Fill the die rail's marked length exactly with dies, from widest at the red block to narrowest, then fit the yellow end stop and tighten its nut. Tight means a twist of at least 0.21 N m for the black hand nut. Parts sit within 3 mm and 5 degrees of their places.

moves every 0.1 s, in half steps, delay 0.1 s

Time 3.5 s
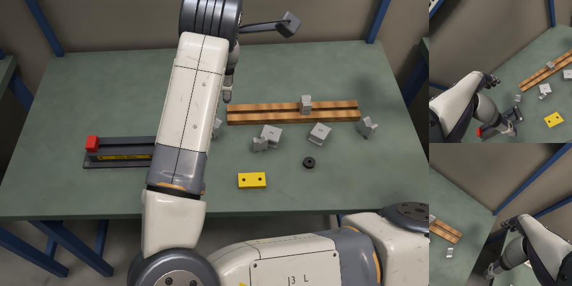C557 R608624395500600500499500600096t515488623i521606624m504606625r487607622l472604602e690592363 L495621367500600500500500400096t515512623i521394624m504394625r487393622l472396602e479606269

hold
B500505503
B500517511
B500533520
B501547528
B502554533
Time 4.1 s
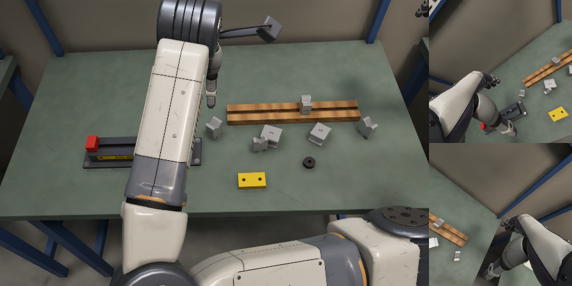C557 R596624395499600500496500600096t515488623i521606624m504606625r487607622l472604602e681593365 L484620362499600500504500400096t515512623i521394624m504394625r487393622l472396602e472606265

B502554533
B503546529
B504532520
B502516510
hold
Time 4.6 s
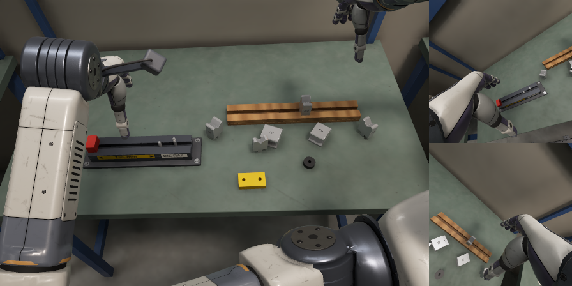C557 R556624392501600500485500599096t515488623i521606624m504606625r487607622l472604602e644592372 L448621348501600500514500401096t515512623i521394624m504394625r487393622l472396602e448606250

hold
hold
hold
hold
hold
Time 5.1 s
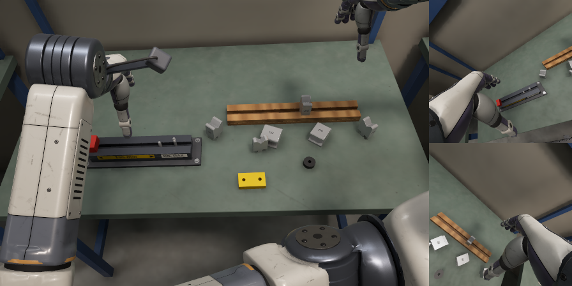C557 R558624392500600500485500599096t515488623i521606624m504606625r487607622l472604602e644592372 L450621348500600500514500401096t515512623i521394624m504394625r487393622l472396602e447606250

hold
hold
hold
R498496499
R497490500e500490500 L497502500e501492496
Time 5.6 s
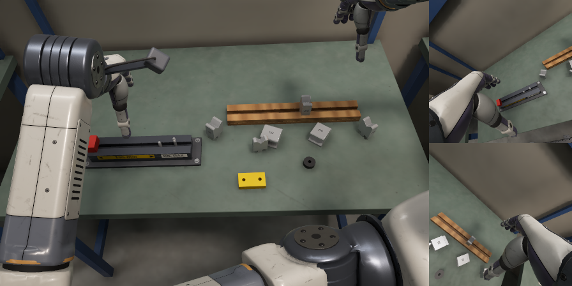C557 R558624392500600500485500599096t515488623i521606624m504606625r487607622l472604602e643592372 L450621348500600500514500401096t515512623i521394624m504394625r487393622l472396602e447606250

R500484500e500484500 L500502500e503484492
R500480500e500478500 Le504476488
R503476500e500474500 Le504472488
R500468500e500468500 L500500500e505468486
R500464500e500464500 Le505462486
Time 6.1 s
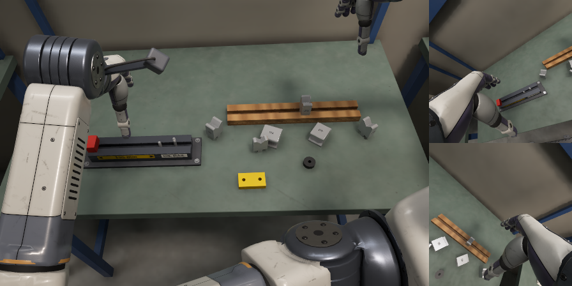C557 R558619392500600500485500599096t515488623i521606624m504606625r487607622l472604602e643588372 L449621348500600500514500401096t515512623i521394624m504394625r487393622l472396602e448602248

R498460499e500460500 Le507458485
R500458500e500458500 Le505456486
R500456500e500456500 Le505456486
R500454500e500454500 Le506454489
R500452500e500454500 Le506452489
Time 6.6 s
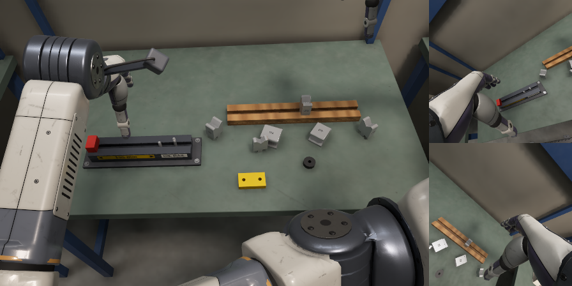C557 R558608392500600500485500599096t515488623i521606624m504606625r487607622l472604602e643578372 L449621348500600500514500401096t515512623i521394624m504394625r487393622l472396602e449592244

R500454500e500454500 Le505452491
R500456500e500454500 Le503452492
R500458500e500456500 Le504452495
R500460500e500458500 Le504454495
R500464500e500462500 L500500500e502460497
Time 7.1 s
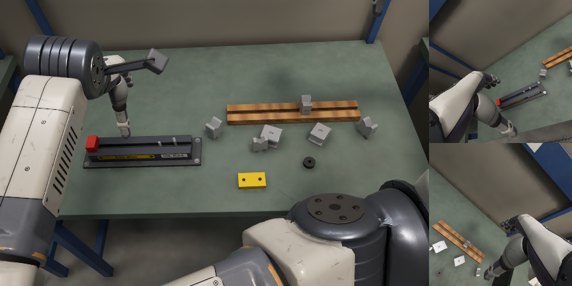C557 R558597392500600500485500599096t515488623i521606624m504606625r487607622l472604602e643567372 L449621348500600500514500401096t515512623i521394624m504394625r487393622l472396602e450580242

R500468500e500468500 Le501466498
R500472500e500472500 Le500472500
R500478500e500478500 L500498500e500478500
R500484500e500484500 Le500484500
R500490500e500490500
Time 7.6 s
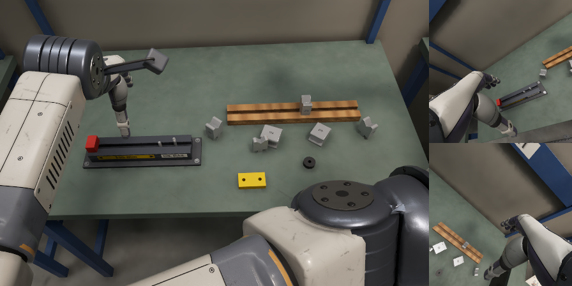C557 R558590392500600500485500599096t515488623i521606624m504606625r487607622l472604602e643559372 L449621348500600500514500401096t515512623i521394624m504394625r487393622l472396602e451571242

hold
hold
hold
hold
L503502502500504500500
L507510508499510502500
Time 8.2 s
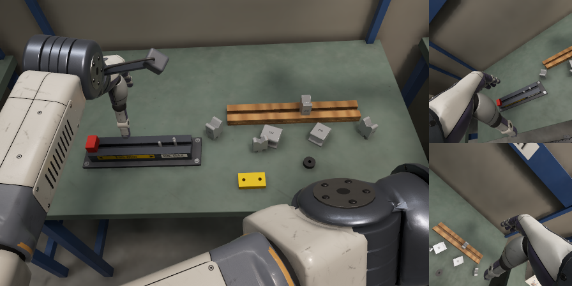C557 R558589392500600500485500599096t515488623i521606624m504606625r487607622l472604602e643557372 L449621348500600500514500401096t515512623i521394624m504394625r487393622l472396602e451570242

L513518515498520503500
L521528521496530505500
L529536528495538506500
L537546534495548509500
L546552538497556510500
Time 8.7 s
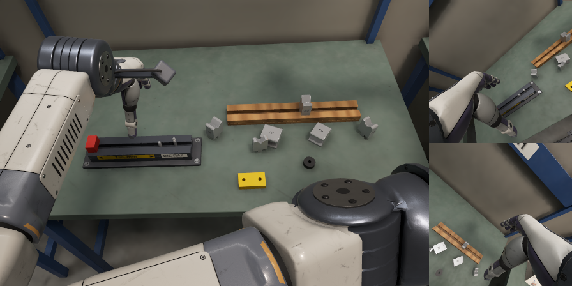C557 R558589392500600500485500599096t515488623i521606624m504606625r487607622l472604602e643557372 L454627353496600497491497400096t515512623i521394624m504394625r487393622l472396602e447574248

L554556542500564510500
L563560546503570510500
L572560548507574510500
L582562551510580510500
L589562548514580508500
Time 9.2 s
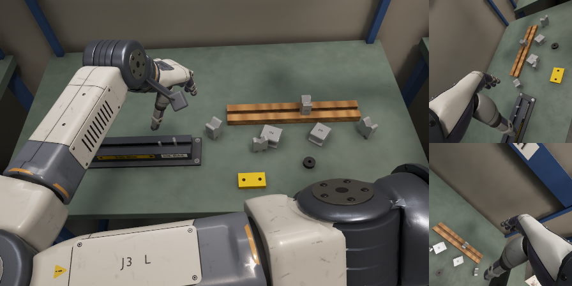C557 R558589392500600500485500599096t515488623i521606624m504606625r487607622l472604602e643557372 L469642365487599505437495423096t515512623i521394624m504394625r487393622l472396602e441587264

L596560546518580506500
L600554544521580506500e503562581
L603548539523578503500e511558584
L604542535524572501500e514554574
L599538529526566500500e519554567
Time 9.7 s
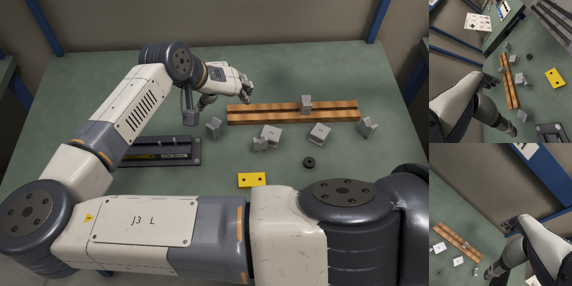C557 R558589392500600500485500599096t515488623i521606624m504606625r487607622l472604602e643557372 L494656377494596529402499481096t515512623i521394624m504394625r487393622l472396602e440603285

L596530523525560497500e521548561
L587524519524554496500
L575518515522544497500
L561514509518536496500
R500500500 L548510507514526495500
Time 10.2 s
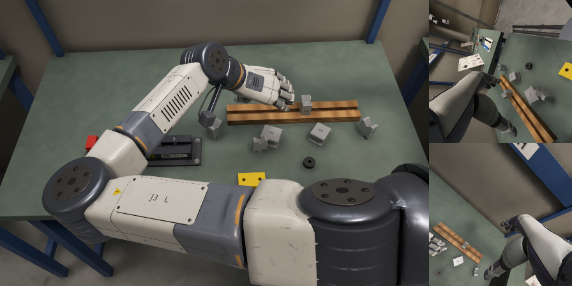C557 R558589392500600500485500599096t515488623i521606624m504606625r487607622l472604602e643557372 L517662383513588546404500527096t515512623i521394624m504394625r487393622l472396602e446615300

L529504505508516496500
L512502501
L503500500502502501500
hold
hold
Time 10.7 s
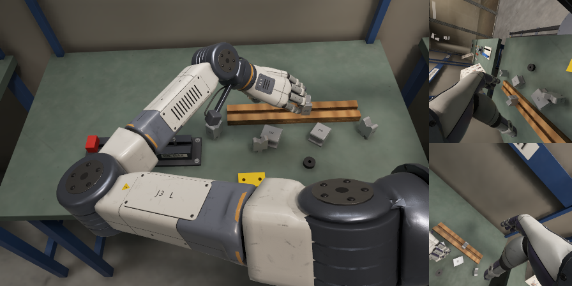C557 R558589392500600500485500599096t515488623i521606624m504606625r487607622l472604602e643558372 L522663384519585549407500537096t515512623i521394624m504394625r487393622l472396602e448619304

hold
L500500500
Lr500504501
Li501500500m501500500r500524499l501512505
Li502500500m502500500r501558481l505543504
Li502500500r502559455l507563480
Lr502537451l505550456
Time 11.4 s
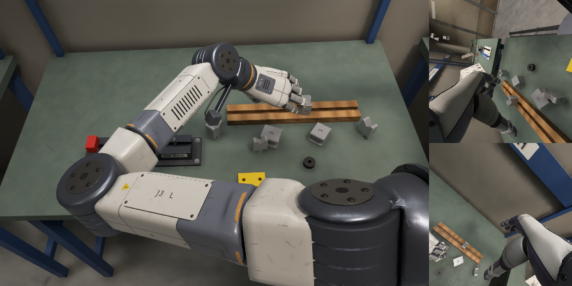C557 R558589392500600500485500599096t515488623i521606624m504606625r487607622l472604602e643558372 L522663384519585549407500537096t515512623i522395624m505394625r488438613l475426609e448619304

Lr501511468l503521458
Lr501501489
Ll500498493
L500506500t500492501i501511501m500508500r500499495l500499496
L501522498t500488501i501515501m500512500l500500497
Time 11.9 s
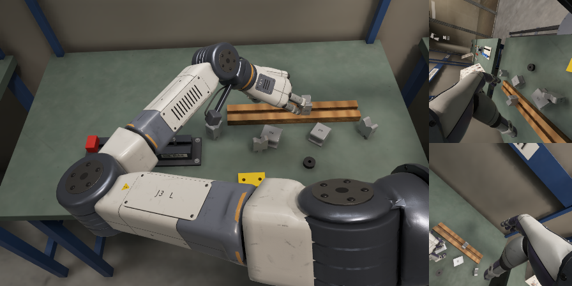C557 R558589392500600500485500599096t515488623i521606624m504606625r487607622l472604602e643558372 L522663384519585549407500537096t515512623i523395624m506394625r490460570l479461562e448619304

L503544500t500487501i500513500m500512500e504512498
L503568500t500488500i500510500m500512500r500500499e507518500
L503584500t500494500i500505500m500506500
L503590500t500494500i500504500m500505500
L503582500t500497500i500501500m500501500
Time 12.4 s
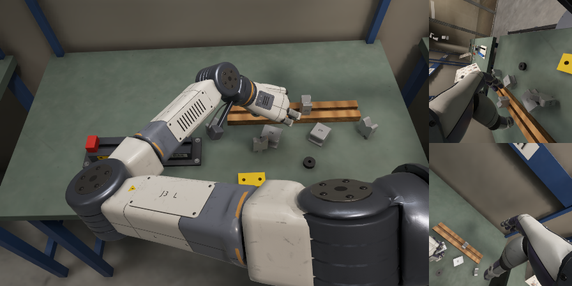C557 R558589392500600500485500599096t515488623i521606624m504606625r487607622l472604602e643557372 L523678383519585549407500537067t515495624i524414625m506411625r490460566l479461560e449623304

L501568498t500490500i500505500m500505500r500500498l500500499
L501548498t500499500i500501500m500501500r501500500l501500500
L500524500i500499500m501502500r500500501
Lr500500501l500500501
hold
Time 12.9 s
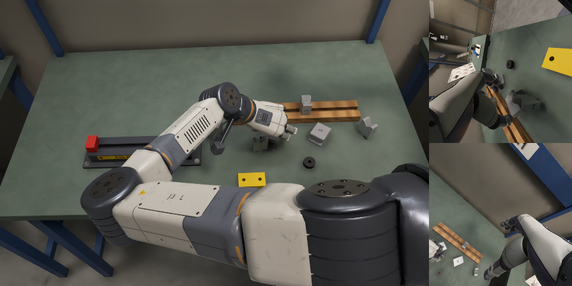C557 R558589392500600500485500599096t515488623i521606624m504606625r487607622l472604602e643557372 L523691383519585549407500537061t515491624i524415625m506414625r490460566l479461560e452629304

hold
L502512501
L502526504500500497500
L504536505
L501534508500500500500
L502532507
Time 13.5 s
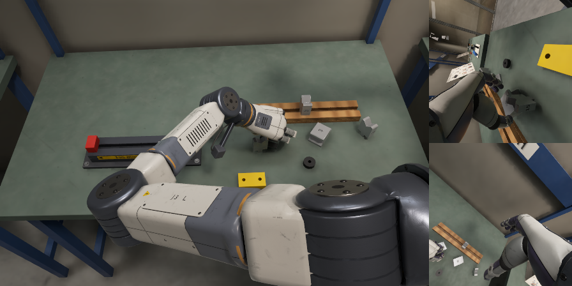C557 R558589392500600500485500599096t515488623i521606624m504606625r487607622l472604602e643557372 L524696384520585549407501537062t515492624i524415625m507415625r490460566l478461560e454632304

L502528504
L502518501
hold
hold
hold
Lt500488500i500512500m500512500
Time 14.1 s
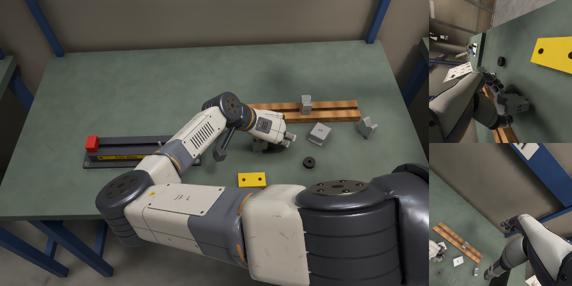C557 R558589392500600500485500599096t515488623i521606624m504606625r487607622l472604602e643557372 L524700385520585549407500537062t515492624i524415625m507415625r490460566l478461560e456634306

hold
Lt500488500i500512500m500512500
Lt500499500i500501500m499500500
Lt501486498i499505499m499506498r500500498l501500498
Lt502472494i498511498m499511496r500500497l501500497
Lt503465490i498515496m500515494r500500497
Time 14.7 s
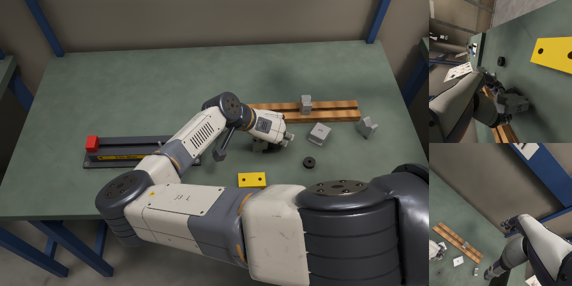C557 R558589392500600500485500599096t515488623i521606624m504606625r487607622l472604602e643557372 L524700385520585549407500537046t515485625i524425625m506425625r490460565l479461559e456634305

Lt503467491m500515495r500500497l501500497
Lt503465490i499519496m500518495r500500497
Lr500500497l501500498e510520490
Lr500500497l500500498e517538481
L500500500i498518496l500500498e524546476
Lm499517494r500499497l500500498e527548478
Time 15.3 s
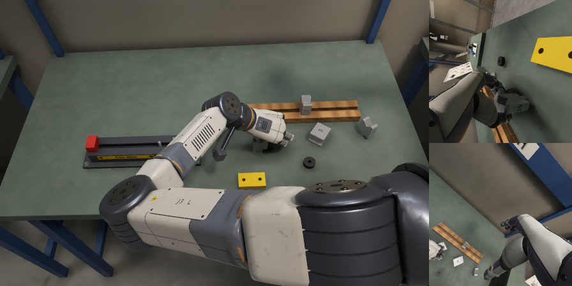C557 R558589392500600500485500599096t515488623i521606624m504606625r487607622l472604602e643557372 L524700385520585549407500537044t516484625i524426626m507425625r490460560l479461555e458638304

Le531548479
Ll500499498e534550478
Le539550479
Lr499499499l500499499e542550482
Le548548484
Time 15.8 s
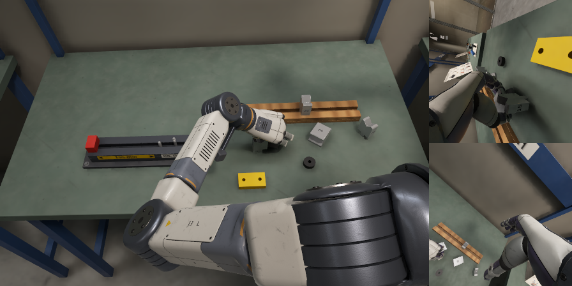C557 R558589392500600500485500599096t515488623i521606624m504606625r487607622l472604602e643557372 L524700385520585549407501537044t516484625i524426626m507425625r491459557l479460552e466650298

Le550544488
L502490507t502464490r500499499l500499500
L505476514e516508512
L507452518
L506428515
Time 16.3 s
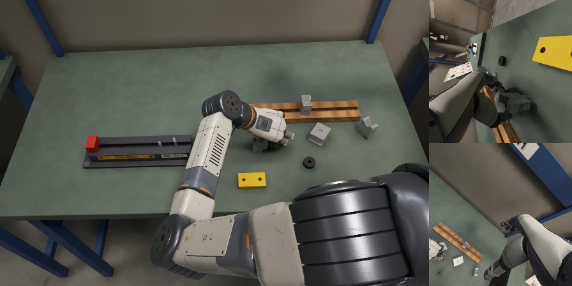C557 R558589392500600500485500599096t515488623i521606624m504606625r487607622l472604602e643557372 L524699386520585549407500537044t516484625i524426626m507425625r490458556l478459551e474658297

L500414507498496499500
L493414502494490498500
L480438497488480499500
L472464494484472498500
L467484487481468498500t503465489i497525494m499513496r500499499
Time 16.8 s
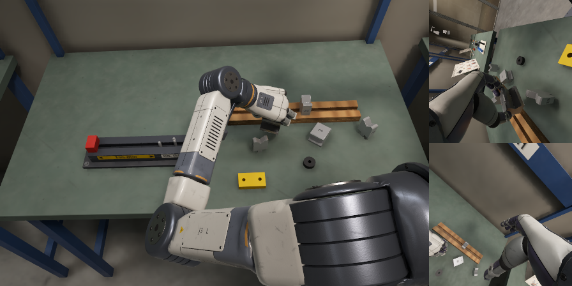C557 R558589392500600500485500599096t515488623i521606624m504606625r487607622l472604602e643557372 L523682388517587547405502530039t515482625i525423626m507433623r490458556l478459551e471654300

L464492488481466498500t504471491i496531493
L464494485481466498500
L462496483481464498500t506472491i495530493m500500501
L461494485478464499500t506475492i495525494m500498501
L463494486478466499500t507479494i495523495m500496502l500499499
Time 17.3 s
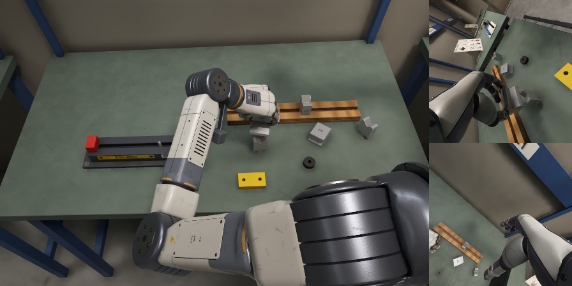C557 R558589393500600500485500599096t515488623i521606624m504606625r487607622l472604602e643557372 L514681385506594535400507500030t512478624i527421626m506445620r490457556l478459551e467652295

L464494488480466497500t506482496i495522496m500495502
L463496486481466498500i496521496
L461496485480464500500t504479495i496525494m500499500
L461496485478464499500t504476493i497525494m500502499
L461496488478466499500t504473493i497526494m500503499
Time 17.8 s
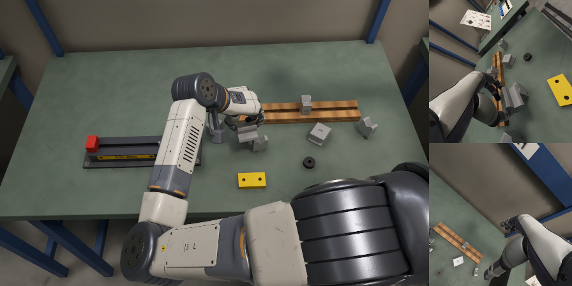C557 R558589393500600500485500599096t515488623i521606624m504606625r487607622l472604602e643557372 L504681381500598518405506469034t515480625i525421626m506440622r490457555l478458550e463650290

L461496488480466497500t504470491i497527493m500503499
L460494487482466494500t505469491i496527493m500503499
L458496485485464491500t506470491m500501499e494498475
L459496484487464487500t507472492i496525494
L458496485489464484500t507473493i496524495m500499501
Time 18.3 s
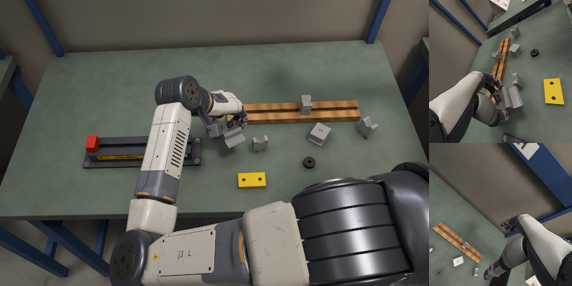C557 R558589393500600500485500599096t515488623i521606624m504606625r487607622l472604602e643557372 L495681377501600503417502444032t514479624i525422626m506444620r490457555l478458550e461648285

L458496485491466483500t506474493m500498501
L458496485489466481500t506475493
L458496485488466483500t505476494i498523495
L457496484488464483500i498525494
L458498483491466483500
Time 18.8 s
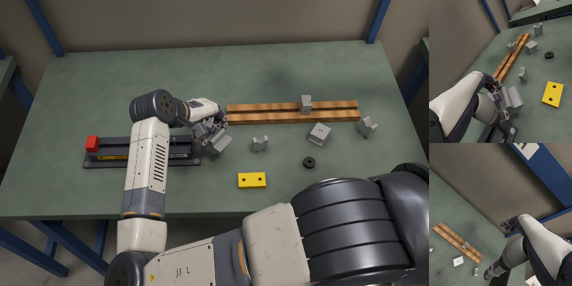C557 R558589393500600500485500599096t515488623i521606624m504606625r487607622l472604602e643557372 L483681373517598495441506419033t515480625i523421626m506442621r490457555l478458550e460647277

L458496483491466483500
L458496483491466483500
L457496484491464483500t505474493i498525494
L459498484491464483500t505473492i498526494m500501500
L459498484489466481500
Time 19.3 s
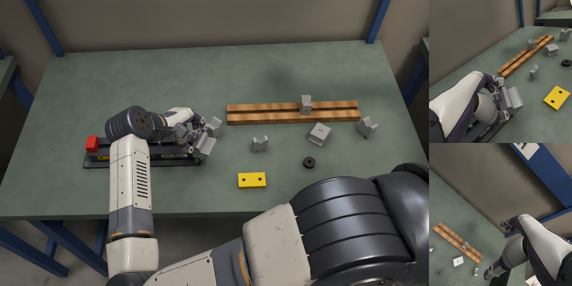C557 R558589393500600500485500599096t515488623i521606624m504606625r487607622l472604602e643557372 L473681369533594495470505405033t515480625i524422626m506442621r490457555l478458550e460647270

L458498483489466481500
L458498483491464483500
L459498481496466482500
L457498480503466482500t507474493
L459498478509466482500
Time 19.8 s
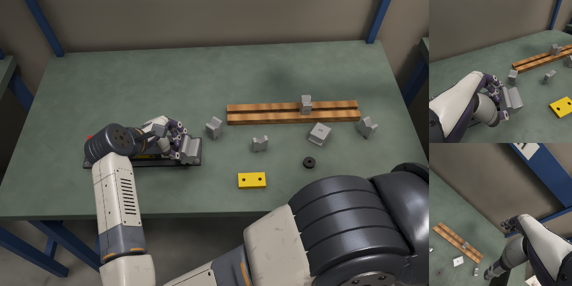C557 R557589393500600500485500599096t515488623i521606624m504606625r487607622l472604602e643557372 L463681365549587501500501400032t514480624i525422626m506443621r490457555l478458550e462648263

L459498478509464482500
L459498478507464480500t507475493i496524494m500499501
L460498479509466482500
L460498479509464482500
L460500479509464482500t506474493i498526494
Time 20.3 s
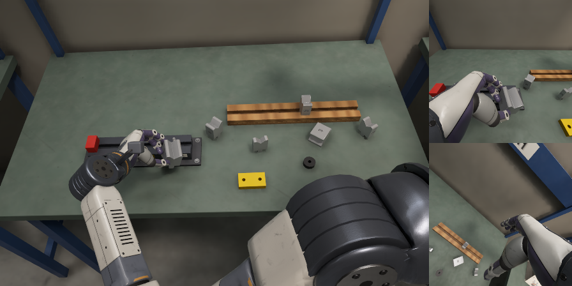C557 R557589392500600500485500599096t515488623i521606624m504606625r487607622l472604602e643557372 L454681361558579521528505404032t515480624i524421626m506443621r490457555l478458550e470653254

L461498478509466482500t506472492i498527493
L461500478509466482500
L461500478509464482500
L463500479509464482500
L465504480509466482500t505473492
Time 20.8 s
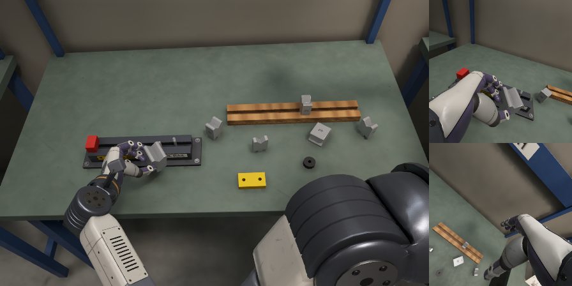C557 R557589393500600500485500599096t515488623i521606624m504606625r487607622l472604602e643557372 L443682357559566547559505420032t516480625i524422626m505444620r490457555l478458550e478657249

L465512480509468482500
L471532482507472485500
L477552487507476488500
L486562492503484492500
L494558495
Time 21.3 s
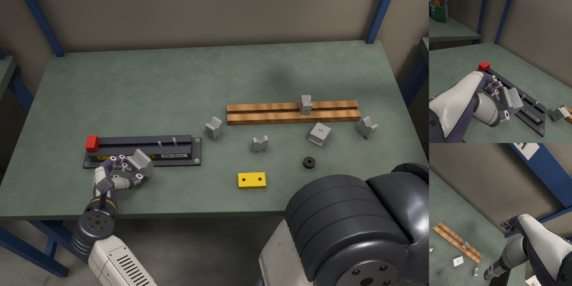C557 R557589392500600500485500599096t515488623i521606624m504606625r487607622l472604602e643557372 L435688353552555566578500438032t516480624i524422626m505444620r490457555l478458550e487662248

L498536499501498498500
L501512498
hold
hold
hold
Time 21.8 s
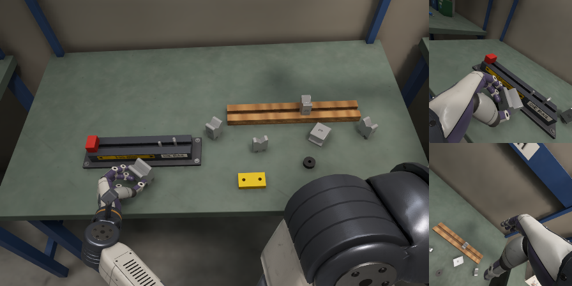C557 R557589393500600500485500599096t515488623i521606624m504606625r487607622l472604602e643557372 L434697353551553568580499441032t516480624i524422626m505444620r490457555l478458550e490665251

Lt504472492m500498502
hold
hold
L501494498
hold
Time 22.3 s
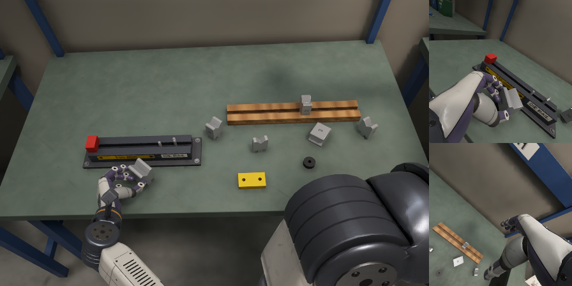C557 R557589393500600500485500599096t515488623i521606624m504606625r487607622l472604602e643557372 L434697353551553568580499441032t515480624i524422626m505443620r490457555l478458550e490665251

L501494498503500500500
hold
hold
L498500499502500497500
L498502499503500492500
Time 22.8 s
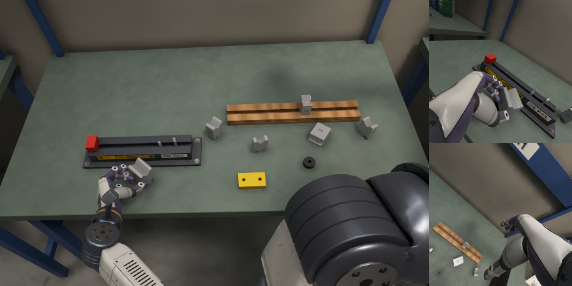C557 R557589393500600500485500599096t515488623i521606624m504606625r487607622l472604602e643557372 L434696353551553568580499441032t514480624i524422626m505443620r490457555l478458550e490665251

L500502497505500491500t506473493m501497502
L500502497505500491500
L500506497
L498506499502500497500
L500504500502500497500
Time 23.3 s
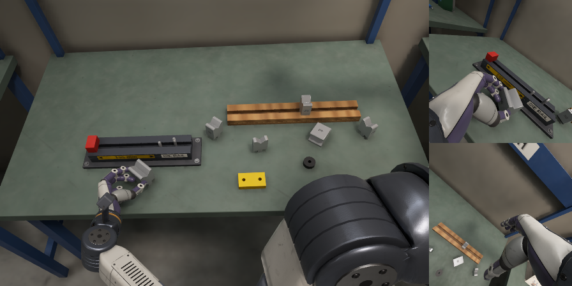C557 R557589393500600500485500599096t515488623i521606624m504606625r487607622l472604602e643557372 L434698353554548569580496440033t515480625i524422626m506443620r490457555l478458550e490665252

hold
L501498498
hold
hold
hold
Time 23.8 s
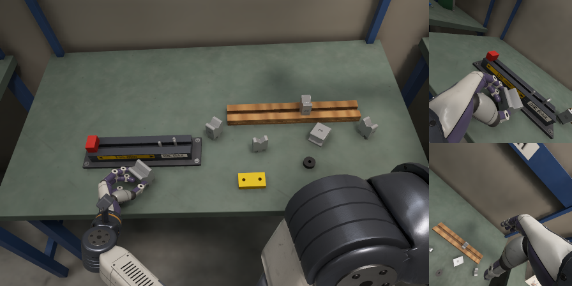C557 R557589392500600500485500599096t515488623i521606624m504606625r487607622l472604602e643557372 L434699353554547570580495440033t515480625i524422626m506443620r490457555l478458550e490666253

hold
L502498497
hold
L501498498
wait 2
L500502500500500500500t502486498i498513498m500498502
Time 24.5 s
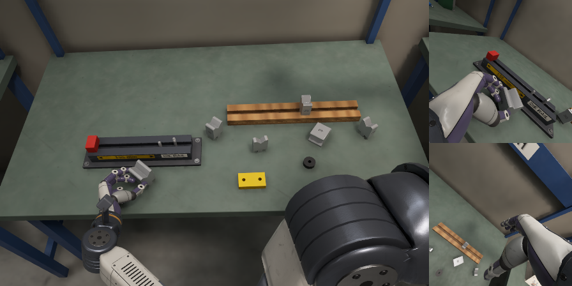C557 R558589392500600500485500599096t515488623i521606624m504606625r487607622l472604602e643557372 L434699352554547570580495440033t515480625i524422626m506443620r490457555l478458550e490666253

L500504497t500499500i500500501m500501500
Lt500502500i500498500m500498500
L500504497t500504499i500496499m500495500
L497502498t500509500i500491499m500483503r500501502l500501501
Lt500511500i500488499m500478504r500502506l501502505
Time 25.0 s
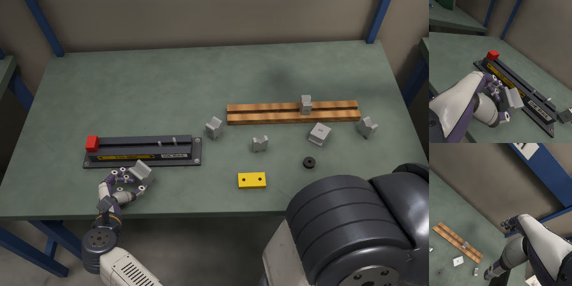C557 R558589392500600500485500599096t515488623i521606624m504606625r487607622l472604602e643557372 L434699352554547570580496440037t515483625i524419626m506442620r490457555l478458550e490666253

Lt500507500i500495500m500481504r500501504l501502504
L501500498t500502500i500503500m500489502r500503504l501502506
Li500506500m500495501r500501505
Lm500497500l500501504
Li500502500r500499503
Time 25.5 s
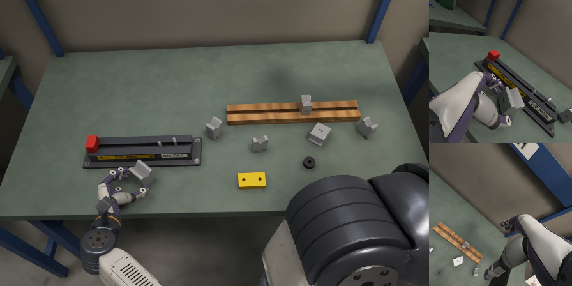C557 R558589392500600500485500599096t515488623i521606624m504606625r487607622l472604602e643557372 L433699352554547570580495440061t515491625i524414626m506417625r490460563l479461558e490666253

L500498500495500504500r500500502
L500490500488500509500
L500482503481500515500
L500476503474500520500
L503474502470502525500
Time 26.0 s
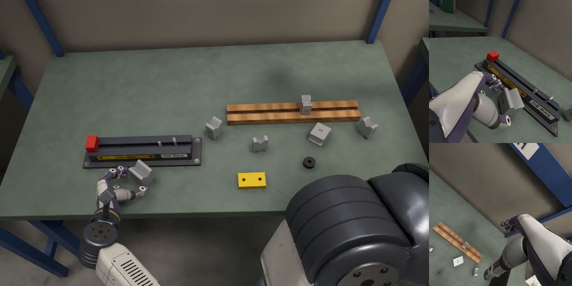C557 R558589392500600500485500599096t515488623i521606624m504606625r487607622l472604602e643557372 L433697352551557565581495441061t515491625i524416626m506416625r490460566l478461559e488664250

L502472501469502527500
L502474504468502526500
L502476507468502526500
L507482510468502526500
L512486514468500526500
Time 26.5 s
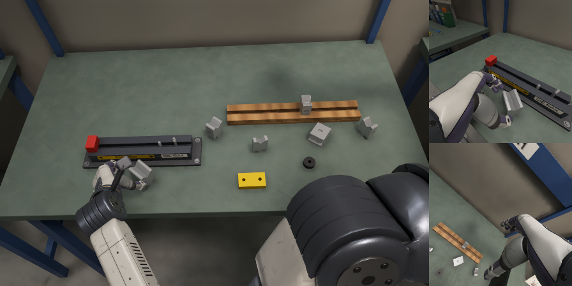C557 R558589392500600500485500599096t515488623i521606624m504606625r487607622l472604602e643557372 L433693352538580547580497441061t515491625i524416626m506416625r490460566l478461559e480656245

L515490517468500526500
L514492518468502526500
L514494518468502526500
L514494518468502526500
L515494519468502526500
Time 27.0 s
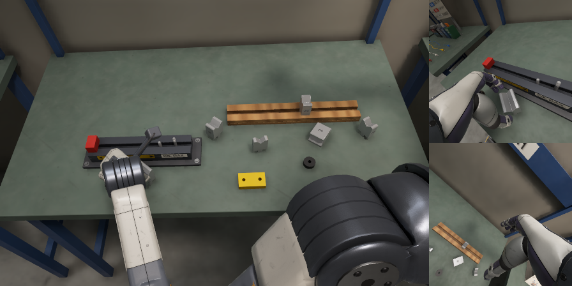C557 R558589392500600500485500599096t515488623i521606624m504606625r487607622l472604602e643557372 L436691355518596522581498441061t515491625i524416626m506416625r490460566l478461559e474655251

L515494519469502524500
L512496514477520520500
L505498506489554511500
L500500500498582503500
L498500499501594498500
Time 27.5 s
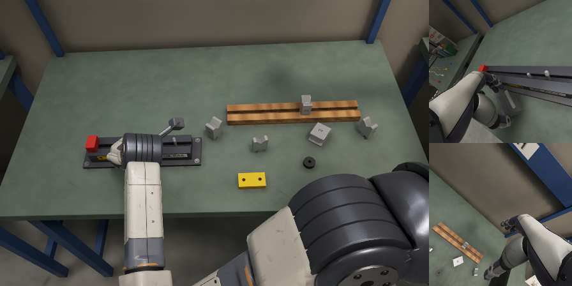C557 R558589393500600500485500599096t515488623i521606624m504606625r487607622l472604602e643557372 L438690358500600499565499424061t515491625i524416626m506416625r490460566l478461559e466650258

L500498500501594498500
L499498502503594500500
L499498502504590498500e461442515
L499498502504590498500
L499498502502590497500
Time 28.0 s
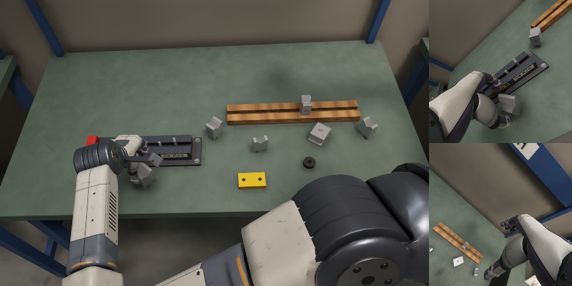C557 R558589392500600500485500599096t515488623i521606624m504606625r487607622l472604602e643557372 L438690357500600499490499401061t515491625i524416626m506416625r490460566l478461559e453631255

L499498502501592498500
L499498502501580498500
L499498502501548498500
L499498502501518498500
hold
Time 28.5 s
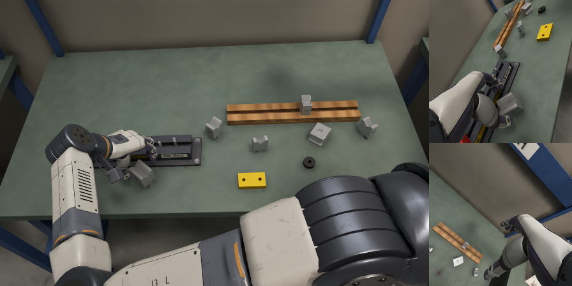C557 R558589393500600500485500599096t515488623i521606624m504606625r487607622l472604602e643557372 L438690358500600500436500423061t515491625i524416626m506416625r490460566l478461559e449630267

hold
L501518498t500497500i500503500m500503501
L500534500t500496500i499502500m500502500
L500542500t501485499i499507500m500507499r500499498l501499498
L499536502t500496500i500502500m500503500r500499500l501500500
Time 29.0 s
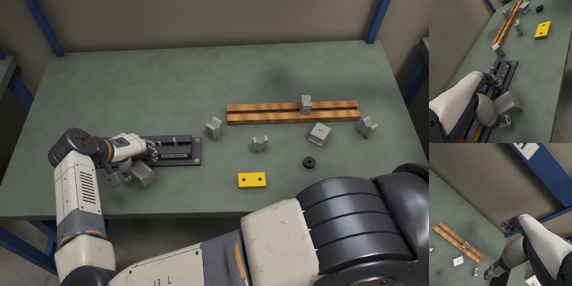C557 R558589392500600500485500599096t515488623i521606624m504606625r487607622l472604602e643557372 L438694357501600500435500424055t515488625i524418626m506418625r490460566l478461559e450632268

L500522500t501487498i500508499m500507499r500500498l501499499
Lt500507500i500498500m500497501r500500501l500500501
Li500497500l500500501
hold
Lt500503500
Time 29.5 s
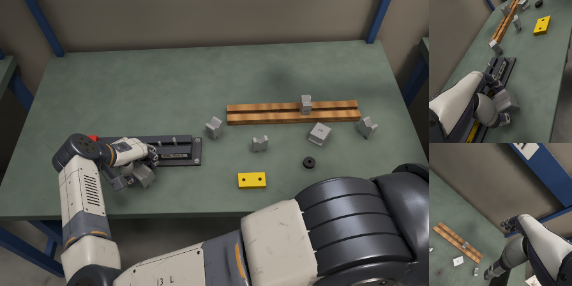C557 R558589392500600500485500599096t515488623i521606624m504606625r487607622l472604602e643557372 L438697358501600500435500424052t515487624i523420626m506419626r490459565l479461559e451634269

hold
hold
L497500500
hold
hold
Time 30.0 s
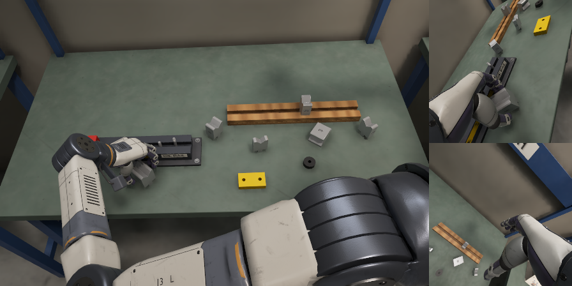C557 R558589392500600500485500599096t515488623i521606624m504606625r487607622l472604602e643557372 L438697358501600500435500424054t515488624i524419626m506419626r490459566l479461559e451634269

hold
hold
Lt500487500i500512500m500512500
hold
Lt500488500i500513500m500513500
Lt500500499i500503500m500502500
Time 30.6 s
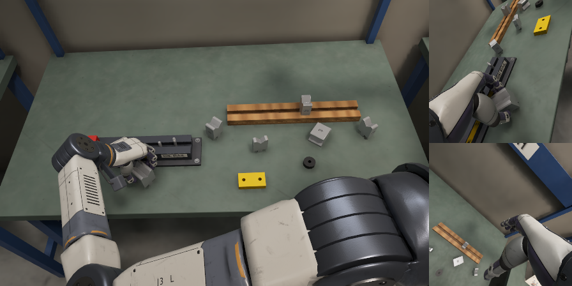C557 R558589392500600500485500599096t515488623i521606624m504606625r487607622l472604602e643557372 L438697358501600500435500424038t515480625i524427626m506427626r490459566l479461559e451634269

Lt501488497i499506498m500506497r500500499l500500499
Lt502474493i498512497m500511495r500500497l500500497
Lt503465489i498516495m500515494
Lt503467489r500500497l501499497
L499488502t503466489i498518495m499517494r500500497l501499498
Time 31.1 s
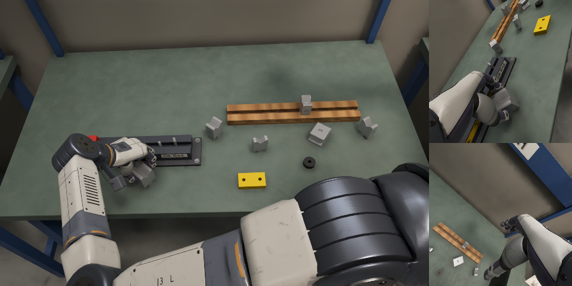C557 R558589392500600500485500599096t515488623i521606624m504606625r487607622l472604602e643557372 L438698358501600500435500424034t515478624i523429626m506429625r490459563l479461557e451634269

L499466502499498502500l501499498
L490444510502492501500t503466488r500500497l500500498
L480434520502482501500
L468438528500472500500r500499497l500500498
L459450534500464500500
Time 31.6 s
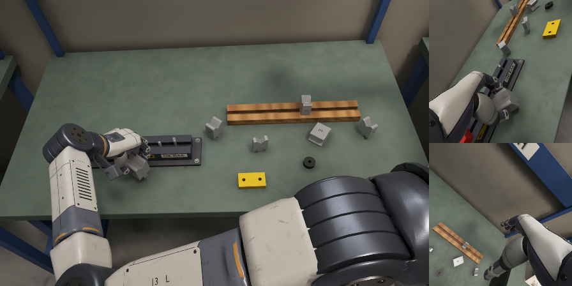C557 R557589392500600500485500599096t515488623i521606624m504606625r487607622l472604602e643557372 L435688360500600500441500419034t515478624i523429625m506429626r491459559l479460554e449630268

L452464539500460500500
L450474542500460500500r499499498l500499499
L450474542500458500500
L450474542502458501500
L454478540502460501500
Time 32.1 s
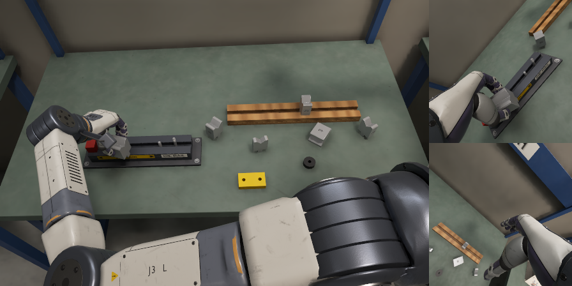C557 R557589393500600500485500599096t515488623i521606624m504606625r487607622l472604602e643557372 L423682369501600499469500405034t515478624i523429626m506429626r490458556l479459552e448628274

L455484539502462501500
L463502532500468500500
L473524522500476500500
L486530512500486500500
L496516505
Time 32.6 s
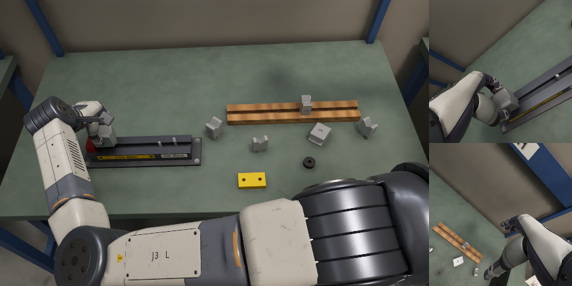C557 R557589393500600500485500599096t515488623i521606624m504606625r487607622l472604602e643557372 L413683378502600500500500400034t515478624i523429626m506429626r490458556l478459551e448629282

hold
L503494500
L501494498
hold
L498500499502502501500
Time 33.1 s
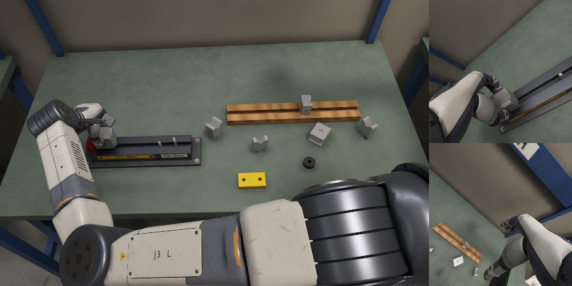C557 R557589392500600500485500599096t515488623i521606624m504606625r487607622l472604602e643557372 L412685378501600500501500400034t515478624i523429626m506429626r490458556l478459551e449631283

L498508499500504503500
L500514497
L501514498
L498510499
L496506499
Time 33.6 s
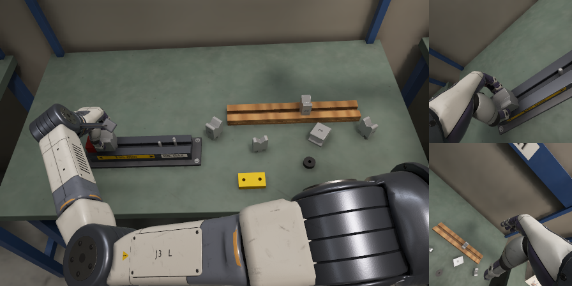C557 R557589393500600500485500599096t515488623i521606624m504606625r487607622l472604602e643557372 L412688378500600500499500400034t515478624i523429626m506429626r490458556l478459551e450632284

L496500499
hold
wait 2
L498502499t500482496i499509498m500509497
Lt499500500i500500501m500501500
Lt500502500i500498500m500498500
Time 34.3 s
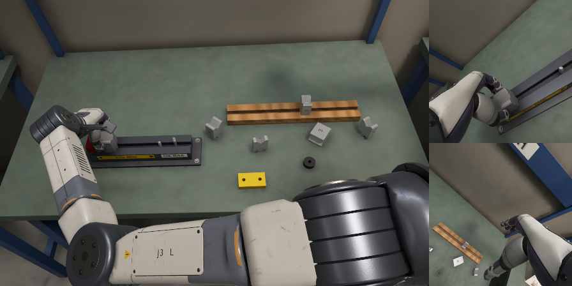C557 R558589392500600500485500599096t515488623i521606624m504606625r487607622l472604602e643557372 L411689378500600500499500400034t516478624i523429626m506429626r490458556l478459551e450633285

Lt500504500i500496500m500496500
Lt500509499i500490499m500490499r500501502l500501502
Lr500503503l500501504
Lt500504500i500496500m500495500r500501506l500501503
Ll501501505
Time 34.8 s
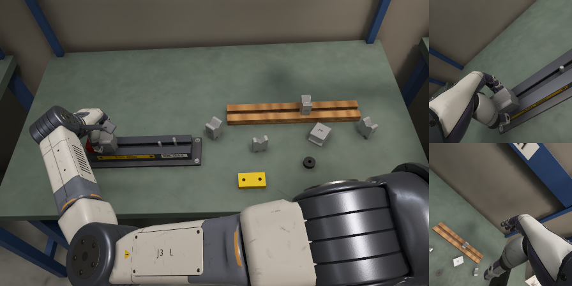C557 R558589392500600500485500599096t515488623i521606624m504606625r487607622l472604602e643557372 L411689378500600500499500400052t515487624i523420625m506420625r490459558l478460553e450633285

L503490500m500501500r500500503l501501504
L502470501t500499500r500500502l501501504
L512458501501498498500r500500502
L534458501504494495500r500500502
L563468500503488492500r500500502
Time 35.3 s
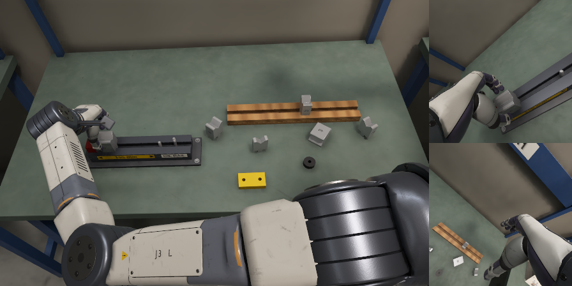C557 R558589392500600500485500599096t515488623i521606624m504606625r487607622l472604602e643557372 L412685378500600500499500400053t515487624i523420626m506419625r490460564l479461559e449631283

L584482502505484491500
L600496504506482489500r500500501
L608504505505480486500
L612506505507480485500
L610506504507480485500
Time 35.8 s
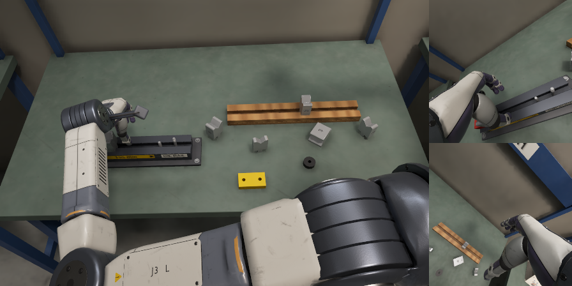C557 R558589392500600500485500599096t515488623i521606624m504606625r487607622l472604602e643557372 L433681379508600505513504401052t515487624i523420626m506419625r490460566l479461560e449630273

L612508503507480485500
L612506503507478485500
L610506504505480486500
L612508505505480486500
L612508505505480486500
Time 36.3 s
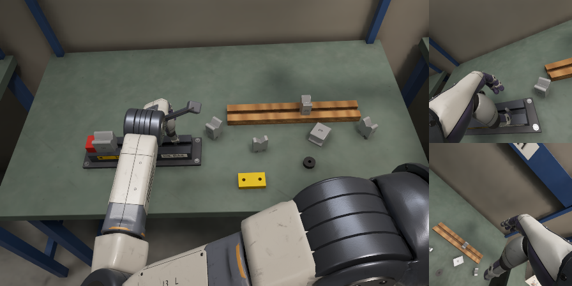C557 R558589392500600500485500599096t515488623i521606624m504606625r487607622l472604602e643557372 L462682381518598513531507405052t515487624i523420626m506419625r490460566l479461560e455640268

L613508504505478486500
L612506503507480488500
L612508503507480488500
L613508504505480486500
L613508504505480486500
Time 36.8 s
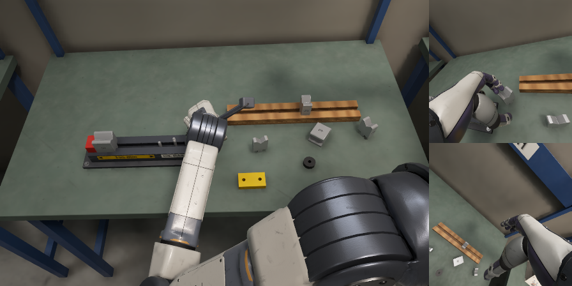C557 R558589392500600500485500599096t515488623i521606624m504606625r487607622l472604602e643557372 L490684382525594522549508413052t515487624i523420626m506419625r490460566l479461560e471658270

L613508504505480486500
L613508504507480488500e599552513
L613506504507480488500e601544513
L612508503505480486500e607536509
L613508504505480486500e594526512
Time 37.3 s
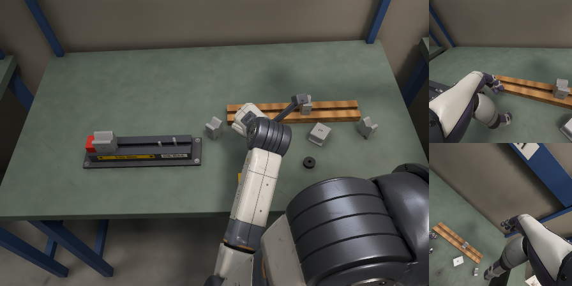C557 R558589392500600500485500599096t515488623i521606624m504606625r487607622l472604602e643557372 L519686384531589533564506424052t515487624i523420626m506419625r490460566l479461560e496672273

L613508504504480488500e561514522
L609510503506480489500e530506533
L602514503506480489500e514502541
L586524503506484489500e505502539
L563532503503490492500e501500531
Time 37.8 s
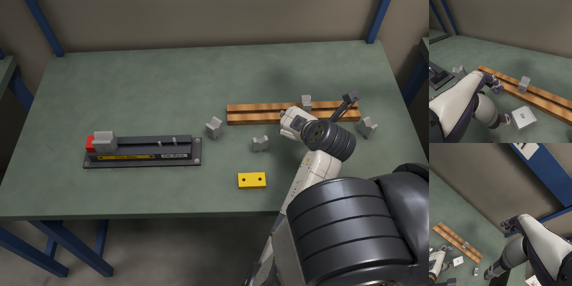C557 R558589392500600500485500599096t515488623i521606624m504606625r487607622l472604602e643557372 L547688385533584543577502436052t515487624i523420626m506419625r490460566l479461560e510676279

L537530501501494496500e498498516
L516516499e497498508
hold
hold
hold
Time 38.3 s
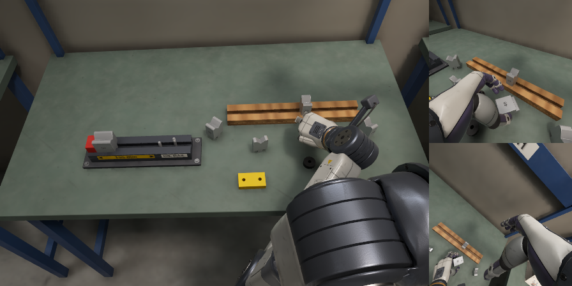C557 R558589392500600500485500599096t515488623i521606624m504606625r487607622l472604602e643557372 L556693385533582546581500441052t515487624i523420626m506419625r490460566l479461560e511676284

L502520504e485498506
L504540505e475494513
L504550508e480496510
L505546506501502498500e493498502
L503530502
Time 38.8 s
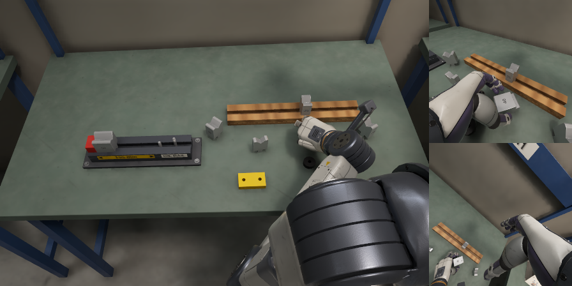C557 R558589392500600500485500599096t515488623i521606624m504606625r487607622l472604602e643557372 L556699386534582546581500441052t515487624i523420626m506419625r490460566l479461560e508675286

hold
L500500500
hold
hold
Lt500488500i500512500m500512500
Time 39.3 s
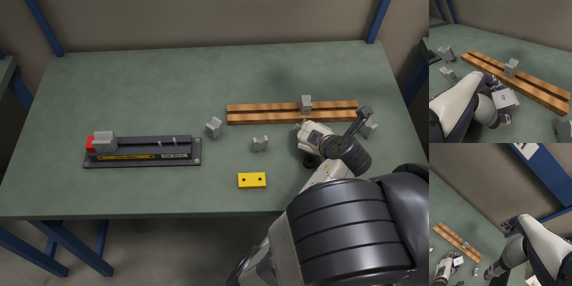C557 R558589392500600500485500599096t515488623i521606624m504606625r487607622l472604602e643557372 L557703387534582546580500440052t515487624i523420626m506419625r490460566l479461560e507675285

hold
Lt500489500i500513500m500512500
Lt500501500i500503500m500501500
Lt501488497i499508497m500506497r500500499l500499499
Lt502474493i499513496m500511495r500500497l500500497
Lt503465488i498518494m500516493l501500497
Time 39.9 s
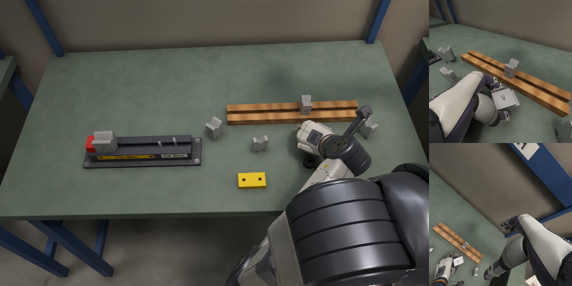C557 R558589392500600500485500599096t515488623i521606624m504606625r487607622l472604602e643557372 L556703387534582546580500440036t515480624i524429626m506429625r490460565l479461559e507675286

Lt503467489m500515495r500500497l501499497
L500488500t503466488i498519494m499516494r500500497l501499497
L500468500
L497444500499500502500i498519495m499517494r500500497l500500498
L494430498498500503500
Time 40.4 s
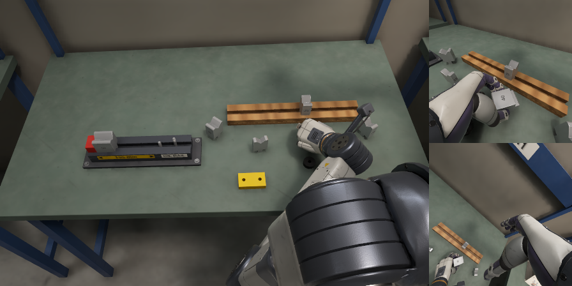C557 R558589393500600500485500599096t515488623i521606624m504606625r487607622l472604602e643557372 L557699387534582546580500440034t514478624i524430625m506429625r490460560l479460555e508675286

L485424493492502507500r500499497l500500498e495496526
L473424489487502513500e489494537
L460438487481504518500e485490539
L451460482474504523500t506466488r500499499l500499499e482490537
L445478480472506526500e477488533
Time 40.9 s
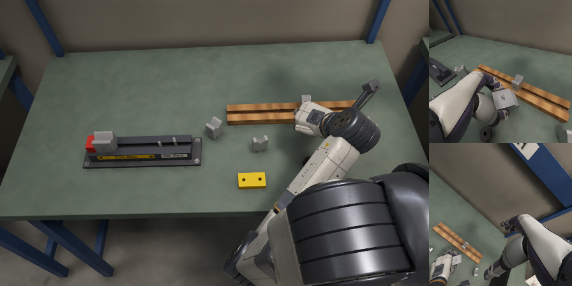C557 R558589393500600500485500599096t515488623i521606624m504606625r487607622l472604602e643557372 L550684384527589536579501439034t514478624i524430626m506429625r490459557l479460552e506674292

L443488479471506528500e474488530
L442492480471506528500r499499499l500499499e472486529
L445494480472504529500e474484528
L445494480472504529500e472484526
L445494480471506528500e488492516
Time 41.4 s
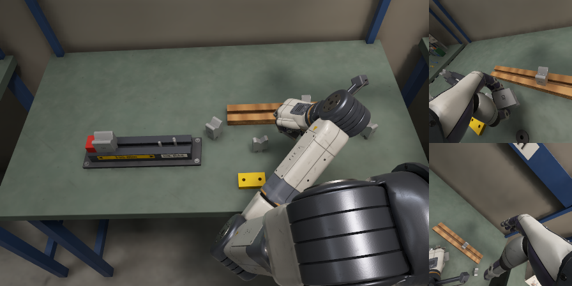C557 R558589392500600500485500599096t515488623i521606624m504606625r487607622l472604602e643557372 L535682378505599512575504434034t516479624i524430626m506430625r490458556l478458551e500670300

L443492482471506528500e537516488
L445494480471506528500e576530467
L446496476471504528500e580528465
L446498476472504529500e561518476
L446498478472506529500e542512485
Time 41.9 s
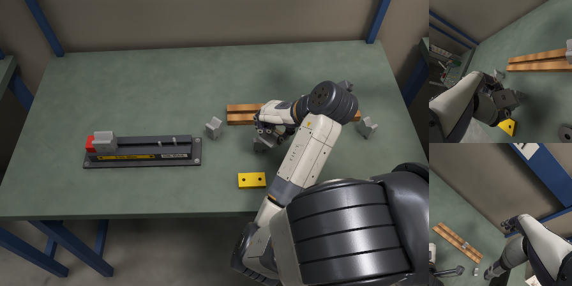C557 R558589392500600500485500599096t515488623i521606624m504606625r487607622l472604602e643557372 L520681372481597487571504430034t517479624i524430626m506430625r490458556l478458551e509673297

L443498479471506531500e527506488
L442496480470506530500e513502493
L443498479470506530500e500502493
L445498480472506529500t501466488m499515494r500499500e490502493
L446498478472506529500e482500491
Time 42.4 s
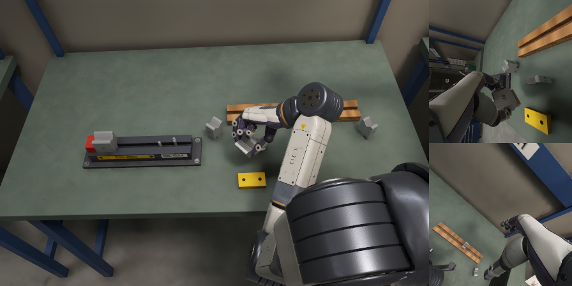C557 R558589392500600500485500599096t515488623i521606624m504606625r487607622l472604602e643557372 L505681366457583465566503425034t518479624i524430626m506430625r490458556l478458551e515675294

L446504478474504528500e473498489
L446516478472504526500
L453534482477504523500
L465556486481504518500
L480568490489502511500
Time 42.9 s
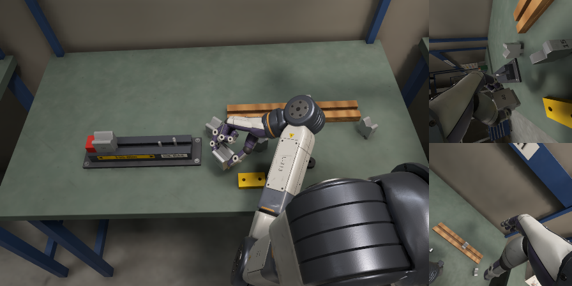C557 R558589392500600500485500599096t515488623i521606624m504606625r487607622l472604602e643557372 L492684361440564452563500422034t518479624i524430626m506430625r490457556l478458551e508675291

L491564495495502506500
L498544499t500466488
L500522500
hold
hold
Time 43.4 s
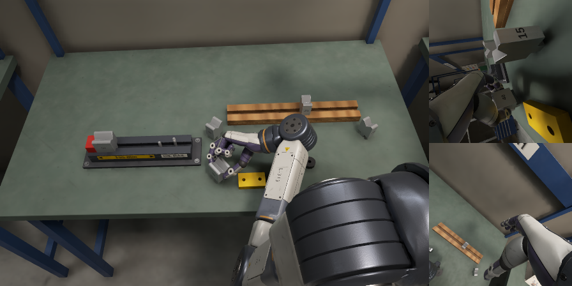C557 R558589393500600500485500599096t515488623i521606624m504606625r487607622l472604602e643557372 L489697359436558449562499422034t517479624i524430626m506430625r490457556l478458551e508675287

hold
L503496500
hold
L503496500t499466488
L503496500
L503496500
L503496500
hold
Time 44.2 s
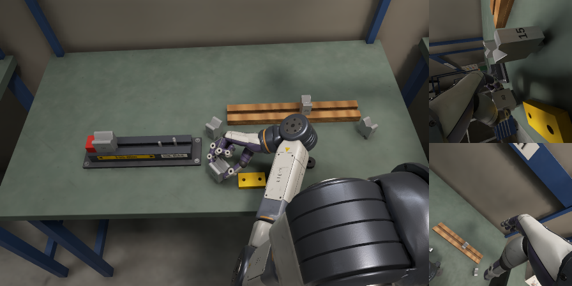C557 R558589392500600500485500599096t515488623i521606624m504606625r487607622l472604602e643557372 L489697359436558449562499422034t516479624i524430626m506430625r490457556l478458551e508675287

hold
L500502500500500497500
L500506500499498494500
L500510500
L500510500501500498500
hold
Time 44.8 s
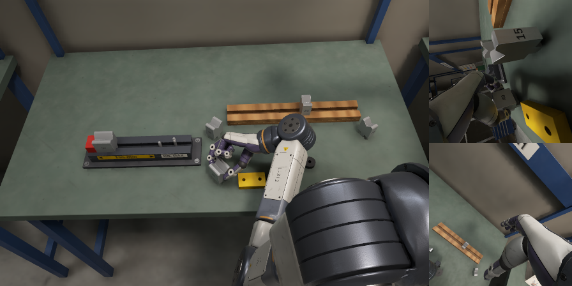C557 R558589392500600500485500599096t515488623i521606624m504606625r487607622l472604602e643557372 L489699359438559448563498422034t516479624i524430626m506430625r490457556l478458551e509675287

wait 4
L500500500
hold
hold
L500500500
hold
hold
L498502499t500482496i499510498m500508498
Lt501500500i500501500m500501500
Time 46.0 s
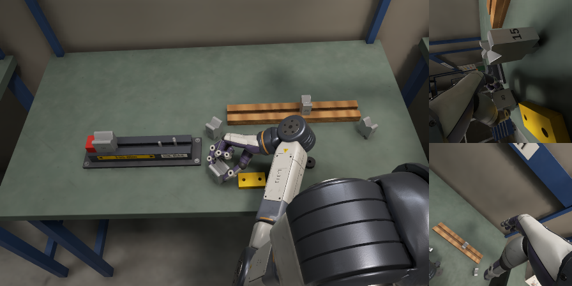C557 R558589392500600500485500599096t515488623i521606624m504606625r487607622l472604602e643557372 L489699359438560449562498422034t515479624i524430626m506430625r490457556l478458551e509675286

Lt500502500i500498500m500498500
Lt500503500i500496500m500496500
Lt500508500i500489500m500490500r500501502l500501501
Lt500517499i500482499m500482500r500502504l501503503
Lt500512500i500486500m500487500r500501503l500501504
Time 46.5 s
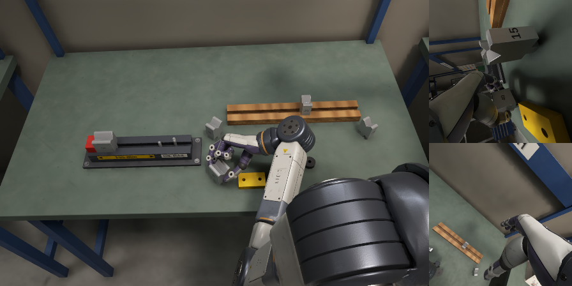C557 R558589392500600500485500599096t515488623i521606624m504606625r487607622l472604602e643557372 L489700359438560449562498422044t515484625i524425626m506425626r490457557l478459551e509675286

Li500493500r500501506l501501503
Lt499500500
Lt500499500i500501500r500501505l500500503
L500498500504500495500r500500502l500500503
L498494499509500489500r500500502
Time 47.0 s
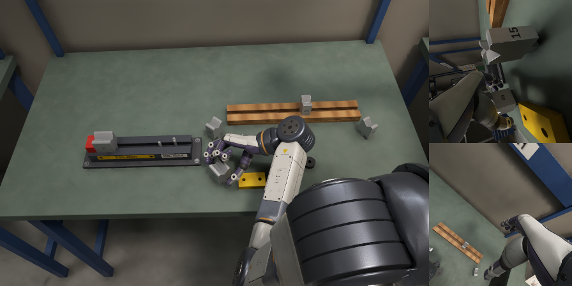C557 R558589392500600500485500599096t515488623i521606624m504606625r487607622l472604602e643557372 L489700359438560449562498422069t515495624i524411626m506412626r490460564l478461556e509675286

L498490496515500481500l501500502
L495486494522500474500
L495488494526500470500
L494492495526498470500e491500465
L495494496524498468500
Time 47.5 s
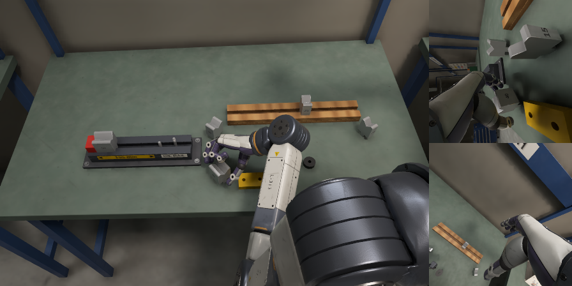C557 R558589392500600500485500599096t515488623i521606624m504606625r487607622l472604602e643557372 L488698358450576459562498422068t515495624i524412626m506412625r490460566l479461559e508675280

L495496496524500468500
L495496496526500470500
L495498496526500470500
L495498496527498468500
L495498496527498468500
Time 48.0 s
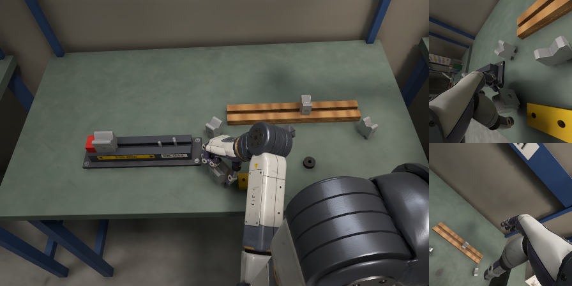C557 R558589392500600500485500599096t515488623i521606624m504606625r487607622l472604602e643557372 L488698358471592475562499422068t515495624i524412626m506412625r490460566l479461559e507675270

L495498496526500470500
L495500496526500470500
L495500496518524476500
L497500498508566486500
L498500499502598497500
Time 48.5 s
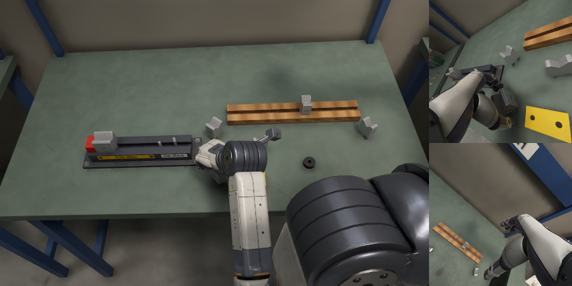C557 R558589392500600500485500599096t515488623i521606624m504606625r487607622l472604602e643557372 L488698358499600499558500419068t515495624i524412626m506412625r490460566l479461559e506673259

L498500499501612498500
L498500499501616498500
L497500500501616498500
L497500500500616500500e379404548
L497500500500614500500
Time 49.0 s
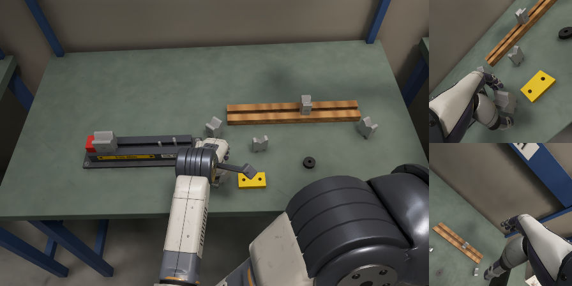C557 R557589392500600500485500599096t515488623i521606624m504606625r487607622l472604602e643557372 L488698358500600500470500405068t515495624i524412626m506412625r490460566l479461559e469652255

L499500502501592498500
L497500500501550498500
hold
hold
hold
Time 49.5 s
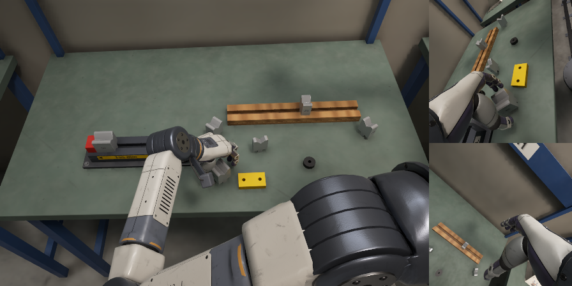C557 R558589393500600500485500599096t515488623i521606624m504606625r487607622l472604602e643557372 L488697358501600500421501439068t515495624i524412626m506412625r490460566l479461559e458643265

Lt500494500i500504500m500506500
Lt500488500i500510500m500512500
Lt500488500i500510500m500512500
Lt500489500i500511500m500512500
Lt500490500i500513500m500513500
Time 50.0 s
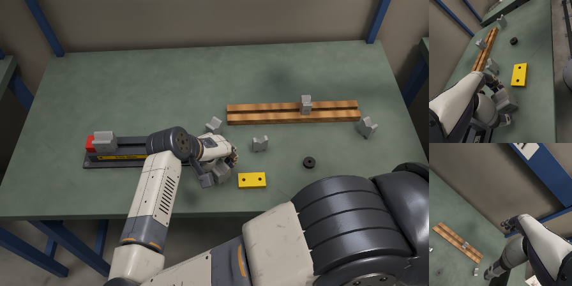C557 R558589392500600500485500599096t515488623i521606624m504606625r487607622l472604602e643557372 L488698358500600500421501439049t515485624i524420626m506422626r490460566l479461559e458643265

Lt500491500i500514500m500512500
Lt500501500i500504499m500499499
Lt501487497i499505498m500505497r500500499
Lt502473492i498510496m500511495r500500497l500500497
Lt503464488i498516495m500517494
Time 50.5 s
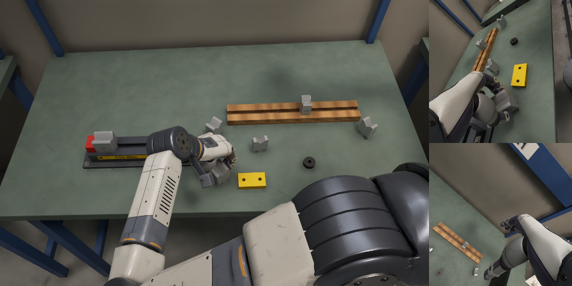C557 R558589392500600500485500599096t515488623i521606624m504606625r487607622l472604602e643557372 L488697358500600500421501439037t515482625i525430626m506429626r490460566l479461559e458643265

L500496500t503467489i498518495r500500497l501500497
L499480502t503467489i498519495m499519493r500500497l501499498
L493460502500496500500i497519495l501499498
L475444509500490500500i497518495r500500497l500500498
L456444514500482500500t503466488l500500498
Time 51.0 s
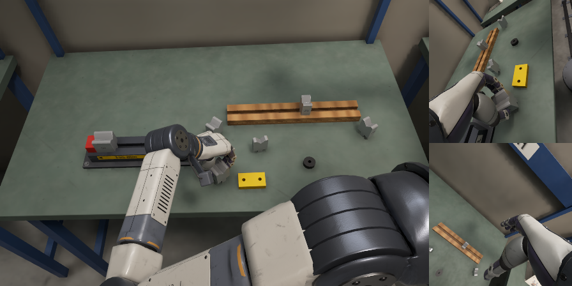C557 R558589393500600500485500599096t515488623i521606624m504606625r487607622l472604602e643557372 L487695358500600500421500438034t515479624i524430626m506430625r490460561l479460555e457641265

L433450522500474500500m499517494r500499497l500500498
L419464526500466500500e491488498
L410474529500462500500
L406480531500462500500r500499498l500499499
L403480531502462501500
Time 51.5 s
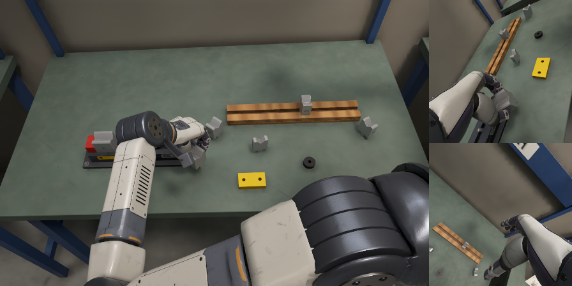C557 R558589392500600500485500599096t515488623i521606624m504606625r487607622l472604602e643557372 L471685363501600500438500421034t515479624i524430626m505430626r490459558l479460552e454637265

L406482531502462501500
L404482530500460500500r499499499l500499499
L403480531500460500500
L403480531500460503500
L407482529500462503500
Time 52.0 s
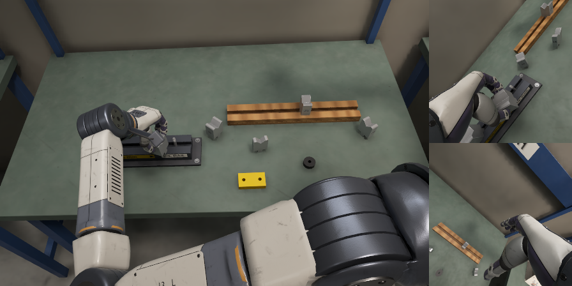C557 R558589392500600500485500599096t515488623i521606624m504606625r487607622l472604602e643557372 L446681371501600500468501405034t515479624i524430626m505430626r490458556l478458551e452635269

L411490527502464501500
L420502525500468500500
L441520520500474500500
L465532513499484502500
L485524506
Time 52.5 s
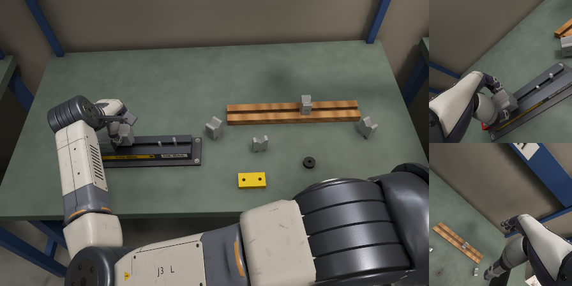C557 R557589392500600500485500599096t515488623i521606624m504606625r487607622l472604602e643557372 L425681378501600500497501400034t515479624i524430626m505430626r489457556l478458551e451635278

L496508502500498503500
L501496498
hold
hold
L500500500
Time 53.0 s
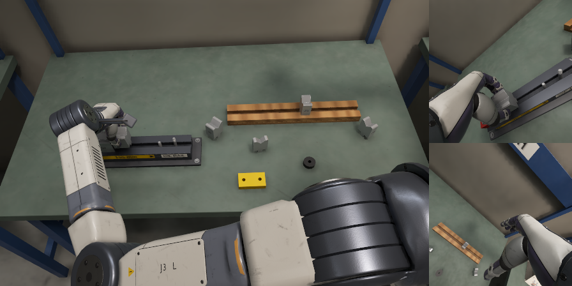C557 R557589392500600500485500599096t515488623i521606624m504606625r487607622l472604602e643557372 L423685379500600500500500400034t515479624i524430626m505430626r489457556l478458551e452636279

L500506500497500500500
L501512498
L501514498
L498514499
L496508499
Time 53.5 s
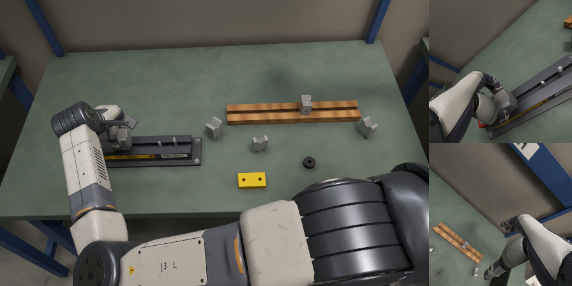C557 R557589393500600500485500599096t515488623i521606624m504606625r487607622l472604602e643557372 L423688378500600499500499400034t515479624i524430626m505430626r489457556l478458551e452637280

L497502500
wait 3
L498500499t502474492i499514496m500513495
Lt500491498i500505499m500505498
Lt500501500i500499500m500499500
Lt500503500i499497500m500497500
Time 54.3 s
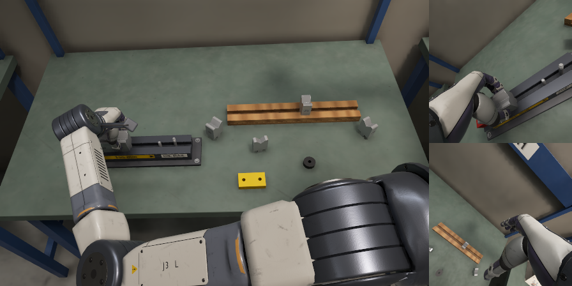C557 R558589392500600500485500599096t515488623i521606624m504606625r487607622l472604602e643557372 L422689378500600499500499400034t515479624i524430626m506430626r489457556l478458551e453638280

Lt500504500i499495500m500495500
Lt500508500i499491500m500491500r500500503l500502503
Lt500505500i500494500m500493500r500501504l500501503
Lt500502500m500497500r500502507l501502506
L502498501r500501504l501501502
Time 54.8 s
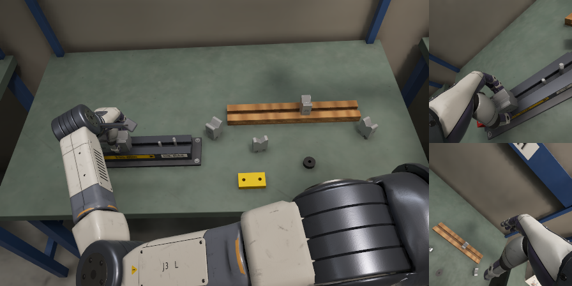C557 R558589392500600500485500599096t515488623i521606624m504606625r487607622l472604602e643557372 L422689378500600499500499400051t515487624i523421626m506420626r490458558l478459553e453638280

L502480501r500499504l500500502
L504462501500502500500r500500502l500500502
L522454504500508500500r500500502
L548462509500516500500
L575476517500524500500r500500501l501500501
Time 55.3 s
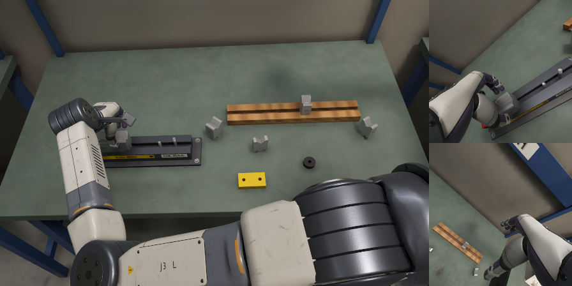C557 R558589392500600500485500599096t515488623i521606624m504606625r487607622l472604602e643557372 L424683379500600499498499400051t515486624i524420626m506420626r490459564l478460557e451636280

L591488522500528500500r500501501l501500501
L603498524500532500500
L609504526501534498500r500501501l500500501
L612504525501534498500l500501501
L609504526501534498500
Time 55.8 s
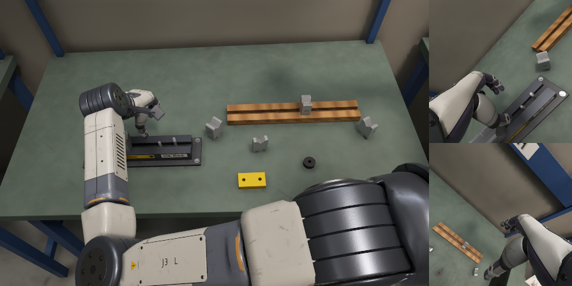C557 R558589392500600500485500599096t515488623i521606624m504606625r487607622l472604602e643557372 L446680384499600499473499404051t515486624i524420626m506420626r490460566l479460559e453638282

L610504524500534500500
L609506526501534498500
L604508525501534498500
L596516523501530498500
L573524516500522500500
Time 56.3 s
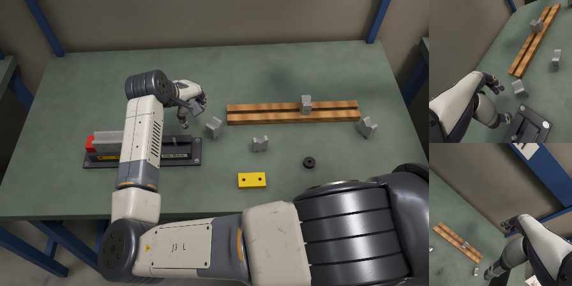C557 R558589392500600500485500599096t515488623i521606624m504606625r487607622l472604602e643557372 L471681390500600500449500414051t515486624i524420626m506420626r490460566l478461560e458643291

L550530511500516500500
L525522504
L509510502
hold
hold
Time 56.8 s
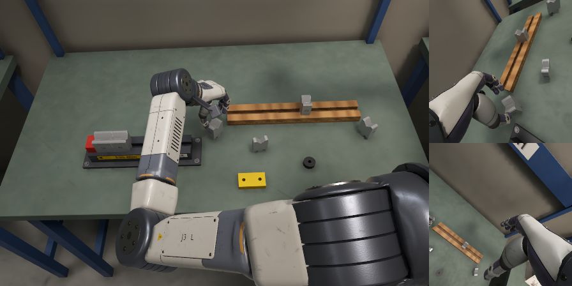C557 R558589392500600500485500599096t515488623i521606624m504606625r487607622l472604602e643557372 L485687393500600500436500423051t515486624i524420626m506420626r490460566l478461560e462647295

hold
L499522502
L497542500
L497554500498500499500
L497548500
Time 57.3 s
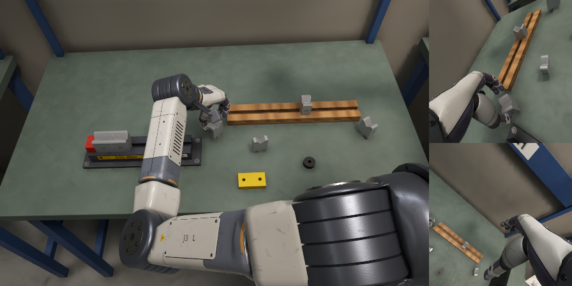C557 R558589392500600500485500599096t515488623i521606624m504606625r487607622l472604602e643557372 L485692393500600500437500423051t515486624i524420626m506420626r490460566l478461560e463648295

L499532502
hold
hold
hold
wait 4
Lt500488500i500512500m501513500
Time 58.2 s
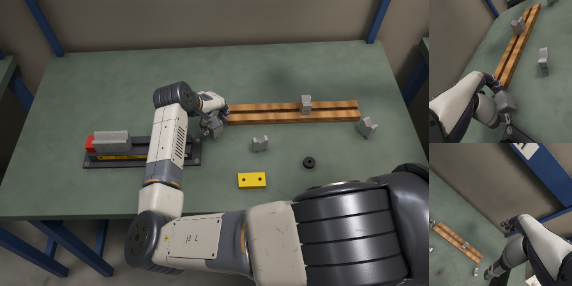C557 R558589392500600500485500599096t515488623i521606624m504606625r487607622l472604602e643557372 L485697393500600500437500423051t515486624i524420626m506420626r490460566l478461560e465650295

hold
Lt500488500i500513499m500514499
Lt500495499i500503499m499503498
Lt501481495i499508498m499508496r500499498l501499498
Lt503468490i498513496m499513494r500500497
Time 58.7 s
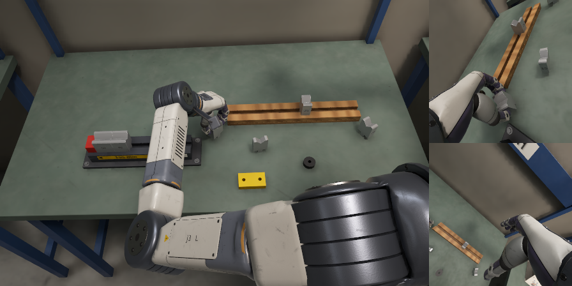C557 R558589392500600500485500599096t515488623i521606624m504606625r487607622l472604602e643557372 L485697394500600500437500423036t515481625i524430626m506430626r490460566l478461560e465650295

L497488500t503466488i498516495m500516493l501500497
L497468500t503465488i498519495m499519493r500500497l501500497
L490444500500496500500r500500497
L481430495500492500500r500500497l500500498
L461432488500486500500m500518493r500500497l500500498
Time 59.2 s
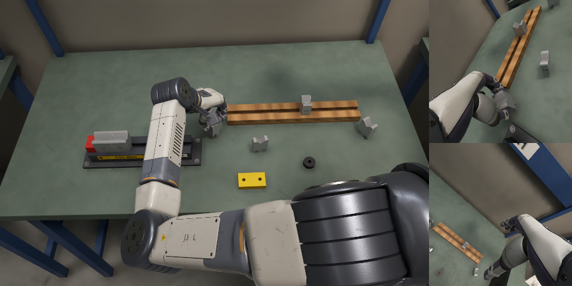C557 R558589393500600500485500599096t515488623i521606624m504606625r487607622l472604602e643557372 L484694393500600500437500423034t515478624i524430626m506430626r490460562l479461556e463648295

L439442481501478498500
L417456477500468500500r500499497l500499498
L404466474500464500500
L398472472500462500500
L395476469500460500500r500499499l500499499
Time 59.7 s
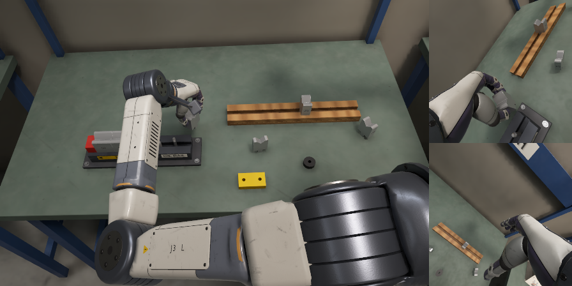C557 R558589392500600500485500599096t515488623i521606624m504606625r487607622l472604602e643557372 L470680389500600500453500412034t515479625i524430626m507430626r490460558l479460553e456641288

L395478469500458500500
L395482469500460500500
L402494473499464502500r500499499l500499499
L411512474499466502500
L435530480500474500500
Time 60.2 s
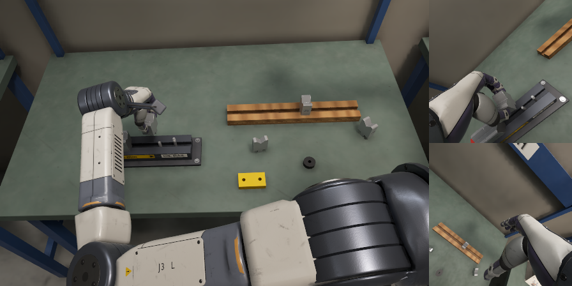C557 R558589392500600500485500599096t515488623i521606624m504606625r487607622l472604602e643557372 L444676382501600500485500401034t515479625i524430626m507430626r490459557l478459552e451634278

L461546488500484500500
L485540496
L498522499
hold
hold
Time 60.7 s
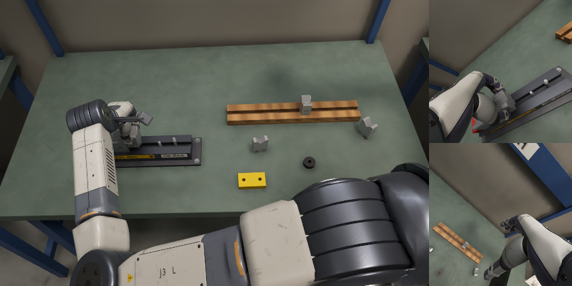C557 R557589392500600500485500599096t515488623i521606624m504606625r487607622l472604602e643557372 L432684379501600500501500400034t515479625i524430626m507430626r490458556l478458551e452637276

hold
hold
hold
L500502500500498500500
L500510500498496499500t505465487r499499499
L500516500
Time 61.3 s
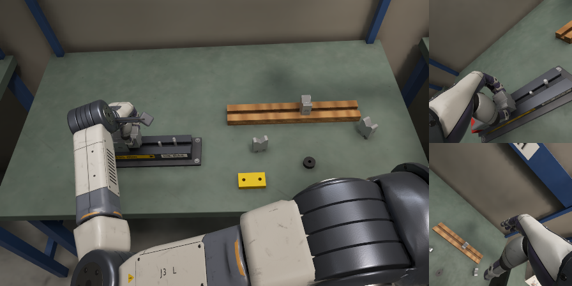C557 R558589393500600500485500599096t515488623i521606624m504606625r487607622l472604602e643557372 L432685379501600500501500400034t515479625i524430626m507430626r490458556l478458551e452637276

L500518500
L497514500
L493510500
hold
hold
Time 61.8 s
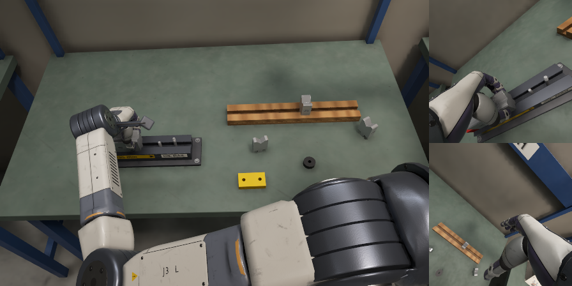C557 R558589392500600500485500599096t515488623i521606624m504606625r487607622l472604602e643557372 L431689379502600499502499400034t516479624i524430626m507430626r489457556l478458551e453638277

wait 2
L498502499t501482496i498510498m499509498
Lt500499500i500500501m500501500
Lt500502500i500498500m500498500
Lt500504500i500496500m500496500
Lt500508499i500490498m500490499r500501502l500501501
Lt499507500i500491499r501503503l501502505
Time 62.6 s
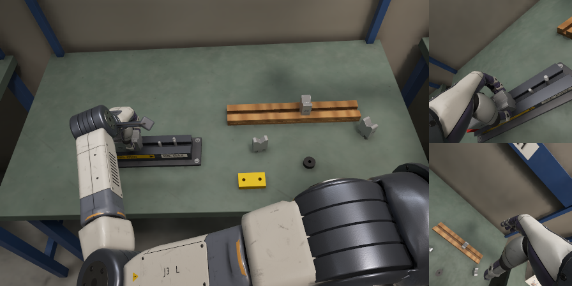C557 R558589392500600500485500599096t515488623i521606624m504606625r487607622l472604602e643557372 L431689379501600500502500400039t516482624i524427626m507427626r489457556l478458551e453639277

Lt499503500i500495499m500496499r500502506l500501503
Lt499499500i499500500r500501504l501502505
L502488501l500500503
L500468500r500500502
L499450502r500500502l500500502
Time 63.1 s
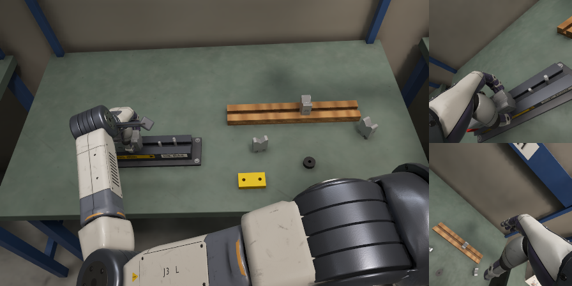C557 R558589392500600500485500599096t515488623i521606624m504606625r487607622l472604602e643557372 L431689378502600499502499400051t515486624i524420625m507420625r490460561l478460556e453638277

L500444500r500500502
L500454500r500500502
L500476500r500500502l501500501
Lr500500502
hold
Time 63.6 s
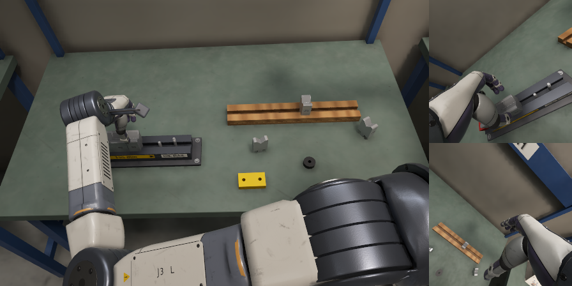C557 R558589392500600500485500599096t515488623i521606624m504606625r487607622l472604602e643557372 L431678379501600499503499400051t515486624i523420625m507420625r490460564l478460559e450634276

L500500500l500501501
hold
Lt500502501i500496501m499505499
Lt500510502i497488502m498517489
Lt500519500i495483500m499530471
Lt500522498i494480497m500530458
Lt500516497i494486497m502516465
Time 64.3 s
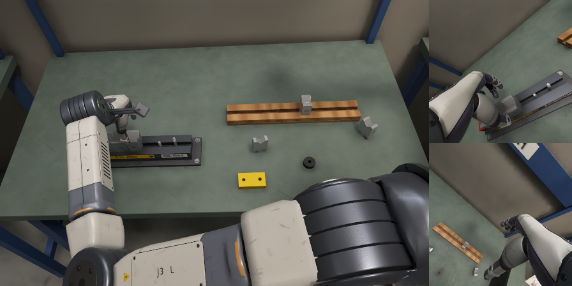C557 R558589392500600500485500599096t515488623i521606624m504606625r487607622l472604602e643557372 L431678379501600499502499400057t515496626i521409627m504440612r490460566l478461560e450634276

Lm501505480
Lm500501492
Lm500501496
hold
Lm500500499
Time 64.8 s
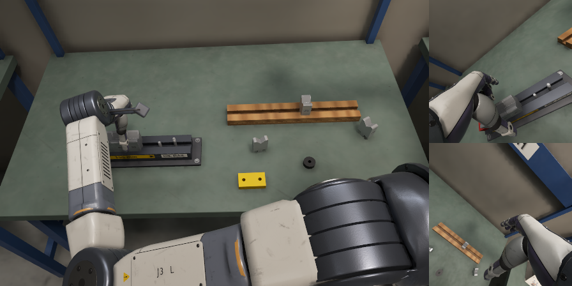C557 R558589392500600500485500599096t515488623i521606624m504606625r487607622l472604602e643557372 L431678379501600499502499400071t515512623i515395624m506457575r490460566l478461560e450634276

hold
Lt500498501i500501501
L516500502501498498500t500482502i500511502
L543500503501496498500t500483501e509514492
L572502505500494500500i500514501
L596504506499492502500t500491500i500511500
L611502507499490502500t500493500i500510500
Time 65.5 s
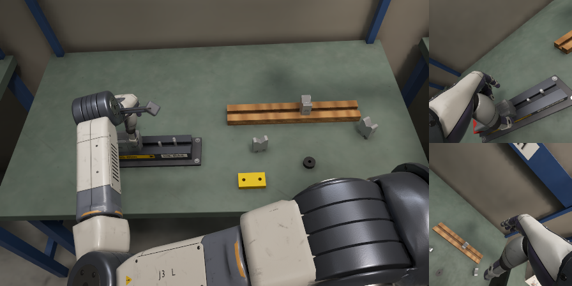C557 R558589392500600500485500599096t515488623i521606624m504606625r487607622l472604602e643557372 L438678379502600500505500400048t515495624i515407626m506457574r490460566l478461560e452636275

L616504506500490500500t500493500i500509500
L615502508500490500500i500504500
L612504508500490500500t500497500i500504500
L612502508500490500500t500497500i500503500l501500499
L614502510500490500500t501490499i501510499m500500497r500500498l501499498
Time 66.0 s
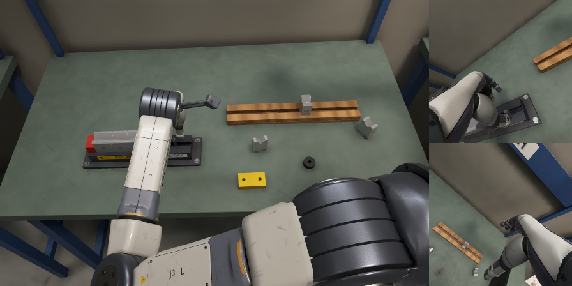C557 R558589392500600500485500599096t515488623i521606624m504606625r487607622l472604602e643557372 L467679381501600500514500401034t515487624i515419626m506457574r490460566l478461560e457644276

L617502509500490500500t500497500i500504500m500500499r500499500l501500500
L615502508500490500500t500502500i500498500m500500501r500500501
L615504508498490499500l500500501
L612504508498490499500
L612502508500492500500
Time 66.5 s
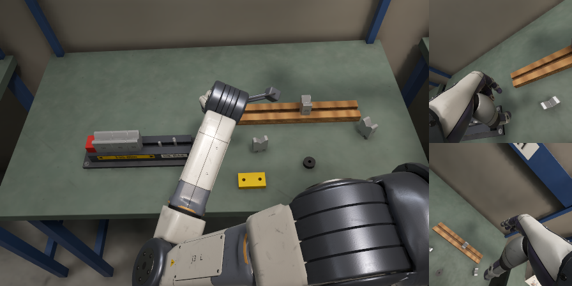C557 R558589392500600500485500599096t515488623i521606624m504606625r487607622l472604602e643557372 L496680383501600500523500403030t515484624i515422626m506457574r490460566l479461560e470656286

L615502508500492500500
L615502508500490500500
L615504508500490500500
L614504507500490500500
L614504507499490502500
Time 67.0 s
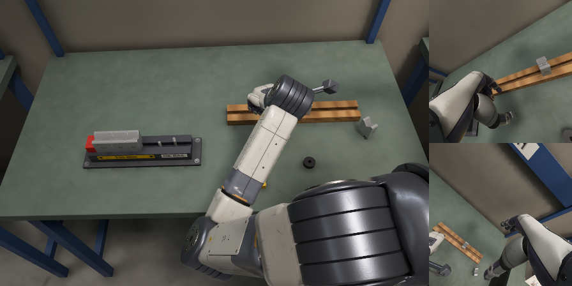C557 R558589392500600500485500599096t515488623i521606624m504606625r487607622l472604602e643557372 L524680386501600500531500405032t515486624i515421626m506457574r490460566l479461560e489666299

L615504508499490502500
L617502509500490500500
L615502508500490500500e588504540
L612502508500490500500e586498539
L612502508500492500500e589494536
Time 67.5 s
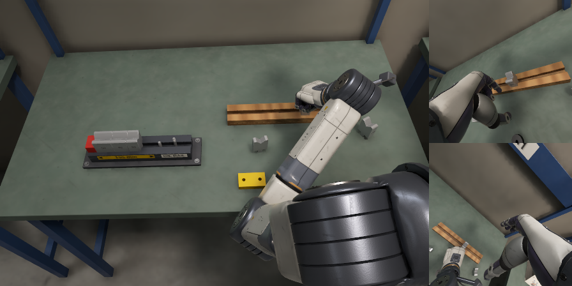C557 R558589392500600500485500599096t515488623i521606624m504606625r487607622l472604602e643557372 L550681387501600500539500408032t515486624i515421626m506457574r490460566l479461560e512670310

L615502508498492499500e579484541
L612506505500492500500e558472555
L604510507500490500500e543462566
L584520506500492500500e530464556
L559528505e521472539
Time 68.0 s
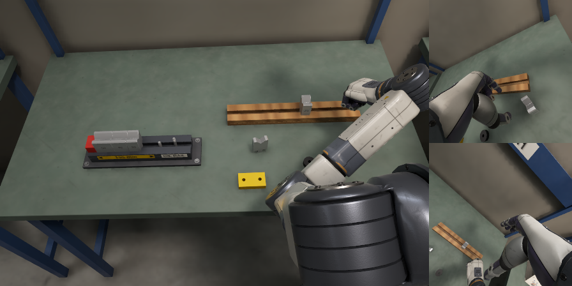C557 R558589392500600500485500599096t515488623i521606624m504606625r487607622l472604602e643557372 L581682390500600500547500412032t515486624i515421626m506457574r490460566l479461560e529665322

L534526501500498497500e511486519
L513514500e504494508
hold
L500500500500500500500
hold
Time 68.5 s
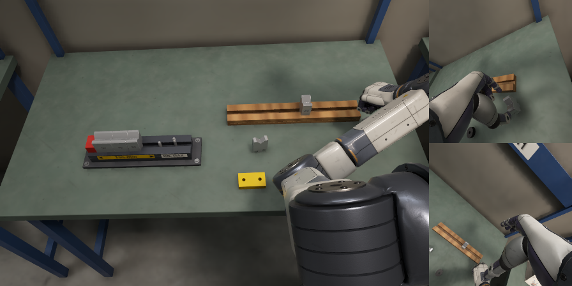C557 R558589392500600500485500599096t515488623i521606624m504606625r487607622l472604602e643557372 L589687390501600500549500413032t515486624i515421626m506457574r490460566l479461560e532661328

hold
hold
L500504500
L500522500e492498504
L500540500e483496509
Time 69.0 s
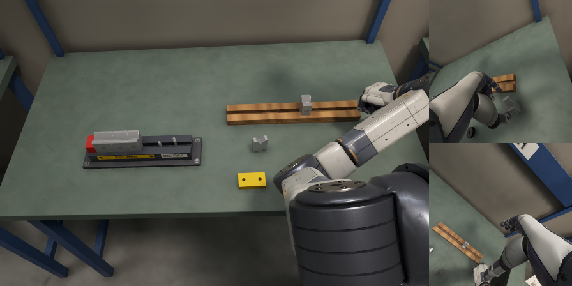C557 R558589392500600500485500599096t515488623i521606624m504606625r487607622l472604602e643557372 L590687390501600500549500413032t515486624i515421626m506457574r490460566l479461560e532661328

L500550500e479494511
L500546500e483492512
L500530500500500500500e490494507
hold
hold
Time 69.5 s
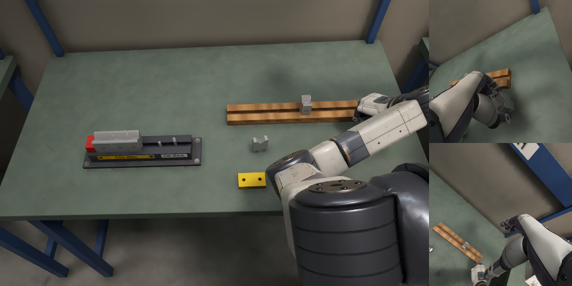C557 R558589392500600500485500599096t515488623i521606624m504606625r487607622l472604602e643557372 L590697390500600500549500413032t515486624i515421626m506457574r490460566l479461560e528659330

hold
Lt500487500i500512500
hold
Lt500488500i500513500
Lt500498499i500505499
Lt501490498i502512497m500500497r500500498l500500498
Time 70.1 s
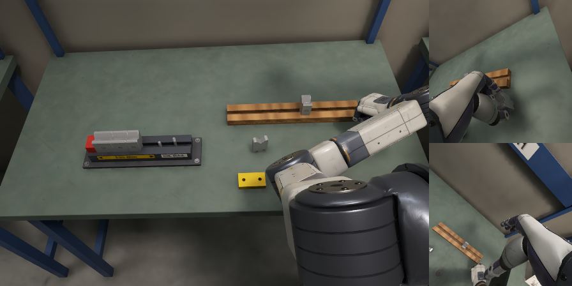C557 R558589392500600500485500599096t515488623i521606624m504606625r487607622l472604602e643557372 L590697390500600500549500413022t515479625i515428626m506457574r490460566l479461560e528659330

Lt502482495i503519494r500500497
L498490499t502479495i503520494m500500497r500500497l501500497e495494509
L496470499t502477494i503521494m500500497r500500497e487482523
L483452499500502500500i502521494m500500497r500500497l501499497e474478528
L461444498500504500500m500500497r500500497e455484519
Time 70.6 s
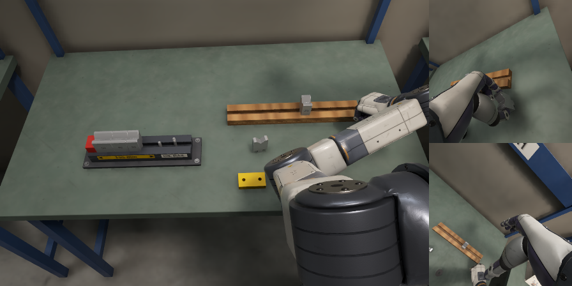C557 R558589392500600500485500599096t515488623i521606624m504606625r487607622l472604602e643557372 L589695390500600500549500413021t515479624i516430626m506456571r490460563l479461557e527658332

L435452496500506500500t502479495m500500497r500500497l500500498e435494506
L414464494500508500500m500500497r500499497l500500498e416496494
L398476492500510500500e399496483
L389482490500510500500m500500497r500499498l500499498e391494474
L386486490500510500500e389490467
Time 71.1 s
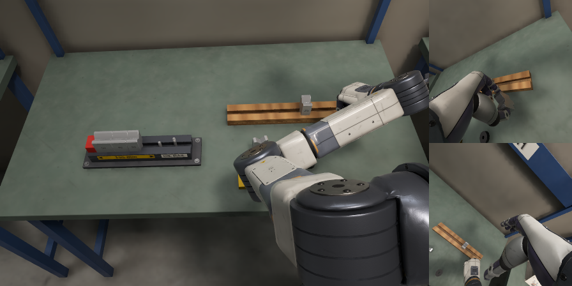C557 R558589392500600500485500599096t515488623i521606624m504606625r487607622l472604602e643557372 L573685389500600500544500410021t515479625i514430625m506456566r490459558l479460553e509656332

L385488492500512500500e388482462
L386486493500512500500t501478494m500499499r500499499l500499499e390474456
L385486492500510500500e395468449
L385486492499510502500e400466443
L386488490499510502500m500499499r499499499e407468434
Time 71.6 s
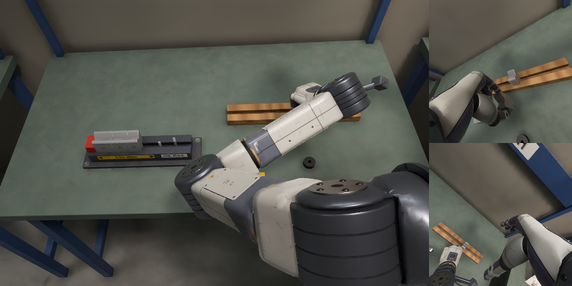C557 R558589392500600500485500599096t515488623i521606624m504606625r487607622l472604602e643557372 L544682387500600501535500406021t515479624i514430625m506456563r490458557l478458551e481651322

L388486492500512500500
L386486490500512500500
L385486492500510500500
L385486492500510500500
L385486492500510500500
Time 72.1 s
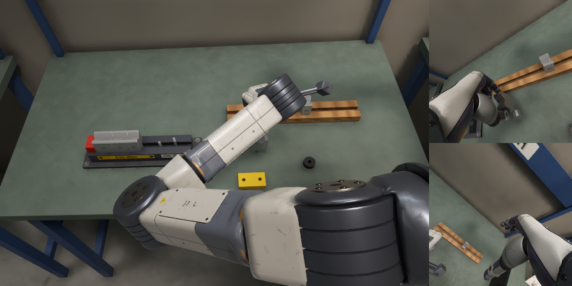C557 R558589392500600500485500599096t515488623i521606624m504606625r487607622l472604602e643557372 L518679385500600500526500404021t515479624i514430625m506455562r490458556l478458551e459640304

L386486490500510500500
L386486490500510500500
L386486490500512500500e455416440
L385486492500512500500e463416446
L386486493501510498500t500479494r500499500
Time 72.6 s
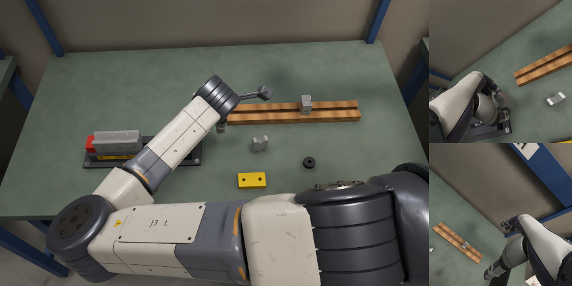C557 R558589392500600500485500599096t515488623i521606624m504606625r487607622l472604602e643557372 L489676382500600500518500402021t515479624i514430625m506455562r490458556l478458551e445621288

L385486492500510500500
L383486491500510500500
L388488492500510500500
L391494491502510501500
L402508493502510501500
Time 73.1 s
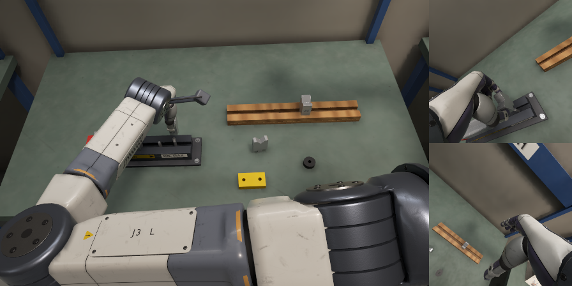C557 R558589392500600500485500599096t515488623i521606624m504606625r487607622l472604602e643557372 L457673380501600499507499400022t514479624i514430625m506455562r490457556l478458551e440605277

L414528494500508500500
L441546495500506500500
L470554497
L488544499
L498522499
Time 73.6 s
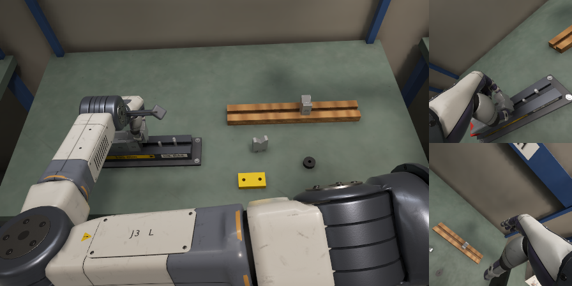C557 R557589392500600500485500599096t515488623i521606624m504606625r487607622l472604602e643557372 L439681379501600500501500400022t513479624i514430625m506455562r490457556l478458551e441606277

hold
hold
hold
L500506500501498498500
L500514500501498496500
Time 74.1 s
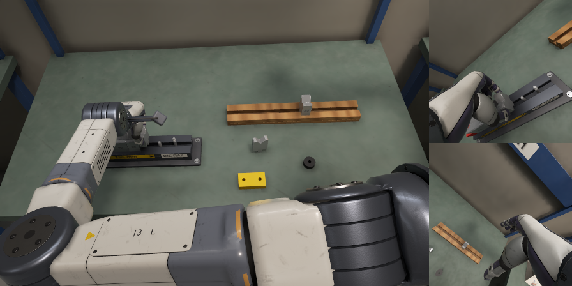C557 R558589392500600500485500599096t515488623i521606624m504606625r487607622l472604602e643557372 L438684378500600500501500400022t513479624i514430625m506455562r490457556l478458551e441607277

L500522500
L500520500
L497516500t503478495
L494510501
L496504499
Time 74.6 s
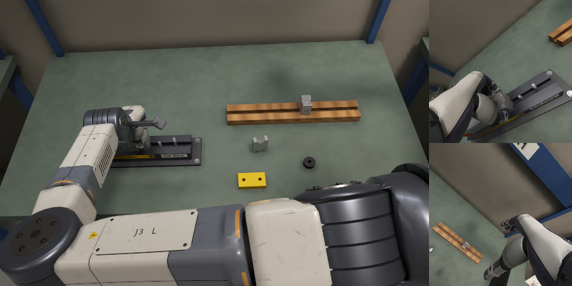C557 R558589392500600500485500599096t515488623i521606624m504606625r487607622l472604602e643557372 L438689379502600500502500400022t514479624i514430625m506455562r490457556l478458551e441610278

hold
hold
hold
L497504500t501489498i502511498
Lt499500500i500500501
Lt500502500i500498500
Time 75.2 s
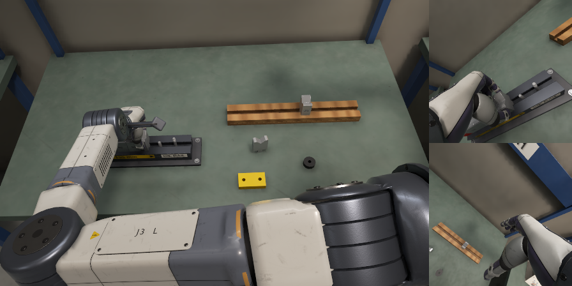C557 R558589392500600500485500599096t515488623i521606624m504606625r487607622l472604602e643557372 L438689379502600501502501400022t515479624i515430626m506455562r490457556l478458551e441610279

L500504500t500504500i500496500
Lt500507500i500492499m500501503r500501502l500501501
Li500492500m500501506r500500504l500500503
Lt500503500i500495500r500501504l500501504
Li500499500m500500506
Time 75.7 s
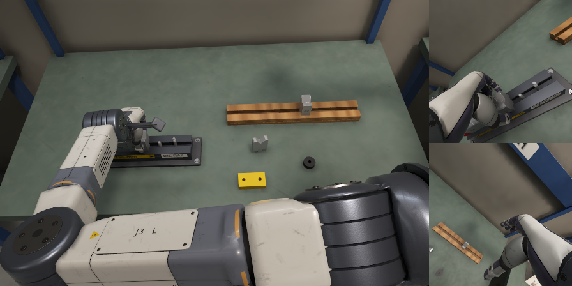C557 R558589392500600500485500599096t515488623i521606624m504606625r487607622l472604602e643557372 L437690379502600500502500400033t515486624i515421625m506456565r490458558l478459552e441610279

L500488500t500499500m500500506r500503504l501502504
L500468500m500501505r500502504
L510454500500506500500r500501505l501501503
L530454500500516500500r500500502
L550468501500526500500m500500501r500500502l500500501
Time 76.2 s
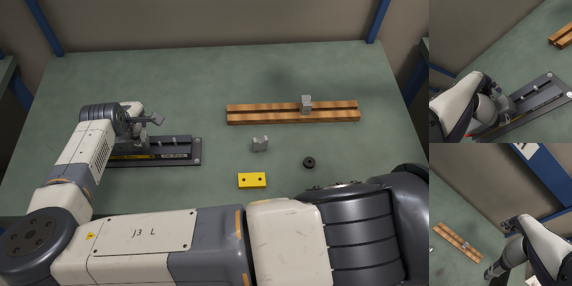C557 R558589392500600500485500599096t515488623i521606624m504606625r487607622l472604602e643557372 L439683378502600500499500400032t515486624i515420625m506457574r490460565l479461558e441607277

L563480500500532500500l500500501
L571494499500536500500
L577500501500540500500
L577504501500540500500
L578502500500540500500
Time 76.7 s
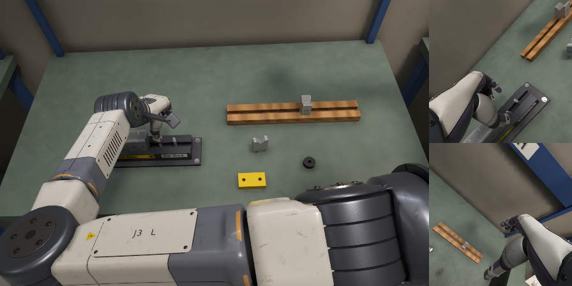C557 R558589392500600500485500599096t515488623i521606624m504606625r487607622l472604602e643557372 L454680379502600500473501404032t515486624i515420625m506457574r490460566l478461560e441608278

L581504499500542500500
L580502501500540500500
L578504500500540500500e508524526
L578502500500540500500e508522529
L578504500500540500500
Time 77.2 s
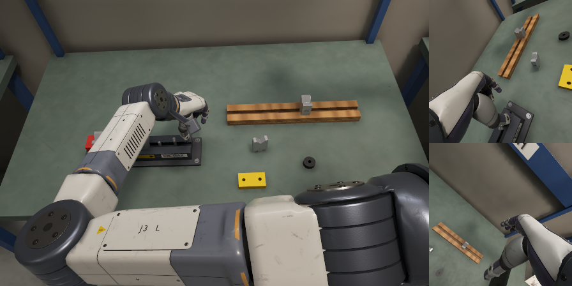C557 R558589392500600500485500599096t515488623i521606624m504606625r487607622l472604602e643557372 L476681379501600500438500421032t515486624i515420625m506457574r490460566l478461560e442614283

L578502500500540500500
L577502501500540500500
L578502500500540500500
L578504500500542500500
L578504500500542500500
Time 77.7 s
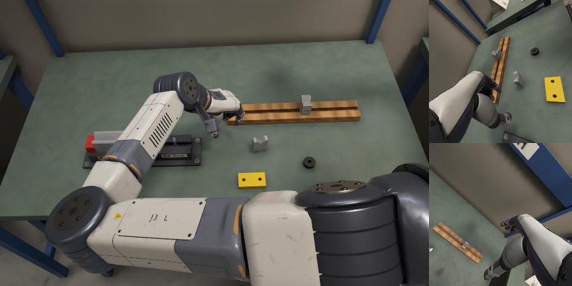C557 R558589392500600500485500599096t515488623i521606624m504606625r487607622l472604602e643557372 L495681379500600500415500448032t515486624i515420625m506457574r490460566l478461560e446622292

L576504500500540500500
L576508500500538500500
L563518500500532500500
L550530501500524500500
L530530500500516500500
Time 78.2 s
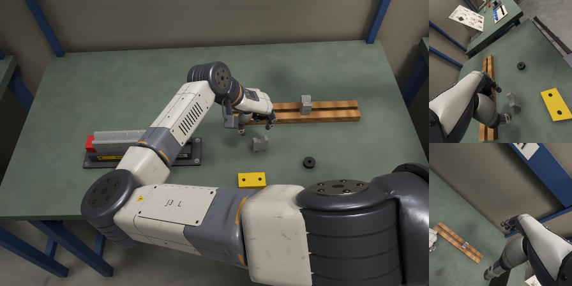C557 R558589392500600500485500599096t515488623i521606624m504606625r487607622l472604602e643557372 L513684379500600500403500477032t515486624i515420625m506457574r490460566l478461560e453630303

hold
hold
hold
hold
L500520500
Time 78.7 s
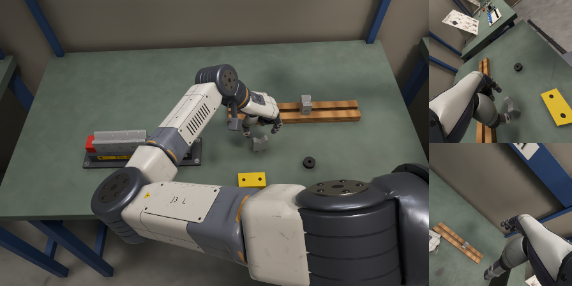C557 R558589392500600500485500599096t515488623i521606624m504606625r487607622l472604602e643557372 L516687379500600500402500482032t515486624i515420625m506457574r490460566l478461560e455633306

L500542500
L501552498
L500546500
L501530498
hold
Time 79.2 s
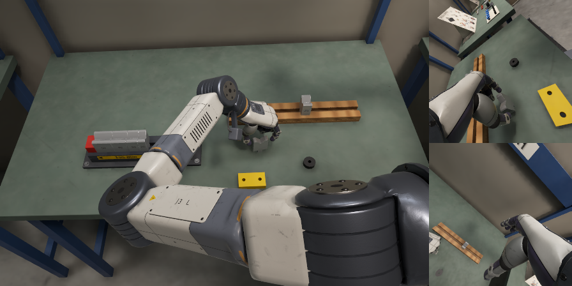C557 R558589392500600500485500599096t515488623i521606624m504606625r487607622l472604602e643557372 L516697379500600500402500482032t515486624i515420625m506457574r490460566l478461560e457636305

hold
hold
Lt500488500i500512500
hold
Lt501488500i501513500
Lt501498499i501504499
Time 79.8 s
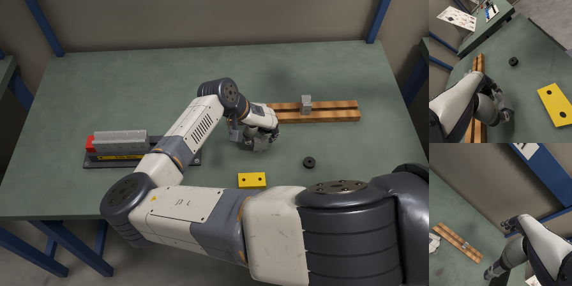C557 R558589392500600500485500599096t515488623i521606624m504606625r487607622l472604602e643557372 L516697379500600500402500482024t515481625i514426626m506457574r490460566l478461560e457637305

Lt501491498i502511497m500500497r500500498l501500498
Lt501483496i502518495r500500497
L497488500500498500500t501481495i502518495m500500497l501499497
L494466501500496500500t502478495i503520495m500500497r500500497
L482452501500488500500m500500497r500500497l501500497e477470490
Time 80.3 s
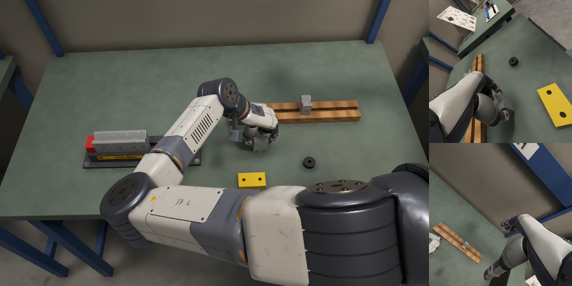C557 R558589392500600500485500599096t515488623i521606624m504606625r487607622l472604602e643557372 L516697379500600500402500482021t515479624i515430625m506457571r490460564l479461557e457636305

L462452501500478500500m500500497r500500497l500500498
L443460499500470500500t502480495m500500497r500500497l500500498
L433470499500464500500m500500497r500499497l500500498
L427476499500460500500
L427480499500460500500m500500497r500499498l500499498
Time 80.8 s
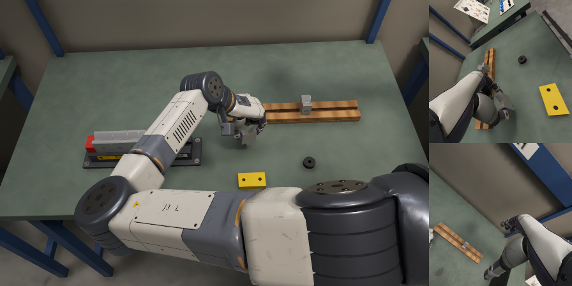C557 R558589392500600500485500599096t515488623i521606624m504606625r487607622l472604602e643557372 L507687379500600500406500466021t515478624i516429626m506457567r490460560l479460554e450628299

L427482499500460500500
L424482500500460500500
L424480500500460500500m500499499r500499499l500499499
L424480500500458500500
L427480499500458500500
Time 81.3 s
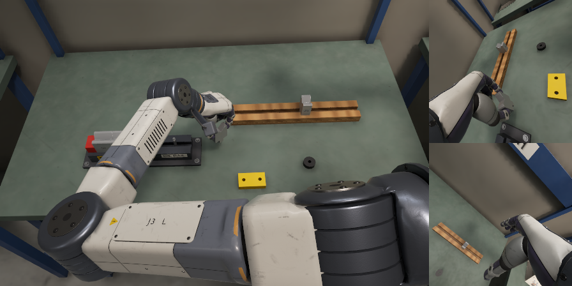C557 R558589392500600500485500599096t515488623i521606624m504606625r487607622l472604602e643557372 L489683379500600500424500436021t515478624i516429626m507456564r490459557l478459552e444619288

L426482498500460500500m500499499r499499499
L427482499502460501500
L424480500502460501500
L424480500500458500500
L424480500500458500500
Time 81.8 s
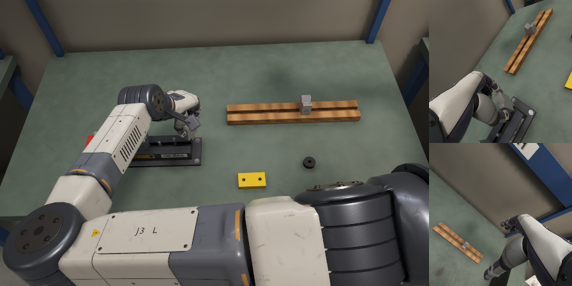C557 R558589392500600500485500599096t515488623i521606624m504606625r487607622l472604602e643557372 L468678378500600500454500411021t515478624i516429626m506455562r490458556l478458551e441610280

L426482501500460500500
L427484499500460500500
L430498499499462502500
L437518500500466503500
L453540499500474500500
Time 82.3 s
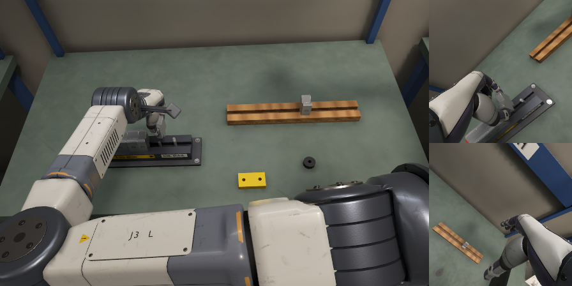C557 R558589392500600500485500599096t515488623i521606624m504606625r487607622l472604602e643557372 L450674378501600500488500401021t515478624i516429626m506455562r490458556l478458551e440603276

L473552499500484500500
L490544500
L498524499
Lt503480495r500499499
hold
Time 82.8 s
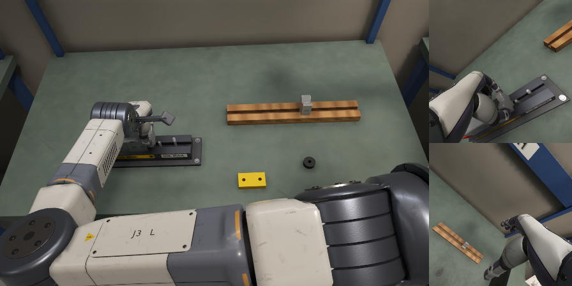C557 R557589392500600500485500599096t515488623i521606624m504606625r487607622l472604602e643557372 L443684378501600500501500400021t515478624i516429626m506455562r490458556l478458551e441607277

hold
L499502502503498500500
L496508502506498499500
L496516502506498499500
L497522500
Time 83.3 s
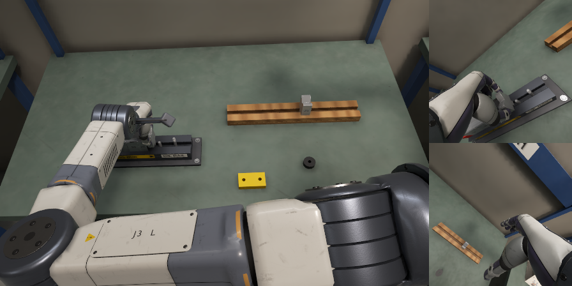C557 R558589392500600500485500599096t515488623i521606624m504606625r487607622l472604602e643557372 L442685378500600502501502400022t516479625i516429626m506455562r490457556l478458551e441607277

L498520499
L496514499
L494506501
L497502500
hold
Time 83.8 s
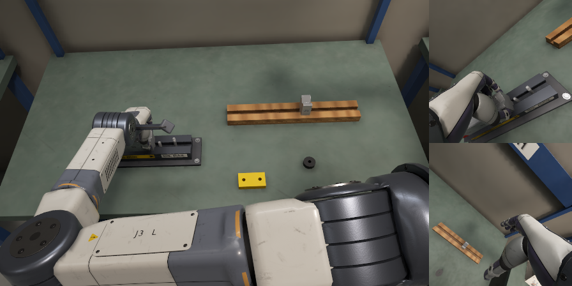C557 R558589392500600500485500599096t515488623i521606624m504606625r487607622l472604602e643557372 L442689378501600503502503400022t516479625i516430626m506455562r490457556l478458551e441610277

hold
Lt501484496i501515496
Lt500495499i500505499
Lt500501500i500499500
Lt500503500i500497500
L498502499t500505500i500495500
Lt499507500i500492500m500501505r500502504l501502502
Lt499504500m500502507r500501504l501503503
Li499497500m500501508r500502507l500501504
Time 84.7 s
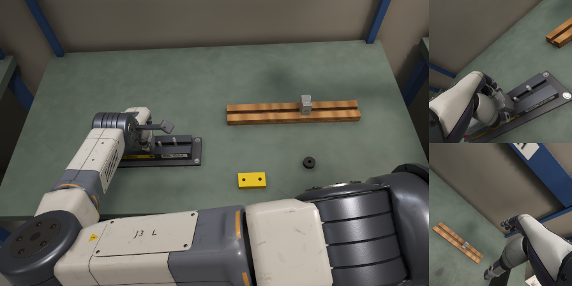C557 R558589392500600500485500599096t515488623i521606624m504606625r487607622l472604602e643557372 L441689378501600503502503400030t516485625i516424626m506455563r490458556l478459552e441610277

L502496501m500500506l500501503
L502480501m500500505r500500504
L503464500r500500502l501500502
L523458493500500503500r500500502l501500502
L548466484500500507500r500500502
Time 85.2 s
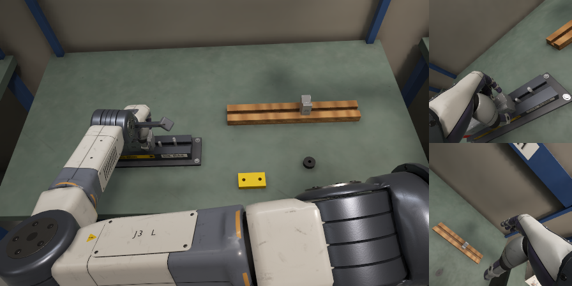C557 R558589392500600500485500599096t515488623i521606624m504606625r487607622l472604602e643557372 L441686378500600503502503400033t516486625i515421626m506457574r490459564l478461556e441608277

L572482475498500509500r500500502l500500502
L587496469499500512500
L598510464497500513500
L604516464497498513500
L606518463497498513500
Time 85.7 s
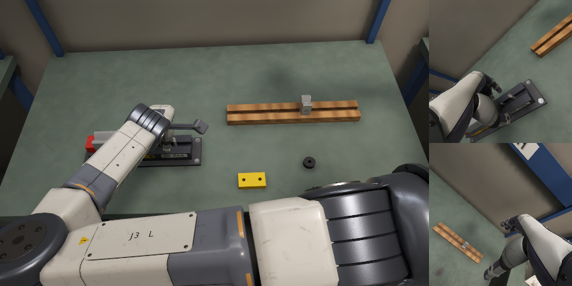C557 R558589392500600500485500599096t515488623i521606624m504606625r487607622l472604602e643557372 L459682372492600502502502400033t515486625i515421626m506457574r490459566l478461559e440603274

L606516463497500513500e508542519
L606516463497500513500e511556521
L605516465500500513500
L606518463499500512500
L604518464497500513500
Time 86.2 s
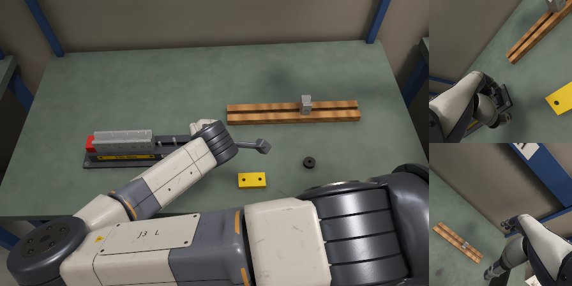C557 R558589392500600500485500599096t515488623i521606624m504606625r487607622l472604602e643557372 L485686363480598501502501400033t515486625i515421626m506457574r490459566l478461559e443615277

L597520466497500513500
L589526470497500513500
L570532475498500509500
L545536484498500506500
L522526491
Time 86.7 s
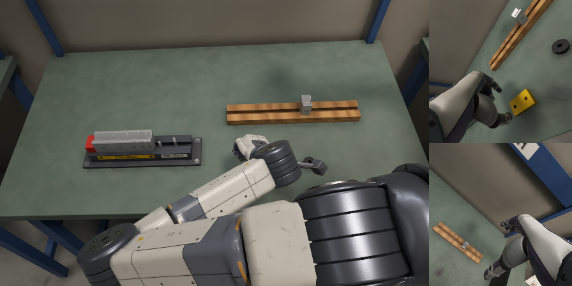C557 R558589392500600500485500599096t515488623i521606624m504606625r487607622l472604602e643557372 L508692355471596500502500400033t515486625i515421626m506457574r490459566l478461559e453638284

hold
hold
hold
hold
L497522500
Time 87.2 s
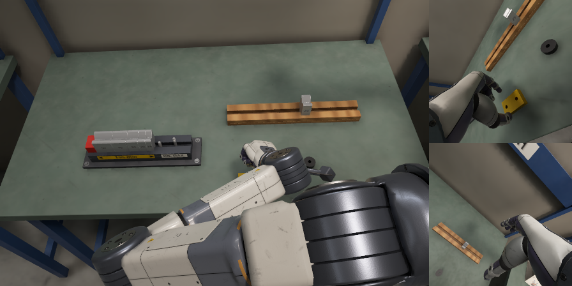C557 R558589392500600500485500599096t515488623i521606624m504606625r487607622l472604602e643557372 L511695354469595499502500400033t515486625i515421626m506457574r490459566l478461559e456642284

L494542501
L493552500
L494544501e504504495
L497528500e501500498
hold
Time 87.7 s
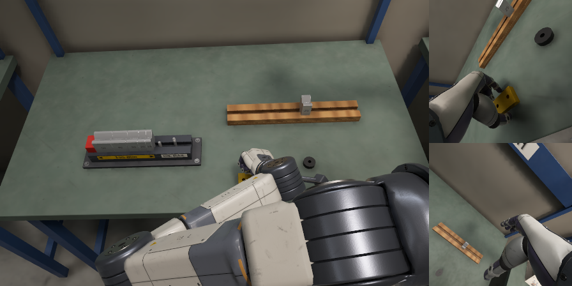C557 R558589392500600500485500599096t515488623i521606624m504606625r487607622l472604602e643557372 L509704354469595499502500400033t515486625i515421626m506457574r490459566l478461559e457643283

hold
hold
Lt499488500i500512500
hold
Lt500488500i501514500
Lt500499499i500504499
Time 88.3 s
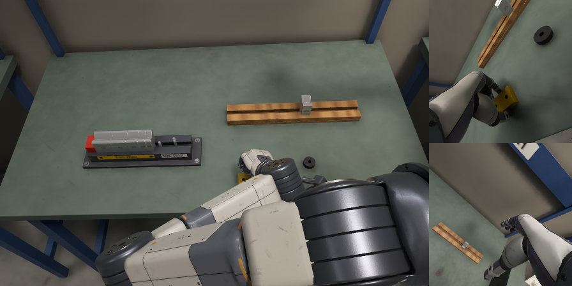C557 R558589392500600500485500599096t515488623i521606624m504606625r487607622l472604602e643557372 L509705354469595499502500400022t515480625i515428626m507457574r490459566l478461559e457643283

Lt501491498i502512497m500500499r500500498
Lt502482495i503520494m500500497r500500497l501499498
Lt502475493i503524492
Lm500500497r500500497l501499497
L500490500i504524493m500500497r500500497
L496472502m500500497l500500498
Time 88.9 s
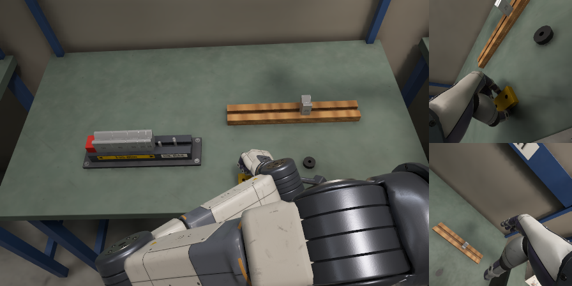C557 R558589392500600500485500599096t515488623i521606624m504606625r487607622l472604602e643557372 L509705354469595499502500400020t515479624i514430625m507457571r490459563l479460557e457643283

L483454509502500501500m500500497r500500497l500500498
L461450518
L442450526i502525492m500500497r500499497l500499498
L424454533
L415460538500502500500t502477494m500500497r500499497l500499498
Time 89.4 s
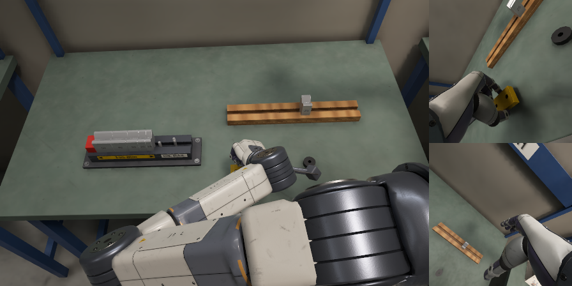C557 R558589392500600500485500599096t515488623i521606624m504606625r487607622l472604602e643557372 L503696357469595499502500400020t515478624i516429626m507456567r490459559l479460554e452636283

L407464542
L405466541
L401464543m500499499r500499499l500499499
L404466542
L404464542
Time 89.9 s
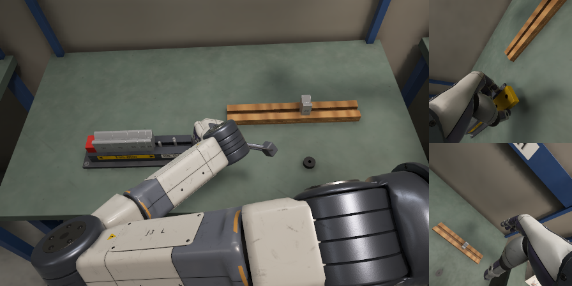C557 R558589392500600500485500599096t515488623i521606624m504606625r487607622l472604602e643557372 L482688366469595499501500400021t516479624i514430626m507456564r490458557l478459552e444619280

L408470540
L409478539
L427494532
L447514523500502500500t500476494
L473522512
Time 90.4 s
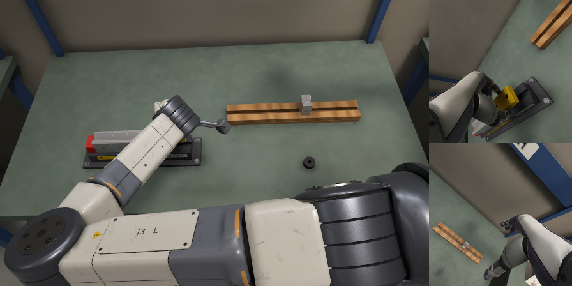C557 R558589392500600500485500599096t515488623i521606624m504606625r487607622l472604602e643557372 L457682377469595499501500400021t516479624i514430626m507455563r490457556l478458551e442612279

L489514504
hold
hold
hold
L500498500
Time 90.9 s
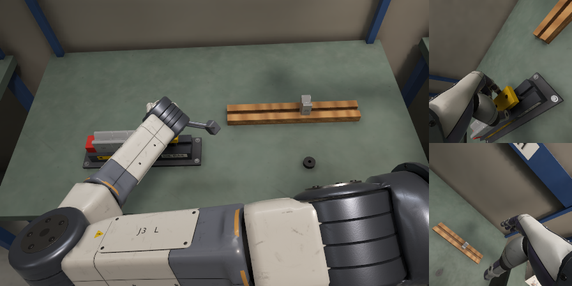C557 R558589392500600500485500599096t515488623i521606624m504606625r487607622l472604602e643557372 L453685379469595499500500400021t515479624i514430626m507455563r490457556l478458551e442613280

hold
L500500500
L503500500501502498500
L503502500501502496500
L500506500
L500510500
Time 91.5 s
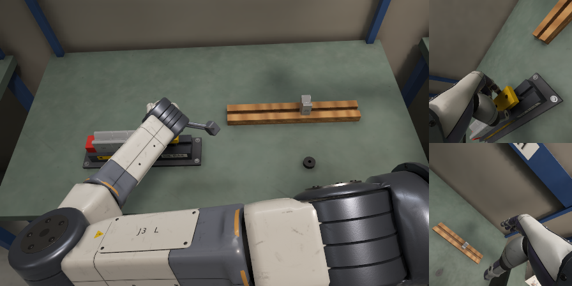C557 R558589392500600500485500599096t515488623i521606624m504606625r487607622l472604602e643557372 L453685379470596500500500400021t515479624i514430626m507455563r490457556l478458551e442613279

L501514498
L501516498
L501522498
L500524500
L502524501e502508507
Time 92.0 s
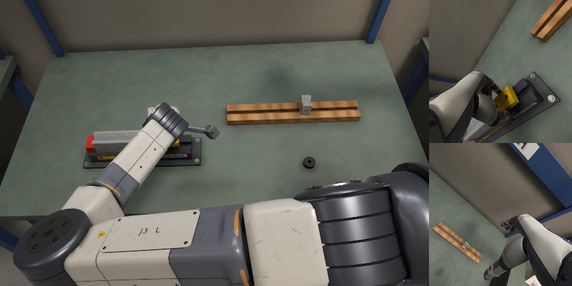C557 R558589392500600500485500599096t515488623i521606624m504606625r487607622l472604602e643557372 L453690379471596500500500400021t515479624i514430626m507455563r490457556l478458551e443615280

L502518501500502500500
hold
L501500498
hold
hold
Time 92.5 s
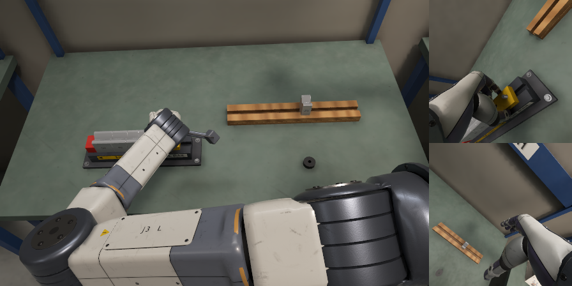C557 R558589392500600500485500599096t515488623i521606624m504606625r487607622l472604602e643557372 L453694379471596500499500400021t515479624i514430626m507455563r490457556l478458551e443616281

L500500500t500482496i503519495
Lt500494499i501506499
Lt500501500i500499500
Lt500503500i500497500
Lt500505500i500495500
Lt500508500i500491500m500501505r500500503l501502503
Lt500505500i500493500m500500506r500501504l501503504
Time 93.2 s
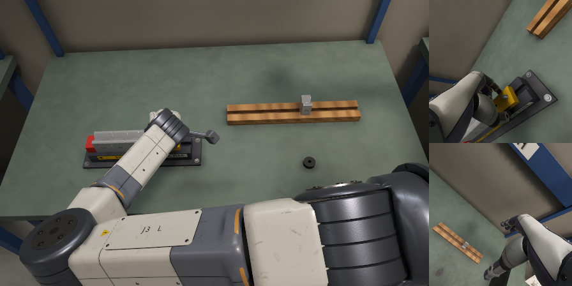C557 R558589392500600500485500599096t515488623i521606624m504606625r487607622l472604602e643557372 L453694379471596500499500400026t515482625i514426626m507455563r490457556l478458551e443616281

Lt501502500i501497500m500500506r500502507l500501504
L500498500t501499500m500500506r500501504l501502503
L500478500m500501505r499500503l501502503
L500458500t500499500r500500502l501501503
L500444500r500501503l500500502
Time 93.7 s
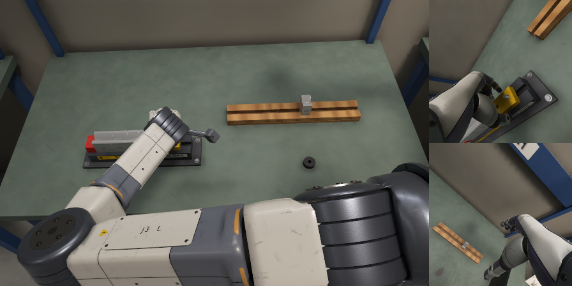C557 R558589392500600500485500599096t515488623i521606624m504606625r487607622l472604602e643557372 L453691379471596500499500400033t515486625i515420626m507457573r490459563l479462557e443616281

L501448498r500500502
L500466500r500500502l500500501
Lr500500501
hold
hold
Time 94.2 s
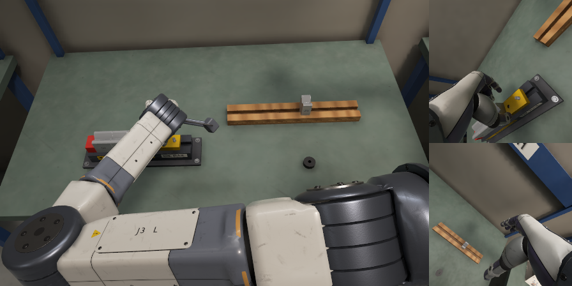C557 R558589392500600500485500599096t515488623i521606624m504606625r487607622l472604602e643557372 L454682378471596500499500400032t515486625i515420626m507457574r490460566l479461559e441610279

L500500500
hold
Lt500503501i501496501m499500505
Lt500511501i503488501m499498521
Lt500519500i505481500m498471544
Lt500521498i506482499m500445545
Lt500516497i506487498m501447527
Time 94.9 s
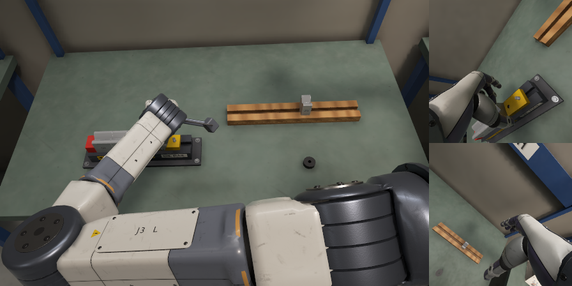C557 R558589392500600500485500599096t515488623i521606624m504606625r487607622l472604602e643557372 L453683379471596500499500400061t515501625i519404627m504444610r490460566l479461559e441610279

Li504493498m502464507
Lm501484500
hold
hold
hold
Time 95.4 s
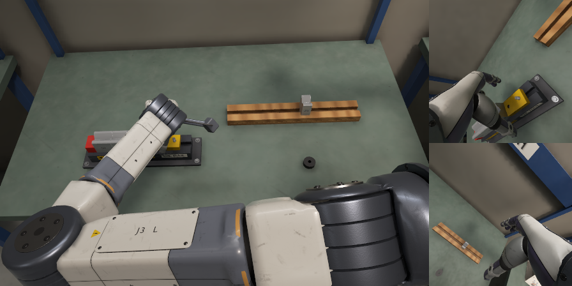C557 R558589392500600500485500599096t515488623i521606624m504606625r487607622l472604602e643557372 L453683379471596500499500400096t515512623i524394624m506394626r490460566l479461559e441610279

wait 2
L528502496501494498500t500483501i500514501m500511499
L559504492502490494500i500515501
L590506488502486491500t500485501i500513500m500511500
L607508486502482491500t500486500i500511500m500512500
L619508483503480490500t500487500i500512500m500512500
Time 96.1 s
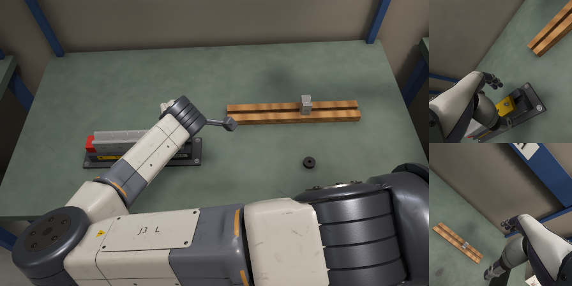C557 R558589392500600500485500599096t515488623i521606624m504606625r487607622l472604602e643557372 L466683377475597499506501400072t515495624i524410625m506406625r490460566l479461559e442614280

L621508484503480490500t500494500i500512500m500512500
L618508485503482490500t500496500i500505500m500510500e533572538
L619510483501482488500t500498500i500503500m500505500e541574545
L618508485500480490500t500497500m500504500
L619508486500480490500t500494499i499505499m500503499r500500499
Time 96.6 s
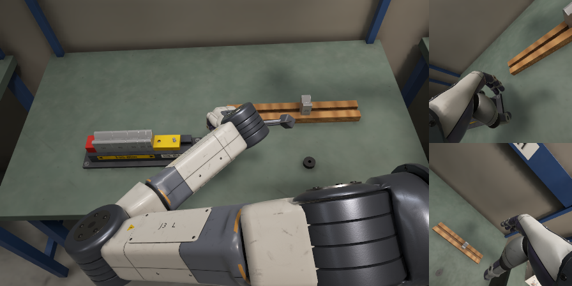C557 R558589392500600500485500599096t515488623i521606624m504606625r487607622l472604602e643557372 L496686373484599499523502403047t515484624i524422625m506422625r490460566l479461559e450631289

L618508485503480490500t500499500i500501500m500501500r499500500
L619510483503482490500t500493499i500504499m500504499r500500499l500499500
L617510482503482490500t500502501i500498501m500500501r500500501
L616510484502482491500l500500501e593568544
L612514485502482491500e593558539
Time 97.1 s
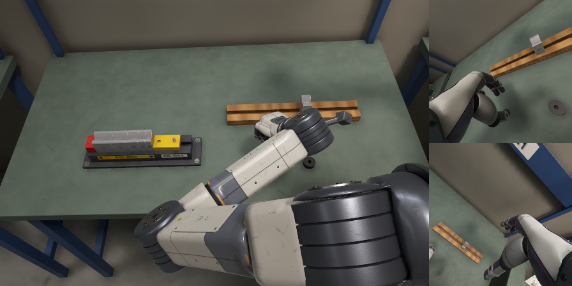C557 R558589392500600500485500599096t515488623i521606624m504606625r487607622l472604602e643557372 L526688369494600499539502408040t515480624i524425625m506425625r490460566l479461559e468652299

L603518488502482491500m500499500e591550530
L581528489500486493500
L555534492501492496500r500500499
L526524495
L510510497
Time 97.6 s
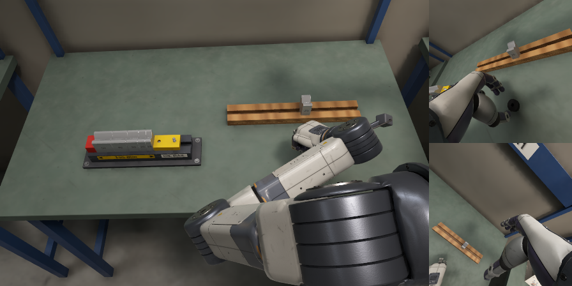C557 R558589392500600500485500599096t515488623i521606624m504606625r487607622l472604602e643557372 L547694366499600500550500413044t515483625i523423626m506424625r490460566l478461560e488664305

L500502500
hold
hold
L500520500
L500540500500498497500
L498552499
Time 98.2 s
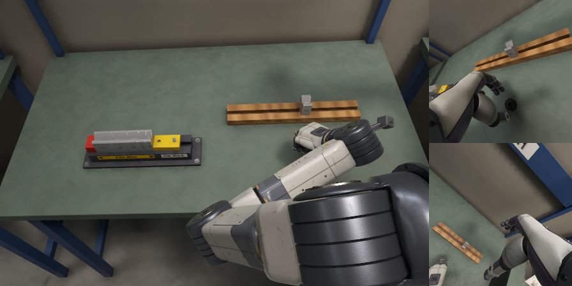C557 R558589392500600500485500599096t515488623i521606624m504606625r487607622l472604602e643557372 L548695367499600500550500413044t515483625i523423626m506424625r490460566l478461560e489664305

L497544500
L500528500
L502510501
L502502501
L500500500
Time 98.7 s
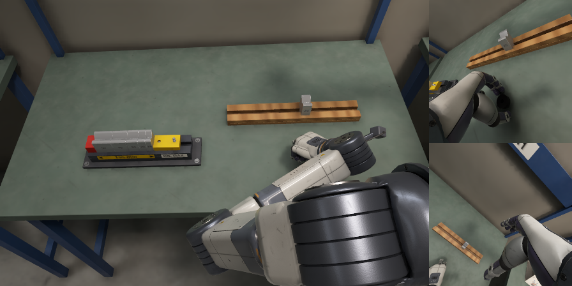C557 R558589392500600500485500599096t515488623i521606624m504606625r487607622l472604602e643557372 L548704366501600500551500414044t515483625i523423626m506424625r490460566l478461560e489666301

hold
Lt500487500i500513500m500512500
hold
Lt500487499i500510499m500513499
Lt500499499m500503499
Lt501486496i499509498m500505498r500500499l500500499
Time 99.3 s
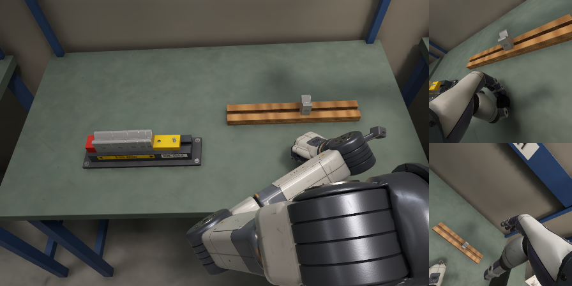C557 R558589392500600500485500599096t515488623i521606624m504606625r487607622l472604602e643557372 L548704366501600500551500414025t515474625i524433626m506434626r490460566l478461560e489666301

Lt503473491i498514496m500510495r500500497l501500497
Lt504464485i498518493m499515493
Lt505466486r500500497l501499497
L497490500t505466486i497519493r500500497l501499497
L494470501500498500500t505468487i496520493e493494512
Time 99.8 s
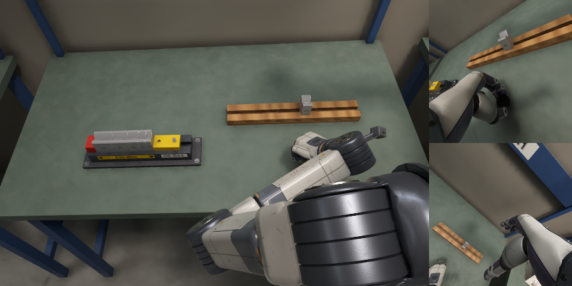C557 R558589392500600500485500599096t515488623i521606624m504606625r487607622l472604602e643557372 L548704366501600500551500414021t514471624i525434626m505436624r490460563l479461557e489666301

L476456504500492500500r500500497l500500498
L451454508500484500500
L425464508499476502500r500499497l500500498
L407470512500468500500
L396476513500464500500e458478485
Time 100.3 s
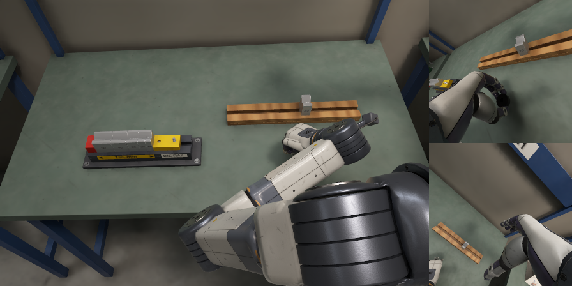C557 R558589392500600500485500599096t515488623i521606624m504606625r487607622l472604602e643557372 L539695368501600500559500419021t514471624i525434626m505436624r490460559l479460554e485663302

L391478514500462500500t506468487m500513495r500499498l500499499e455476486
L387478516499462502500e457476487
L388480515499462502500e463478486
L389480516500462500500r499499499l500499499e465476486
L388480515500462500500e467476487
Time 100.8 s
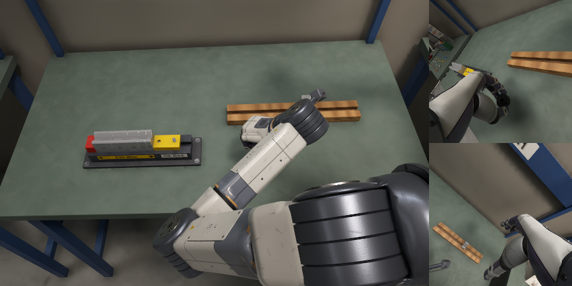C557 R558589392500600500485500599096t515488623i521606624m504606625r487607622l472604602e643557372 L512690371501600500581499442021t515471624i525434626m505436624r490458556l478459552e474658298

L388480515500462500500e469478491
L388480515499462502500e472478496
L387478516500462503500t505469488r500499500
L389478516502464501500
L392482515500464500500
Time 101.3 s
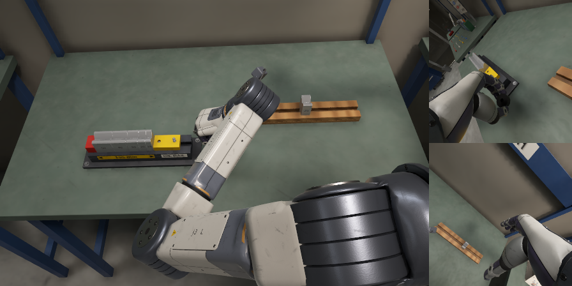C557 R558589392500600500485500599096t515488623i521606624m504606625r487607622l472604602e643557372 L484685375501600500596499471021t515471624i525434626m505436624r490458556l478458551e467652296

L396488513500464500500
L410500512500470500500m501512495
L433514509502478501500
L460520507500486503500e495494504
L483512502e498496503
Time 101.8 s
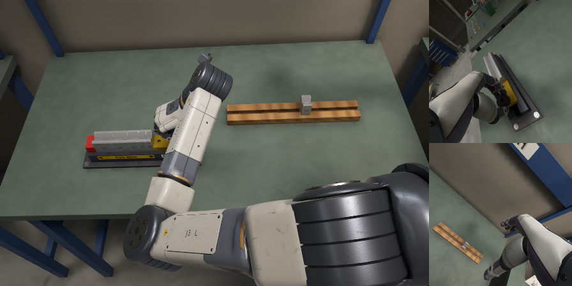C557 R558589392500600500485500599096t515488623i521606624m504606625r487607622l472604602e643557372 L460683378502600501600498498021t515471624i525434626m507436625r490457556l478458551e464649297

Lt505470488
L501500498500500500500m499511495
Lm499511496
hold
L503504500
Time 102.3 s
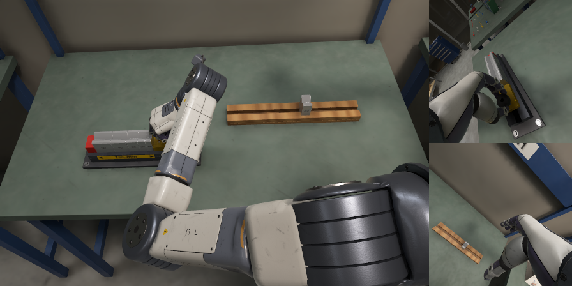C557 R558589392500600500485500599096t515488623i521606624m504606625r487607622l472604602e643557372 L458685378501600501600499501021t515472624i525434626m506436625r490457556l478458551e464649298

L506508499
L506510499
L503512500
L500514500
L500514500
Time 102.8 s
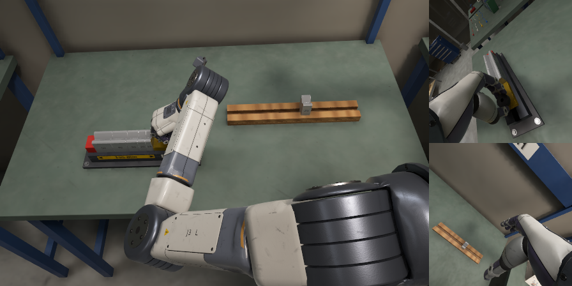C557 R558589392500600500485500599096t515488623i521606624m504606625r487607622l472604602e643557372 L458687378501600501600499501021t515471624i525434626m506436625r490457556l478458551e465649297

Lt506471489
hold
hold
hold
L500504500500544500500
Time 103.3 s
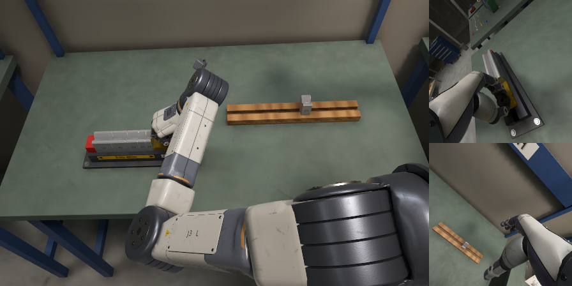C557 R558589392500600500485500599096t515488623i521606624m504606625r487607622l472604602e643557372 L458688378500600501600500501021t516471624i525434626m506436625r490457556l478458551e465650297

L498504499500588500500
L498504499500616500500e424426411
L498504499500616500500
L500504500500618500500
L503504500498616499500
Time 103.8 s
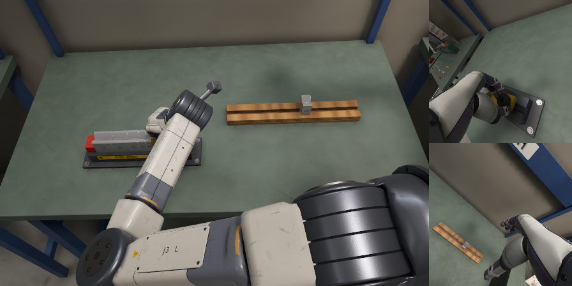C557 R558589392500600500485500599096t515488623i521606624m504606625r487607622l472604602e643558372 L458688378500600500572500431021t518472624i525434626m506437625r490457556l478458551e453638282

L503504500500602497500t502471489i495521493m500509497e458404473
L504504498501590498500
L502504497501580498500
L501504498501574498500
L500504497501570498500
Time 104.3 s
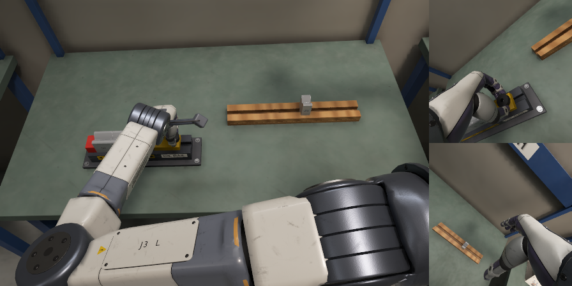C557 R558589392500600500485500599096t515488623i521606624m504606625r487607622l472604602e643557372 L458688378500600500506500400022t517471624i522433626m506436625r490457556l478458551e443617276

L500504497500568500500
L501504498500572500500t501471489i498521493m500510496
L501504498498580499500
L501504498498588499500
L501504498500598500500
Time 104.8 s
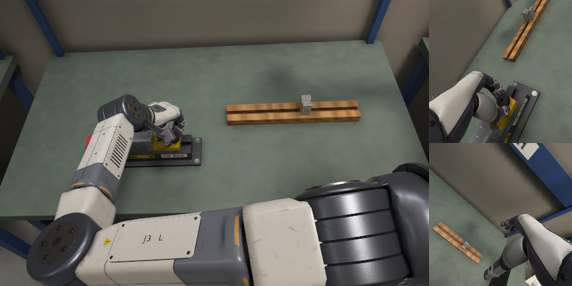C557 R558589392500600500485500599096t515488623i521606624m504606625r487607622l472604602e643557372 L458688378500600500447500415022t517471624i522433626m505436625r490457556l478458551e444620281

L501504498500610500500
L501504498500616500500t501472490m501510496
L501506498500618500500e536510616
L501504498499618502500
L501504498499618502500
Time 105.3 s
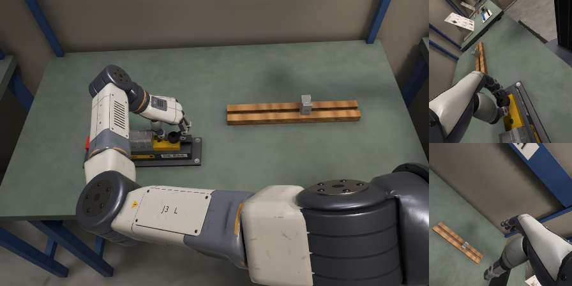C557 R558589392500600500485500599096t515488623i521606624m504606625r487607622l472604602e643557372 L458688379501600501400501500022t515472624i522434626m506436625r490457556l478458551e452628302

L501504498497618500500i498519493
L501504498497618500500t502472490i499518494m500509497e541482582
L501504498499618502500e524466564
L501504498499614502500i498517494m500508497e510454546
L501504498499576502500t503473490
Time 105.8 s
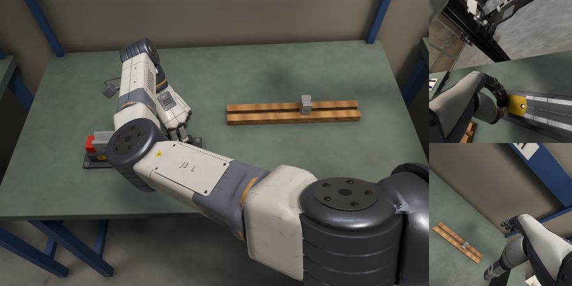C557 R558589392500600500485500599096t515488623i521606624m504606625r487607622l472604602e643557372 L458688378501600501446500584022t514472624i525435626m506436625r490457556l478458551e460624324

L500504500498536499500
hold
L500504500500502500500
hold
Lt504472490
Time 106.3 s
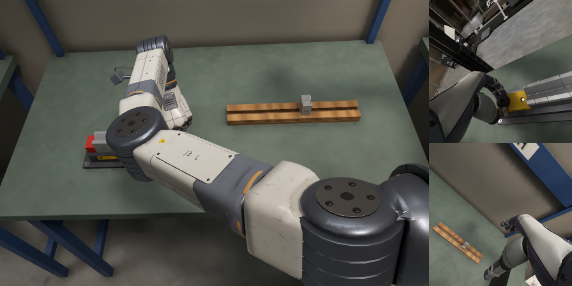C557 R558589392500600500485500599096t515488623i521606624m504606625r487607622l472604602e643557372 L458688378501600500468500595022t514472624i524435626m506436625r490457556l478458551e461620327

L500504500500498500500t502484495i498510497m500505498
L500504500500492500500t500498500i500501500m500501500
L500502500500480500500t500502500i500498500m500498500
L500502500500460500500t500504500i500496500m500496500
L498502499500436500500t501508500i500491500m500491500r500501502l500501501e488502483
L497500500500412500500m500492500r500503503l500501504
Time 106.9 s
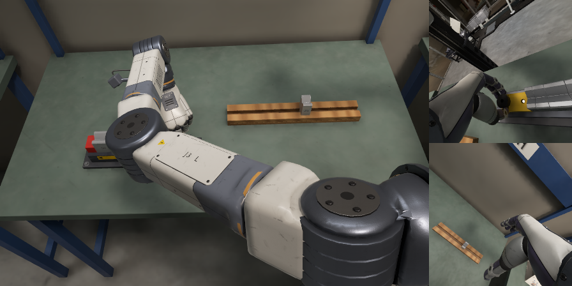C557 R558589392500600500485500599096t515488623i521606624m504606625r487607622l472604602e643557372 L459688378500600500456500590027t513475624i524433626m506434625r490457556l478458551e460621326

L497498500500396500500t501504500i499495500r500502506l500501503
L497498498500388500500t501500500i499499500r500500504l501501505e458504430
L497500498501386498500r500500503
L498498499501386498500r500500502l500500503
L498498499501388498500r500500502l500500502
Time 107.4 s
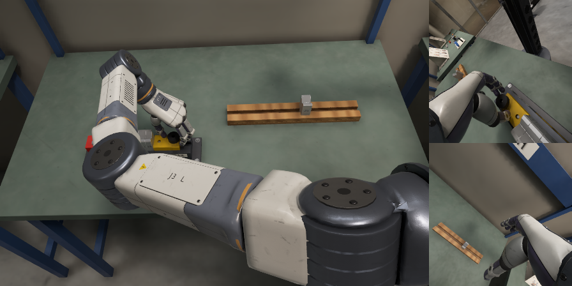C557 R558589392500600500485500599096t515488623i521606624m504606625r487607622l472604602e643557372 L458689378499600499403500524040t515481625i524426626m506426625r490459562l478460557e453621313

L498498499501388498500r500500502e456470393
L498498499501386498500r500500502
L501498498503388500500r500500502l501500501
L501498498502400501500
L501498498502418501500r500501501
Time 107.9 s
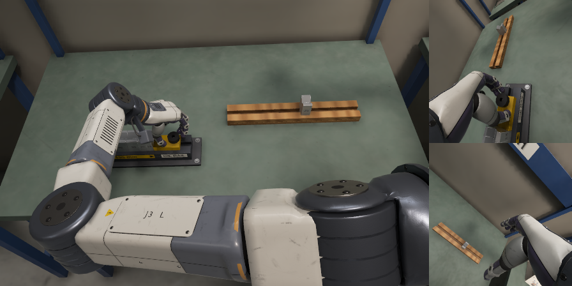C557 R558589392500600500485500599096t515488623i521606624m504606625r487607622l472604602e643558372 L457689378500600499420499441040t515481625i523426626m506426625r490459565l478460559e443615288

L503498500503432500500
L503500500501440498500l500501500
L501500498501442498500
L501500498500442500500
L503500500500442500500
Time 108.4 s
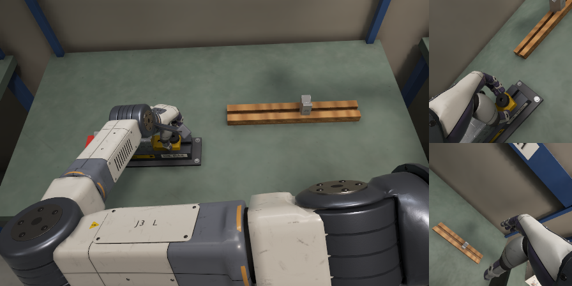C557 R558589392500600500485500599096t515488623i521606624m504606625r487607622l472604602e643558372 L458689378500600499477499403040t515481625i523426626m506426625r490460566l479461559e441607280

L503500500500442500500
L502500501500434500500
L499500502500420500500
L499500502500410500500
L499500502500400500500
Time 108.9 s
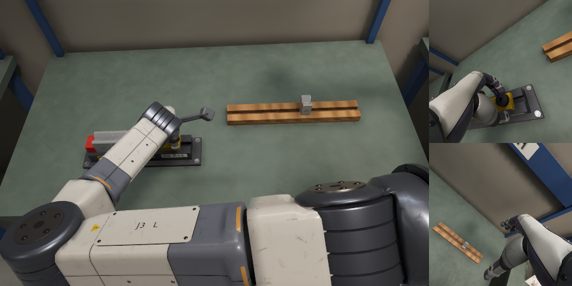C557 R558589392500600500485500599096t515488623i521606624m504606625r487607622l472604602e643557372 L458689377501600499533499405040t515481625i523426626m506426625r490460566l479461559e441610281

L502500501499392502500
L502500501499388502500
L502500501499386502500e545574580
L502502501497386500500
L503502500497388500500
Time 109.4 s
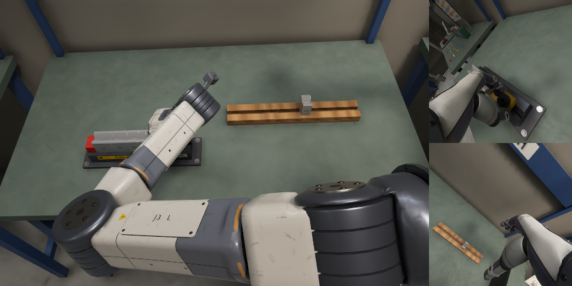C557 R558589392500600500485500599096t515488623i521606624m504606625r487607622l472604602e643557372 L458688378501600501595500468040t515481625i523426626m506426625r490460566l479461559e448626293

L503502500496398499500
L503502500496406499500e538512572
L504502501496406499500e513458581
L502500501497398500500e502426582
L499498502497414500500e504440564
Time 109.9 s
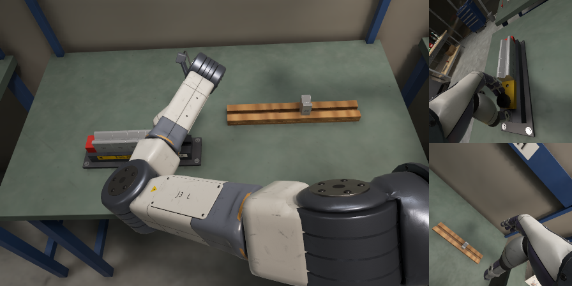C557 R558589392500600500485500599096t515488623i521606624m504606625r487607622l472604602e643557372 L459689378501600500585499553040t515481625i523426626m506426625r490460566l479461559e458632312

L499496502498452499500
hold
hold
hold
hold
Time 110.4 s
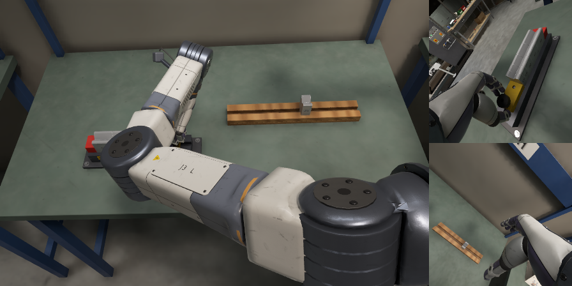C557 R558589392500600500485500599096t515488623i521606624m504606625r487607622l472604602e643557372 L458688378500600500558500581040t515481625i523426626m506426625r490460566l479461559e458625321

L500502500
hold
L501504498
hold
hold
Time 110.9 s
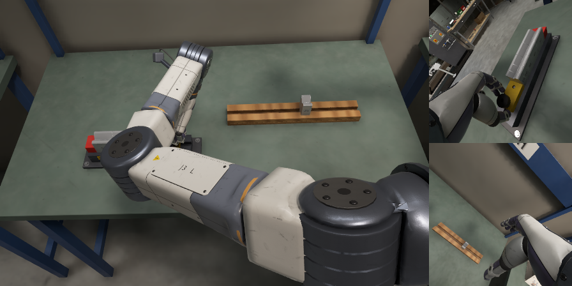C557 R558589392500600500485500599096t515488623i521606624m504606625r487607622l472604602e643557372 L458689378501600500558500581040t515481625i523426626m506426625r490460566l479461559e458625320

hold
L499500502500506500500t500493500i500507500m500505501
L500500500500514500500t500487500i500513500m500511501
L500500500500532500500i500509500m500512500
L501500498500552500500t501492498i500505498m500504498r500499499
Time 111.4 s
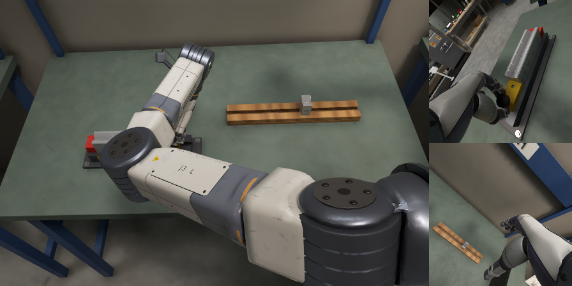C557 R558589392500600500485500599096t515488623i521606624m504606625r487607622l472604602e643557372 L459689378500600500563500577026t515474625i524432626m506433626r490460566l479461559e458625320

L498500499500578500500t502481493i498511496m500506496r500500498l500499498e470476467
L498500499502598501500t502474490i498515495m500509495r500500497l501500497
L498498499502610501500t501479493i498513496m500507497r500500497l501499497
L498498499501612498500t503476492i498516496m500510497r500500497l501499497
L498498499501614498500t504473490i498518495m499511496r500500497e457452424
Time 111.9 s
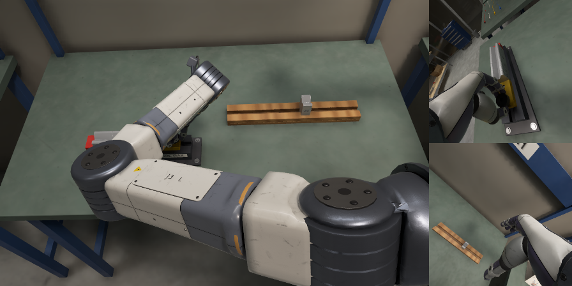C557 R558589392500600500485500599096t515488623i521606624m504606625r487607622l472604602e643557372 L458689378500600500599500512023t514471624i524433626m506435625r490460563l479460556e451619310

L498498499501614498500t504474491i498516495m499510496r500500497l500500498
L500498500500612500500t504472490i497517495m499510496r500500497l500500498
L500498500500612500500t505469487i497519493m500511495l500500498
L500498500501612498500t505468487i497520493r500499498l500499498
L503498500502608497500m500512495r500499498l500499498
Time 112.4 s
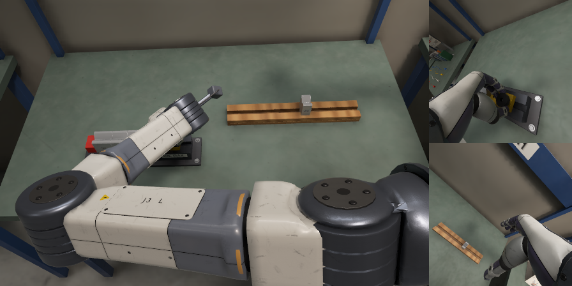C557 R558589392500600500485500599096t515488623i521606624m504606625r487607622l472604602e643557372 L458689378500600499565499424021t515471624i524433626m505436624r490460559l479460553e442608291

L503498500502590497500
L503498500501570498500e495476484
L503498500501558498500t505470488r499499499l500499499
L503498500501556498500
L503498500501554498500
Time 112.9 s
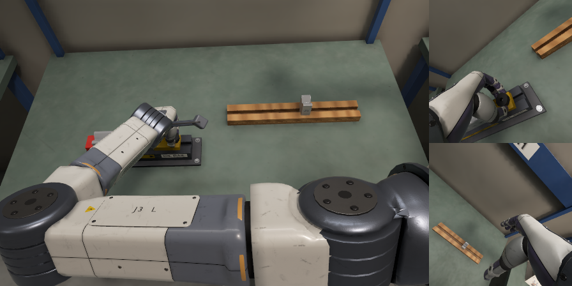C557 R557589393500600500485500599096t515488623i521606624m504606625r487607622l472604602e643558372 L457689378500600499507499400021t514470624i524432626m505436625r490459557l478459551e440602283

L503498500498550499500t506471488m500511495r500498499
L503498500498548499500
L503498500498548499500
L503498500500556497500
L503498500500566497500e506514532
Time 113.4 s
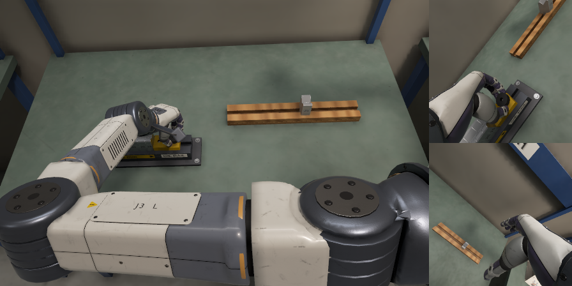C557 R558589393500600500485500599096t515488623i521606624m504606625r487607622l472604602e643557372 L457689378499600500459499409021t514470624i524432626m505436625r490457555l478458550e440602285

L504498498500574497500
L504498498498586499500
L504498498498600499500
L504498498498608499500e528530588
L504498498498612499500
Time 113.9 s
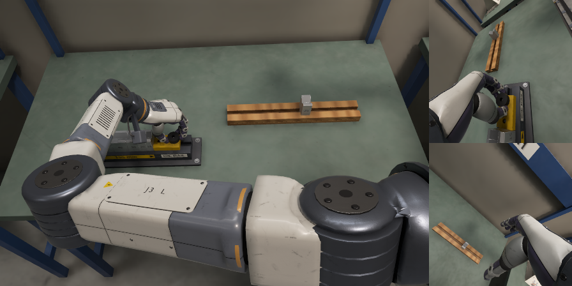C557 R558589393500600500485500599096t515488623i521606624m504606625r487607622l472604602e643557372 L457689379500600501408500460021t514470624i524432626m505436625r490457555l478458550e443607296

L504498498498614499500
L505498496498614499500e550514602
L505498496499612502500
L504498495499614502500t507469487m501511496
L502498497499614502500
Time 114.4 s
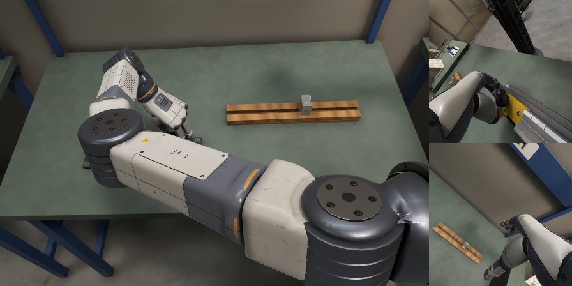C557 R558589393500600500485500599096t515488623i521606624m504606625r487607622l472604602e643557372 L458689379501600501415500553021t514471624i524433626m505436624r490457555l478458550e453612320

L501498496499614502500e531490552
L501498496498586503500
L500498497499542502500t506472489i497518494m500508497
L498498496499512502500t506470488i497519493
L498498496
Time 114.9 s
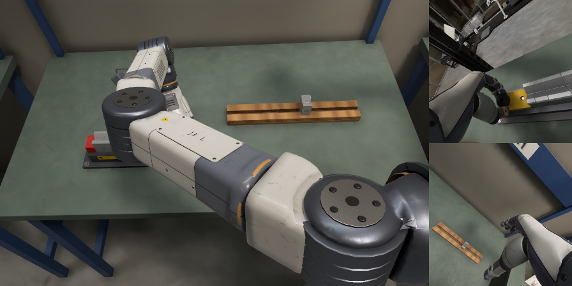C557 R558589393500600500485500599096t515488623i521606624m504606625r487607622l472604602e643557372 L459689379501600500468500595022t515472624i524433626m506437625r490457555l478458550e460611330

hold
Lt504478493i498513496m500506498
L498498496500492500500t501493498i499504499m500502499
L498498496500482500500t500501500i500499500m500499500
L497498498500464500500t500503500i500496500m500496500
L498500499500444500500t501505500i500494500m500494500
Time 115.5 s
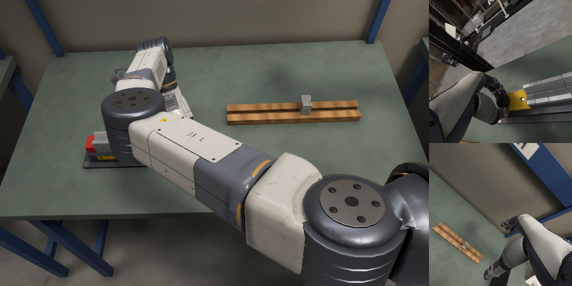C557 R558589393500600500485500599096t515488623i521606624m504606625r487607622l472604602e643557372 L459689378500600500465500594024t514474624i524433626m506436625r490457555l478458550e459611330

L498500499500418500500t502507500i500493500m500490500r500501502l500501501
L497500500498398499500t502507500i500496500m500493501r500502506l500501504e471504455
L497500500498388499500t501503500r500503506l501502507
L499500502500384500500t499500500r500501506
L500498500500386500500t499498500r500501505l500500502e448486407
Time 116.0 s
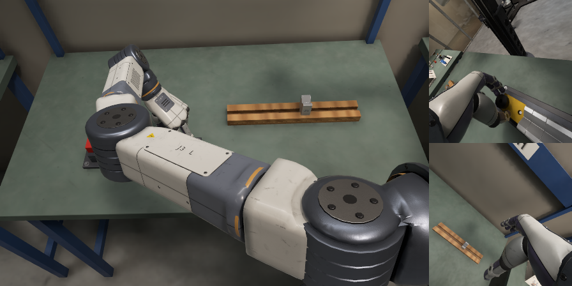C557 R558589392500600500485500599096t515488623i521606624m504606625r487607622l472604602e643557372 L458689378500600500412500548041t516482624i524426626m506426626r490459560l478459554e454612321

L500496500501386498500r500499503l500500502
L498498499501386498500t500499500r500500502
L500498500501386498500r500500501
L500498500503388500500
L500496500503394500500l500501501e479458429
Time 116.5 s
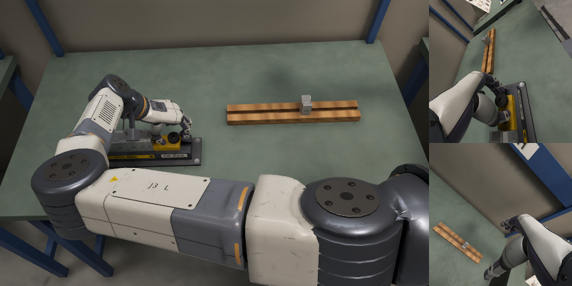C557 R558589392500600500485500599096t515488623i521606624m504606625r487607622l472604602e643558372 L458690378500600499411499455039t515480624i524426626m506426626r490460565l478460558e443608298

L501496498503414500500
L502496501501434498500
L502500501501446498500l501500500
L502500501501450498500
L501500498500452500500
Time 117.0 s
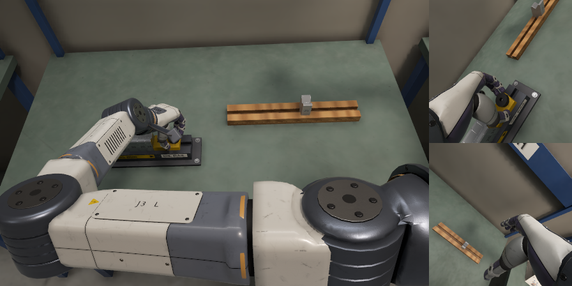C557 R558589392500600500485500599096t515488623i521606624m504606625r487607622l472604602e643557372 L458689378500600499457499410039t515480624i524426626m506426626r490460566l478461559e440601286

L503498500500452500500
L503500500500452500500
L502500501500452500500e500500500
L499500502500452500500
L499500502500442500500
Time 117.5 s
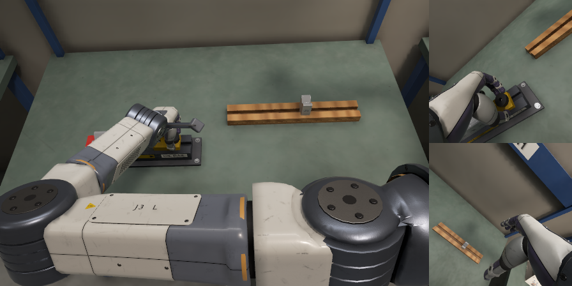C557 R558589392500600500485500599096t515488623i521606624m504606625r487607622l472604602e643557372 L458689377501600499497499400039t515480624i524426626m506426626r490460566l479461559e440600284

L500502500500426500500
L502500501502412501500
L502498501499400502500e510520556
L502500501499390502500
L500500503499388502500
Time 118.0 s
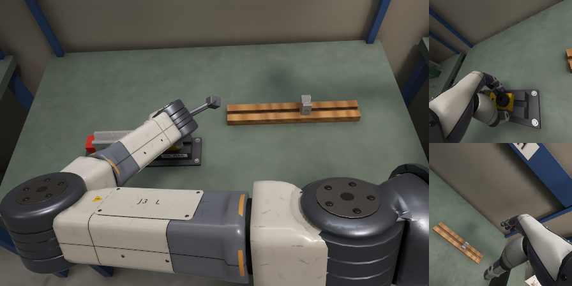C557 R558589392500600500485500599096t515488623i521606624m504606625r487607622l472604602e643557372 L458689377501600500562499421039t515480624i524426626m506426626r490460566l479461559e441604290

L500502500497388500500
L503502500497386500500
L503502500497386500500e539532583
L503502500497386500500
L502500501497386500500
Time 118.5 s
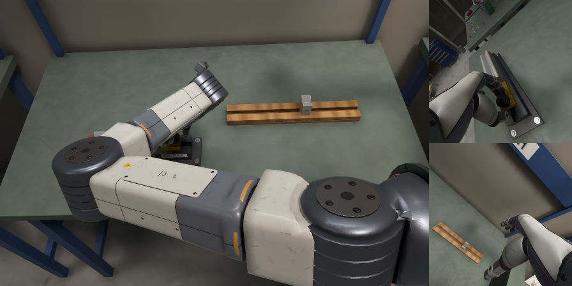C557 R558589392500600500485500599096t515488623i521606624m504606625r487607622l472604602e643557372 L458689378500600501600500497039t515480624i524426626m506426626r490460566l479461559e448612309

L503500500497388498500
L503500500497396498500e536522548
L502500501498434499500
hold
L500500500
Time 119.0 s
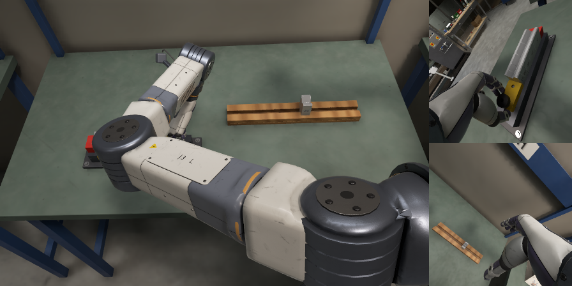C557 R558589392500600500485500599096t515488623i521606624m504606625r487607622l472604602e643557372 L459689378500600500562500579039t515480624i524426626m506426626r490460566l479461559e457618322

hold
hold
hold
hold
L500498500
hold
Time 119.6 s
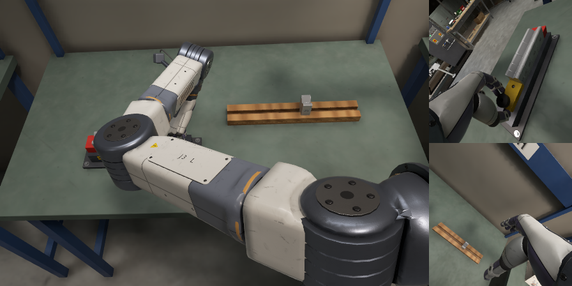C557 R558589392500600500485500599096t515488623i521606624m504606625r487607622l472604602e643557372 L459689378501600500558500581039t515480624i524426626m506426626r490460566l479461559e457619322

hold
hold
L499500502500504500500t500493500i500508500m500508500
L500500500500514500500t500488500i500513500m500513500
L500500500500532500500t500494500i500506500m500506500
L500500500500552500500t501492498i499503498m500503498r500500499
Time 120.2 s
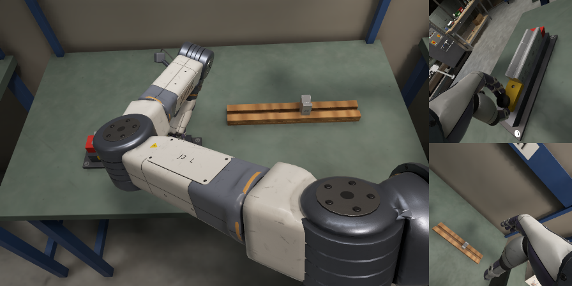C557 R558589392500600500485500599096t515488623i521606624m504606625r487607622l472604602e643557372 L458689378501600500561500579027t515475625i524432626m506433626r490460566l479461559e457618322

L498500499500578500500t502480493i498509496m500507495r500500497l500500498
L498500499500600500500t502469488i498515495m499513494
L500500497502610501500t502470488i498516495m499514494r500500497l501500497e458466437
L498498496502612501500t502469488i498517495m500515494r500500497
L498498496500614500500m500515494l501499498
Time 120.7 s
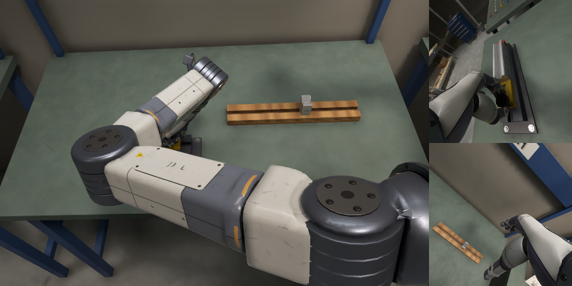C557 R558589393500600500485500599096t515488623i521606624m504606625r487607622l472604602e643557372 L458689378500600500598500522023t516471624i524434625m505434625r490460563l479461557e450614313

L497498498500612500500t501470488r500500497l500500498
L498498499501614498500t501469487i497516495l500500498
L498498499501612498500r500499497l500500498e474458419
L498498499501614498500
L498498499503608500500r500499498l500499498
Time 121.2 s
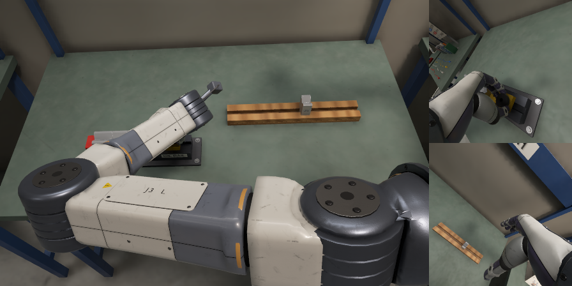C557 R558589392500600500485500599096t515488623i521606624m504606625r487607622l472604602e643557372 L458689378500600499579499438022t516471624i524434625m506434625r490460559l479461554e442605293

L498498499503590500500
L498498499501568498500
L498498499501556498500t501470488r499499499l500499499e498484493
L500498500501552498500
L498498499501550498500
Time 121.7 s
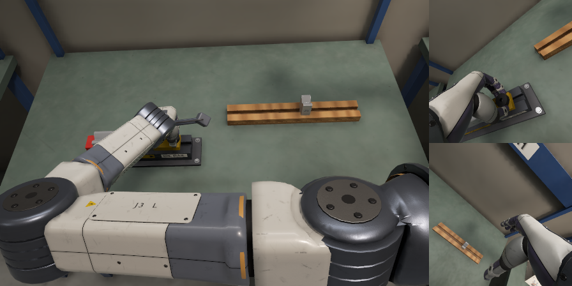C557 R558589393500600500485500599096t515488623i521606624m504606625r487607622l472604602e643557372 L458689378500600499507499400022t515471624i524434625m506434625r490459557l478459552e440600285

L498498499501548498500r500498499
L497498500500546500500
L499498502500546500500
L499498502500550500500
L499498502500560500500e505528516
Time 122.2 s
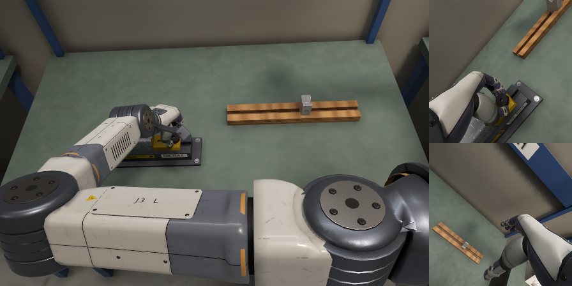C557 R558589393500600500485500599096t515488623i521606624m504606625r487607622l472604602e643557372 L458689378500600500470500405022t515471624i524434625m506434625r490457556l478459551e440599286

L499498502500572500500
L499498502501584498500
L499498502501596498500
L502500501500606500500
L502500501500612500500
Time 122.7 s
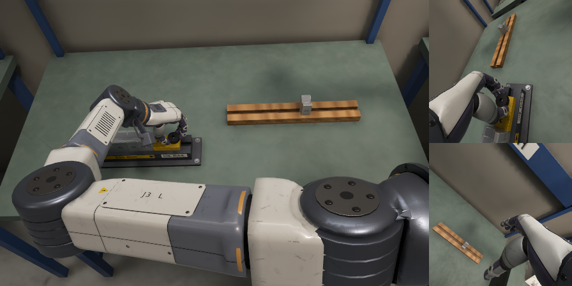C557 R558589392500600500485500599096t515488623i521606624m504606625r487607622l472604602e643557372 L458689378501600500416501445022t515471624i524434625m506434625r490457556l478459551e442606295

L502500501499614502500
L502500501499614502500e549516603
L503500500499614502500
L503500500499616502500e552496590
L503500500500614503500
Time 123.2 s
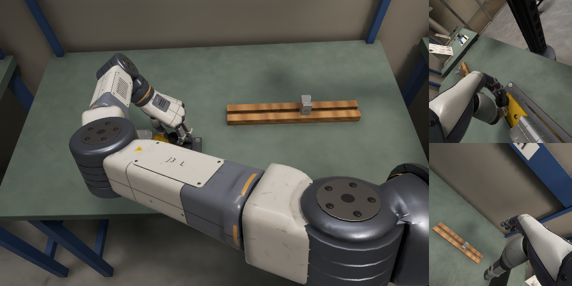C557 R558589392500600500485500599096t515488623i521606624m504606625r487607622l472604602e643557372 L458689378501600501407501538022t514471624i524435625m506434625r490457556l478459551e452612319

L504498498500614503500
L504498498499602502500
L503500500499564502500
hold
hold
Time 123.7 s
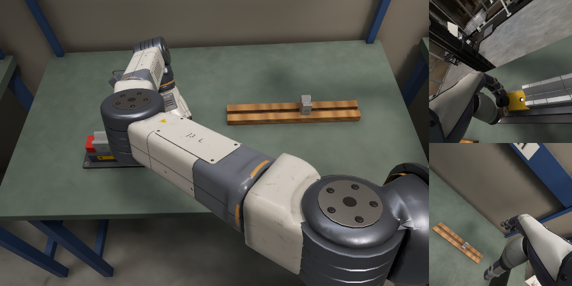C557 R557589393500600500485500599096t515488623i521606624m504606625r487607622l472604602e643557372 L458689379502600500467500594022t515472624i524435625m506434625r490457556l478459551e460611330

hold
L503498500499494502500t502472490i498514496m500513495e502494501
L503498500499486502500t501487496i499506498m500506498e500494500
L501498498500468503500t500501500i500499500m500499500
L501500498500448503500t500502500i500497500m500498500
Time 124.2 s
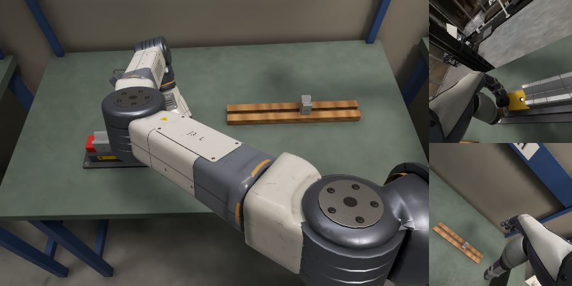C557 R557589393500600500485500599096t515488623i521606624m504606625r487607622l472604602e643557372 L458689379502600500466501594023t514472624i525435625m506434625r490457556l478459551e460611330

L500500500499422502500t500504500i500495500m500496500
L497500500499402502500t501507500i499492500m500492500r500501502l500501502
L496500499500390500500t501507500i499494500m500494500r500502506l501502505e456498439
L494500498500386500500t501504500i499497500r500502504l500501504
L497500498500386500500t500501500r500503504
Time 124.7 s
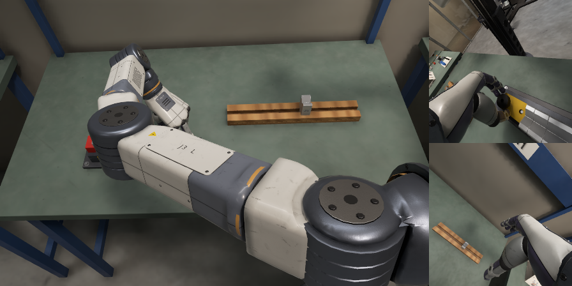C557 R558589393500600500485500599096t515488623i521606624m504606625r487607622l472604602e643557372 L458689379500600500413500550039t515480624i524427625m506427625r490458558l478460553e454612322

L497500498500386500500t500499500r500502504l500500502
L498498499500386500500e456472393
L498498499500384500500
L500500497502388501500r500500502l500500502
L498502496502394501500
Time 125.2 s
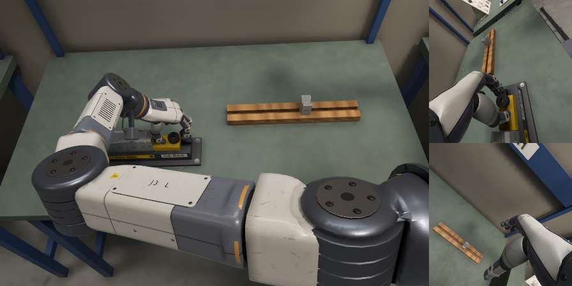C557 R558589392500600500485500599096t515488623i521606624m504606625r487607622l472604602e643557372 L458689378500600499406500465040t515481624i523426625m506426625r490461564l478460557e443607299

L500500497503414500500r500499501e487466452
L501498498503434500500r500499501l501500501
L503498500502448501500
L501502498500452500500
L500500500500452500500l500501501
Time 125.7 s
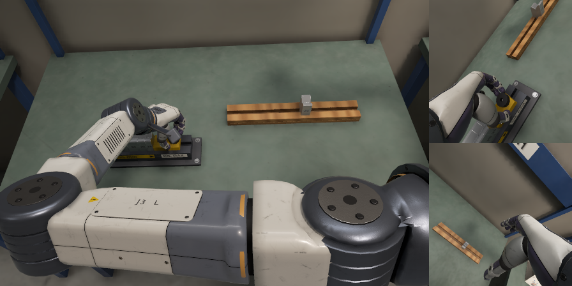C557 R558589392500600500485500599096t515488623i521606624m504606625r487607622l472604602e643557372 L458689378500600499460499409040t515481624i523426625m506426625r490460566l479460559e440600286

L501500498500452500500
L503500500500452500500
L500500500500452500500
L499500502500452500500
L500500500500442500500
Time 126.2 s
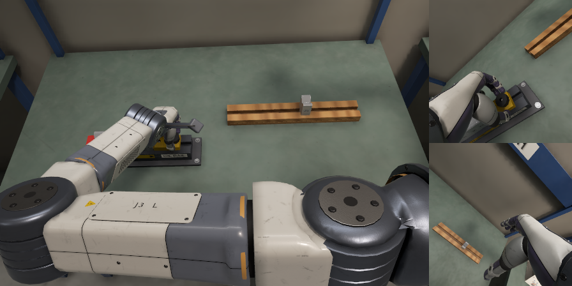C557 R558589392500600500485500599096t515488623i521606624m504606625r487607622l472604602e643557372 L458689378500600499495499400040t515481624i523426625m506426625r490460566l478461560e440600284

L502500501500428500500
L502498501502416501500e506516535
L502500501502404501500
L500500503500394500500
L502502501498388499500e522532580
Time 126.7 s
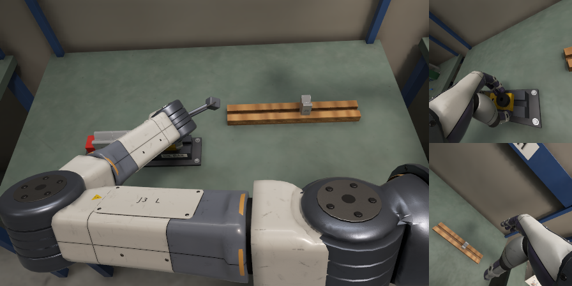C557 R558589392500600500485500599096t515488623i521606624m504606625r487607622l472604602e643557372 L458689378501600500559500419040t515481624i523426625m506426625r490460566l478461560e441603290

L502500501497386500500
L502500501497386500500
L503502500497386500500e538530585
L503502500497388500500
L502500501496386499500
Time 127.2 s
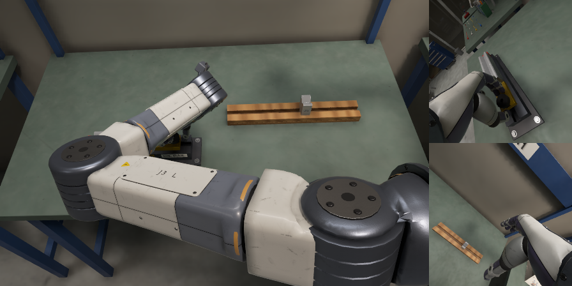C557 R558589392500600500485500599096t515488623i521606624m504606625r487607622l472604602e643557372 L458689378501600501600499503040t515481624i523426625m506426625r490460566l478461560e448611309

L502500501496386499500
L503502500497392498500
L503502500498428499500
L501500498498466499500
hold
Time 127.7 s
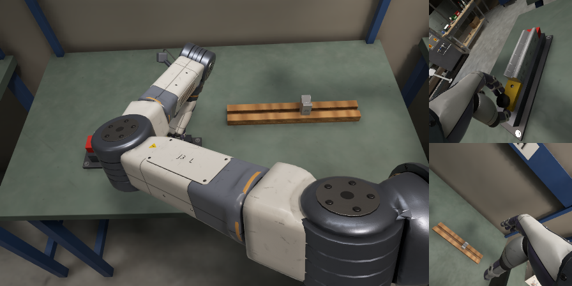C557 R558589393500600500485500599096t515488623i521606624m504606625r487607622l472604602e643557372 L458689378501600500561500579040t515481624i523426625m506426625r490460566l478461560e457618322

L500500500500500500500
hold
L500500500500504500500t500490500i500510500m500511500
L500500500500508500500t500488500i500512500m500512500e496490499
L500500500500520500500t500489500m500510500
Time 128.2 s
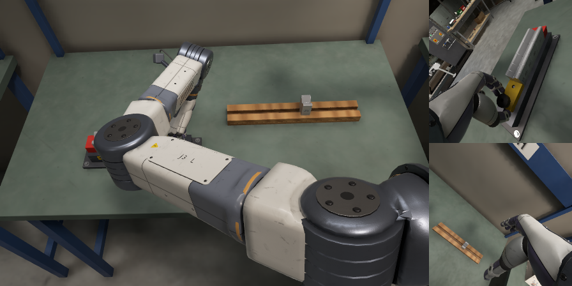C557 R558589392500600500485500599096t515488623i521606624m504606625r487607622l472604602e643557372 L459689378501600500559500581036t515479624i524428625m506428625r490460566l478461560e457619322

L500500500500540500500t501494498i500502499m500501498r500500499l501500499
L500500500500564500500t502481494i499508497m500506496r500500497l501500498
L497500500502588501500t503470488i498515495m500511494l501500497
L497498500502604501500t503470488i498516495m499512495r500500497
L497498500501612498500t503469488i497519494m499514495r500500497l501500497e459464435
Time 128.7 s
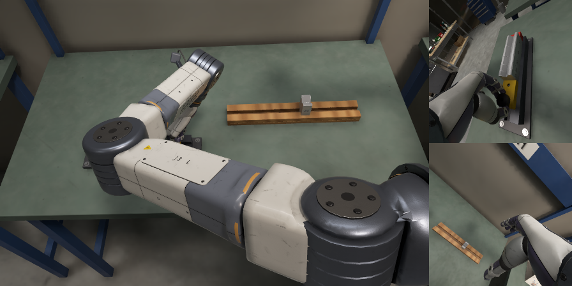C557 R558589392500600500485500599096t515488623i521606624m504606625r487607622l472604602e643557372 L459689378500600500582500557022t516472624i524433625m506436624r490460564l479461558e453615318

L497498500501614498500r500500497
L497498500501612498500r500500497l501500498
L500500500502612501500t504468487i498518494r500500497l500500498
L500498500502612501500
L500498500501612498500r500499497l500499498
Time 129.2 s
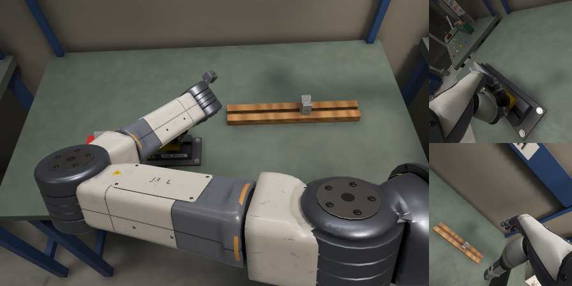C557 R558589392500600500485500599096t515488623i521606624m504606625r487607622l472604602e643557372 L458689378500600499590500456021t515472624i523434625m505437624r490460560l480461554e444607300

L500500500501612498500
L503498500501602498500e490468454
L503498500501580498500t504470488r499499499l500499499
L503500500501564498500
L503500500501554498500
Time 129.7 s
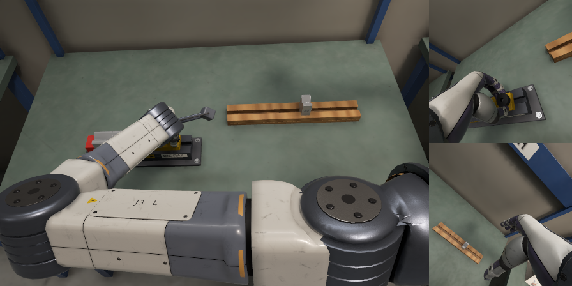C557 R557589392500600500485500599096t515488623i521606624m504606625r487607622l472604602e643557372 L457689378500600499523499403021t515471624i524434626m505437625r490459557l479460552e440600286

L503500500500552497500t503471489i497518494m500512495r500499499l500499499
L503498500500548497500
L503500500498546499500
L501500498498546499500
L501498498498546499500
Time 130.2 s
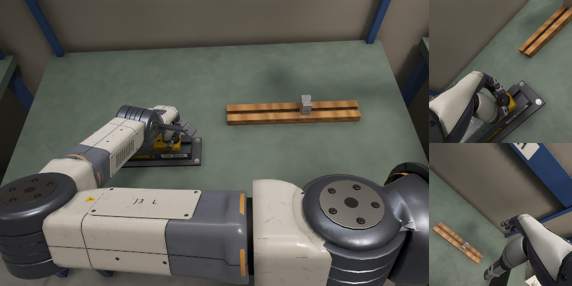C557 R558589393500600500485500599096t515488623i521606624m504606625r487607622l472604602e643557372 L457689378500600500482500402021t515471624i523433626m505437625r490458556l478458551e440599286

L501500498500550500500
L501500498500564500500e505528519
L501498498500576500500
L501500498498588499500
L503500500500600500500
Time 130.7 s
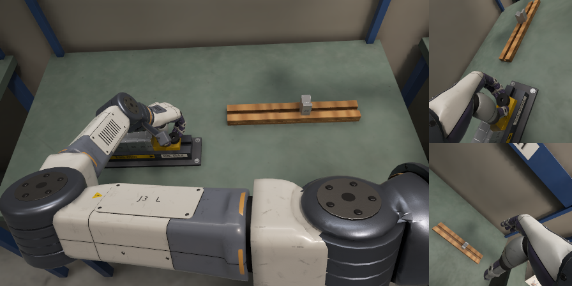C557 R558589393500600500485500599096t515488623i521606624m504606625r487607622l472604602e643557372 L457689378500600500435500424021t515471624i523433626m505436625r490458556l478458551e441603290

L503500500500608500500
L502500497500612500500
L502500497500614500500e543520601
L502500497499614502500
L502500497499614502500
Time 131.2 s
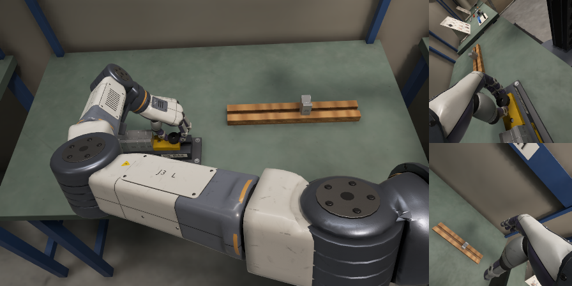C557 R558589393500600500485500599096t515488623i521606624m504606625r487607622l472604602e643557372 L458689379501600501400501506021t514471624i523434626m505437625r490458556l478458551e448611311

L502500497499612502500e548498585
L501500496499612502500
L501500496499614502500t503471489i499517494m501511495r500499500
L500500497499590502500
L500500497499548502500i498516494
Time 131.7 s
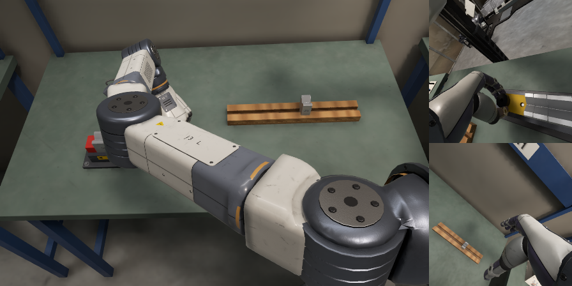C557 R558589393500600500485500599096t515488623i521606624m504606625r487607622l472604602e643557372 L458689379501600501441500581021t514472624i523434626m505437625r490458556l478458551e459611329

Lt503472489
L497498498499502502500
hold
Lt504470488i498516494
Lt503476492i499513496m499509497
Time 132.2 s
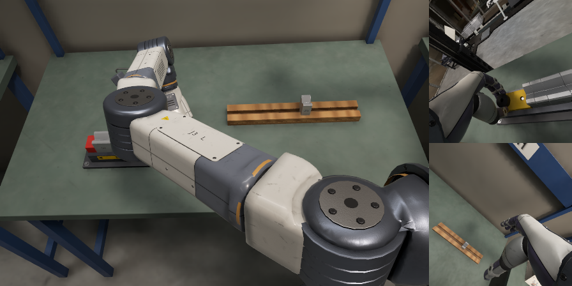C557 R558589392500600500485500599096t515488623i521606624m504606625r487607622l472604602e643557372 L459689379501600500469501595021t514472624i523435625m507437625r490457556l478458551e460611331

L498498499502494501500t501492498i499504499m500503499
L498500499502484501500t500501500i499499500m500499500
L498500499500466500500t500503500i499497500m501497500e496498492
L498500499500448500500t500505500i500495500m500495500
L497500500500422500500t502508500i500491500m500490500r500500503l500501504
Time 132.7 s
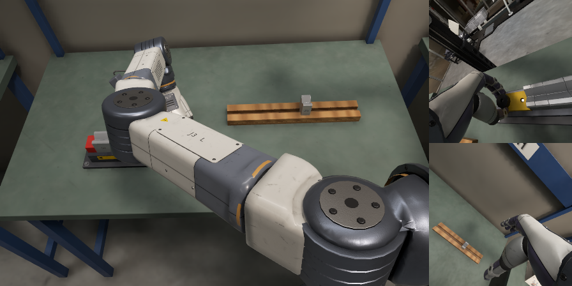C557 R558589392500600500485500599096t515488623i521606624m504606625r487607622l472604602e643557372 L458689378500600500462500593025t513474624i523433625m506435625r490457556l478458551e460611330

L497500500500400500500i500495500m500493500r500501504l500501503
L496500499500388500500t502503500i500498500m500496500r500502507l501502506e456498436
L497500498500386500500t501500500l500500503
L498498499500388500500t500499500r500500503l500500503
L500498500501388498500t500499500r500500502l500500502e452480402
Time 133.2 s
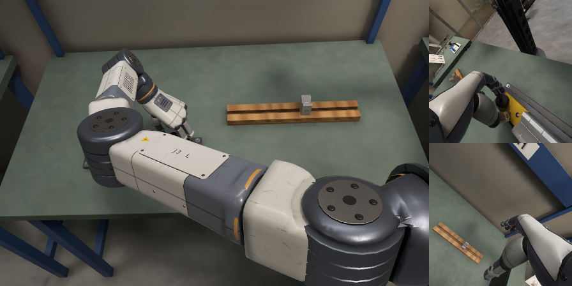C557 R558589392500600500485500599096t515488623i521606624m504606625r487607622l472604602e643558372 L458690378500600499405500532040t515481624i523426625m507426625r490459563l479460556e452611318

L500498500501386498500r500500502
L500498497501386498500
L500498497503388500500r500501501l500500501
L500498497502394501500r500501501e479464423
L501498498503414500500
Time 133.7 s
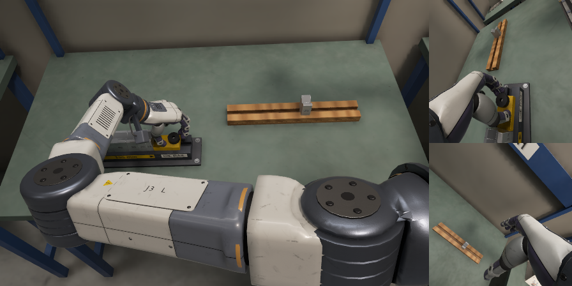C557 R558589392500600500485500599096t515488623i521606624m504606625r487607622l472604602e643557372 L457690378500600499420499440039t515481624i523426625m507426625r490459565l478460559e442606294

L503498502503434500500l501501501
L503500500501448498500
L502500501500452500500
L501500498500452500500
L503498500500454500500e498488496
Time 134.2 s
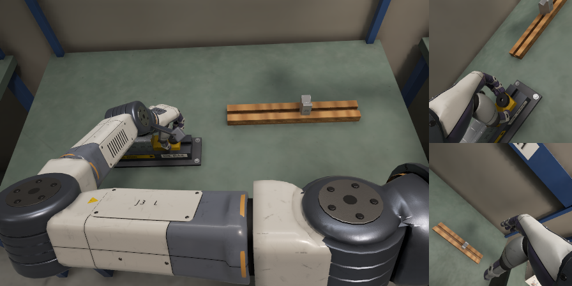C557 R558589392500600500485500599096t515488623i521606624m504606625r487607622l472604602e643557372 L458690378500600499467499406039t515481624i523426625m507426625r490460566l479461560e440600286

L503500500501454498500
L502500501500452500500
L500502500500452500500
L500500500500446500500
L500500500500432500500
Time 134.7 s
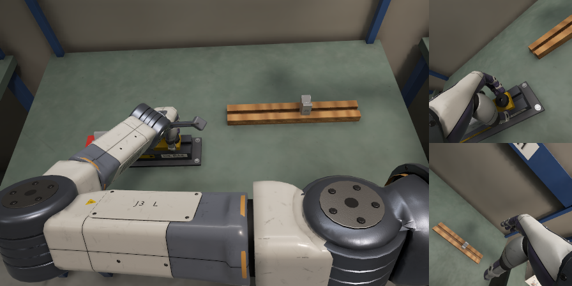C557 R558589392500600500485500599096t515488623i521606624m504606625r487607622l472604602e643557372 L458689378501600499507499400039t515481624i523426625m507426625r490460566l479461560e440599285

L499498502500416500500
L500498503500402500500e509520550
L500500503499392502500
L502502501499388502500
L502502501499386502500e527530586
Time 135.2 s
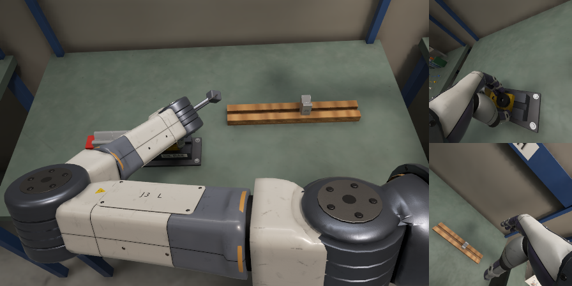C557 R558589392500600500485500599096t515488623i521606624m504606625r487607622l472604602e643557372 L458689378501600500572499430039t515481624i523426625m507426625r490460566l479461560e442604293

L501502498497386500500
L502500501497386500500
L503502500496386499500e540530576
L503502500496388499500
L502500501497388500500
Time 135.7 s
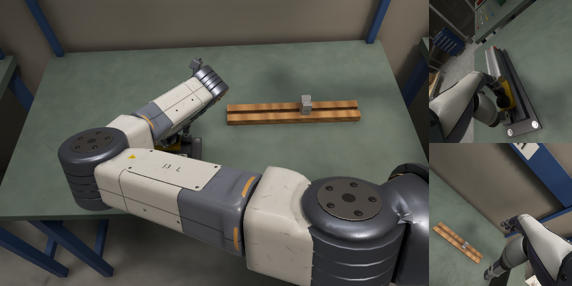C557 R558589392500600500485500599096t515488623i521606624m504606625r487607622l472604602e643557372 L458689378500600501598499521039t515481624i523426625m506426625r490460566l479461560e449612313

L503500500498388499500
L503500500498422499500
L500500500498464499500
L500500500
hold
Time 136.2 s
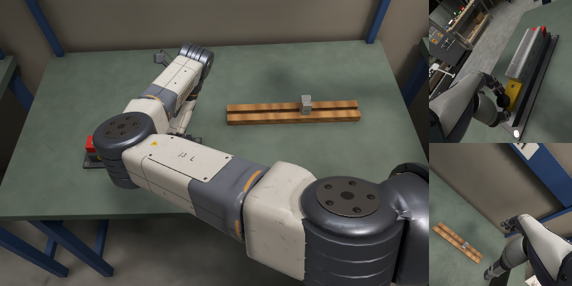C557 R558589393500600500485500599096t515488623i521606624m504606625r487607622l472604602e643557372 L458689378500600500558500581039t515481624i523426625m507426625r490460566l479461560e457618323

hold
L500500500500508500500t500491500i500509500m500509500e497492500
L500500500500516500500t500488500i500512500m500512500e494490498
L498500499500532500500t500489500
L500500500500552500500t500494499i500503499m500501499r500499499l500500499
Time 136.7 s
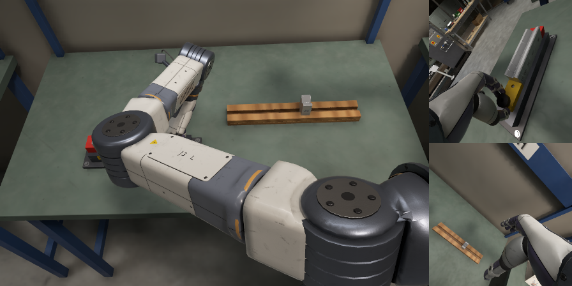C557 R558589392500600500485500599096t515488623i521606624m504606625r487607622l472604602e643557372 L459689378500600500561500580030t515476624i523431626m507431625r490460566l479461560e456616323

L500500500500578500500t502482494i499508496m499505496r500500497l500500498
L500502500500598500500t503470488i498514495m499511494l501500497
L498500499500608500500t503470487i498516494m499512494r500500497e461468442
L498498499503612500500t503469488i498519494m500514495r500500497l501500497
L497498500503612500500t504470488i497520494r500500497
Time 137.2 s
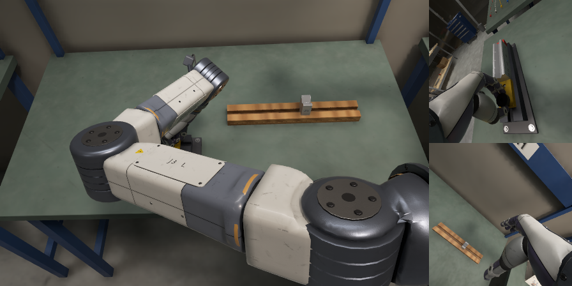C557 R558589392500600500485500599096t515488623i521606624m504606625r487607622l472604602e643557372 L458690378500600499598500521022t515471624i524433625m506435624r490460563l479461557e450612314

L497498500501612498500r500500497l500500498
L500500500500614500500t505469487r500500497l500500498e469464416
L500500500500614500500
L500500500501614498500r499499498l500499498
L500500500501610498500
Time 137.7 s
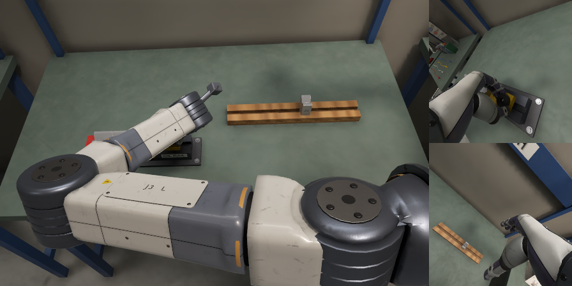C557 R558589392500600500485500599096t515488623i521606624m504606625r487607622l472604602e643557372 L458690378500600499572499431021t515471624i523433626m506436624r491460559l479461554e442604294

L501500498501588498500e493474467
L503500500501566498500r500499499l500499499
L503500500501554498500
L503500500501550498500
L503500500500548497500r500499499l500499499
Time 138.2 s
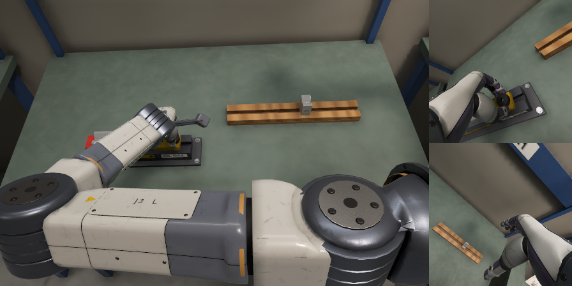C557 R557589393500600500485500599096t515488623i521606624m504606625r487607622l472604602e643557372 L457690378500600500508500400021t515471624i523433626m506436625r490459557l478459552e440599285

L503500500498546499500
L503500500498544499500
L503500500500546500500r499498499
L501500498498546499500
L501500498498556499500e504528511
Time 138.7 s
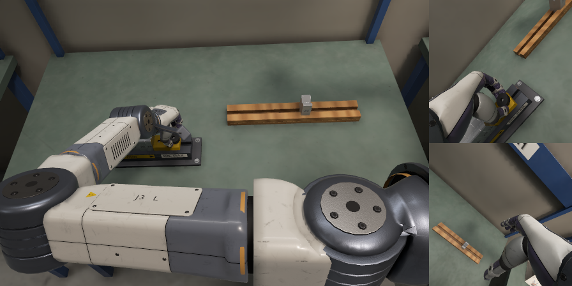C557 R558589393500600500485500599096t515488623i521606624m504606625r487607622l472604602e643557372 L457690378500600500468500405021t515471624i523433626m506436625r490458556l478458551e440598287

L503500500500568500500
L503500500500578500500e510540536
L503500500500592500500
L502500497500604500500
L504500498500612500500
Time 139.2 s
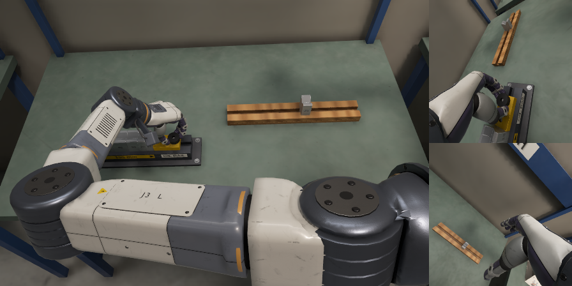C557 R557589392500600500485500599096t515488623i521606624m504606625r487607622l472604602e643557372 L457690379500600500420500441021t515471624i523433626m506436625r489457556l478458551e442606294

L504500498500614500500
L502500497499614502500e546518604
L502500497499614502500
L502500497499616502500e552498593
L502500497499614502500
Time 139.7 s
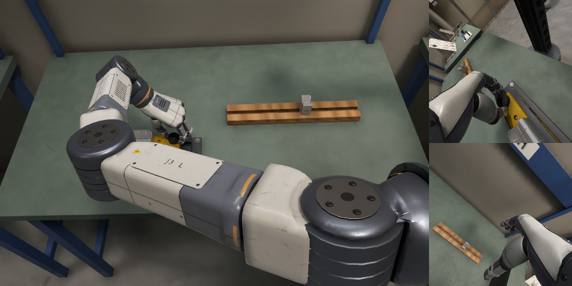C557 R557589393500600500485500599096t515488623i521606624m504606625r487607622l472604602e643557372 L458690379501600501405501533021t514471624i523434626m506436625r489457556l478458551e452613317

L500500497499614504500t505469488i498517494m499511495
L500500497499610504500e528486539
L500500497500574503500
L498500499499534502500
Lm500509496
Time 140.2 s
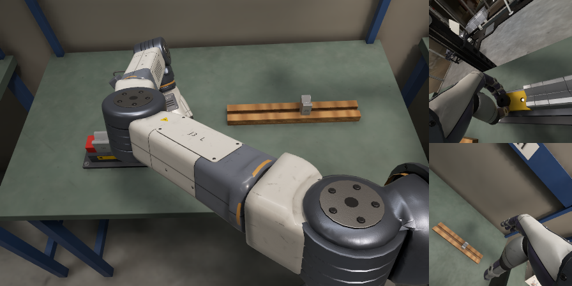C557 R558589393500600500485500599096t515488623i521606624m504606625r487607622l472604602e643557372 L459690379501600500465500594021t516472624i523434625m505438624r489457556l478458551e460611330

hold
hold
L497500498500494503500t501482495i499510497m500505498
L497500498500484503500t500498500i500501500m500501500
L497500498500466503500t500502500i500498500m500498500
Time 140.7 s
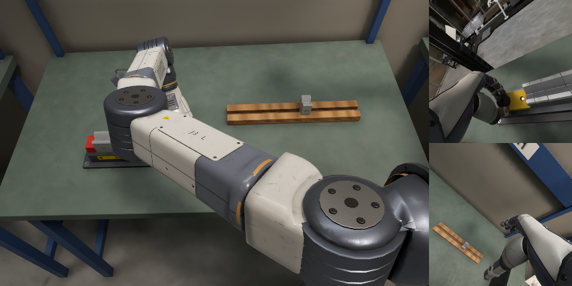C557 R558589393500600500485500599096t515488623i521606624m504606625r487607622l472604602e643557372 L459690378501600500467501594022t515473624i523434626m505437624r489457556l478458551e460611331

L497500500500446503500t501503500i500496500m500496500
L496500499502420501500t501507500i500491500m500491500r500501502l500501501
L496500499500396500500t501507500i500494500m501491501r500502504l500501504e467502452
L493500500500384500500r501504505l501503504
L496500499500380500500t500502500r500501506l501501505
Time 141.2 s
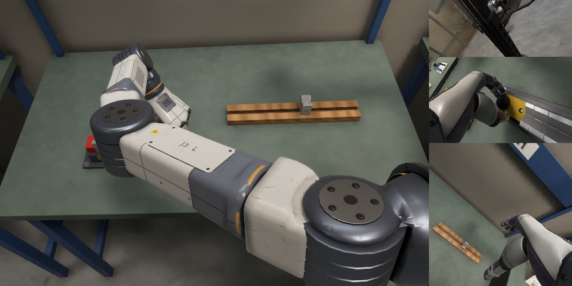C557 R558589393500600500485500599096t515488623i521606624m504606625r487607622l472604602e643557372 L458690378501600500417501556039t515481625i523426626m506428625r490458559l478459553e456612325

L496500499500380500500t500499500r500500504e446486400
L496500499500380500500m500499500r500499503l500500503
L497498500500380500500r500500502
L498498499500382500500t500499500r500500502l500500502
L500498497503394500500
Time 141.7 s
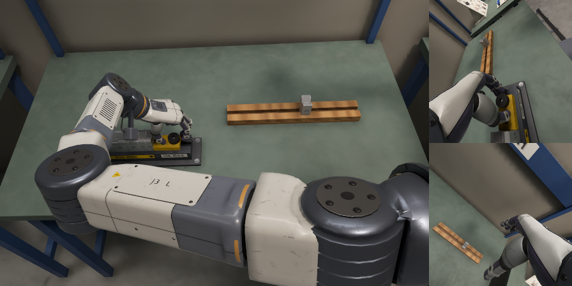C557 R558589392500600500485500599096t515488623i521606624m504606625r487607622l472604602e643557372 L458690378500600499409500459040t515481624i523426626m506426625r490459564l478461558e445609302

L500498497503408500500r500500501l501500501e482462435
L500500500502418501500
L502498501502432501500r500501501
L503500500503444500500
L500500500501452498500
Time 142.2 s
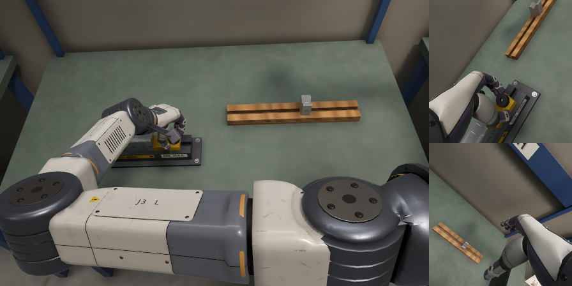C557 R558589392500600500485500599096t515488623i521606624m504606625r487607622l472604602e643557372 L458690378500600499455499411039t515480624i523426626m506426625r490459566l479461559e440601287

L500500500500454500500
L501500498500452500500
L503500500500450500500
L502500501500446500500
L500498503500444500500e502520497
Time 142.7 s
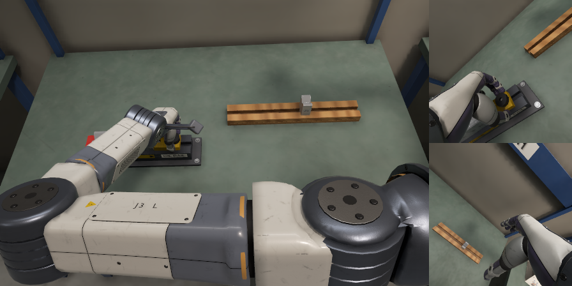C557 R558589392500600500485500599096t515488623i521606624m504606625r487607622l472604602e643557372 L458690377500600499495499400039t515480624i523426626m506426625r490460566l479461560e440600284

L499498502500446500500
L498500499500462500500
L499500502502482501500
L500500500
hold
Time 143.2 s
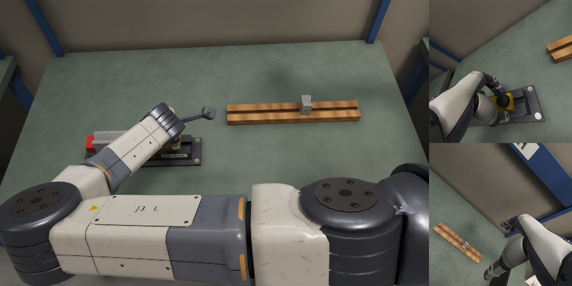C557 R558589392500600500485500599096t515488623i521606624m504606625r487607622l472604602e643557372 L458690378500600500531500405039t515480624i523426626m506426625r490460566l479461560e440603284

hold
hold
L500500500500506500500t500496500i501504500m500504500
L500500500500514500500t500488500i501512500m500512500
L498500499500532500500t500488500i500512500m500512500
L500500500500548500500t501493499i499503499m500502499r500500499l500500499
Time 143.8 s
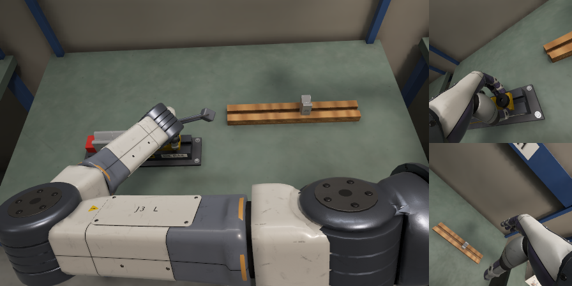C557 R558589392500600500485500599096t515488623i521606624m504606625r487607622l472604602e643557372 L458690378500600500527500404031t515476624i524430626m506430625r490460566l479461560e440603284

L500502497498554499500t501485495i498507497m500506496r500500497l500500498
L500502497500554500500t502473489i498513495m500511494l500500497
L497500500501550498500t501473489i498515495m500514494r500500497
L499500502500550500500i498517495m500516494r500500497l501499497
L499498502500552500500t499478492i498515496m500514495r500500497
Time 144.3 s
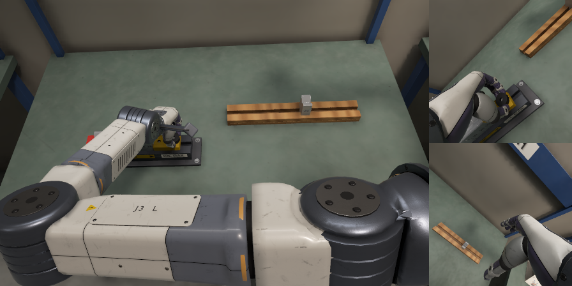C557 R558589392500600500485500599096t515488623i521606624m504606625r487607622l472604602e643557372 L458690378501600499481499402022t518470624i524432625m506433625r490460563l479461557e440601284

L499498502502556501500t498474490i498517495m499515495r500500497l501499498
L502498501503558500500t499471488i497518495m499516494r500499497l500500498e505526514
L502498501501566498500t498470488l500500498e508540519
L500500500500580500500r500499497l500500498
L502500501500596500500t496470488i498517494l500499498
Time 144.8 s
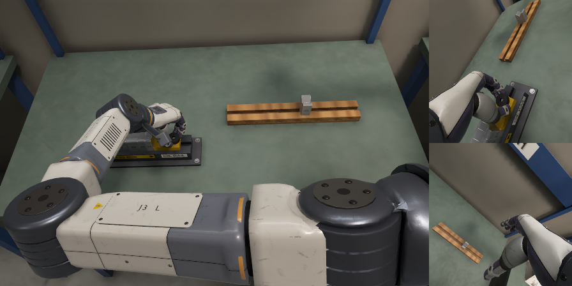C557 R558589392500600500485500599096t515488623i521606624m504606625r487607622l472604602e643557372 L458690378500600500435500424021t519470624i523433626m505434625r490459559l479460553e441606287

L502500501500602500500
L503500500500604500500t493471487m501513494r500499499
L503500500500606500500
L503500500500592500500t488471487i499518494r499498499
L501498498499554502500
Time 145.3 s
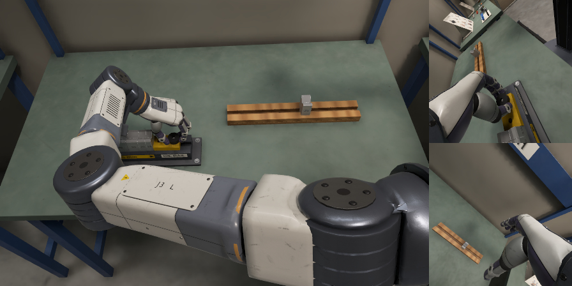C557 R558589393500600500485500599096t515488623i521606624m504606625r487607622l472604602e643557372 L458690379501600501400501499019t526469623i522433626m505437624r490458556l478459551e447616305

L501498496499522502500t483471487m501510496
Lt481471487l500499500
hold
Lt482471487i498516495
hold
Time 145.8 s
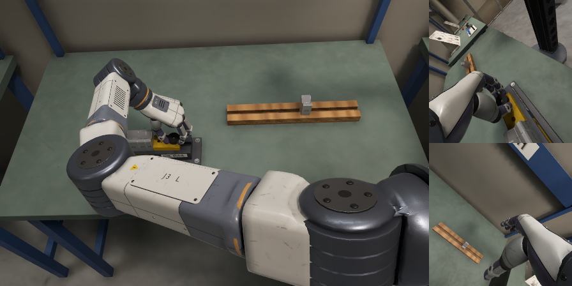C557 R558589392500600500485500599096t515488623i521606624m504606625r487607622l472604602e643557372 L458690378501600500401501514019t525469623i524435625m504436625r490457556l478458551e450617311

hold
Lt482471487i498514496m502513495
L503498500
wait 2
Lt482472487i498512496m501512495
hold
L503498500500522500500t482473488i498511496e509494522
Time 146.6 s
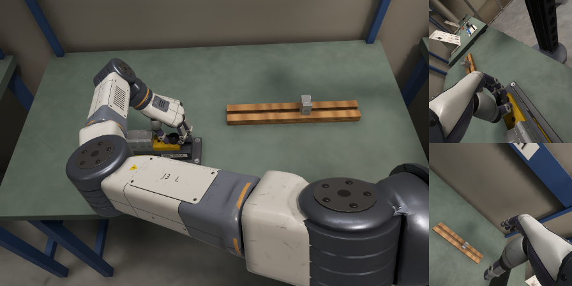C557 R557589392500600500485500599096t515488623i521606624m504606625r487607622l472604602e643557372 L458690378501600500401501513019t525469624i525435625m505435625r489457556l478458551e450617311

L503498500500544500500
L503498500500542500500
Lt483472487i498508497m501515493
hold
L507498510500504500500
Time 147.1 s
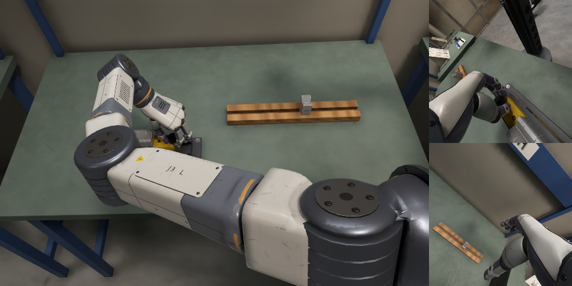C557 R557589392500600500485500599096t515488623i521606624m504606625r487607622l472604602e643557372 L457690377501600500406501533017t522468623i525439624m506433625r489457556l478458551e452617316

hold
L507496510
Lt495484494i499504499m500510496
L507498510503496500500t498497499i500501500m500502499
L507498510502494501500t500502500i500498500m500498500
L505496509t498504500i500496500m500496500
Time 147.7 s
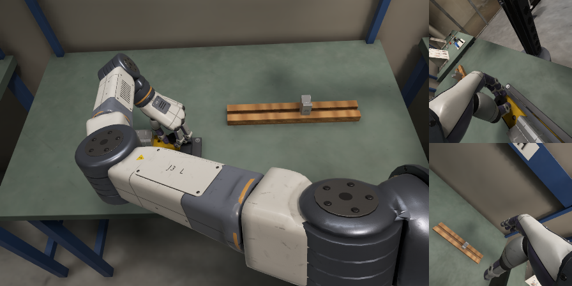C557 R557589392500600500485500599096t515488623i521606624m504606625r487607622l472604602e643557372 L457690377501600499406501533017t523468623i525438624m506433625r489457556l478458551e452617316

L504496508500498500500t496509500i500492500m500492500r500501501l500501501
Lt492521500i500479501m500483500r500501502l500500503
L502490501t491523500i499481501m500487500r500502506l500501504
L498472499t495513500i499488500r500501504l501502506
L498450499t498503500i499497500r501503504l501503504
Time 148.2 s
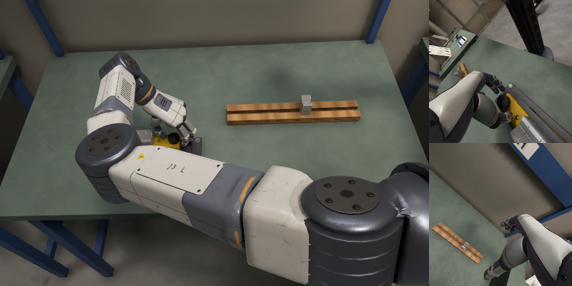C557 R558589393500600500485500599096t515488623i521606624m504606625r487607622l472604602e643557372 L458689378500600499405501531055t517489624i525419625m506417625r490459559l478458554e452616316

L498432499t500498500r501502503l501500502
L500422500r500501503l500500502
L500420500l500500502
L500422500e487466490
L500434500r500499501
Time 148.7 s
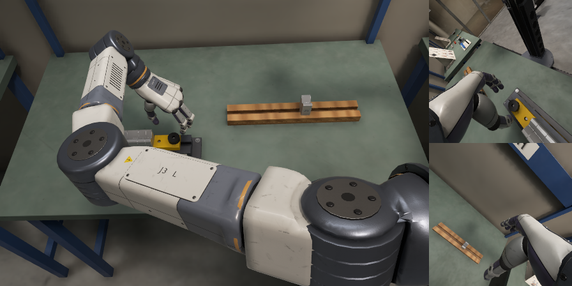C557 R558589392500600500485500599096t515488623i521606624m504606625r487607622l472604602e643557372 L458672378500600500405500531061t515491624i524416625m506416625r490461564l478460559e449610312

L500452500r500499501l501500500
L500474500r500499501
hold
hold
hold
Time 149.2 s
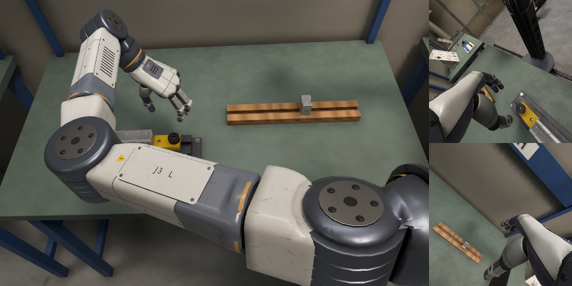C557 R558589392500600500485500599096t515488623i521606624m504606625r487607622l472604602e643557372 L458662378500600500405500531061t515491624i524416625m506416625r490460566l479461559e447606311

hold
hold
L499502502
hold
hold
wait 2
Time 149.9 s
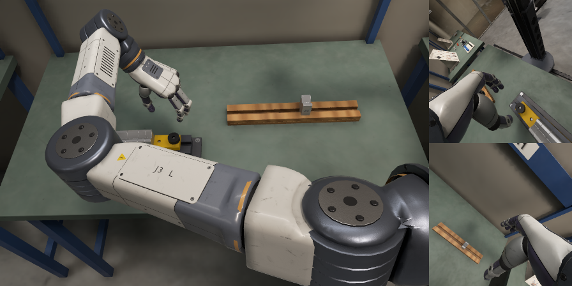C557 R558589392500600500485500599096t515488623i521606624m504606625r487607622l472604602e643557372 L458662378500600499405500531061t515491624i524416625m506416625r490460566l479461559e447606312

hold
hold
hold
hold
hold
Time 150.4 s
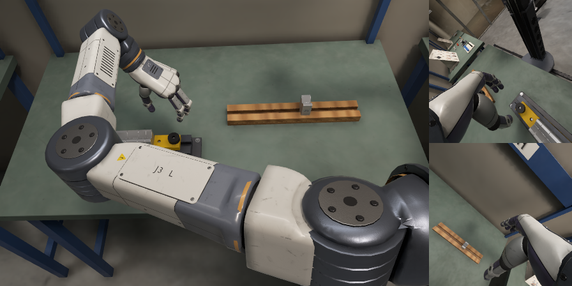C557 R558589392500600500485500599096t515488623i521606624m504606625r487607622l472604602e643557372 L458662378500600500405500531061t515491624i524416625m506416625r490460566l479461559e447606312

done
